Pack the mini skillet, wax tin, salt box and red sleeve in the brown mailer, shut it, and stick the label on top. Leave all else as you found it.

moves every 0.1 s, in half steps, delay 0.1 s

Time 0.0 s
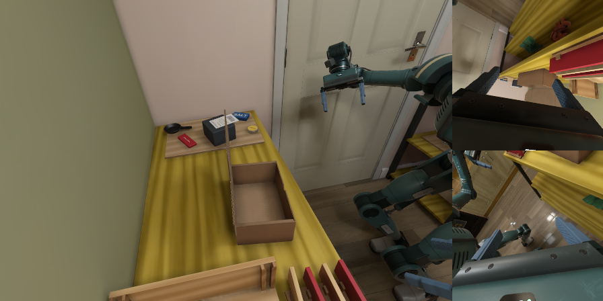C538 R595603431495567426414535537110e641611514 L586621304453565559419495442110e671632272

hold
R500496500 L500496500
R500486500e500484500 L500484500e500484500
R500470500e502468501 L500470500e500468500
R500456500e500456500 L500456500e500456500
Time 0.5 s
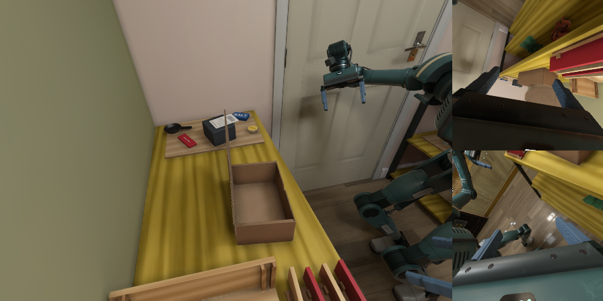C538 R595599431495567426414535537110e641608514 L586618304453565559419495442110e671629272

R500446500e496452498 L500448500e497450497
R500446500e494454498 L500446500e497450497
R500454500e498458499 L500454500e498456499
R500460500e502458501 L500460500e499460502
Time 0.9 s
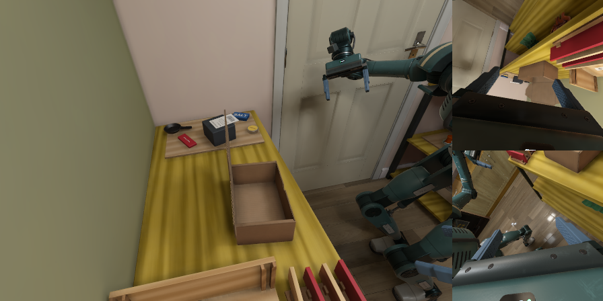C538 R595589431495567426414535537110e640599513 L586607304453565559419495442110e670619271

R500458500e502456501 L500458500e500458500
R500458500e500458500 L500458500e500458500
R500460500e500460500 L500458500e500458500
R500460500e500460500 L500460500e500460500
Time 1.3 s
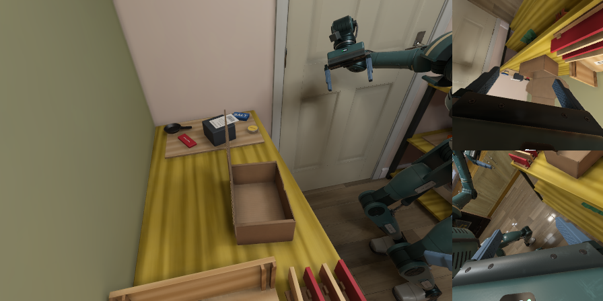C538 R595580431495567426414535537110e640590514 L586598304453565559419495442110e670610272

R500462500e502460501 L500462500e502462501
R500466500e504462502 L500466500e503464503
R500476500e506468502 L500476500e505470504
hold
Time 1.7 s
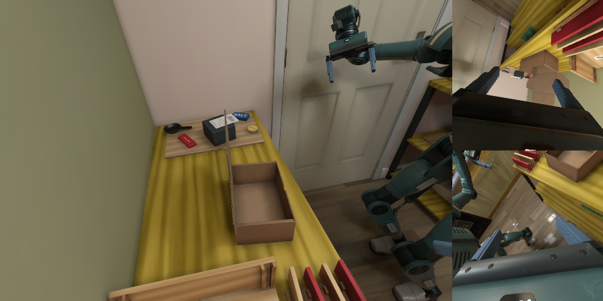C538 R595573431495567426414535537110e641582514 L586591304453565559419495442110e671602272

hold
hold
hold
L500498500
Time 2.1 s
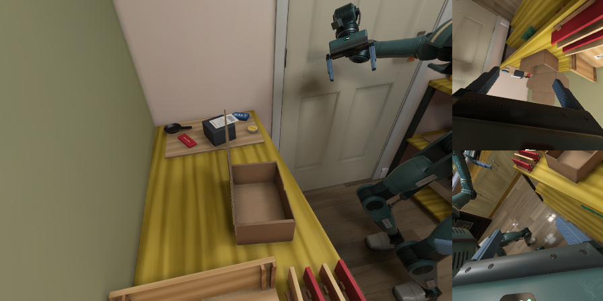C538 R595573431495567426414535537110e641581514 L586591304453565560419495442110e671602272

hold
B506497504
B515493511
B526489519
B536486526
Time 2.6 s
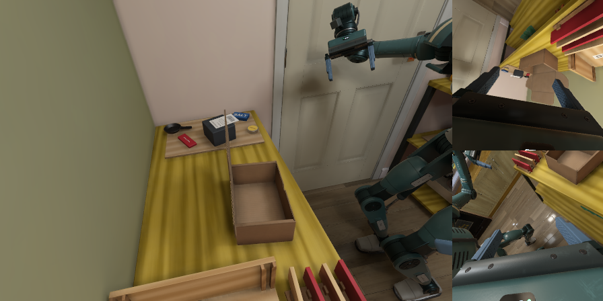C538 R591573431497567426413535535110e632581515 L584591303452565559420495440110e669602274

B546482532
B553479538
B558477542
B561476544
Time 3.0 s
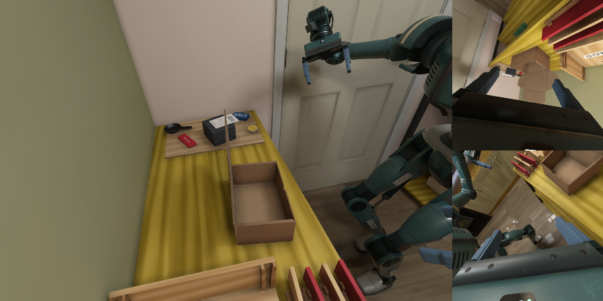C538 R568573428504567426410535526110e599581516 L574591300446565553426495433110e661602280

B564475545
B565475545
B564475545
B559477543
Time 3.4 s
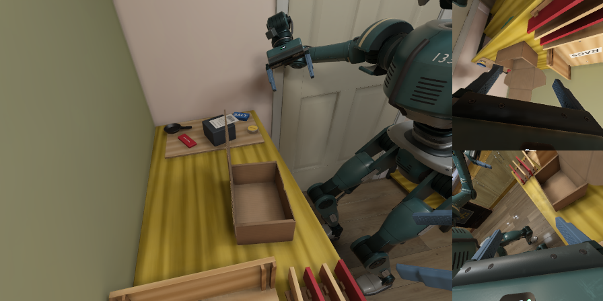C538 R537573421514567427407535514110e556581512 L561591295440565546436495423110e649602287

B554479539
B548481535
B540484528
B530488522
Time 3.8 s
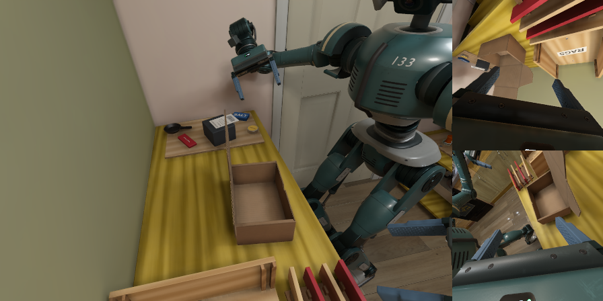C538 R513573412522567429406535504110e524581505 L550591289435565539445495417110e640602290

B520492515
B510496508
hold
hold
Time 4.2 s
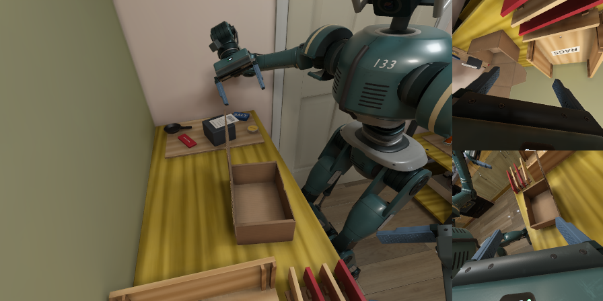C538 R505573408525567430406535500110e515581502 L547591287434565536448495415110e638602291

hold
hold
hold
hold
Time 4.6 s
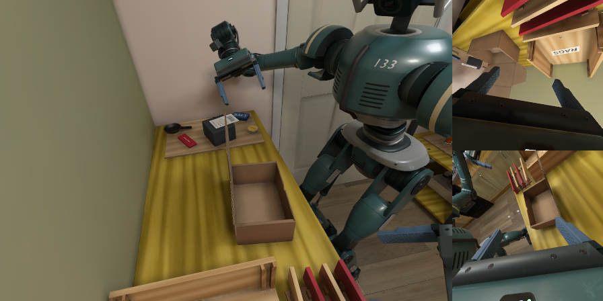C538 R506573408525567430406535500110e516581502 L547591287434565537448495415110e638602291

hold
L499500502
L496496505504500502500
L489492511509500504500
L484488517514502508500e496500500
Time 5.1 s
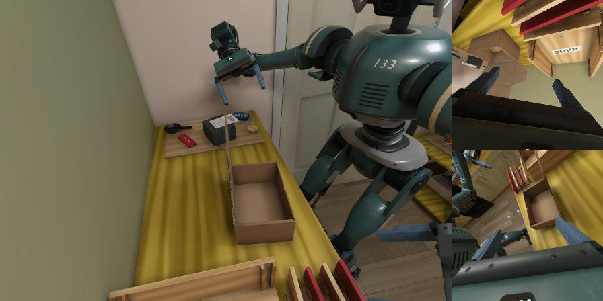C538 R506573408525567430406535500110e516581502 L546590288433563538448496415110e637603291

L478482526518502510500e496500498
L474474530523502512500e494500499
L470466535531502513500e489502500
L466458540537502516500e487504499
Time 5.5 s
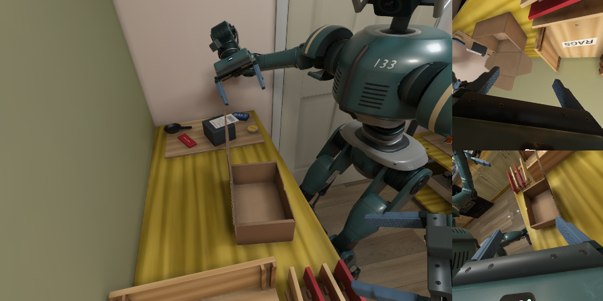C538 R506573408525567430406535500110e516581502 L541585294429550549446507416110e636602291

L465450542543502516500e486504498
L462442543549504517500e483504499
L463434541557504515500e480504500
L464426535563502511500e478506500
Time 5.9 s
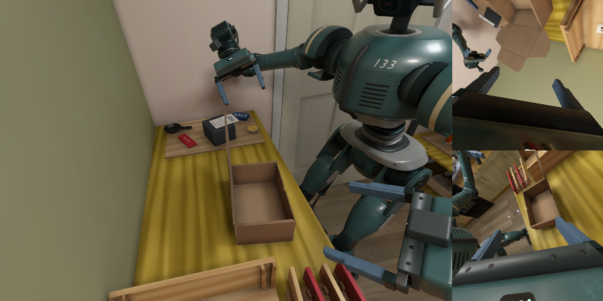C538 R506573408525567430406535500110e516581502 L534573303427522564442529424110e632603291

L465420526568502509500e478504500
L464416517575504508500e476504501
L463414506583504505500e476504501
L460418492588506498500e474504500
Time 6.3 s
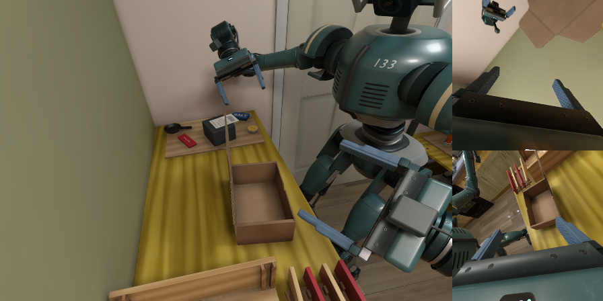C538 R506573408525567430406535500110e516581502 L526556307428483568439561450110e627604291

L458424476592506493500e472502499
L453434463594508488500e471502501
L445450451599510481500e470500500
L436470440603512476500e470498500
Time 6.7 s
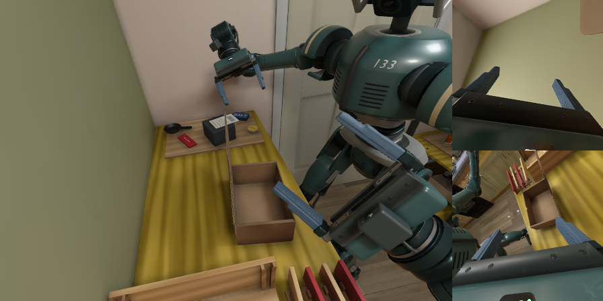C538 R506573408525567430406535500110e516581502 L516542300429449548445583506110e621604290

L427496436604512470500e470498500
L418520437604514464500e467496501
L411546443604514459500e467496501
L408572455604516455500e467494501
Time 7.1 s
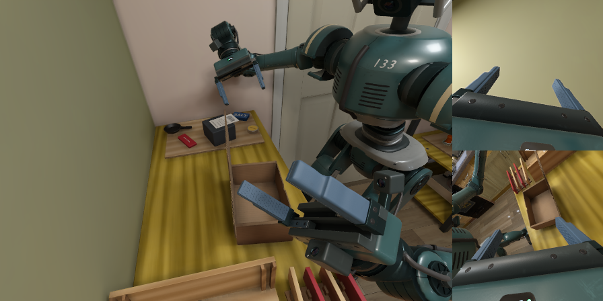C538 R506573408525567430406535500110e516581502 L499545288418445514469565569110e614603290

L408598470602516448500
L413618489602518443500
L424632511599516440500e467490501
L439638526598514437500e469490502
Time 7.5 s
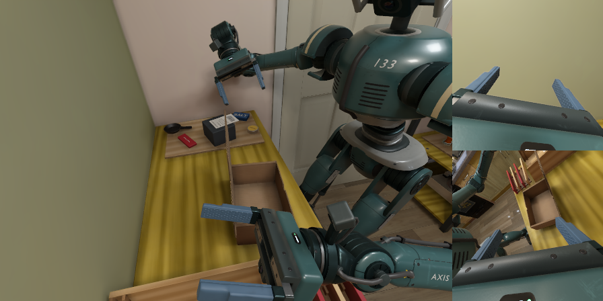C538 R506573408525567430406535500110e516581502 L481568285402479497495507600110e607601291

L458638537596512432500e470488500
L483618530589506433500e476482496
L507592514576500434500e482474492
L527564494561496439500e490466487
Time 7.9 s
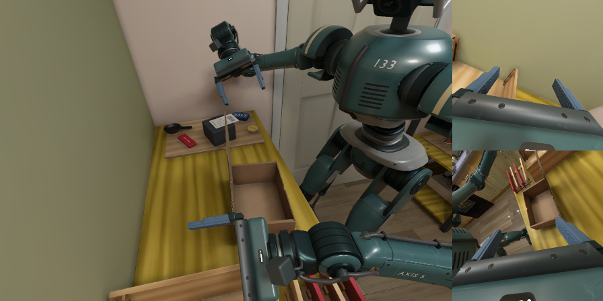C538 R506573408525567430406535500110e516581502 L476591291402522502491452588110e603599291

L543544481550492443500e494462484
L555530478545492445500e498462484
L562518483540494447500e500462485
L567510491539496449500e499462487
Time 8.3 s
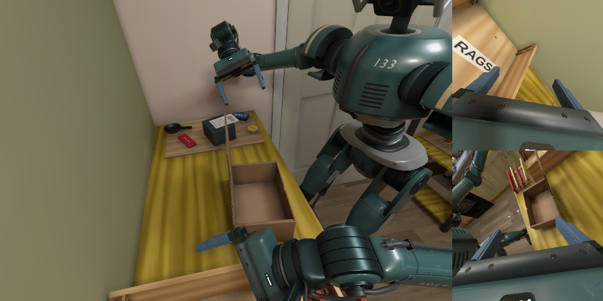C538 R506573408525567430406535500110e516581502 L487600287421560514460433562110e601589287

L567504507539498454500e498466488
L569500523539502454500e499470491
L567500537538504455500e499474493
L563496546539506458500e493478495
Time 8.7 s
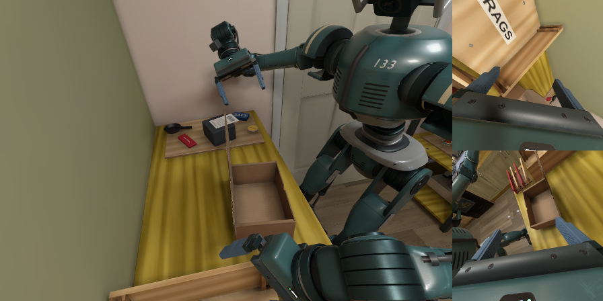C538 R506573408525567430406535500110e516581502 L499601290442575531440435546110e601584285

L563492551538508457500e492484499
L561488552534510460500e490482498
L555484549531512463500e491486501
L551482543527510468500e492486499
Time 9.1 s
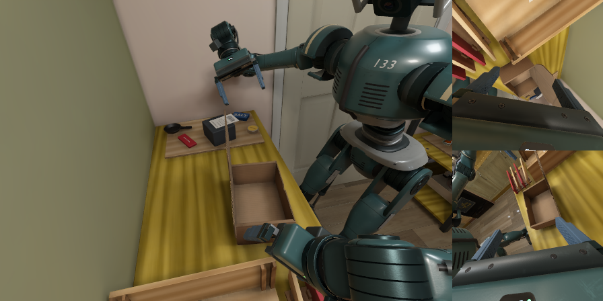C538 R506573408525567430406535500110e516581502 L514598301470577556423446533110e600580284

L543484536523510471500
L538482527519510476500
L530486521515508480500
L524488515511506485500
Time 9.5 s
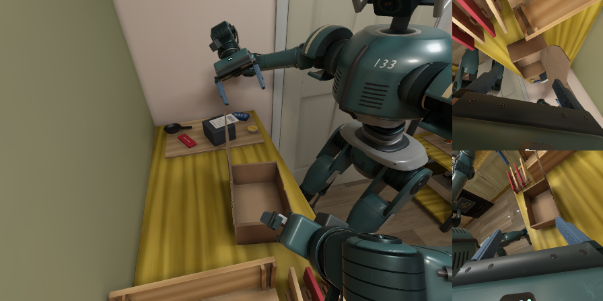C538 R506573408525567430406535500110e516581502 L522595307488573568416457532110e599578285

L518492510507504490500
L508494506504504495500
L503498503
hold
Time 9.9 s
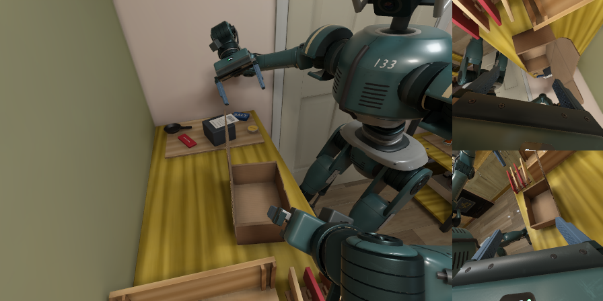C538 R506573408525567430406535500110e516581502 L524593309493571571415459532110e598578285

hold
R497500501
R485506505502506501500
R466514509504512502500
R438526517506522502500
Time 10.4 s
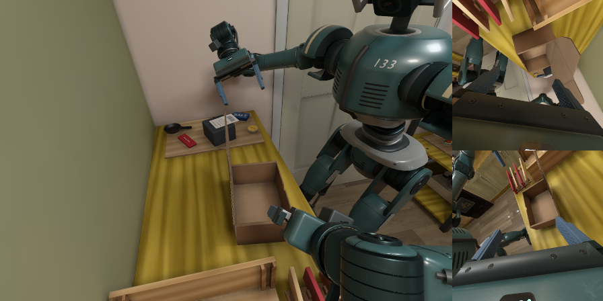C538 R504574409522567430406534503110e516581503 L524593309493571571415459532110e598578285

R416534525507530503500
R402540532509536504500
R397544537509538504500
R398546541509538504500
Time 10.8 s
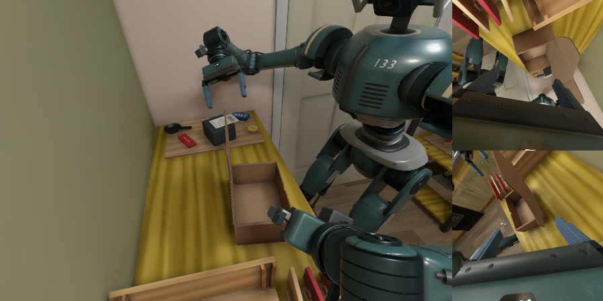C538 R486581414506571430409532525110e518581506 L524593309493571570415459532110e598578285

R398546546510538507500
R401546549510538507500
R408546554509538504500
R411546560509540504500
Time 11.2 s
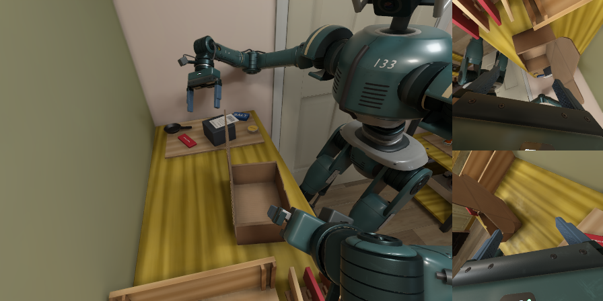C538 R465590424485576436418527551110e520581509 L524594309493571570415459532110e598578285

R414544564511538505500
R418544565511538505500
R423544569510538507500
R429542574510538507500
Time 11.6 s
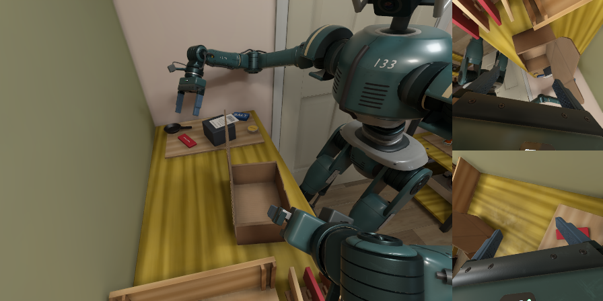C538 R447600438467579449435521573110e521582510 L524594309493571570415459532110e598578285

R432542580509540504500
R436542584509540504500
R440542585511538505500
R445540588511538505500
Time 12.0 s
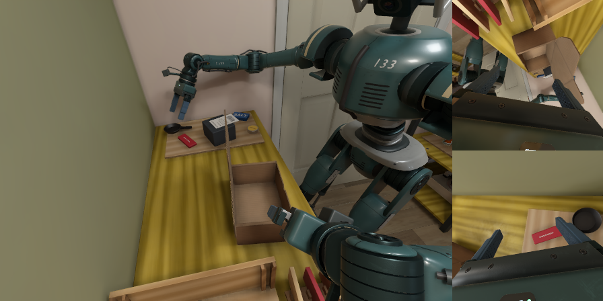C538 R433608455453581465458514590110e522582511 L524594309493571570415459532110e598578285

R447540590510538507500
R450540592510538507500
R455540592509538504500
R457538591509536504500
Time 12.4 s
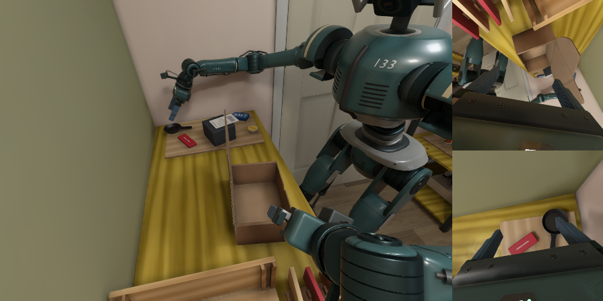C538 R422617474443581485483506598110e522583510 L524593309493571570415459532110e598578285

R460534583509534504500
R471526564507526503500
R480516542506518502500
R491506522
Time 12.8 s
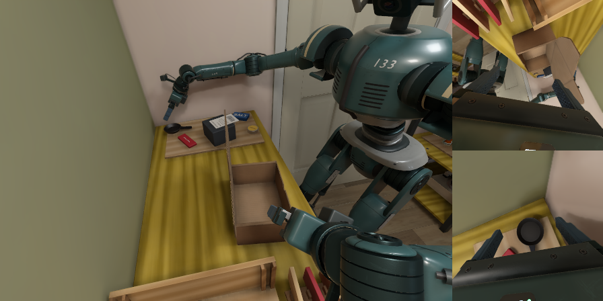C538 R415624489440580502505501600110e520584508 L524594309493571570415459532110e598578285

R497502507
hold
hold
R504512491
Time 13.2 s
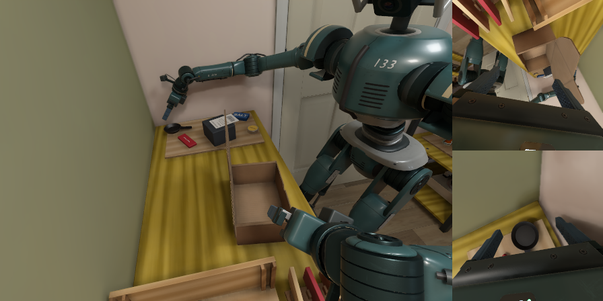C538 R414624491440580504507500600110e520584507 L524593309493571570415459532110e598578285

R508528482500502500500
R509552478
R507566479499500502494
R501566487
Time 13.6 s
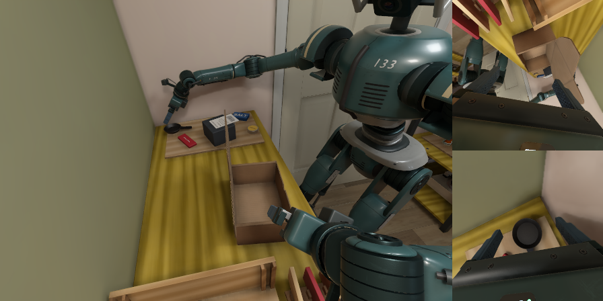C538 R416632488440580505508500600110e521588506 L524594309493571570415459532110e598578285

R495554496
R494544498
R496534500
R497518501
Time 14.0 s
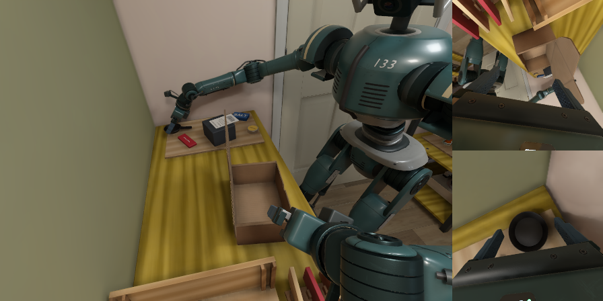C538 R415643486440580505508500600104e520592503 L524594309493571570415459532110e598578285

hold
hold
R500500500500500500467
hold
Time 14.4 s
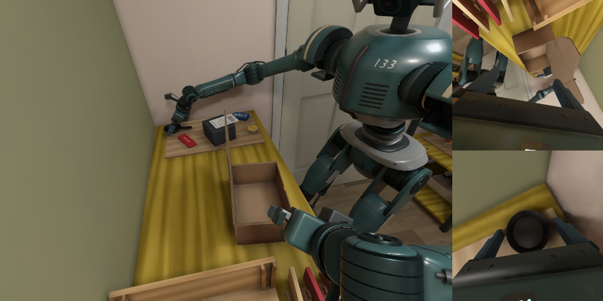C538 R415644487440580505508500600103e520592503 L524593309493571570415459532110e598578285

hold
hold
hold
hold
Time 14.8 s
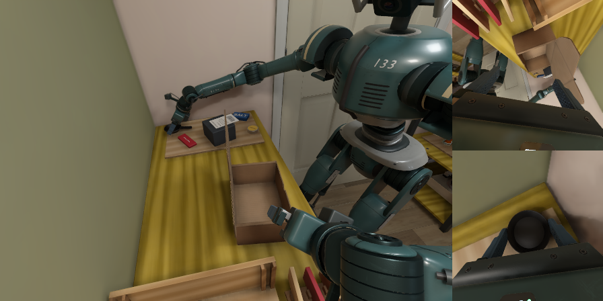C538 R415644487439579505508500600081e520592503 L524594309493571570415459532110e598578285

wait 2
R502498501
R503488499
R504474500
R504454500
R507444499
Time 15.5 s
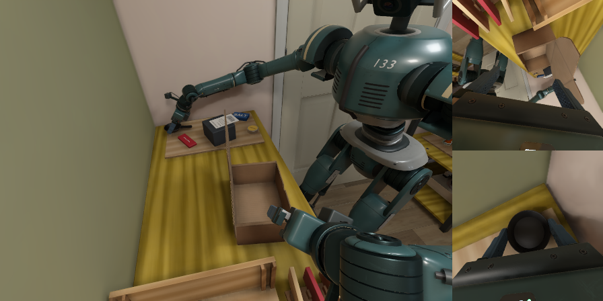C538 R415641487440580505508500600081e521590505 L524594309493571570415459532110e598578285

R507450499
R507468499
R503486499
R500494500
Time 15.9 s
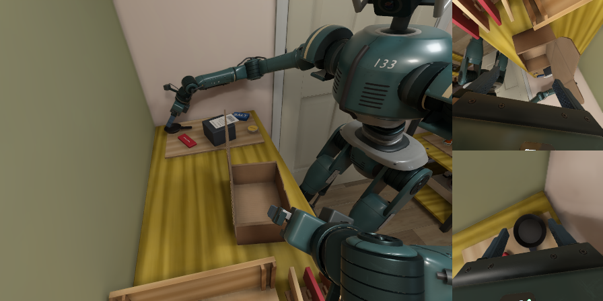C538 R417632486439579505508500600075e522588507 L524593309493571570415459532110e598578285

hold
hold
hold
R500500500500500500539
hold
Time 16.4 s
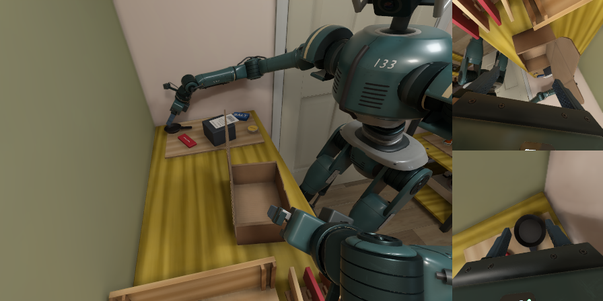C538 R417632486440580505508500600072e521588507 L524594309493571570415459532110e598578285

hold
hold
hold
hold
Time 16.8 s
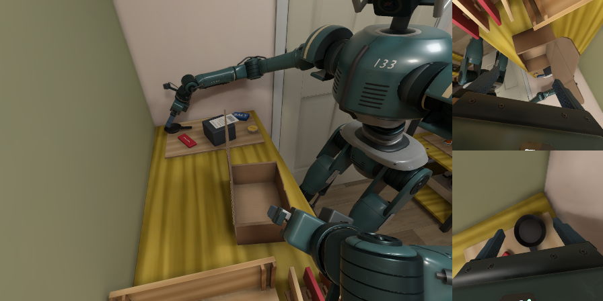C538 R417632486440580505508500600104e521588507 L524594309493571570415459532110e598578285

hold
hold
R500502500500500500495
R498514499
R498530499
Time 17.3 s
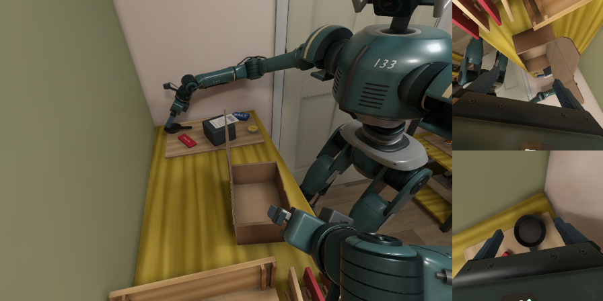C538 R417632486439579505508500600105e521588507 L524593309493571570415459532110e598578285

R498544499
R496548500
R494544499
R496534500
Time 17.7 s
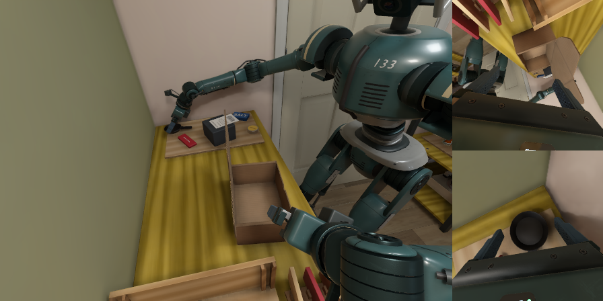C538 R416642486440580505508500600105e521591504 L524593309493571570415459532110e598578285

R497520501
R500508500501500498500
hold
R500500500500500500467
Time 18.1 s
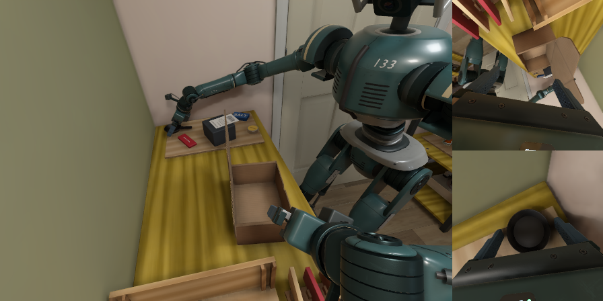C538 R415644486440580505508500600105e520592503 L524594309493571570415459532110e598578285

hold
hold
hold
hold
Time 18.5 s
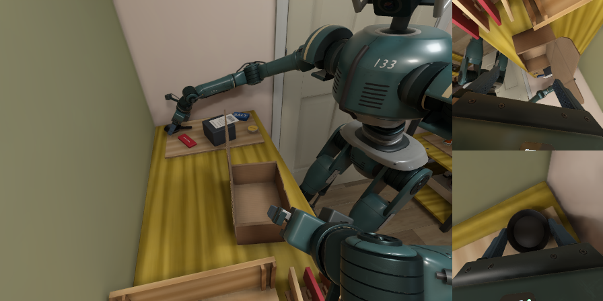C538 R415644486440580505508500600081e521592503 L524594309493571570415459532110e598578285

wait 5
R500498500
R502488501
R504476500
R507456499
R508444497
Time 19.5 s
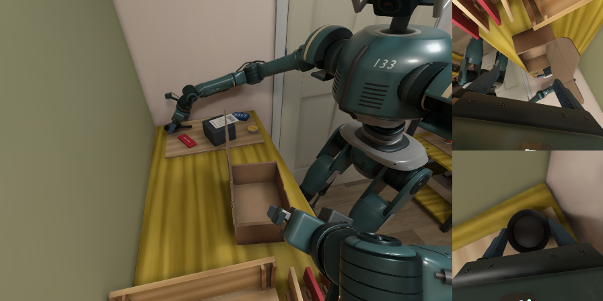C538 R416642486440580505508500600081e521591505 L524594309493571570415459532110e598578285

R507448499
R504462500
R502480501
hold
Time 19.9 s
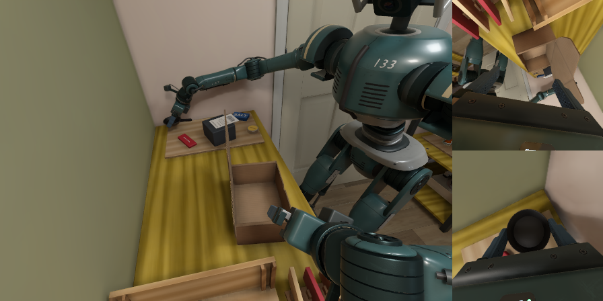C538 R417632486440580505508500600081e522588508 L524594309493571570415459532110e598578285

R501498498
hold
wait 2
R504492486
R507482468500498500500
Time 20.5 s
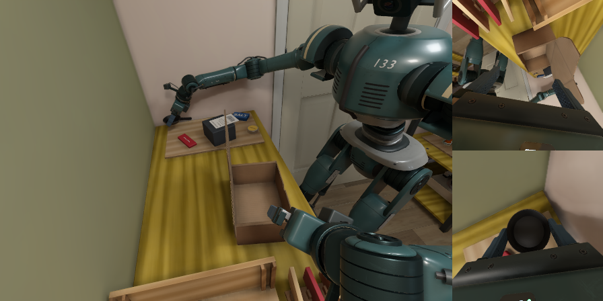C538 R417632485440580505508500600081e522588508 L524593309493571570415459532110e598578285

R513468443500496500500
R519456425500494500500
R526448413500492500500
R534444410500492500500
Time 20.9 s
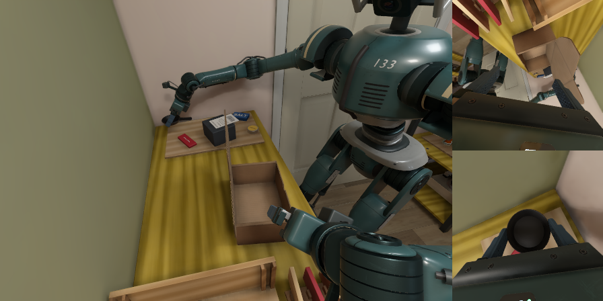C538 R421623471440580502504500600081e520587506 L524594309493571570415459532110e598578285

R541442413500490500500
R549440416500490500500
R557440422498488499500
R562440426498486499500
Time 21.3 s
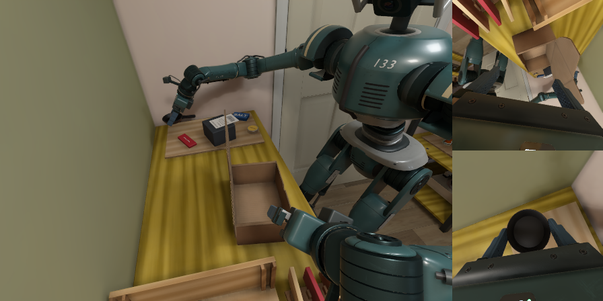C538 R431611453439580498496500600081e518585504 L524594309493571570415459532110e598578285

R567440433501486498500
R572440437501486498500
R578444440498484499500
R583444444498482499500
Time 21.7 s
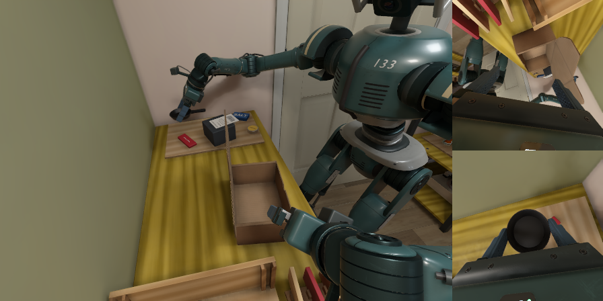C538 R446599440440580491486500599081e517583503 L524594309493571570415459532110e598578285

R585448447500480500500
R588450446500480500500
R590454447499478497500
R592456446499476497500
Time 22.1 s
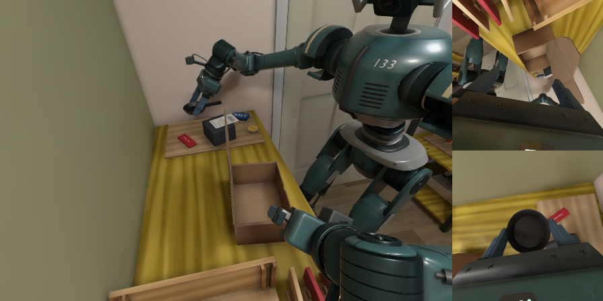C538 R464589429442580483472500596081e515581502 L524594309493571570415459532110e598578285

R591462443501474498500
R592468441500474500500
R595474436498470499500e481478472
R592482432499468497500e479470467
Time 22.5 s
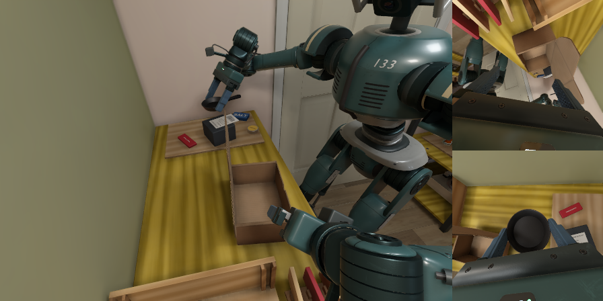C538 R484582416446579472454500589081e512578496 L524594309493571570415459532110e598578285

R588490425501466498500e476476455
R585502417500462500500e477478451
R577514411498462499500e480488444
R565524408499462497500
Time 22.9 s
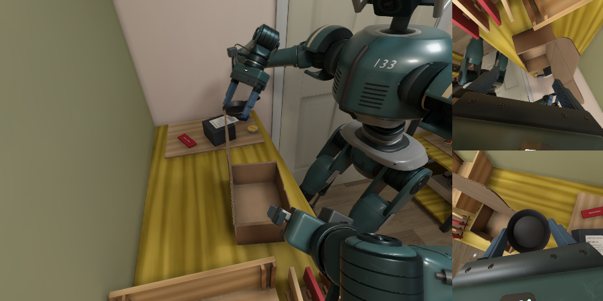C538 R501583400455580460433500574081e507573486 L524594309493571570415459532110e598578285

R551536404501462498500
R539546403500462500500
R527554405498462499500
R518560407498464499500
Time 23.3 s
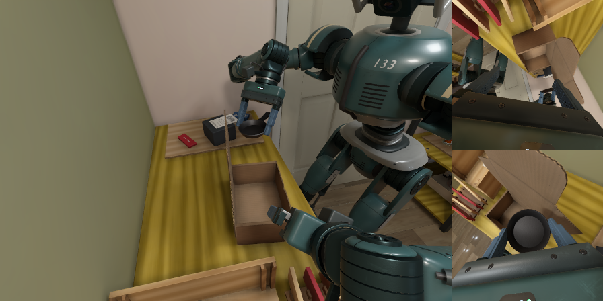C538 R510592379468580449415500553081e505579472 L524594309493571570415459532110e598578285

R506566409500468500500
R499570410500470500500
R493572414498470499500
R488574421497472501500
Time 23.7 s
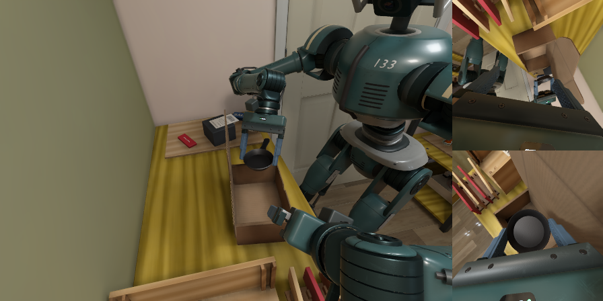C538 R510606360481580443405500532081e506586461 L524594309493571570415459532110e598578285

R489580443499480502500
R493584466500488500500
R495590485
R497590497
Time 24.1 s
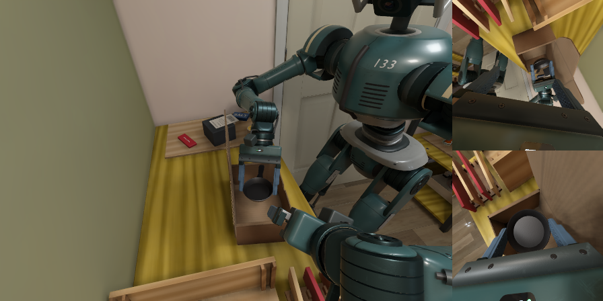C538 R509623352487580442403500522081e509594457 L524594309493571570415459532110e598578285

R499588502
R498582504
R499564502
R499546502
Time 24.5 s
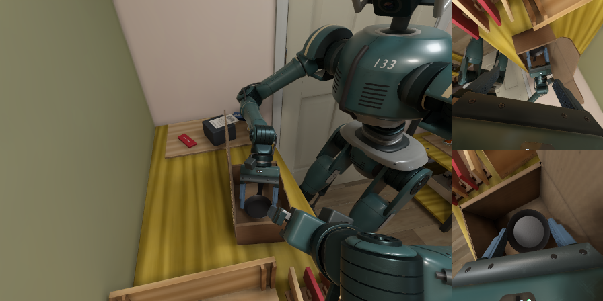C538 R508640352487580442403500523081e513602459 L524594309493571570415459532110e598578285

R499532502
R502526501499500502511
R502516501
hold
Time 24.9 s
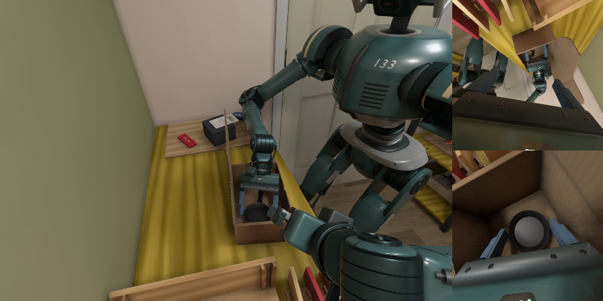C538 R508646352486580441403500523092e515604459 L524593309493571570415459532110e598578285

hold
hold
hold
R498482499
R498460499
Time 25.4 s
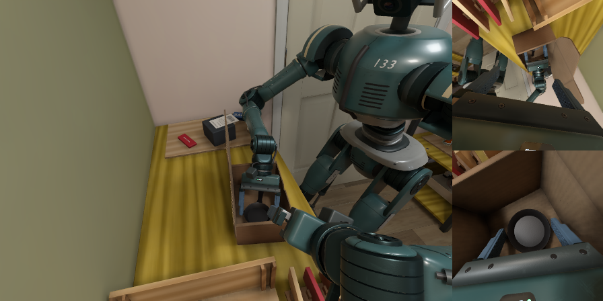C538 R508645352486580441403500523092e514604459 L524594309493571570415459532110e598578285

R498432499
R500408500e476454494
R500394504500502500500
R502390512500506500476
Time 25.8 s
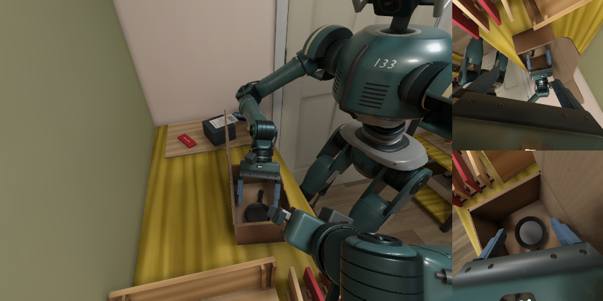C538 R508627352486580441403500523092e510596458 L524593309493571571415459532110e598578285

R507400535500518500500
R510414563500530500500
R508424579500538500500
R503428586500542500500
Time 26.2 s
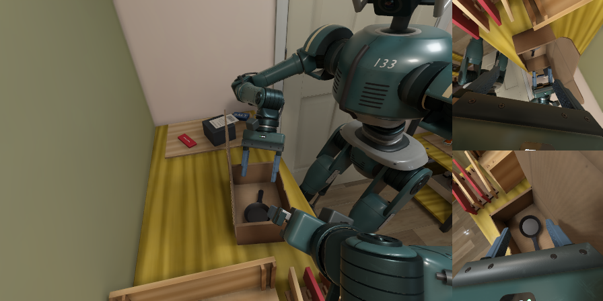C538 R510608363475579445409500541068e507589463 L524593309493571571415459532110e598578285

R495434585502542501500
R488440584501540503500
R480446583499540502500
R473452584500542500500e494464539
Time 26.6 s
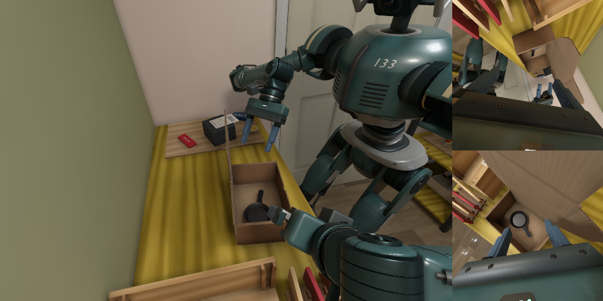C538 R509595381459579454424499565068e505582470 L524594309493571571415459532110e598578285

R465458583502542501500e494448550
R462464579502542501500e497436553
R459472576502540501500e503440555
R455480574500540500500e509448556
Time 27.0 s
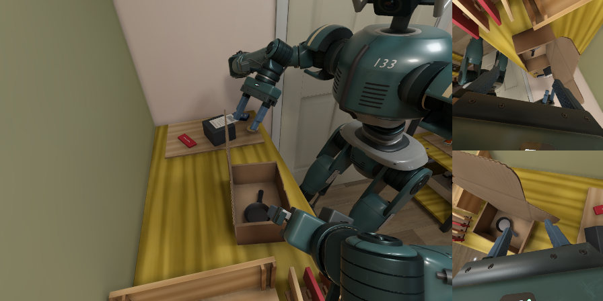C538 R501588398447579468447498585068e505571481 L524594309493571571415459532110e598578285

R449486574499540502500e513460556
R447494573501540503500e515468552
R445500568502540501500e514474545
R441506566500542500500e516484539
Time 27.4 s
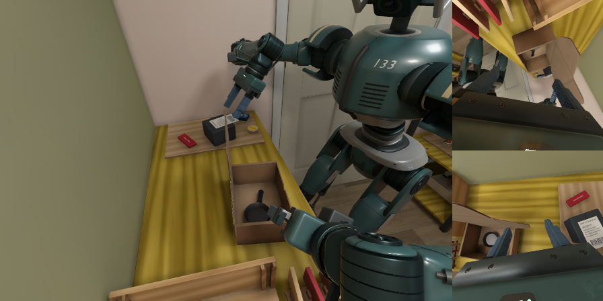C538 R491586413440578485473498596068e508564492 L524593309493571571415459532110e598578285

R440514566499542502500
R440520564501540503500
R439526563501540503500
R436530560502540501500
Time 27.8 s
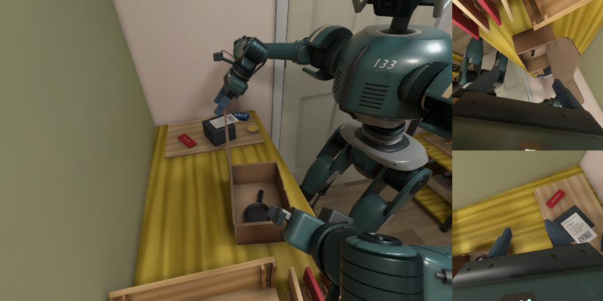C538 R478590427437578503503499600068e511565498 L524593309493571570415459532110e598578285

R435536555500540500500
R436542553499538502500
R438548554501538503500
R439550552501540503500
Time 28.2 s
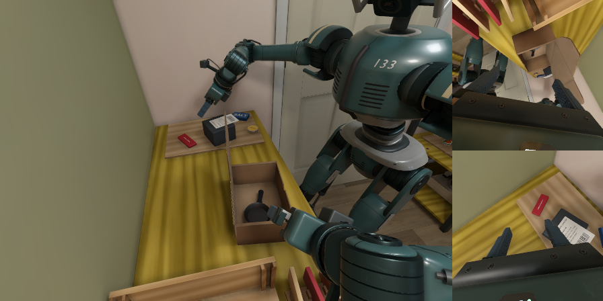C538 R464598439440577521531499595068e512568500 L524593309493571570415459532110e598578285

R438556548501540503500
R437560547499540502500
R438566548499540502500
R442568545501538503500
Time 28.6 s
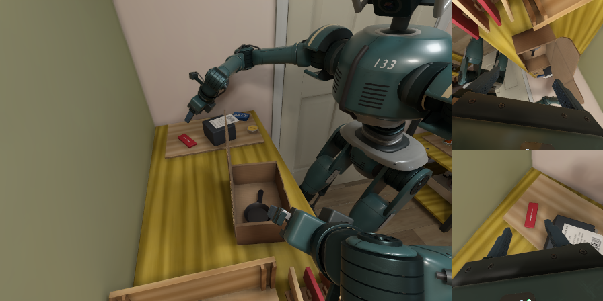C538 R451611449448577537558499582068e511573496 L524593309493571570415459532110e598578285

R445568542501536503500e489518469
R449564537499534502500
R460548527499526502500
R475536518499518502500
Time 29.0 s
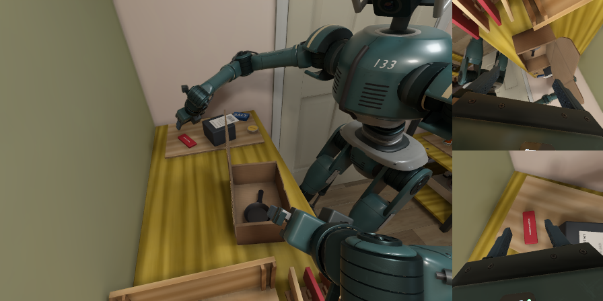C538 R441624457458577549576500565068e509577490 L524594309493571570415459532110e598578285

R488518508
R495506502500502500500
R500498500
hold
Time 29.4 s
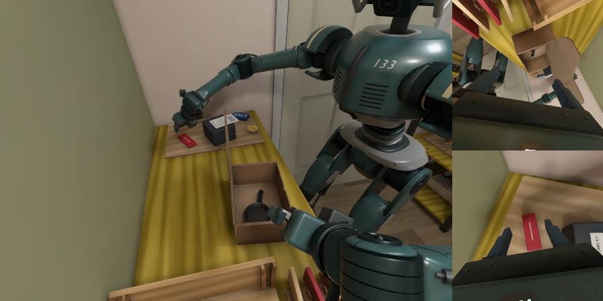C538 R439626458460577550578500562068e508578488 L524593309493571570415459532110e598578285

R500502500500500500495
R497514501
R497530503500500500497
R495550507500502500500
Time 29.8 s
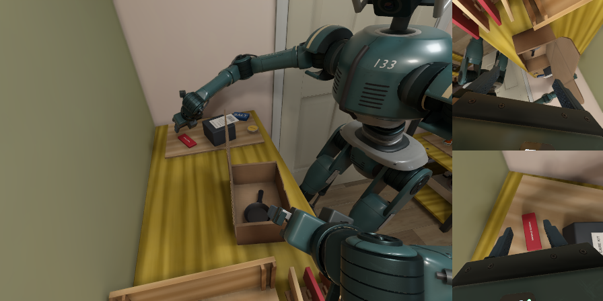C538 R439629458460577551578500562063e509579488 L524593309493571570415459532110e598578285

R494564508
R494562508
R495550507
R496538505
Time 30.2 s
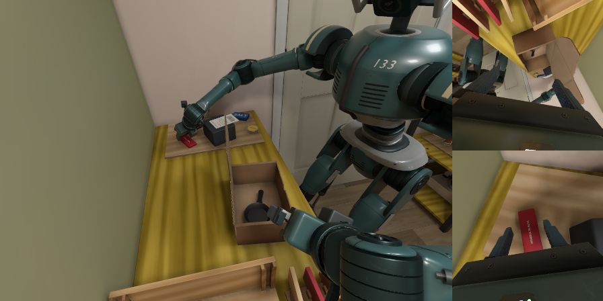C538 R437641460461577551579500561063e509584486 L524593309493571570415459532110e598578285

R496530505
R498518504
hold
hold
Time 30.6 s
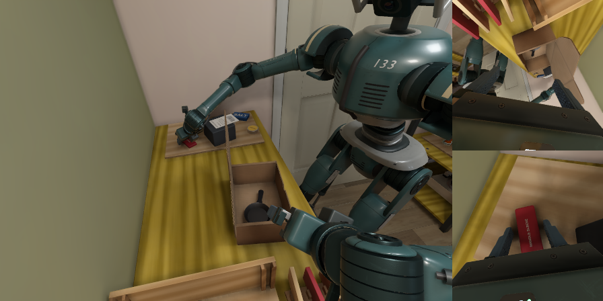C538 R437645461461577551579500561063e509586485 L524593309493571570415459532110e598578285

R500500500500500500495
hold
hold
R500500500500500500495
hold
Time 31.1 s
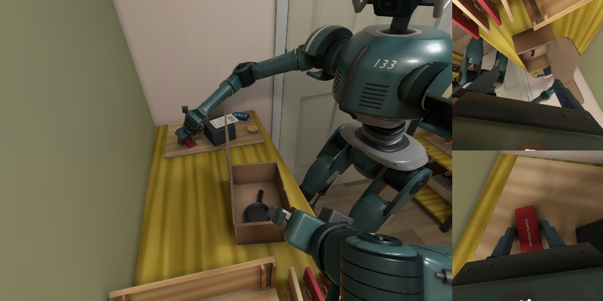C538 R437645461460577551579500561054e509586485 L524594309493571570415459532110e598578285

R500500500500500500495
hold
R500500500500500500495
hold
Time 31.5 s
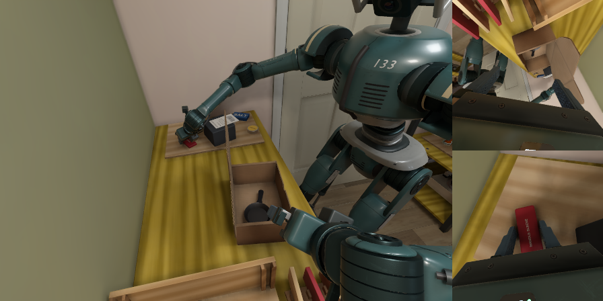C538 R437645461460577551579500561044e509586485 L524594309493571570415459532110e598578285

R500500500500500500495
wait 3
R500500500500500500495
R501498498
R501488498
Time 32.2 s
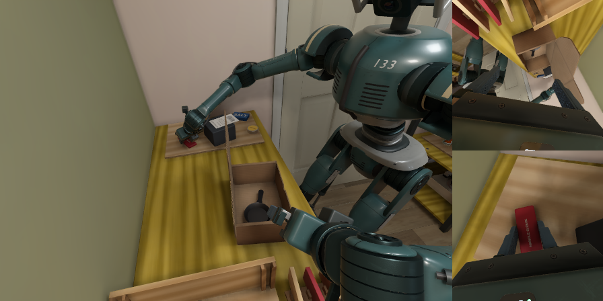C538 R437645461460577551579500561041e509586485 L524594309493571570415459532110e598578285

R502474496
R504458495
R505448493
R505452493
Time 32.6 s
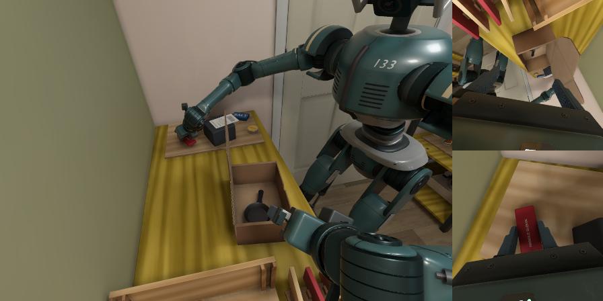C538 R438639460460577551579500561041e509583487 L524594309493571570415459532110e598578285

R504466495
R503484499
R500494500
hold
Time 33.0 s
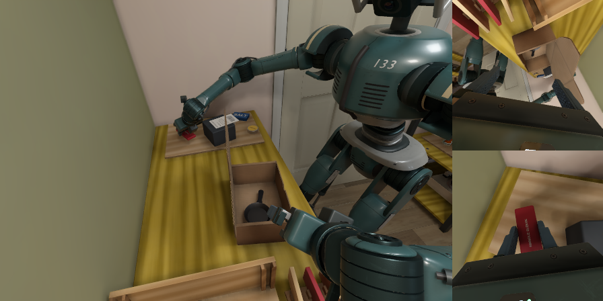C538 R438633459460577551579500561041e509581488 L524594309493571570415459532110e598578285

hold
R509486493500496500500
R520470489500488500500
R536448483500478500500
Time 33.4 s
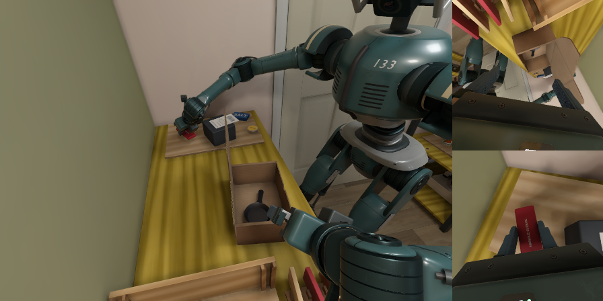C538 R440630458458576549576500564041e509580490 L524594309493571570415459532110e598578285

R550434475500472500500
R562422467500466500500
R568422463501464498500
R572422459499462497500
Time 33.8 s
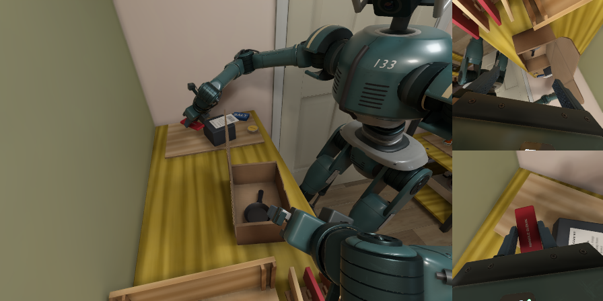C538 R452615452448576538559500580041e512575499 L524594309493571571415459532110e598578285

R574426453499462497500e509466525
R576430450500462500500
R579434447500462500500
R580440445501462498500
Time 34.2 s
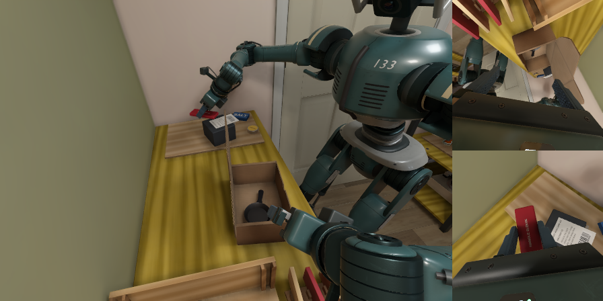C538 R468600441439576522535500594041e514569503 L524594309493571571415459532110e598579285

R578444444501462498500
R578450440501460498500e489468485
R576456439498460499500e490458483 Le500500500
R575464436498460499500e490450476
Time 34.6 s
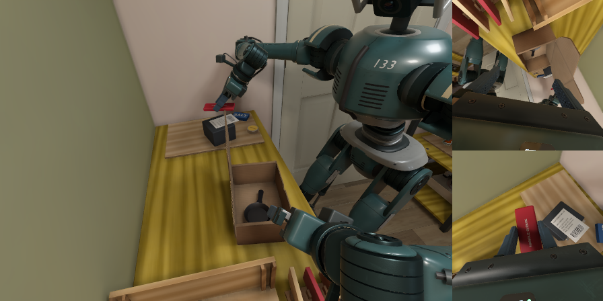C538 R484590429435576505508500600041e512563500 L524593309493571570415459532110e598579285

R574470434501460498500e486454470
R567478435501462498500
R563484433498460499500
R558490431498460499500
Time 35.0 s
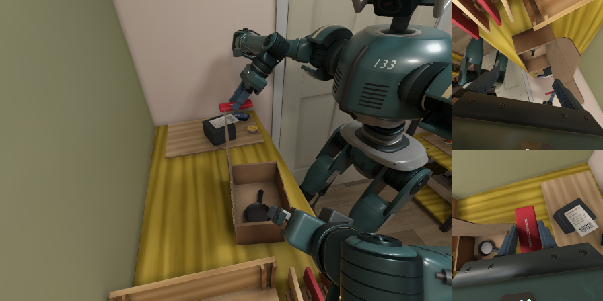C538 R499585416437576487479500598041e509556493 L524594309493571570415459532110e598579285

R554498429500460500500
R548508429500460500500
R541516428500460500500
R535524423498460499500
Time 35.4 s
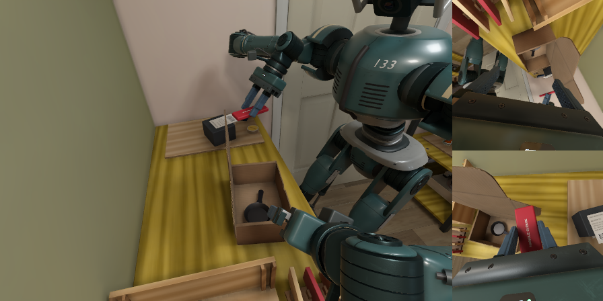C538 R509586401443576469452499588041e506556483 L524593309493571570415459532110e598579285

R527530420498460499500e491514459
R519538419500460500500
R512546416500460500500
R503554412498462499500
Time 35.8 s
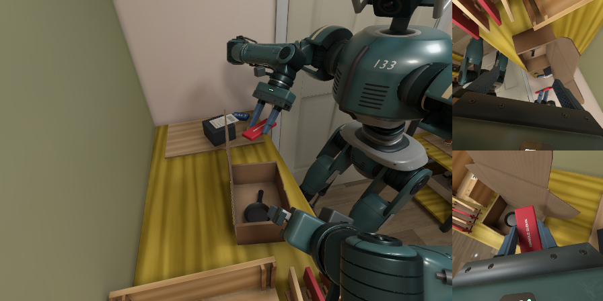C538 R513592386453577456431499573041e504559477 L524594309493571570415459532110e598579285

R495562409498462499500
R486566409500464500500
R479568411500466500500
R474572413500468500500
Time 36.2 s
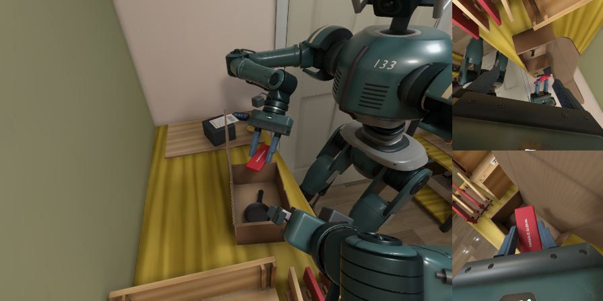C538 R511607364468577444413500549041e503570465 L524593309493571570415459532110e598579285

R473574421498470499500e505532458
R479578443498480499500
R485584468499490502500
R494590489500496500500
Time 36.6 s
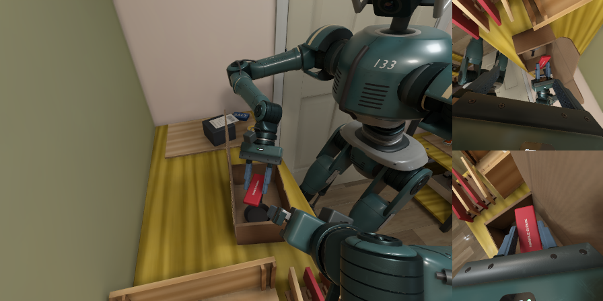C538 R507623352477577440406500535041e504578458 L524594309493571570415459532110e598579285

R498584499
R499568502500500500500
R499550502
R499536502
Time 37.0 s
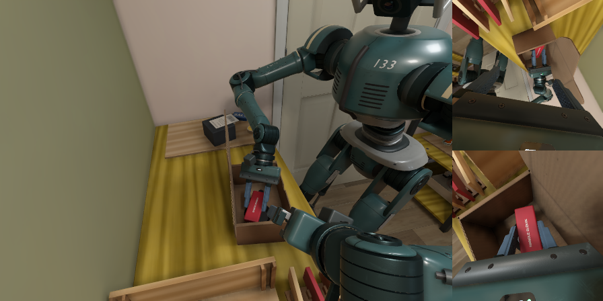C538 R506638351478576440406500535041e506586458 L524594309493571570415459532110e598579285

R501530503500500500515e504510502
R500518500
hold
hold
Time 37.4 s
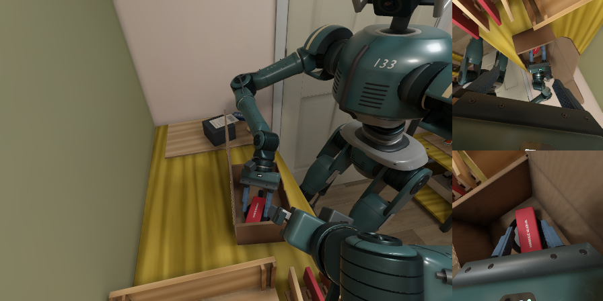C538 R506642351478576439406500535056e507588458 L524593309493571570415459532110e598578285

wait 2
R499482502
R499462502
R498432499
R499414502500502500500
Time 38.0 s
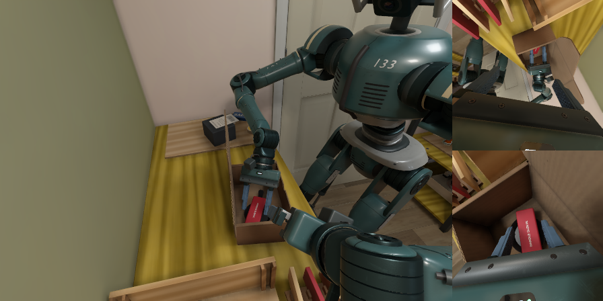C538 R506636352477576440406500535056e506584458 L524594309493571570415459532110e598578285

R500406515500510500500e487448510
R500416535501520498522e489450515
R500440552503528499500
R501464565503534499500
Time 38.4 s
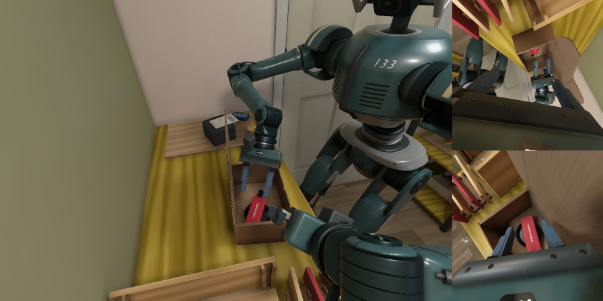C538 R506618356472577442410500544061e503575462 L524594309493571570415459532110e598579285

R502476568501538498500
R504482562501536498500
R503488549503528499500
R499490532503518499500
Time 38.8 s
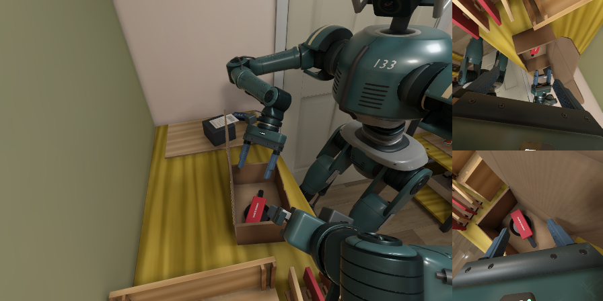C538 R507613370460578452424501565078e503574467 L524593309493571570415459532110e598579285

R499494517
R500498504500502500500
hold
hold
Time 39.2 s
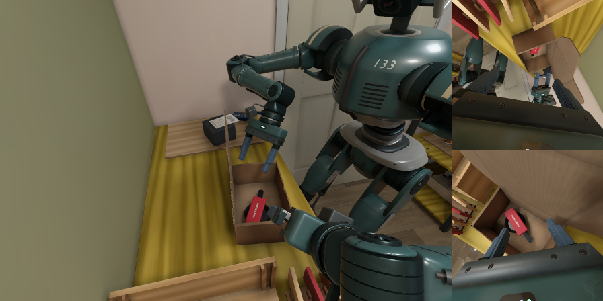C538 R507612373457578454428501569078e503573468 L524593309493571570415459532110e598579285

R500502500
hold
R500502500
R500502500
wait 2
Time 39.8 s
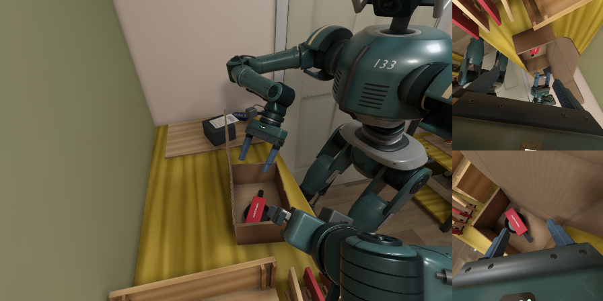C538 R507613373457578454427501569078e503574468 L524594309493571570415459532110e598579285

hold
B499503497
B497507492
B495513485
B492519479
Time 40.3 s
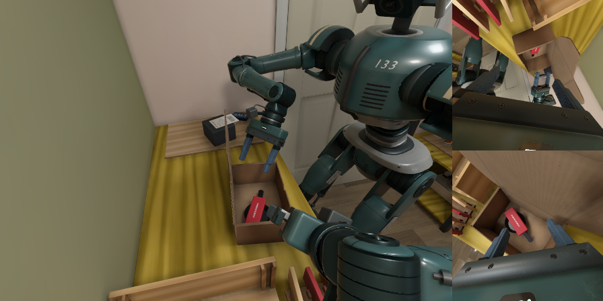C538 R508613373456578455429501570078e507574468 L524593309495571571415459534110e597579283

B490524474
B489528469
B488531465
B487534461
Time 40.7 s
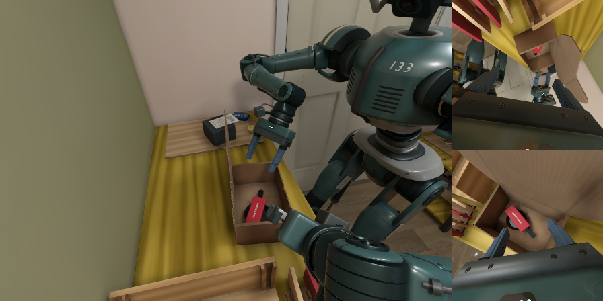C538 R513613374453578459435501576078e520574469 L523593308501571571419459542110e594579276

B486536459
B485538457
B485539457
B486538458
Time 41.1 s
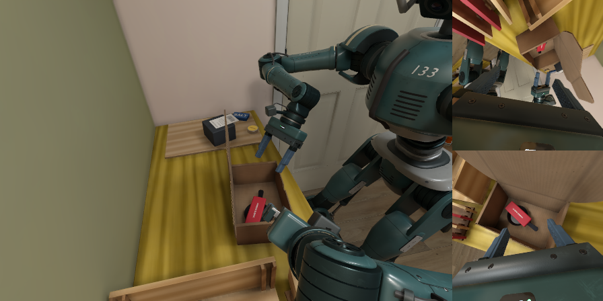C538 R520613374448578465445501584078e539574467 L522593307509571570424459551110e588579267

B486537459
B487535461
B488532464
B489529467
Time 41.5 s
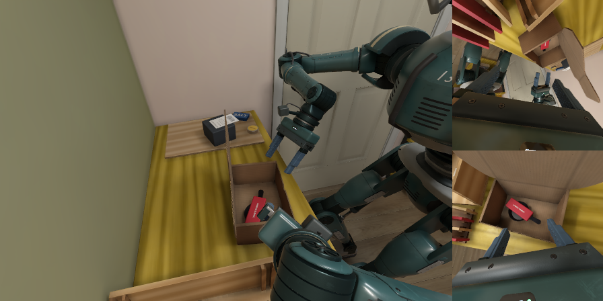C538 R527613373444578472455501589078e556574463 L521593306517571569431459560110e582579259

B490525472
B491520477
B494515483
B496510489
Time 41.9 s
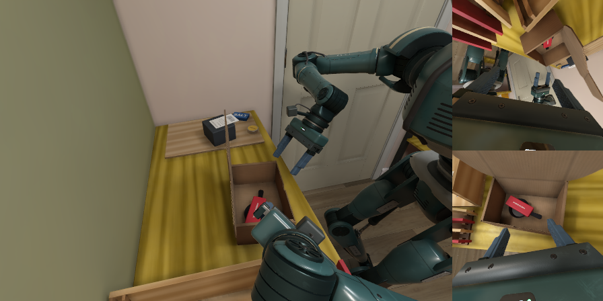C538 R531613372442578476462500592078e566574460 L520593306522571567435459564110e578579255

hold
hold
hold
hold
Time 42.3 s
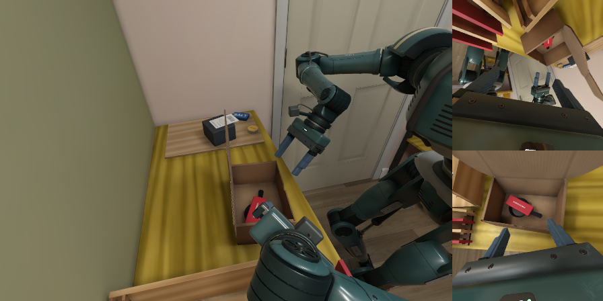C538 R531613372442578476462501593078e567574460 L520593306523571567436459565110e577579254

hold
R497502516500502500500
R495504537500504500500
R490508565500508500500
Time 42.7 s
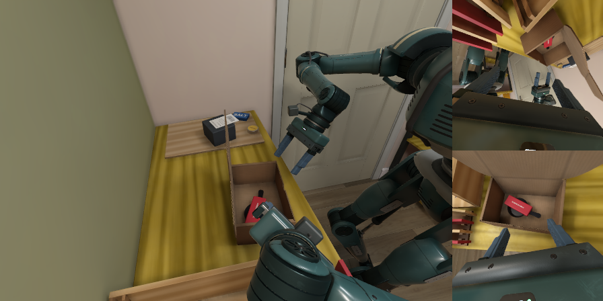C538 R531613375442578477464501593078e568574463 L520594306523571567436459565110e577579254

R486512585501510498500
R485514602501512498500
R484516610500512500500e567490578
R483516612500512500500e573492574
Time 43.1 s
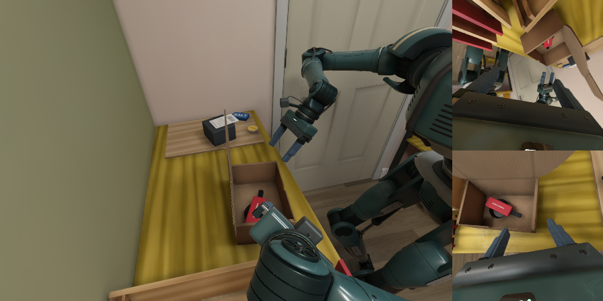C538 R528616395441578482471501596078e580574478 L520594306523571567436459565110e577579254

R484514610501512498500e571490563
R484514610501514498500
R482516614501514498500
R483516612501514498500
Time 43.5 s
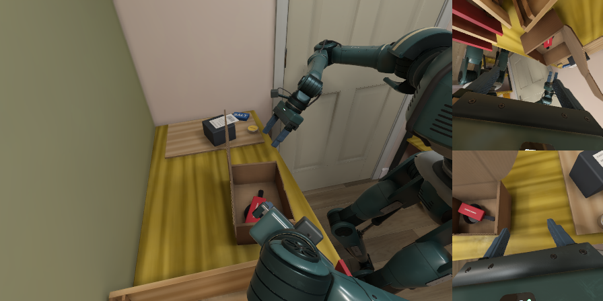C538 R524619419440579487480501598078e596572490 L520594306523571567436459565110e577579254

R483514612502514501500
R483516612500514500500
R483516612501512498500
R483514612501512498500
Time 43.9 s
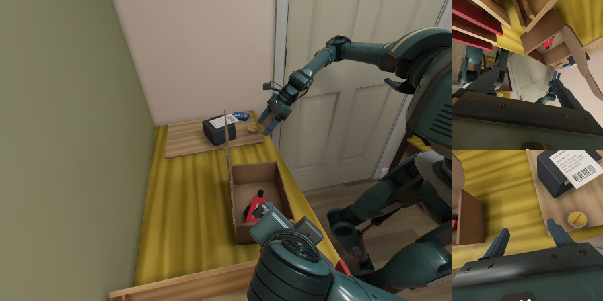C538 R521622443440579493490501599078e609571496 L520593306523571567436459565110e577579254

R484514609501514498500
R483514606502514501500
R485514598502512501500
R490510574500508500500
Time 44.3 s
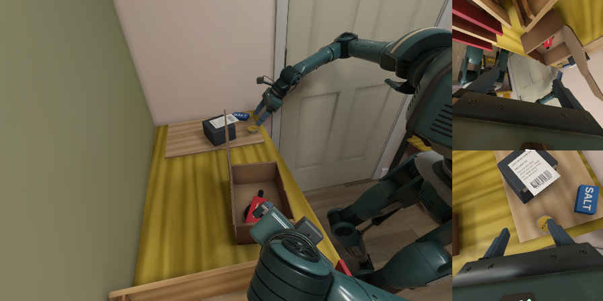C538 R517625464439580499499500600078e617569499 L520593306523571567436459565110e577579254

R493506551500506500500
R496502524
Re497490501
hold
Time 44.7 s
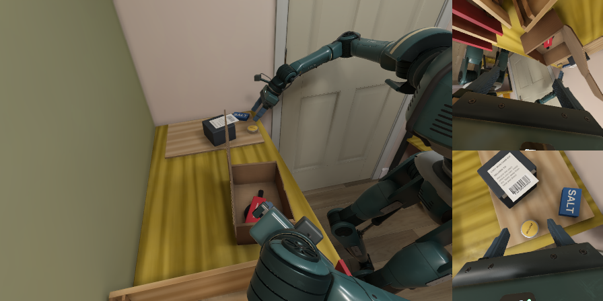C538 R517626471440580501502500600078e618569499 L520594306523571567436459565110e577579254

hold
hold
R498514499501500498495
R494532498
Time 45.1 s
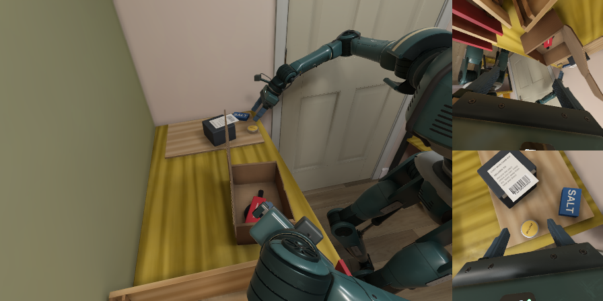C538 R516627471440580501502500600074e617568499 L520593306523571567436459565110e577579254

R490552498
R490562498
R492558499
R494548499
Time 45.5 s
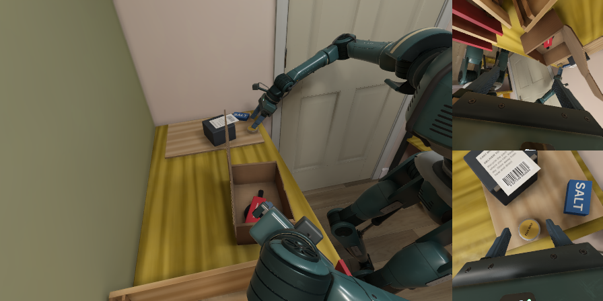C538 R514638471440580501502500600073e613572498 L520593306523571567436459565110e577579254

R494536499
R496530498
R497516501
hold
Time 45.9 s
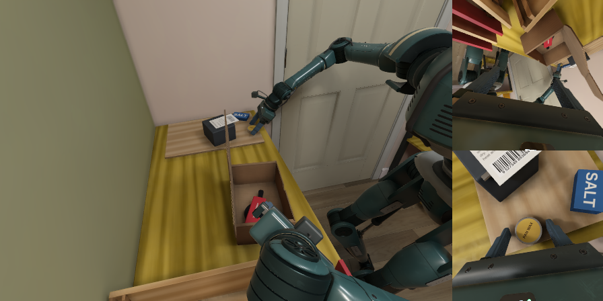C538 R513644471440580501502500600073e611573497 L520594306523571567436459565110e577579254

R500500500
R500500500500500500494
hold
R500500500500500500494
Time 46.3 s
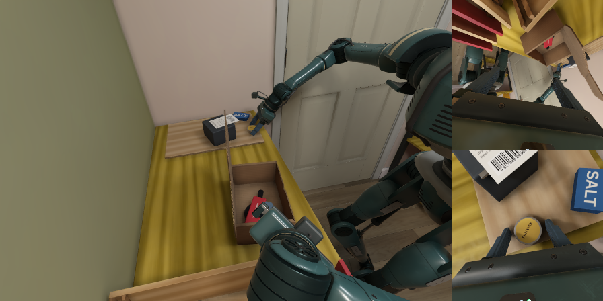C538 R513645471440580501502500600067e611574497 L520594306523571567436459565110e577579254

R500500500500500500494
R500500500500500500494
R500500500500500500494
R500500500500500500494
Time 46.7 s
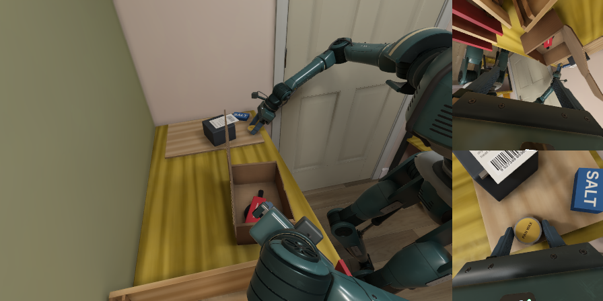C538 R513645471440580501502500600055e611574497 L520594306523571567436459565110e577579254

R500500500500500500494
hold
R500500500500500500494
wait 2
R500498500
R501488498
R503474499
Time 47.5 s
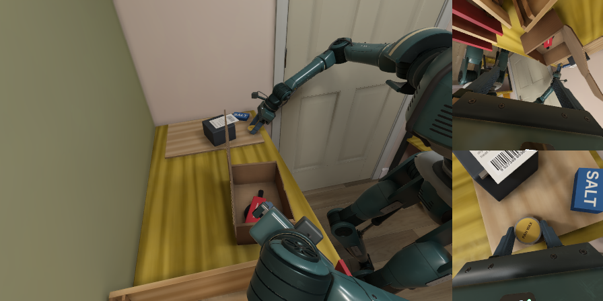C538 R513645471440580501502500600052e611574497 L520594306523571567436459565110e577579254

R506458501
R508448501
R506452501
R504464500
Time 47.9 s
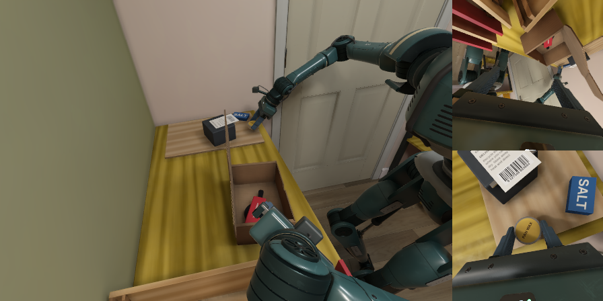C538 R515635471440580501502500600052e615571498 L520593306523571567436459565110e577579254

R503482499
hold
hold
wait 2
R497494486
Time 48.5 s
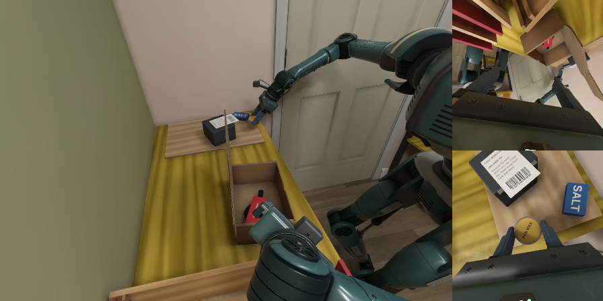C538 R515632471440580501502500600052e615570498 L520594306523571567436459565110e577579254

R494484469500502500500
R489474443500504500500
R487470423500506500500
R485472407500506500500
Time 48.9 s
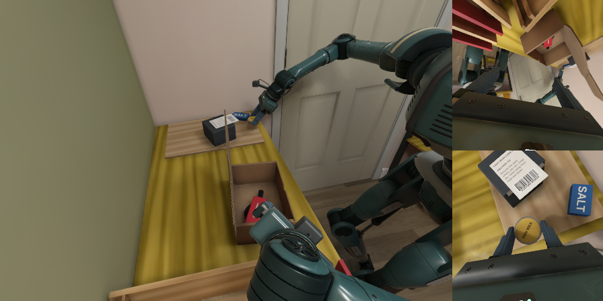C538 R514629463440580502504500600052e610571497 L520593306523571567436459565110e577579254

R483478397500506500500e432506471
R482486394500506500500e426506464
R483490391500506500500e418508452
R483490393500506500500
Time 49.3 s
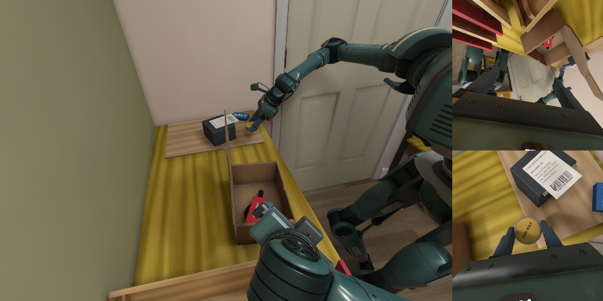C538 R510624441441580505508500600052e594573489 L520593306523571567436459565110e577579254

R482488394500506500500
R480484394499506502500
R480480394499506502500
R481478396500506500500e430496420
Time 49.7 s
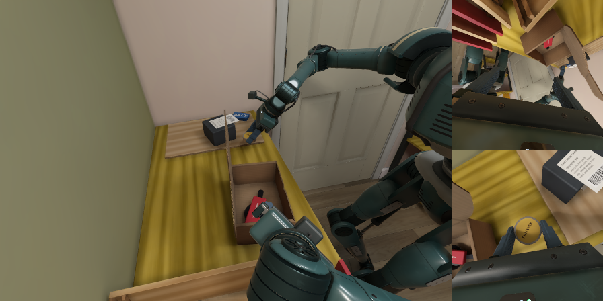C538 R506622419441580507513500599052e578575476 L520594306523571567436459565110e577579254

R480476394500504500500
R481476396502504501500
R480476394500506500500
R480482394500506500500
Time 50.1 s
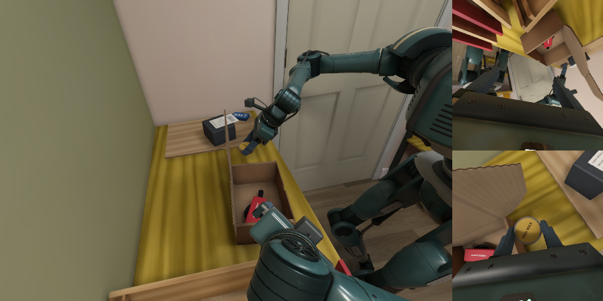C538 R502617397441580510517500599052e565574456 L520594306523571567436459565110e577579254

R479496400499506502500
R484524419499506502500
R488556441500506500500
R495578472
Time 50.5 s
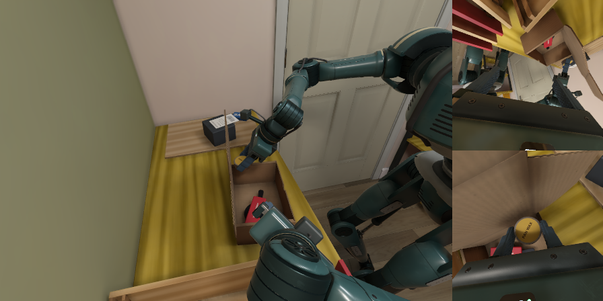C538 R498619378442580513521500598052e560576438 L520594306523571567436459565110e577579254

R499586491
R502586501
R502580501e507530494
R502562501
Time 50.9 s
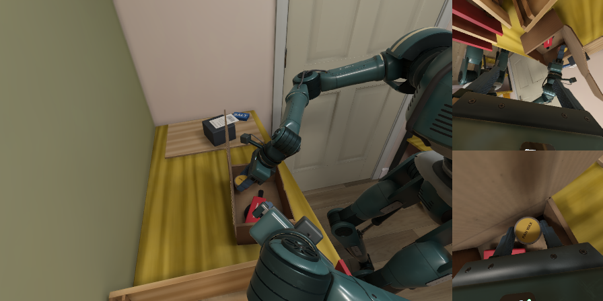C538 R497637376442580514522500597052e561584436 L520593306523571567436459565110e577579254

R500544500
R502534501
R502526501500500500515
R500516500
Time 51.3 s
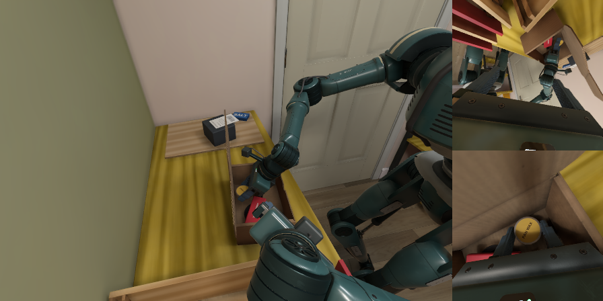C538 R497645376442580513522500597052e562587435 L520593306523571567436459565110e577579254

hold
R500504500
hold
hold
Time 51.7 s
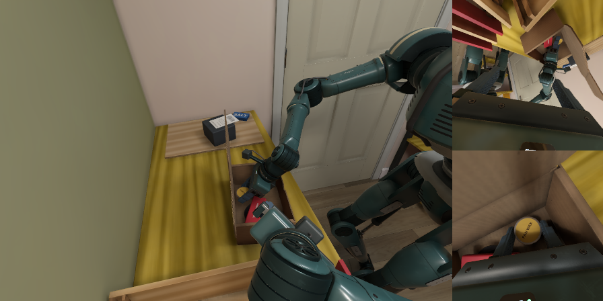C538 R498647376442580513522500597055e562588434 L520593306523571567436459565110e577579254

hold
hold
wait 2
R498484499
R498462499
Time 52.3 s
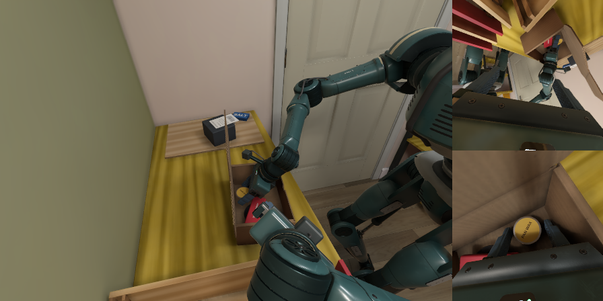C538 R498647376442580513522500597067e562588435 L520593306523571567436459565110e577579254

R498430499
R499408502
R501394509
R503400523502502501507
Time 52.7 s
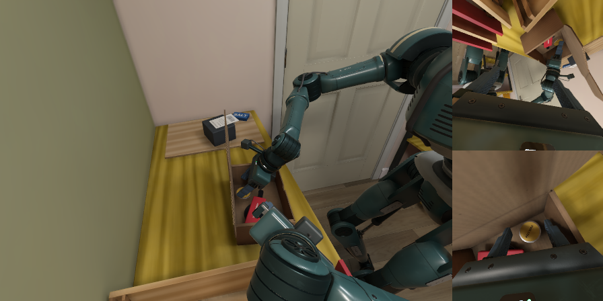C538 R497631376442580513522500598067e560580437 L520593306523571567436459565110e577579254

R509434560
R516472596501504503500
R517494618501506503500
R515498617
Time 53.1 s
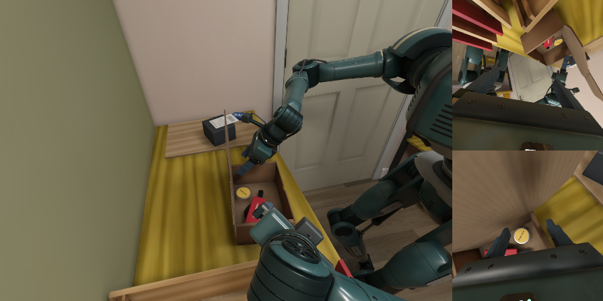C538 R500620390441579515524500597074e564576453 L520594306523571567436459565110e577579254

R512496616501504503500
R510496615501506503500e553490590
R508496619e556484583
R506496618502504501500e562488579
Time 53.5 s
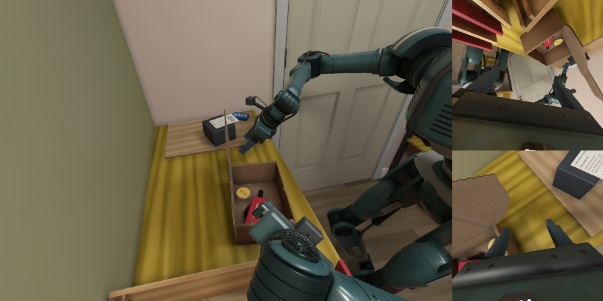C538 R503619415440578517527500596074e575574472 L520593306523571567436459565110e577579254

R505498617501504503500e565490571
R502500618501506503500
R501500616501506503500
R500502617
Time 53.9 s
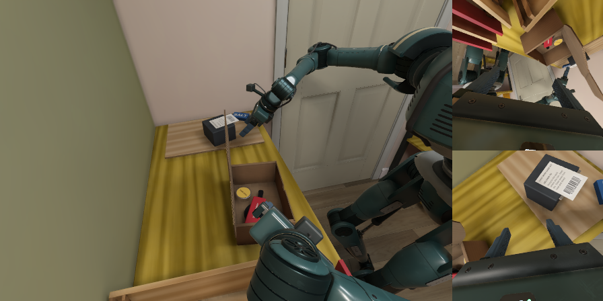C538 R504618439439577520530499595074e589572486 L520593306523571567436459565110e577579254

R500504617501504503500
R500506617501504503500
R498510618501506503500
R498512618e550488526
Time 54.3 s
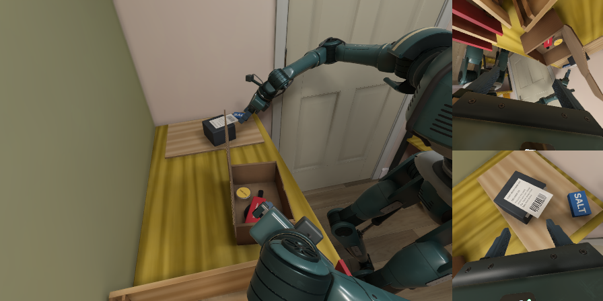C538 R504619464438576522533499594074e602571493 L520594306523571567436459565110e577579254

R498516617501504503500
R499516615501506503500
R500522608501506503500
R498524601501504503500
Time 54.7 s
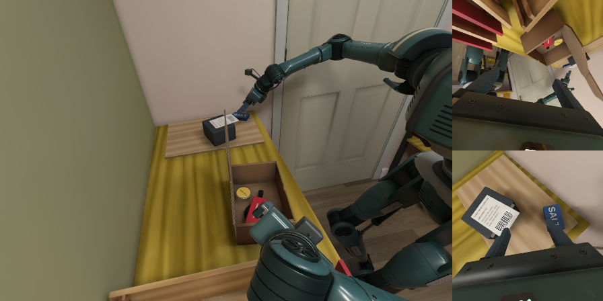C538 R504623488438575525537500593074e609570497 L520593306523571567436459565110e577579254

R500520576501502503500
R499512549
R500506526
hold
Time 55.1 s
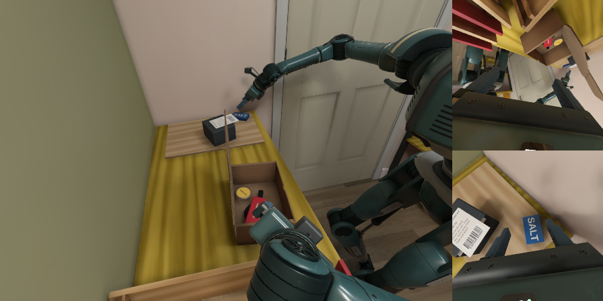C538 R504626503437574526538500593074e611571497 L520593306523571567436459565110e577579254

R500500500500502500500
hold
hold
hold
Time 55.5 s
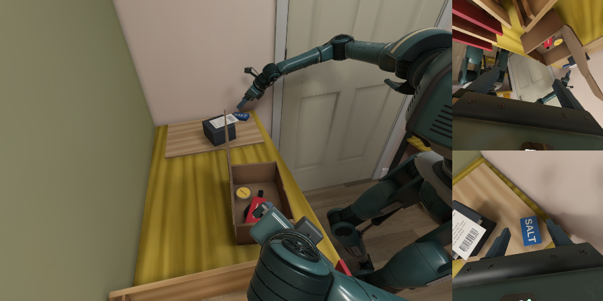C538 R504626503438574526539500592074e611571497 L520593306523571567436459565110e577579254

hold
hold
R500498500
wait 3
R497514501500500500497
R495530502
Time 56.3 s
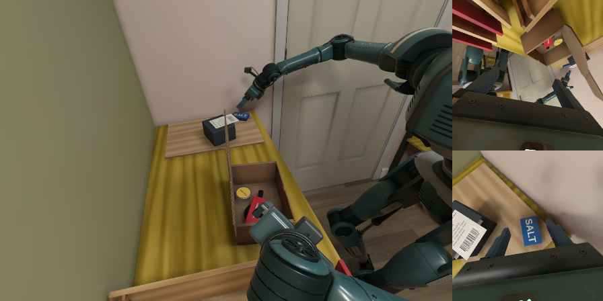C538 R504626503437573526538500592074e611571497 L520593306523571567436459565110e577579254

R490550502500500500497
R488560503
R490558504
R492548503e482510490
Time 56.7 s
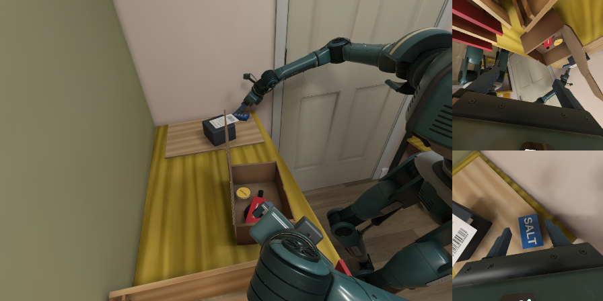C538 R501637504438574526539500592070e607575495 L520594306523571567436459565110e577579254

R495536502
R495526502
R499518502
hold
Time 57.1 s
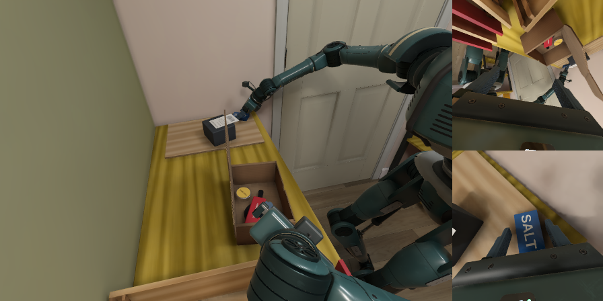C538 R500644504438574526539500592070e604576494 L520594306523571567436459565110e577579254

hold
R500500500500500500497
hold
R500500500500500500497
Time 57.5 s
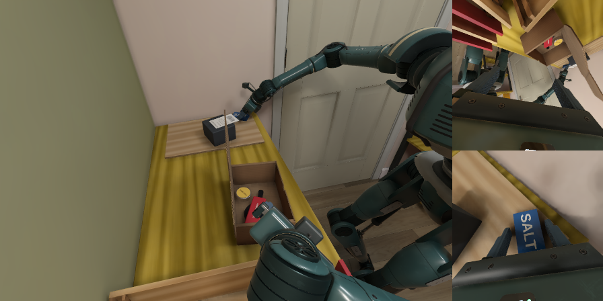C538 R500644504437573526539500592067e604576494 L520594306523571567436459565110e577579254

hold
R500500500500500500497
hold
R500500500500500500497
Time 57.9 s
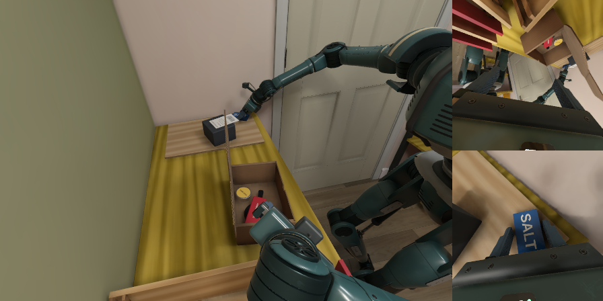C538 R500644504437573526539500592061e604577494 L520593306523571567436459565110e577579254

hold
R500500500500500500497
hold
R500500500500500500497
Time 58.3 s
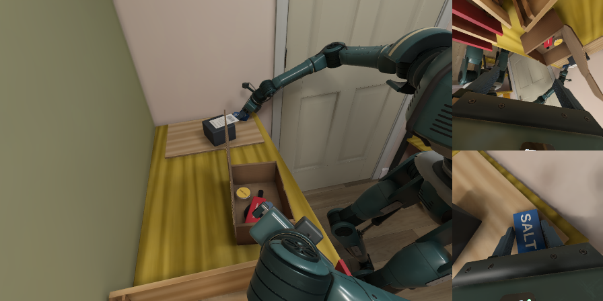C538 R500644504437573526539500592055e604577494 L520593306523571567436459565110e577579254

hold
R500500500500500500497
hold
R500500500500500500497
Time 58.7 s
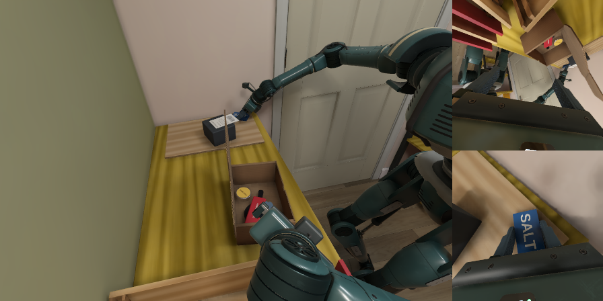C538 R500644504437573526539500592049e604577494 L520593306523571567436459565110e577579254

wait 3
R500498500
R503488499
R503474499
R505456498
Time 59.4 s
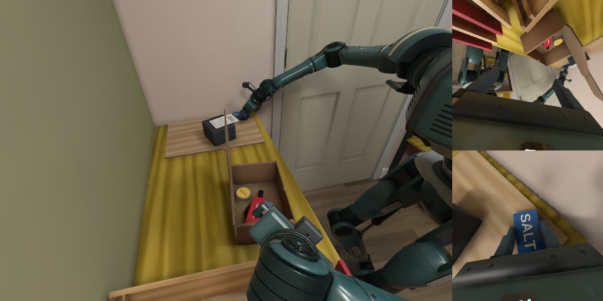C538 R501642504438574526539500592049e605576494 L520594306523571567436459565110e577579254

R508446497
R508452497
R506464496
R503482499
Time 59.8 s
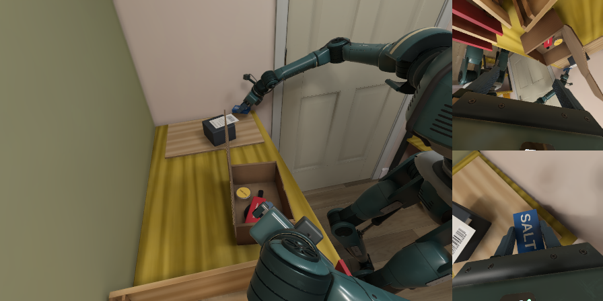C538 R502632503437573526539500592049e609572496 L520593306523571567436459565110e577579254

hold
hold
hold
R505490487500496500500
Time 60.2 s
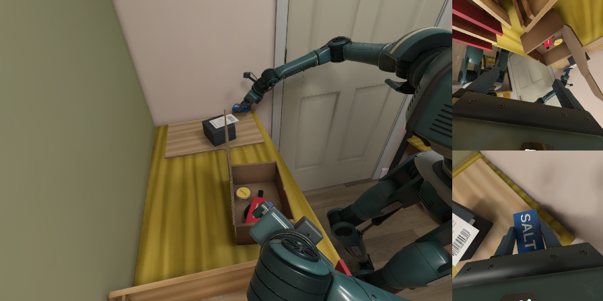C538 R502632504437573526538500592049e609572496 L520594306523571567436459565110e577579254

R512478471500490500500
R520460448500482500500
R527452427500474500500
R526450409500468500500
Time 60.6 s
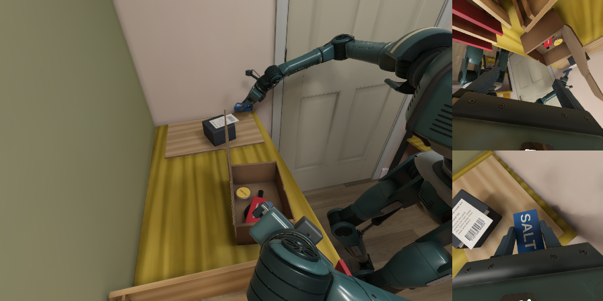C538 R506625493435573518527500596049e614570498 L520593306523571567436459565110e577579254

R524458397500466500500
R518466386498466499500
R514474384498466499500
R510482380498466499500e482492497
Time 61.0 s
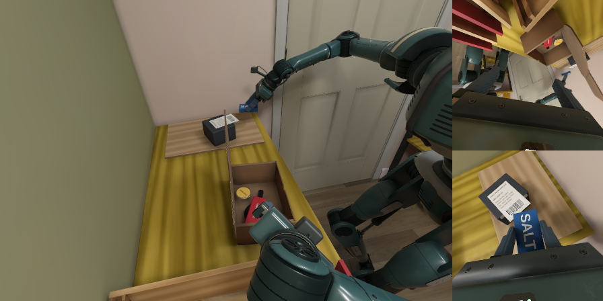C538 R510617471432574502503500600049e616568499 L520593306523571567436459565110e577579254

R508488384500466500500
R504490382500468500500
R502492382498468499500
R502492383498470499500
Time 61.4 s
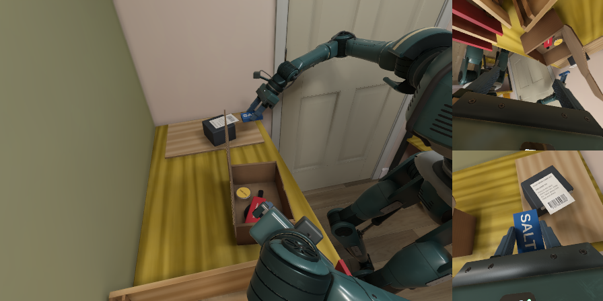C538 R511615446434574486479500598049e609568497 L520594306523571567436459565110e577579254

R501492381500470500500
R500492383500470500500e444506474
R500492383497470501500e440498468
R498492382497470501500
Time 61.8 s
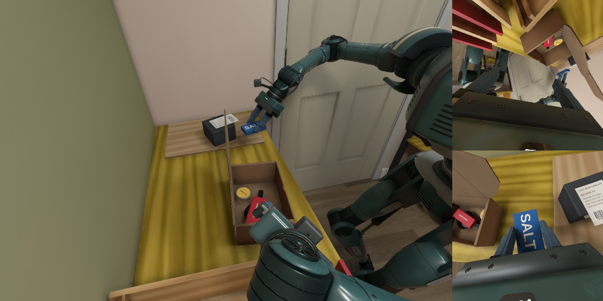C538 R511614421438574472458500591049e597570491 L520593306523571567436459565110e577579254

R497492384500472500500
R497490384500472500500
R497490384500470500500
R495494383500470500500
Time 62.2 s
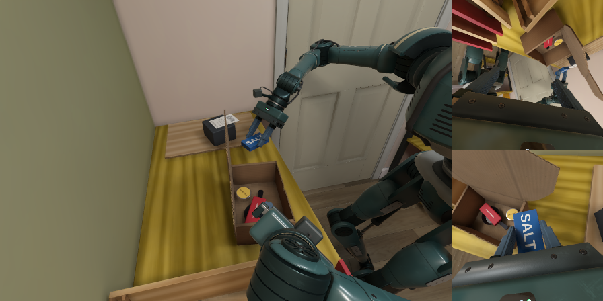C538 R510612397446574460440500580049e583571481 L520594306523571567436459565110e577579254

R495496385498470499500e437500432
R493500384497470501500e443500430
R490504385499468502500e447502425
R488514384500468500500
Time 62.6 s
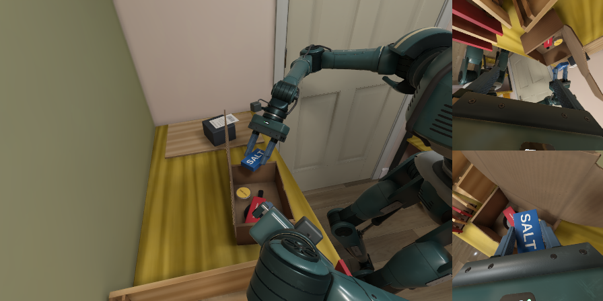C538 R509612375455573450426500567049e573571470 L520593306523571567436459565110e577579254

R485524392500468500500
R485542411498472499500
R488560436497478501500
R494576467499488502500
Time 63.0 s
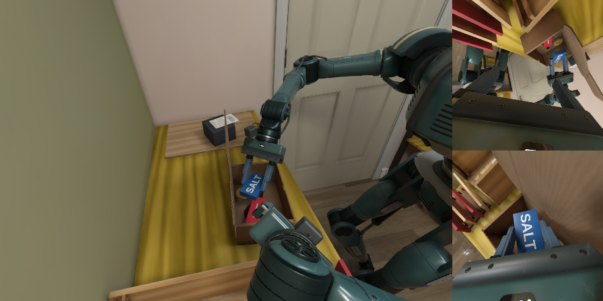C538 R505620353468573440412501548049e563577449 L520594306523571567436459565110e577578254

R498580490
R501566503
R500548504
R501534503
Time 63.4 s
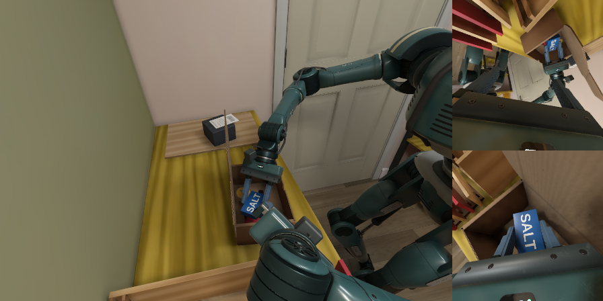C538 R505634352468573440412500547049e564584447 L520593306523571567436459565110e577578254

R500528500500500500515
R500518500
hold
hold
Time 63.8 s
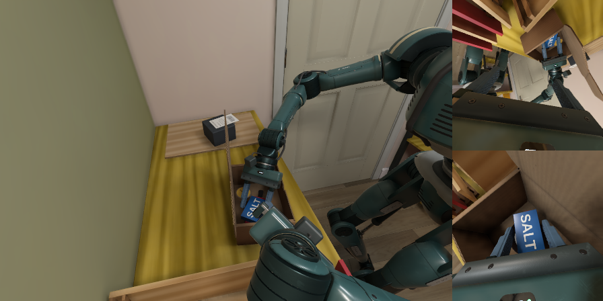C538 R505638351468573440411500547063e564586446 L520593306523571567436459565110e577578254

hold
hold
L500500500509526525500
L500500500518552551500
L500500500520564561500
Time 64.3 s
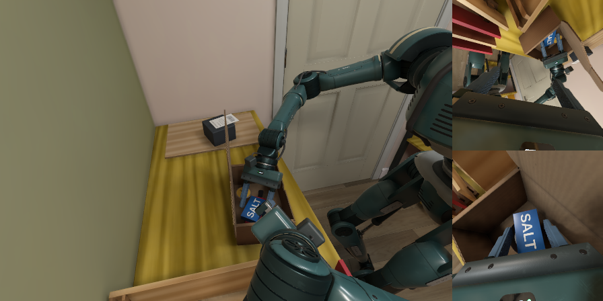C538 R505638352468573440412500547064e564586446 L520593306522570567456446572110e577579254

R500498500 L500500500520566561500
R500484500 L500500500521566563500
R500464500 L500500500521564563500e502496496
R500436500 L500500500521566563500
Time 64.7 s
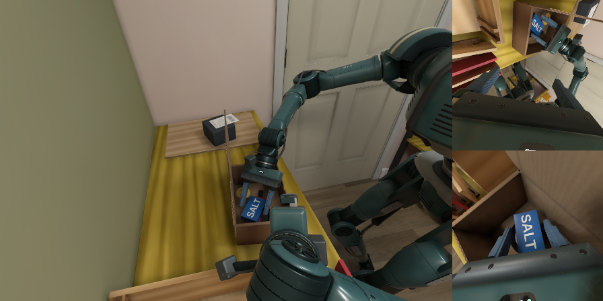C538 R505635352468573440412500547064e564585447 L520594306523570567520429568110e577581255

R498414504500500500466 L500498500519566562500
R505406524503494499500 L500500500521566563500e499504502
R513414547505488498500 L500500500522566561500e502490494
R516422570505484498500e515454556 L500500500521566563500
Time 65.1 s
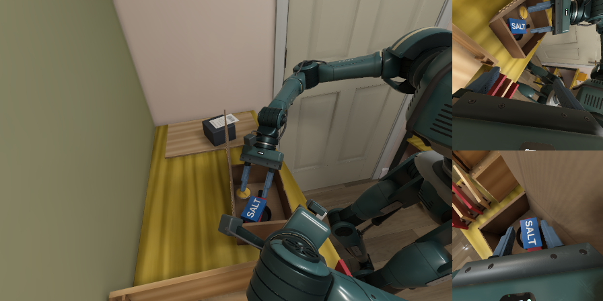C538 R506619355470574440410500544049e563578450 L520594306523570567569440540110e577581255

R519430584505482498500 L499500502518562560460
R516434589505480498500 L493498501507540540460
R512436590505480498500 L482496501496518520460
R503436590505480498500 L466492503484506513460e472470519
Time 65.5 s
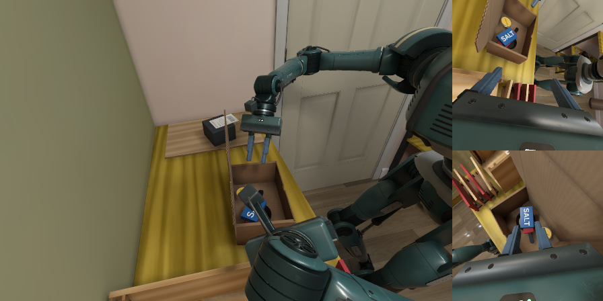C538 R510602374480577439405499531030e569569465 L518593306522573565594467505092e575580256

R495440594507480499500 L452490506477504514460e465456526
R484444593508480497500 L441488510471504518460e458452537
R476448592506480496500 L439490515470506520460
R460460589505480498500 L440494524467506521466
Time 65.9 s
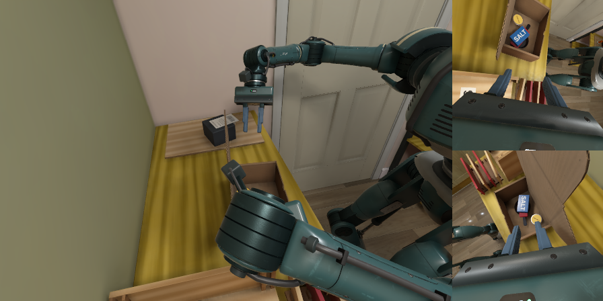C538 R508590394490580441401499517030e572564470 L507591308514586549598480506056e567571264

R444472585507478499500 L442496530467506521500
R434494563507478499500 L449500533472506519500
R431514540507480499500 L455502529476506516500
R441524521507486499500 L464502524479504513500
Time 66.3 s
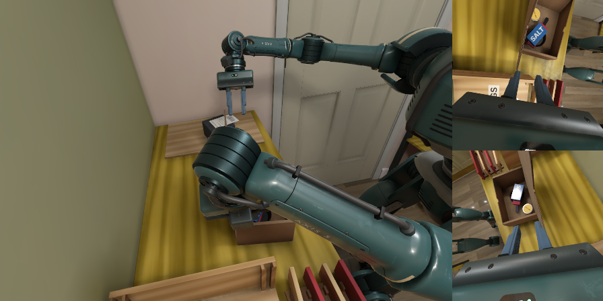C538 R495588408499582443400500501030e566560459 L496591315504595530600494505031e560565274

R456524507506490501500 L474500520485502511500
R473518502504494502500 L486500513491500507500
R487510499
L497500501
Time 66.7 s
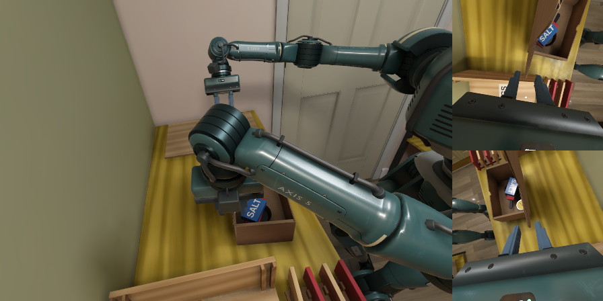C538 R489591409502584445400500496030e561559447 L493590318499598522600500504031e558563279

L500500500
hold
R500508496 L501510503
R499520487 L500524504
R498534480 L499536508
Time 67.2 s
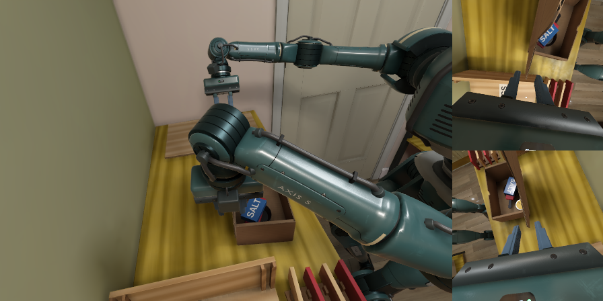C538 R489592408502584445400500496030e561560448 L493592318499598522600500504031e558564278

R498542473501500498484 L498544510500500500484
R499540476 L500544511
R500534478 L501538509
R502522486 L500526504
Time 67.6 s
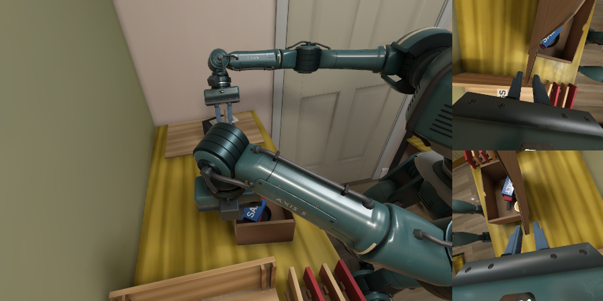C538 R488601403503584446400501497014e560564446 L492601320499598522600500504015e559569278

R501510494
R500502500
R500500500500498500493 L500500500500500500486
hold
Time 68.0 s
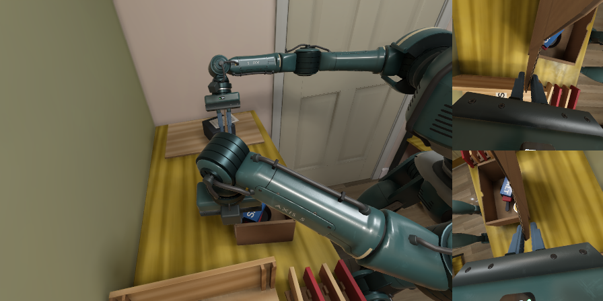C538 R488603402503584446400501496014e560564446 L492603320499598522600500504014e559570278

hold
hold
hold
hold
R502500501500506500500 L502500501500494500500
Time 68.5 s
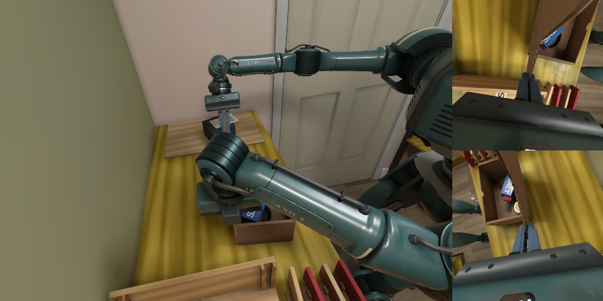C538 R488603402503584446400501496004e560564445 L492603320499598522600500504002e559570278

R504500500500514500500 L506500502500488500500
R511500500500524500500 L512500503502478501500
R516500498500530500500 L516500504502470501500e514506473
R519500497499536502500 L517500505500464500500e513504475
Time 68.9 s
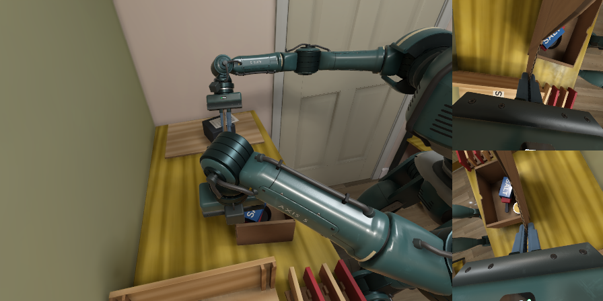C538 R490602402496584446400501508005e564566455 L494603320496598522599500516002e561571275

R519500495499538502500 L517500507500462500500e515504476
R518500493500538500500 L518500508500460500500
R518500493500538500500 L518500510500460500500
R517500490500540500500 L517500511501460498500
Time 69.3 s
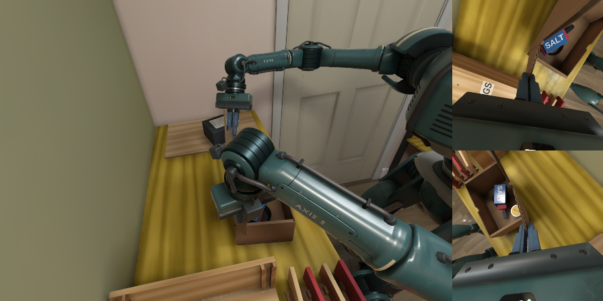C538 R494602401481584449406500535005e570566466 L498603322490597520591501542002e563572270

R518500488500540500500 L516500513501462498500
R516500487500540500500 L516500513500462500500
R514500487500538500500e509482515 L515500515500462500500
R515500485500538500500 L513498516500460500500
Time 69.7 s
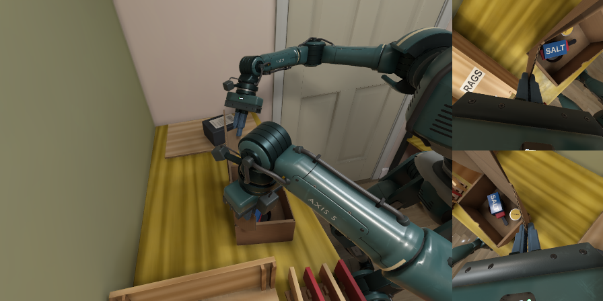C538 R498602399468584456420500560005e573564471 L501603324485597517575501566002e564573268

R513500484500540500500 L513498516501462498500
R511500483500540500500 L512498518501462498500
R511500485502540501500 L511498520500462500500
R511500483502540501500 L509498519500462500500
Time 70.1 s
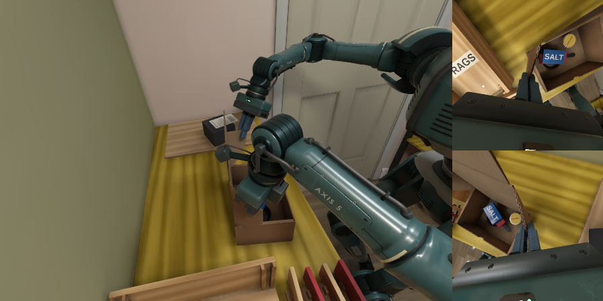C538 R500603396457584467439500580004e573561471 L504603327481597512554500584002e564574269

R510498482500540500500 L508498521500462500500
R507498483500540500500 L507498520500462500500
R506498481500540500500 L506498522500462500500
R505498478502540501500 L504498521500462500500
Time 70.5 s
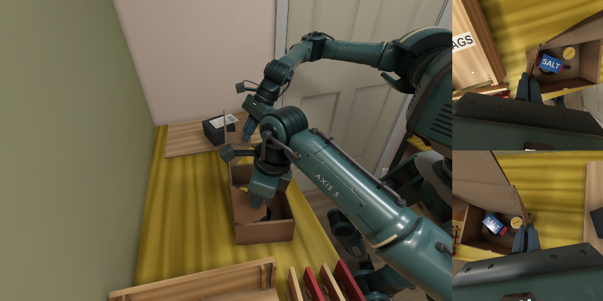C538 R502603393449584481465500594004e570559466 L506603330478597506528500596002e562574273

R504498476502538501526e477484458 L504498521500462500500
R502498470500538500500e474484448 L501500522500462500500e488496523
R501496466496538498500 L500500522499464502500
R503496468487532499500 L501500518500470504500
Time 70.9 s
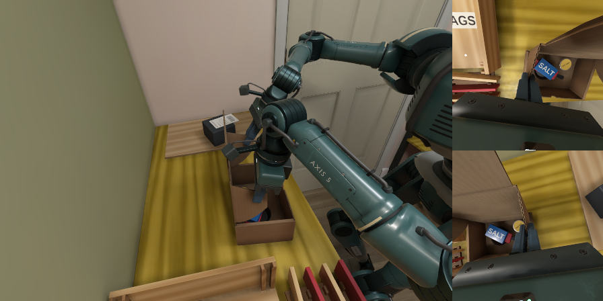C538 R503603387446584495492500600005e565556456 L506603335478597500499500600002e560574277

R504496476474524500500 L505502513499478506500
R507498488465512500500 L507504509499488508500
R510500498462504501500 L508506506500496511500
R512502503462500503500 L512508503499500513500
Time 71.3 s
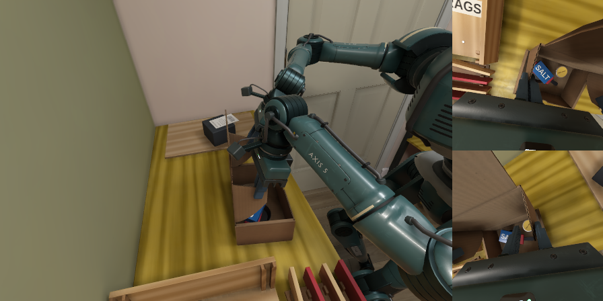C538 R504602383446583490506516599031e565559457 L507603337474597497485500599002e559575278

R514504502460498503500 L514510502499502517500
R518510503462498503500 L517514501498502521500
R520514504461498505500 L519518502497502527500
R524520504464498509500 L522524500497500532500
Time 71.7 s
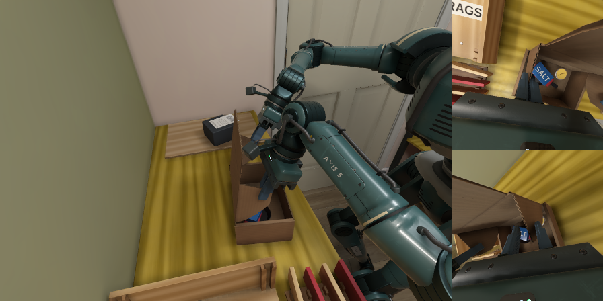C538 R508603384443575465505546589031e574569472 L510606337460592496486498599002e563578273

R526524505467498510500 L523528501498500536500
R527528503472496510500 L523532501498500536500
R525530502476496510500e539530532 L522532500498500536500
R523532501483498510500e532530522 L520534500498500536500
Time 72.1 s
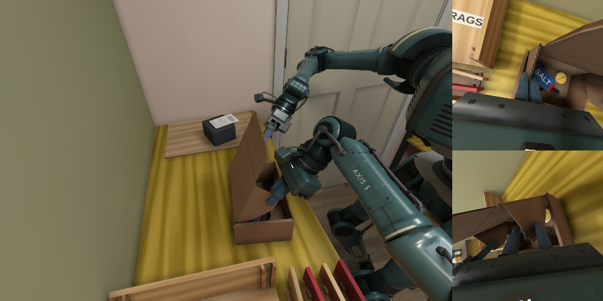C538 R513609385439560448499565576031e583577480 L515612337437577495486495599002e568584268

R520534500489498511500 L517536501498500536500
R517534501492498509500 L515536500499500534500e518528493
R514530502494498508500 L513532499498500530500
R513524501497500507500 L511524500500500522500
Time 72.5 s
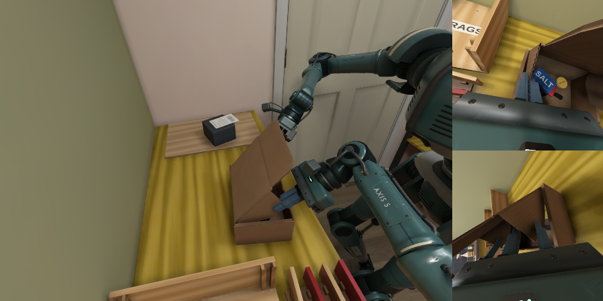C538 R517615385436551443493570571031e589584483 L518619337418557494488493599002e572591266

R509516499498500506500 L508516501498500514500
R504508500 L506510502499500506500
L502504501
hold
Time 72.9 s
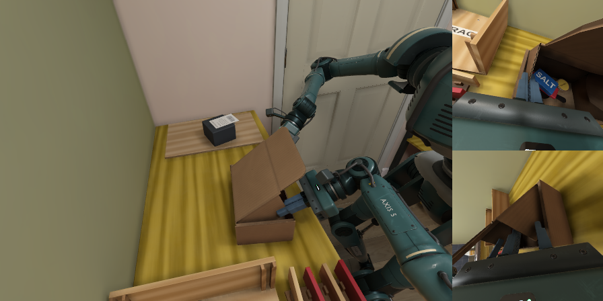C538 R518618385434548442490571570031e590587483 L520621337412548494489492599002e573593266

hold
R505496513
R514488530
R525478548497500497500
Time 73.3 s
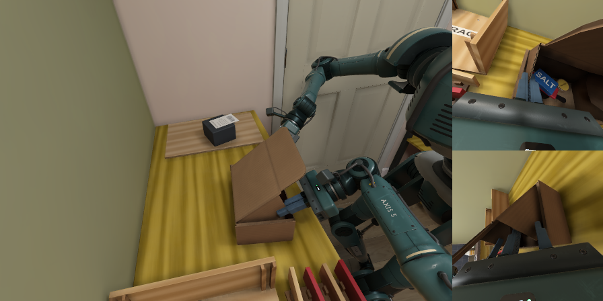C538 R519618388434548442490571570031e593585485 L520621338412548495490492599002e573593266

R532468557491500490497
R535462545482498481508
R536460524472500473500
R536458513466502468500e536458528
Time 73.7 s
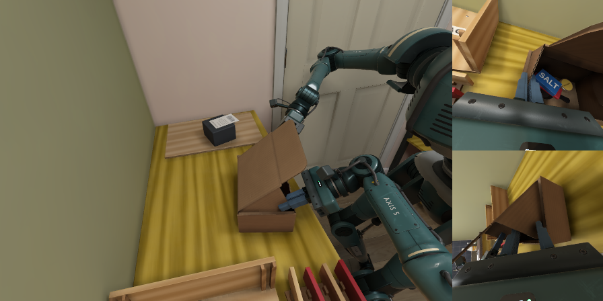C538 R527613393442552438495574567035e598578491 L522621342413550502497491600005e573593265

R539456510460502466504e537456526
R540452508458502465504e541466526
R538448507458504467490
R537446505457504469495
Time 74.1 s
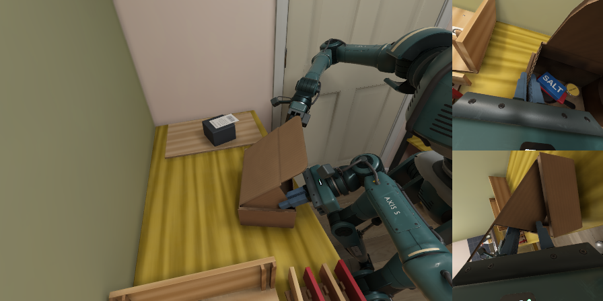C538 R533607392453552429509583555030e600573492 L521620339413549499494492599003e573592265

R536462487463500469500
R528464481469498470500
R525462478472496469500
R518462479472496469500
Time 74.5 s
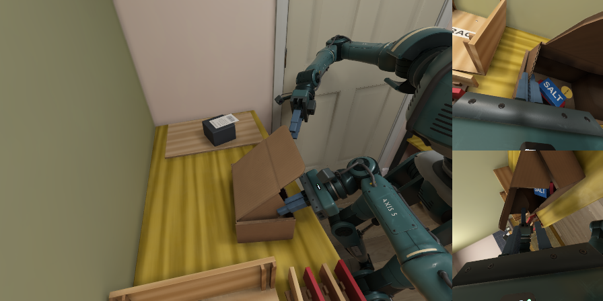C538 R541598390465542416531589532029e606571495 L520621338412547495490493599002e573593266

R513462479472494469500
R505464478473494471500
R499466478475496472500
R489468480476496470500
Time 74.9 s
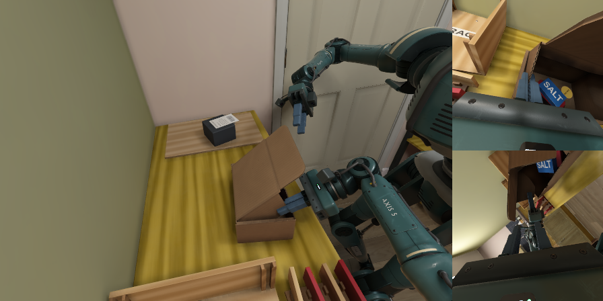C538 R542590386476531408549586517029e604574494 L520621338412547495490493599002e573593266

R483472480476496470500
R476480481477496473500
R469488480480496476500
R466504479487498486500
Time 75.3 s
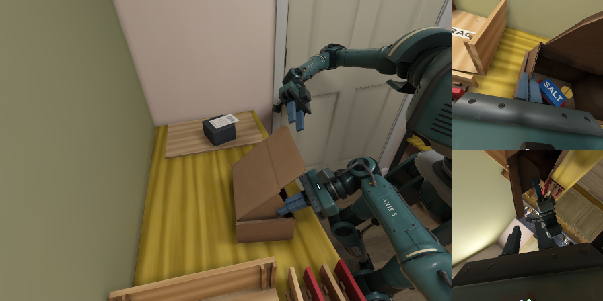C538 R538586382485519403565576505029e598579490 L520621338412547495490493599002e573593266

R464520476492498492500
R468526478
R473524482
R484516491
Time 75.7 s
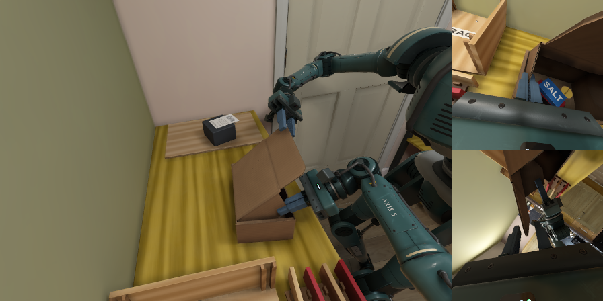C538 R531590378486516402567574503029e592584485 L520621338412547495490493599002e573593266

R493506495
hold
R500500500500502500470
R500500500
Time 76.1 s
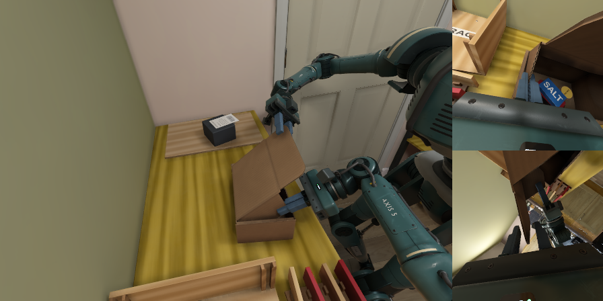C538 R530591377486516402567574503028e591584484 L520621338412547495490493599002e573593266

hold
hold
hold
hold
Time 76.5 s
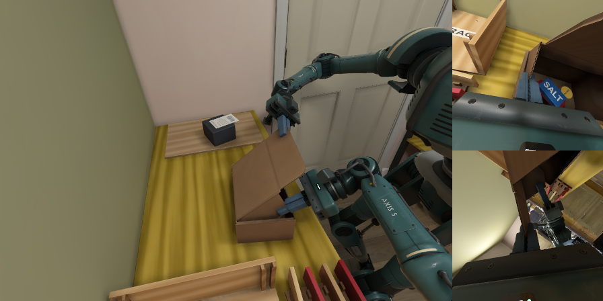C538 R530591377485516402567574502002e591584484 L520621338412547495490493599002e573593266

hold
hold
L498504495502498496528
hold
hold
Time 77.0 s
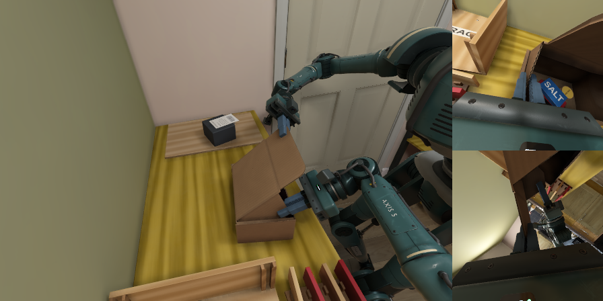C538 R530591377485516402567574502002e591584484 L520622337412548494490492599017e573593265

hold
L500500500
hold
L509496499
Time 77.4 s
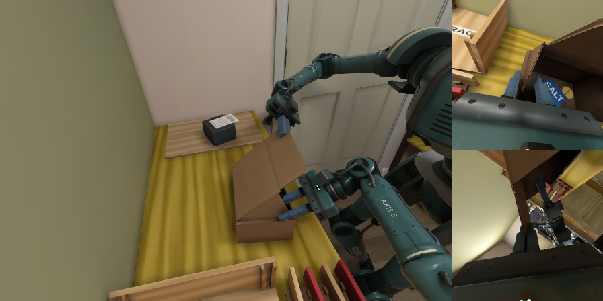C538 R530591377485516402567574502002e591584484 L520622337413548494489492599030e573593266

L523488497
L534476491501502498500
L540464482502504496500
L526456463505512493500
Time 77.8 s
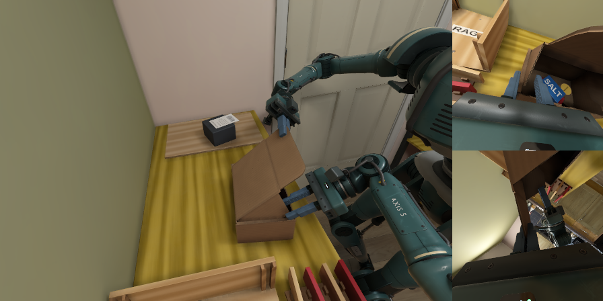C538 R530591377485516402567574502002e591584484 L526617336413550496491492599030e575592263

L503450441509520489500e566428402
L479452426515528485500
L468462428516532483500
L457474436516532483500
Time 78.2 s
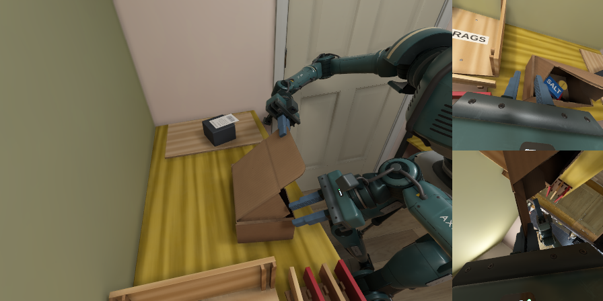C538 R530591377485516402567574502002e591584484 L524608322420558516507484598030e592576242

L451484451516534483500
L447492471518534484540
L443494487518534484540
L442498508516532483540
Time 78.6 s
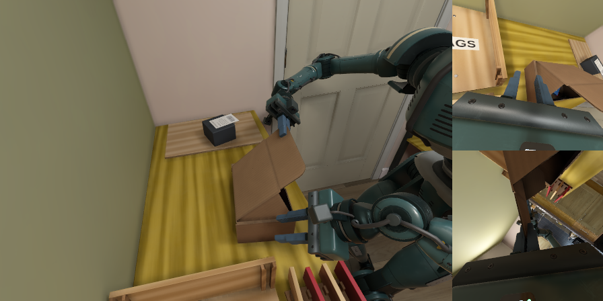C538 R530590377485516402567574502002e591584484 L513605315434563540528470591040e600570238

L443498528516532483540
L445500548517534481540
L449498565516534483540
L452502582516534483538
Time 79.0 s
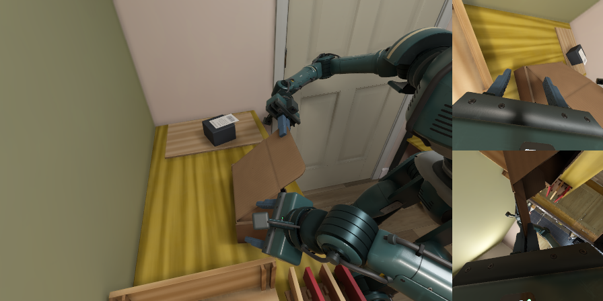C538 R530590377485516402567574502002e591584484 L502605322452565559541458581071e591572242

L456508592516532483500
L462514599516532483500e416524586
L470524602516532483500e423526595
R500502500501498503500 L476536598515532485500e432532604
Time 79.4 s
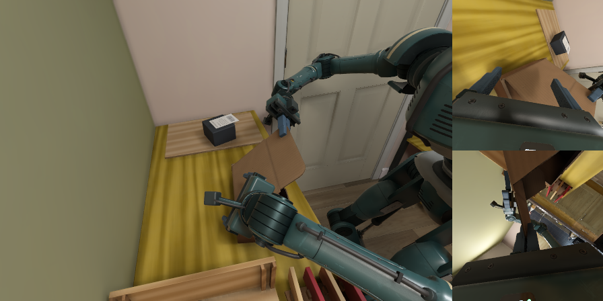C538 R530590377485516402567574502002e591584484 L493607344480561576553441561105e569578264

R502506501501498509500 L484552589515530485500e444536607
R504510500501498518500 L495556568512524488500
R507514499500500526500 L508546543508514492500
R509518499499500534500 L517532520504506495500
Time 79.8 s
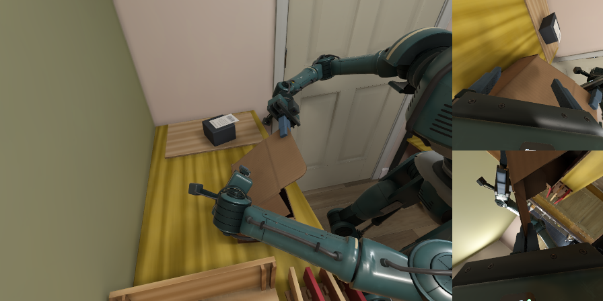C538 R531592377484514402558582502002e593587485 L492617359500555584557432545105e561585281

R509520499499500539500 L524522506
R507522499500500541500 L520512500
R507522499499500543500 L512506498
R505522498499500543500
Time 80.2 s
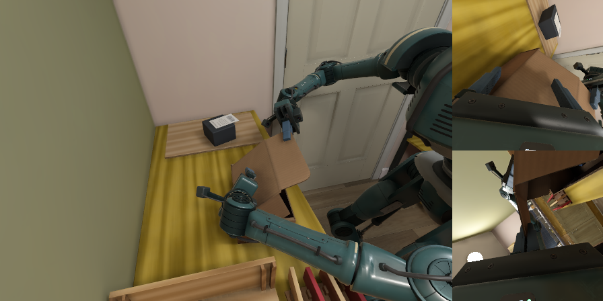C538 R533596378481508402533594501002e597594484 L496620360501554584557431544105e562587279

R503520499499500543500
R503520499499500543500
R501522498499500543500
R501522498499500543500
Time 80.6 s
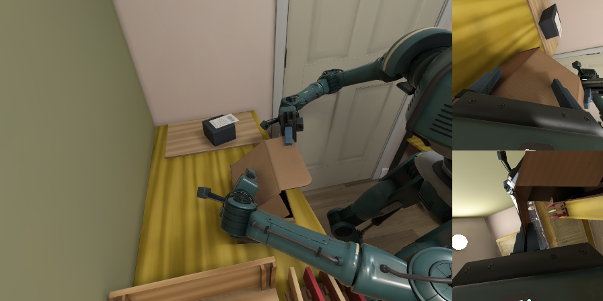C538 R534600378480501402504600500002e601603481 L496621360501554584557431544105e562588279

R499522497500500541500
R496522498499500543500
R496522498499500543500
R494522498500500541500
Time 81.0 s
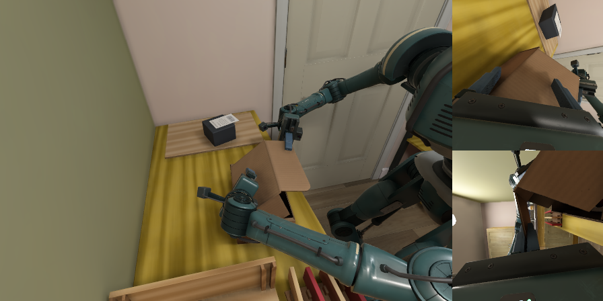C538 R533605378480494402475597499002e605612476 L496621360501554584557431544105e562588279

R494522498498500540500
R493522497499500543500
R490520498499500543500
R488518497500500541500
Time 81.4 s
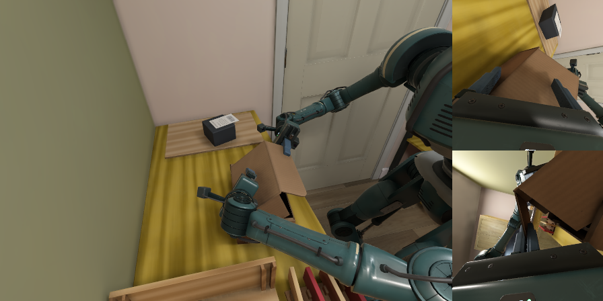C538 R532609378483487402448585498002e606619469 L496621360501555584557431545105e562587279

R488518497498500540500
R488518497498500540500
R486516496499500539500
R488514497499500532500
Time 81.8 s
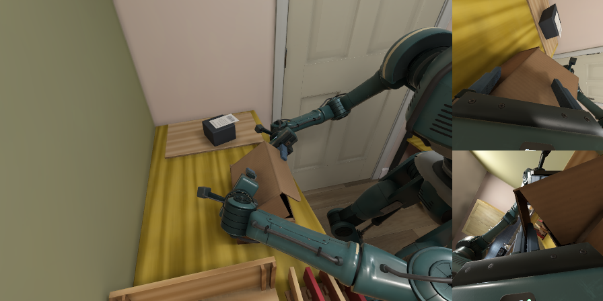C538 R529613378488481402426567496002e604624462 L496621360501555584557431544105e562587279

R491510496501500524500
R494506498501500513500
hold
hold
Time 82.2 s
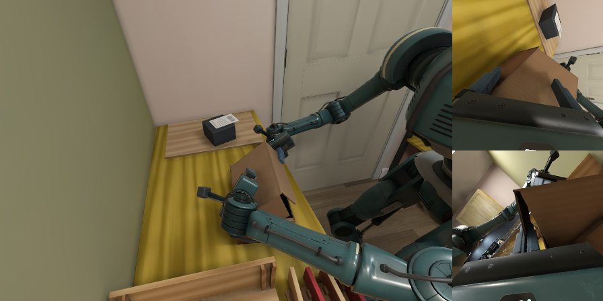C538 R528614377490480403419558496002e603625459 L496621360501555584557431544105e562587279

R501502498502500501510
hold
hold
hold
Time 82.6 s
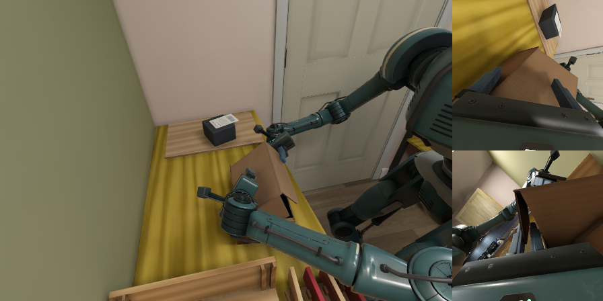C538 R528614377490480402418558497012e603625459 L496621360501554584557431544105e562588279

R498500499
R498500499500502496500 L500500500500502500500
R498500499501502487500
R499500497500500478500
R499502497502500470500 L498500499499500502500
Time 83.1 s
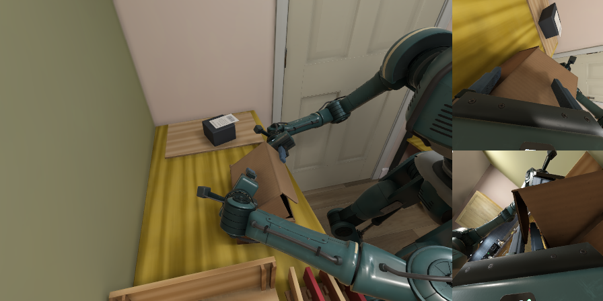C538 R528614377488481402424564497012e604624461 L496621360501555584557431544105e562587280

R499502497501502466500
R499504497501502461504
R499506497501502461500
R498506495501504461500
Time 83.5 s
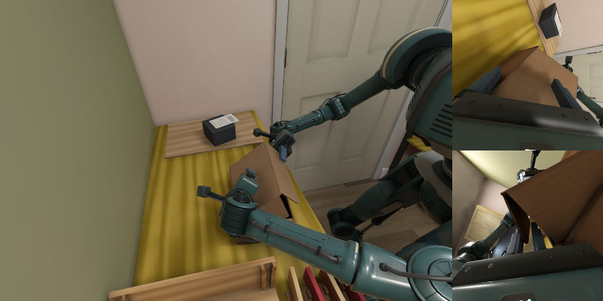C538 R528615377483485403443582497017e604622464 L496621360501555584558432544105e562587279

R498506495501506461500
R496506494499506461503
R497504492499506461500
R497504492501508461500
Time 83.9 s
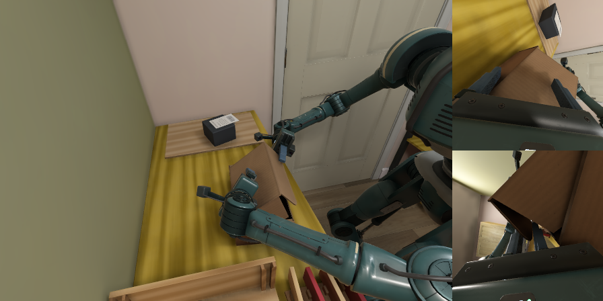C538 R527615376476490403468595498020e605620468 L496621360501555584558432544105e562587279

R497504492500510463500
R495506491500512463500
R493508491503514462500
R493508491504514460500
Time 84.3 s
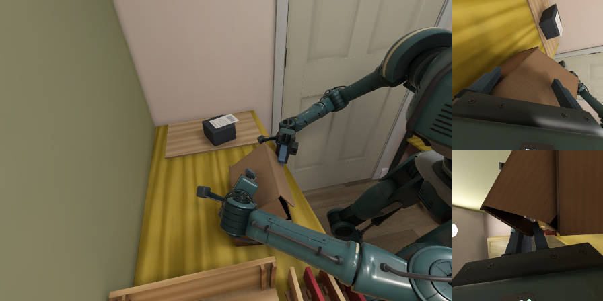C538 R528615374467497406492600499023e605615473 L495621359500555583558432545106e562587279

R491508490504514460500
R491510492506516459500
R490512493507514457508
R487514495509514454500
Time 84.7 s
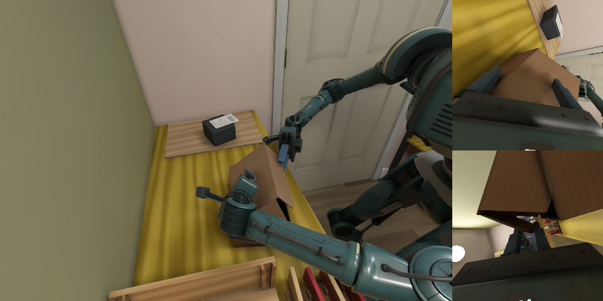C538 R528615373461506408516599500027e600607478 L495621359499556583559433545106e562587279

R490512493511514455500
R491514496511514455500
R489516495511512455500 L511502511501504498500
R489518495512512455490
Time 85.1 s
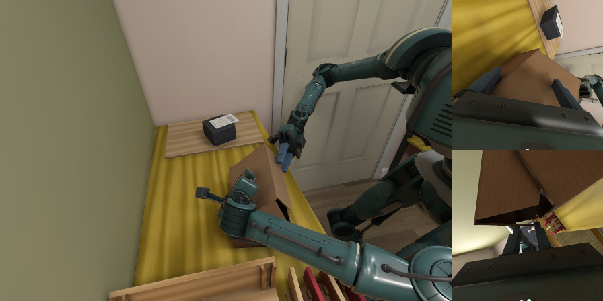C538 R528615372457520412542591500028e590588482 L495621359499556583559433545106e562587279

R490516493511510463500 L512502512497506501500
R488508497510510476485 L510504507496508505500
R493510501509510489500 L512506507492510508500
R495512502507508499500 L510506507492508509500
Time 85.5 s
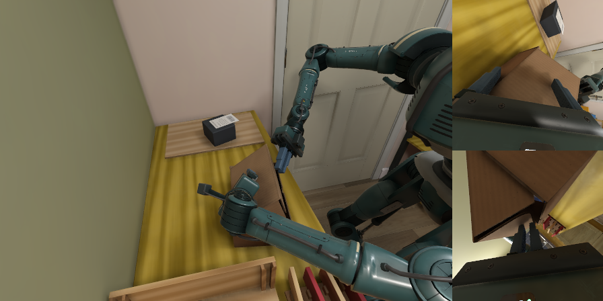C538 R527618371457534417559581502005e581571479 L496621360500558581563437545105e562586279

R497512501506506507500 L510508507492510509500
R498510499504506510500 L509508504489510511500
R501506498502504510500 L510512502489510511500
R504504500 L509514499489512511500
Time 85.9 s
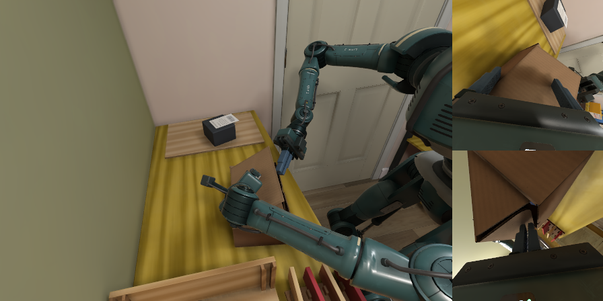C538 R527620371452534419556583502004e580571478 L497621360500563578570445545105e562585279

R506500501 L509516499490512509500
R504498500 L508514501491508507500
L506512501493506506500
hold
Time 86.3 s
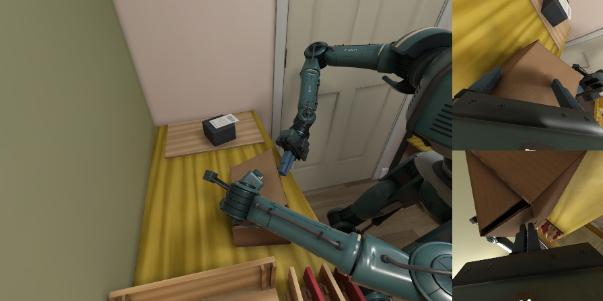C538 R529621371452534419555583502004e581571479 L498622360501566575575450544105e561584279

hold
R506492511 L506512502493504506500
R518486529 L507514505490508509500
R534482553501500503500 L507516505487516514500
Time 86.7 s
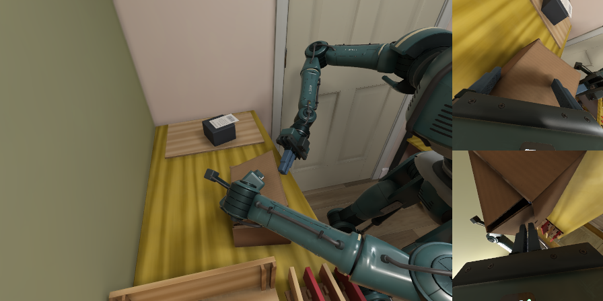C538 R530619374451534420555584502005e583570481 L498623360500568573577453543105e561584279

R536480574501502503523 L506516507485522520500
R511488592504506506500 L503518508482524523500
R480500602509508508500 L502516512481526524500e488484519
R462508610511510509500 L501516513484528523500e490484518
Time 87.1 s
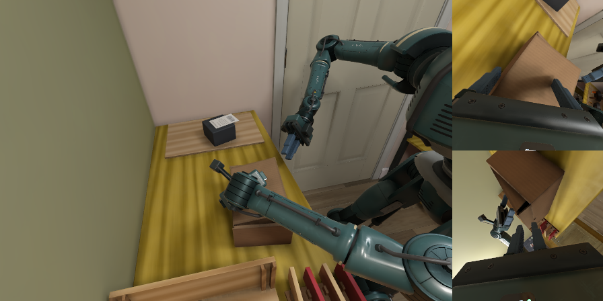C538 R533617392447535423551586503026e599569492 L499625362501576565589469534105e559582282

R459508611511512509500 L501514513485528524500
R459510611511514509500 L501512513487526521500
R458510608511512511500 L500510511489524517500
R458510610511512511500 L501510509492518514500
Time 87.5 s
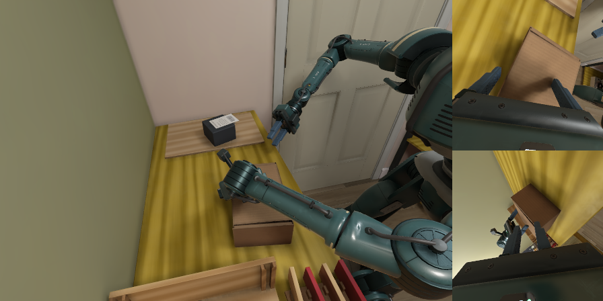C538 R526619412439537430547588505028e610571497 L499626364501581559596484521105e558580285

R459510611509512508500 L499506506493512510500
R460506609511512509500 L498488504497508507500
R460508609511514511500 L496474500498502504500
R458508610511514511500 L496460490501490503500
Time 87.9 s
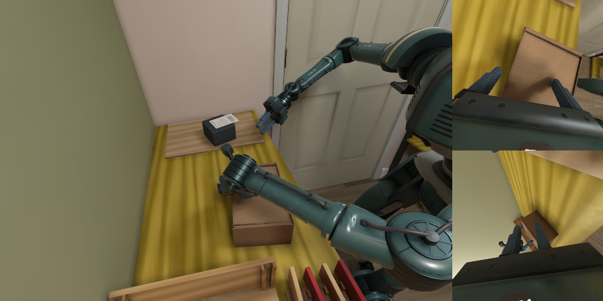C538 R517621438430537439540591509028e621575499 L499625365501583556599490513105e557579287

R459510611511514509500 L501460477501478503500
R460508609511512509500 L506472466500468504500
R461508607511512511500 L508484460501464507460
R460506605509512510500 L509490458501462507460e529484436
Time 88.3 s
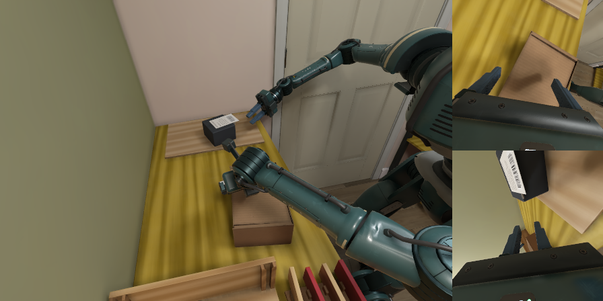C538 R508622462422536449534593513028e621577499 L500619359486582555594494533101e561576276

R462506595509512508500 L510492456502462505460e533482438
R471504574508510506500 L512492457502462505460
R482502549505506504500 L512492455502462505460
R491500522 L512490457502462505460
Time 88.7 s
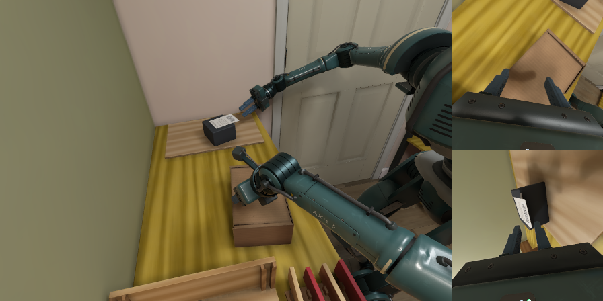C538 R502623478417535456531594516028e619580498 L502617350468581550582497558065e567572264

R497502507 L512492455500462504460
L512494455500462504500
R500500500 L512492455501462507500
L512492455501462507500
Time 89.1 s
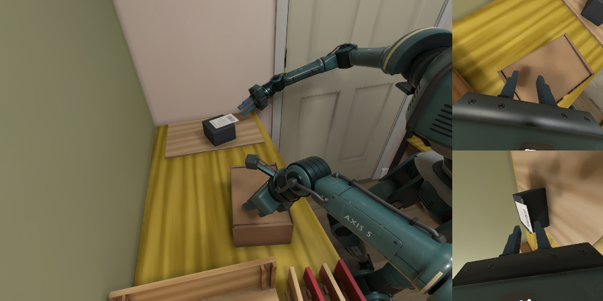C538 R502623479417535456531594516028e619580498 L504615340452578539563500578029e573571256

L513492453502462505500
L512492457500464504500
L513492460500466504500
L508494471500474504500
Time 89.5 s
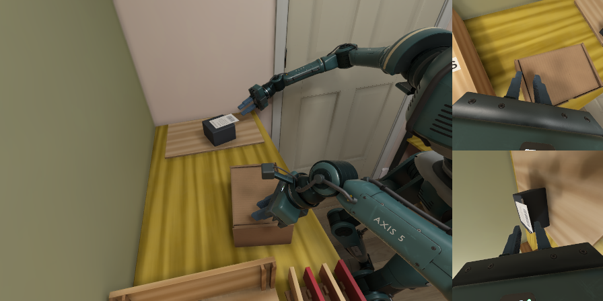C538 R502623479417535456531594516028e619580498 L507613331440576526541501591025e578571252

L505498478501482503500
hold
L502500496
L500500500500500500500
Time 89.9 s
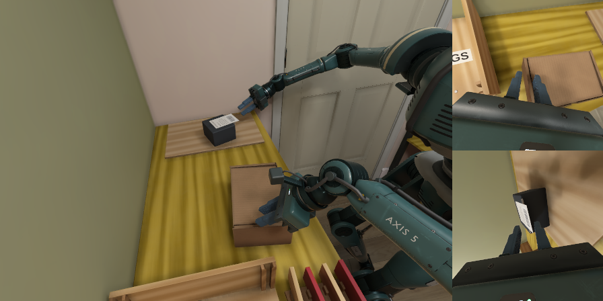C538 R502623479417535456531594516028e619580498 L508613328437575521533501594025e579572251

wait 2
R492504494
R481510490
R472514484
R468514482502500501494
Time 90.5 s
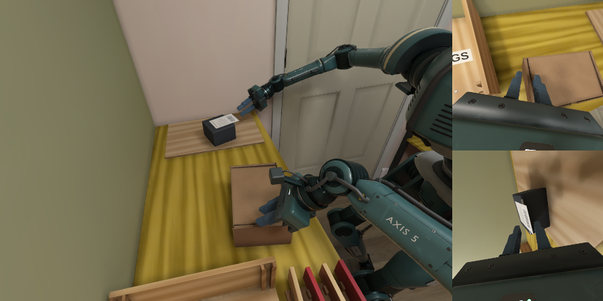C538 R499624477417534456531594516028e615582496 L508613328437575521533501594025e579572251

R469512480
R470508483
R475504487
R479502489
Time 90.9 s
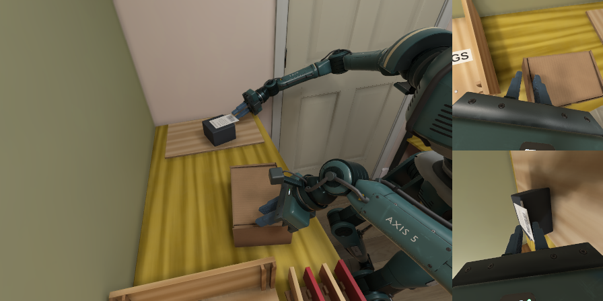C538 R493627473417535456530594516022e610585494 L508613328437575521533501594025e579572251

R488502493
hold
hold
R500500500500500500478
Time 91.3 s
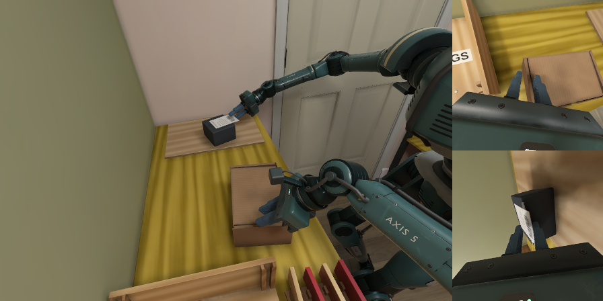C538 R491627472417535456530594516022e608585493 L508613328437575521533501594025e579572251

hold
hold
hold
hold
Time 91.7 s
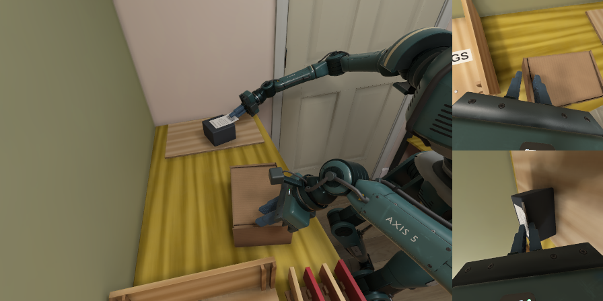C538 R491626472417534456530594516001e608585493 L508613328437575521533501594025e579572251

hold
R502504501501500498500
R504492502
R506474502
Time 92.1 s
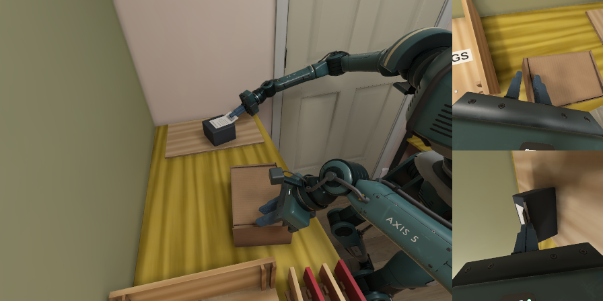C538 R491626472417534457530594516000e608585493 L508613328437575521533501594025e579572251

R510450507
R512436507500500500500
R508442506
R505458504 L500500500
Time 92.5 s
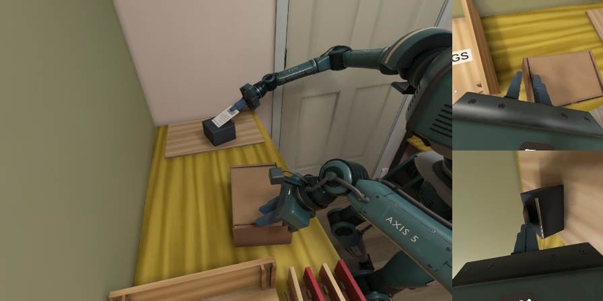C538 R493616473417535457531594516000e612578496 L508613328437575521533501594025e579572251

R504478502
hold
hold
hold
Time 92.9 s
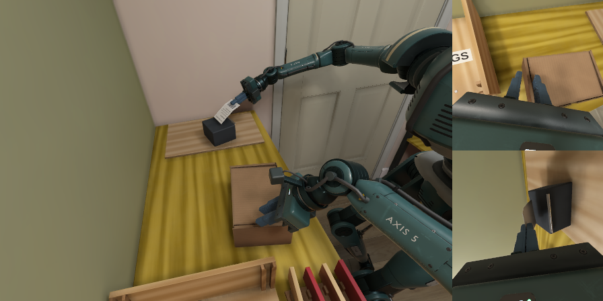C538 R493611474417535457531594516000e612577497 L508613328437575521533501594025e579572251

R502488490
R506476475500498500500
R511470448500490500500
R514472421500482500500
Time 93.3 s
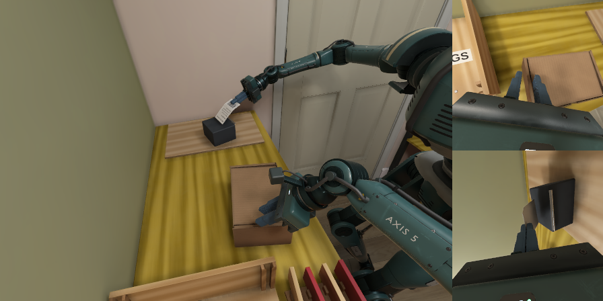C538 R494608470417535456530594516000e613575497 L508613328437575521533501594025e579572251

R515484398500474500500
R513494386500468500500
R513500382498464499500
R515500383498464499500e459508483
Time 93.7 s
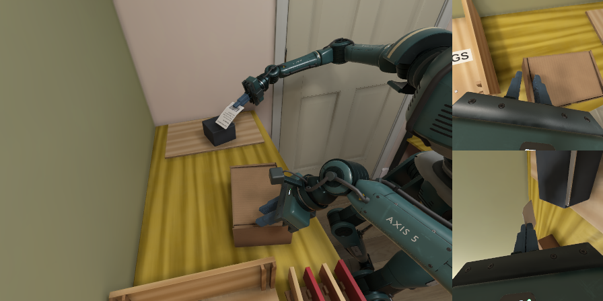C538 R497606449428535440527594522000e608576495 L508613328437575521533501594025e579572251

R517500383500464500500
R516498385500464500500
R516500385500464500500
R514500384500464500500
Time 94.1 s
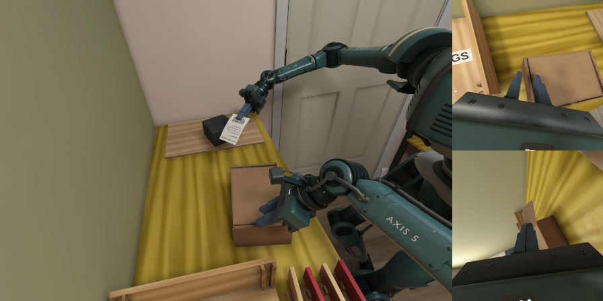C538 R500605424446535424521594528000e599578491 L508613328437575521533501594025e579572251

R516500385498462499500
R518500386498464499500
R517500388500464500500
R517500388500464500500
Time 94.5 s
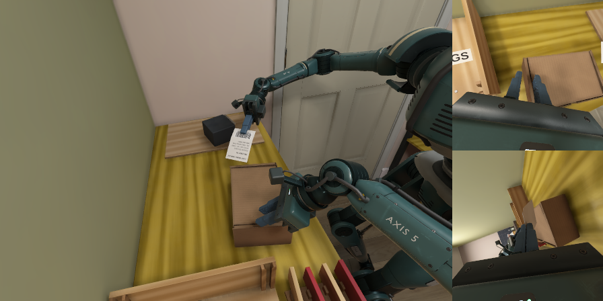C538 R503605400468534412513594532000e586581481 L508613328437575521533501594025e579572251

R517500388500466500500
R516500390500466500500e442502432 L499500502
R517508394500466500500 L500504515
R514520406500472500500 L500506530e479500519
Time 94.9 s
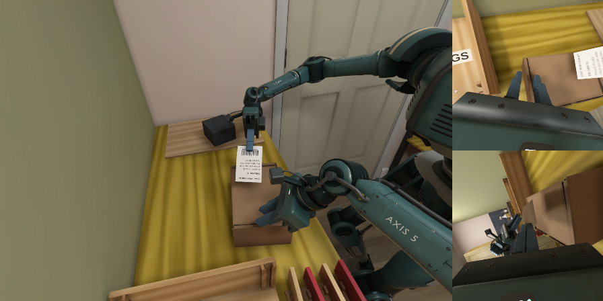C538 R506606376491535407504594534000e573583466 L508613329437575521533501594025e578572252

R511542444498482499500 L498512556e463504536
R504556484 L497514575e451512555
R500556511500500500500 L496518585e447514564
R500546515 L498518582
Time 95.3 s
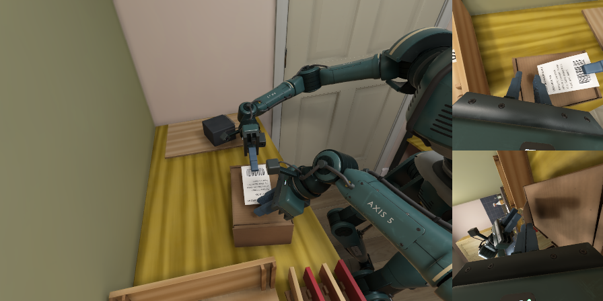C538 R508615367502534406500594534000e570588459 L507615341437575521533501594025e569574262

R501540513 L498522560
R501530509 L500524537
R500516504 L499526517
L501528509500500500500
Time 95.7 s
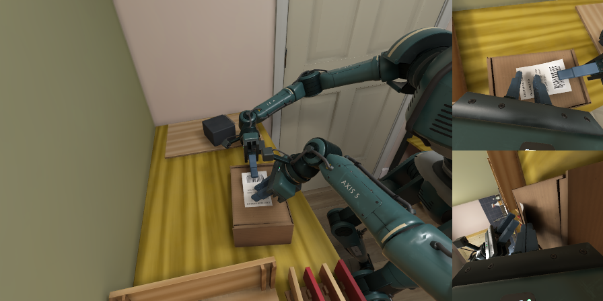C538 R508622369502534406500594534000e571591458 L507620352437575521533501594025e564577269

R500500500 L501528503
L502526501
R500500500 L500514500
L500508500
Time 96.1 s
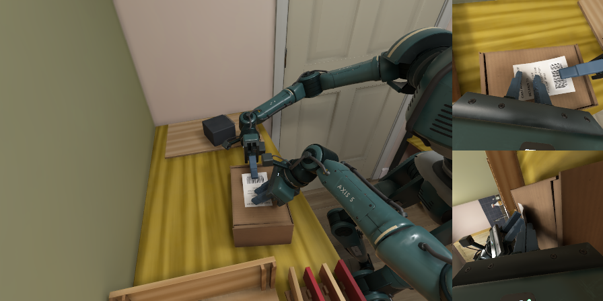C538 R508622369501534406500594534000e571591459 L507625353437575521533501594025e565580270

hold
hold
R500498500500500500513
R500496500
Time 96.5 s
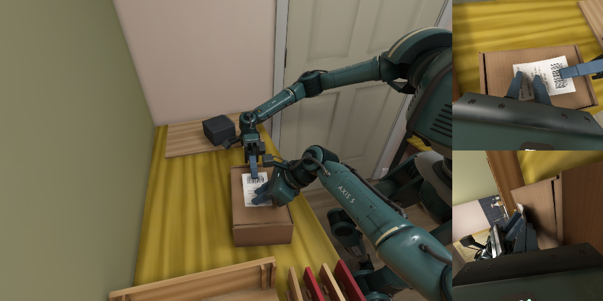C538 R508622369501534406500594534000e571591459 L507625353437574521533501594025e565580270

R500494500
R498494504
R498492514
R498490525
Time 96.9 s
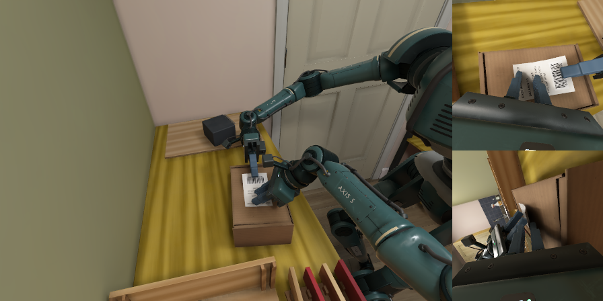C538 R508621369501534406499594534013e571591459 L507625353437575521533501594025e565580270

R499486534
R498482540
R497476549
R496472555 L500504500
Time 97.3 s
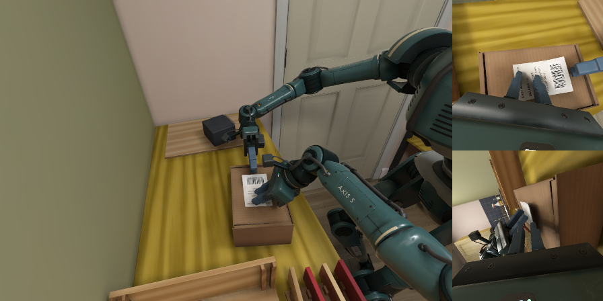C538 R508618377501535406500594535013e573588464 L507625353437575521533501594025e565580270

R497468558 L498490499
R498466560 L498476504
R499470549 L498470530
R499480532498500499540 L500476556e471486548
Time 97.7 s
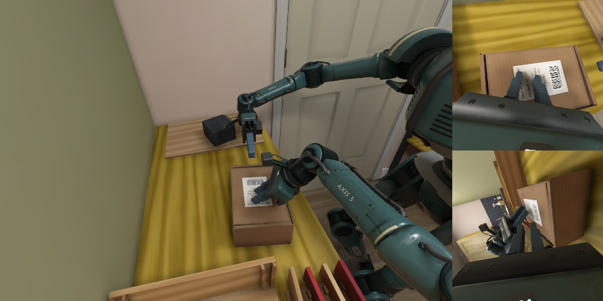C538 R508611389501535406499594535013e576585470 L507622354437575521533501594025e563578272

R500492515499500497540 L499488569
R499498506501500498540 L498500562
R500500500500500500535 L499514543
L500524522
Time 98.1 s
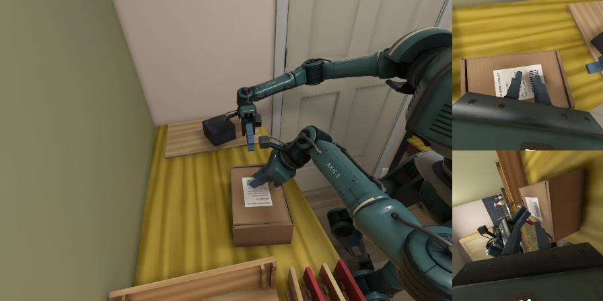C538 R508609392501534406500594534038e577584471 L507621367437575521533501594025e558578283

L499530506
L500526500
L500514500
L500506500
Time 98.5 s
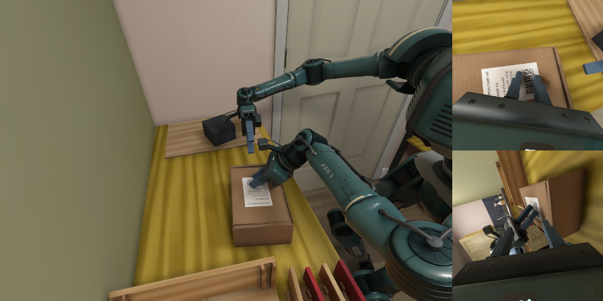C538 R508609392501534406500594534059e577584471 L507625369437575521533501594025e558581284

L500494500
L501478498
L501452487
L501436472500500500536e503460473
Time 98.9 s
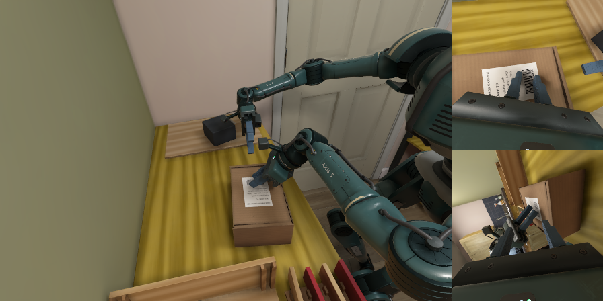C538 R508610392501534406500594534059e577584471 L507622368437575521533501594025e558579283

L500440444
L501458420
L501470409
L501476420
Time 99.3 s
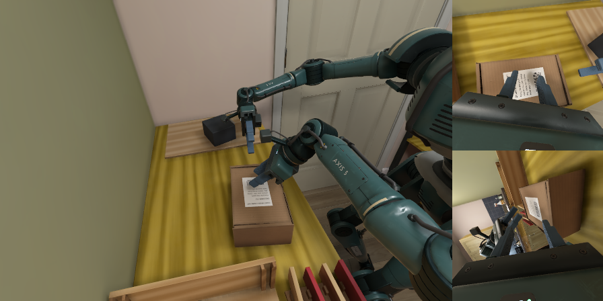C538 R508609392501534406500594534059e577584471 L507611355437575521533501594049e564573270

L502482440
L501490461
L500494480
hold
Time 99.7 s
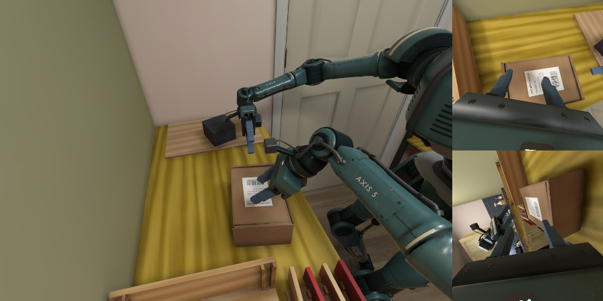C538 R508609392501534406500594534059e577584471 L507608344437575521533501594061e569571262

hold
hold
hold
hold
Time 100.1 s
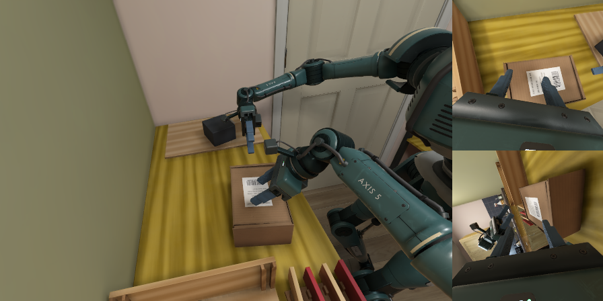C538 R508609392501534406500594534059e577584471 L507608344437575521533501594061e569571262

hold
hold
hold
hold
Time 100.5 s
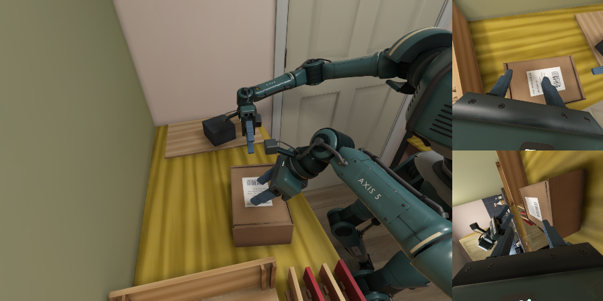C538 R508609392501534406500594534059e577584471 L507608344437575521533501594061e569571262

done
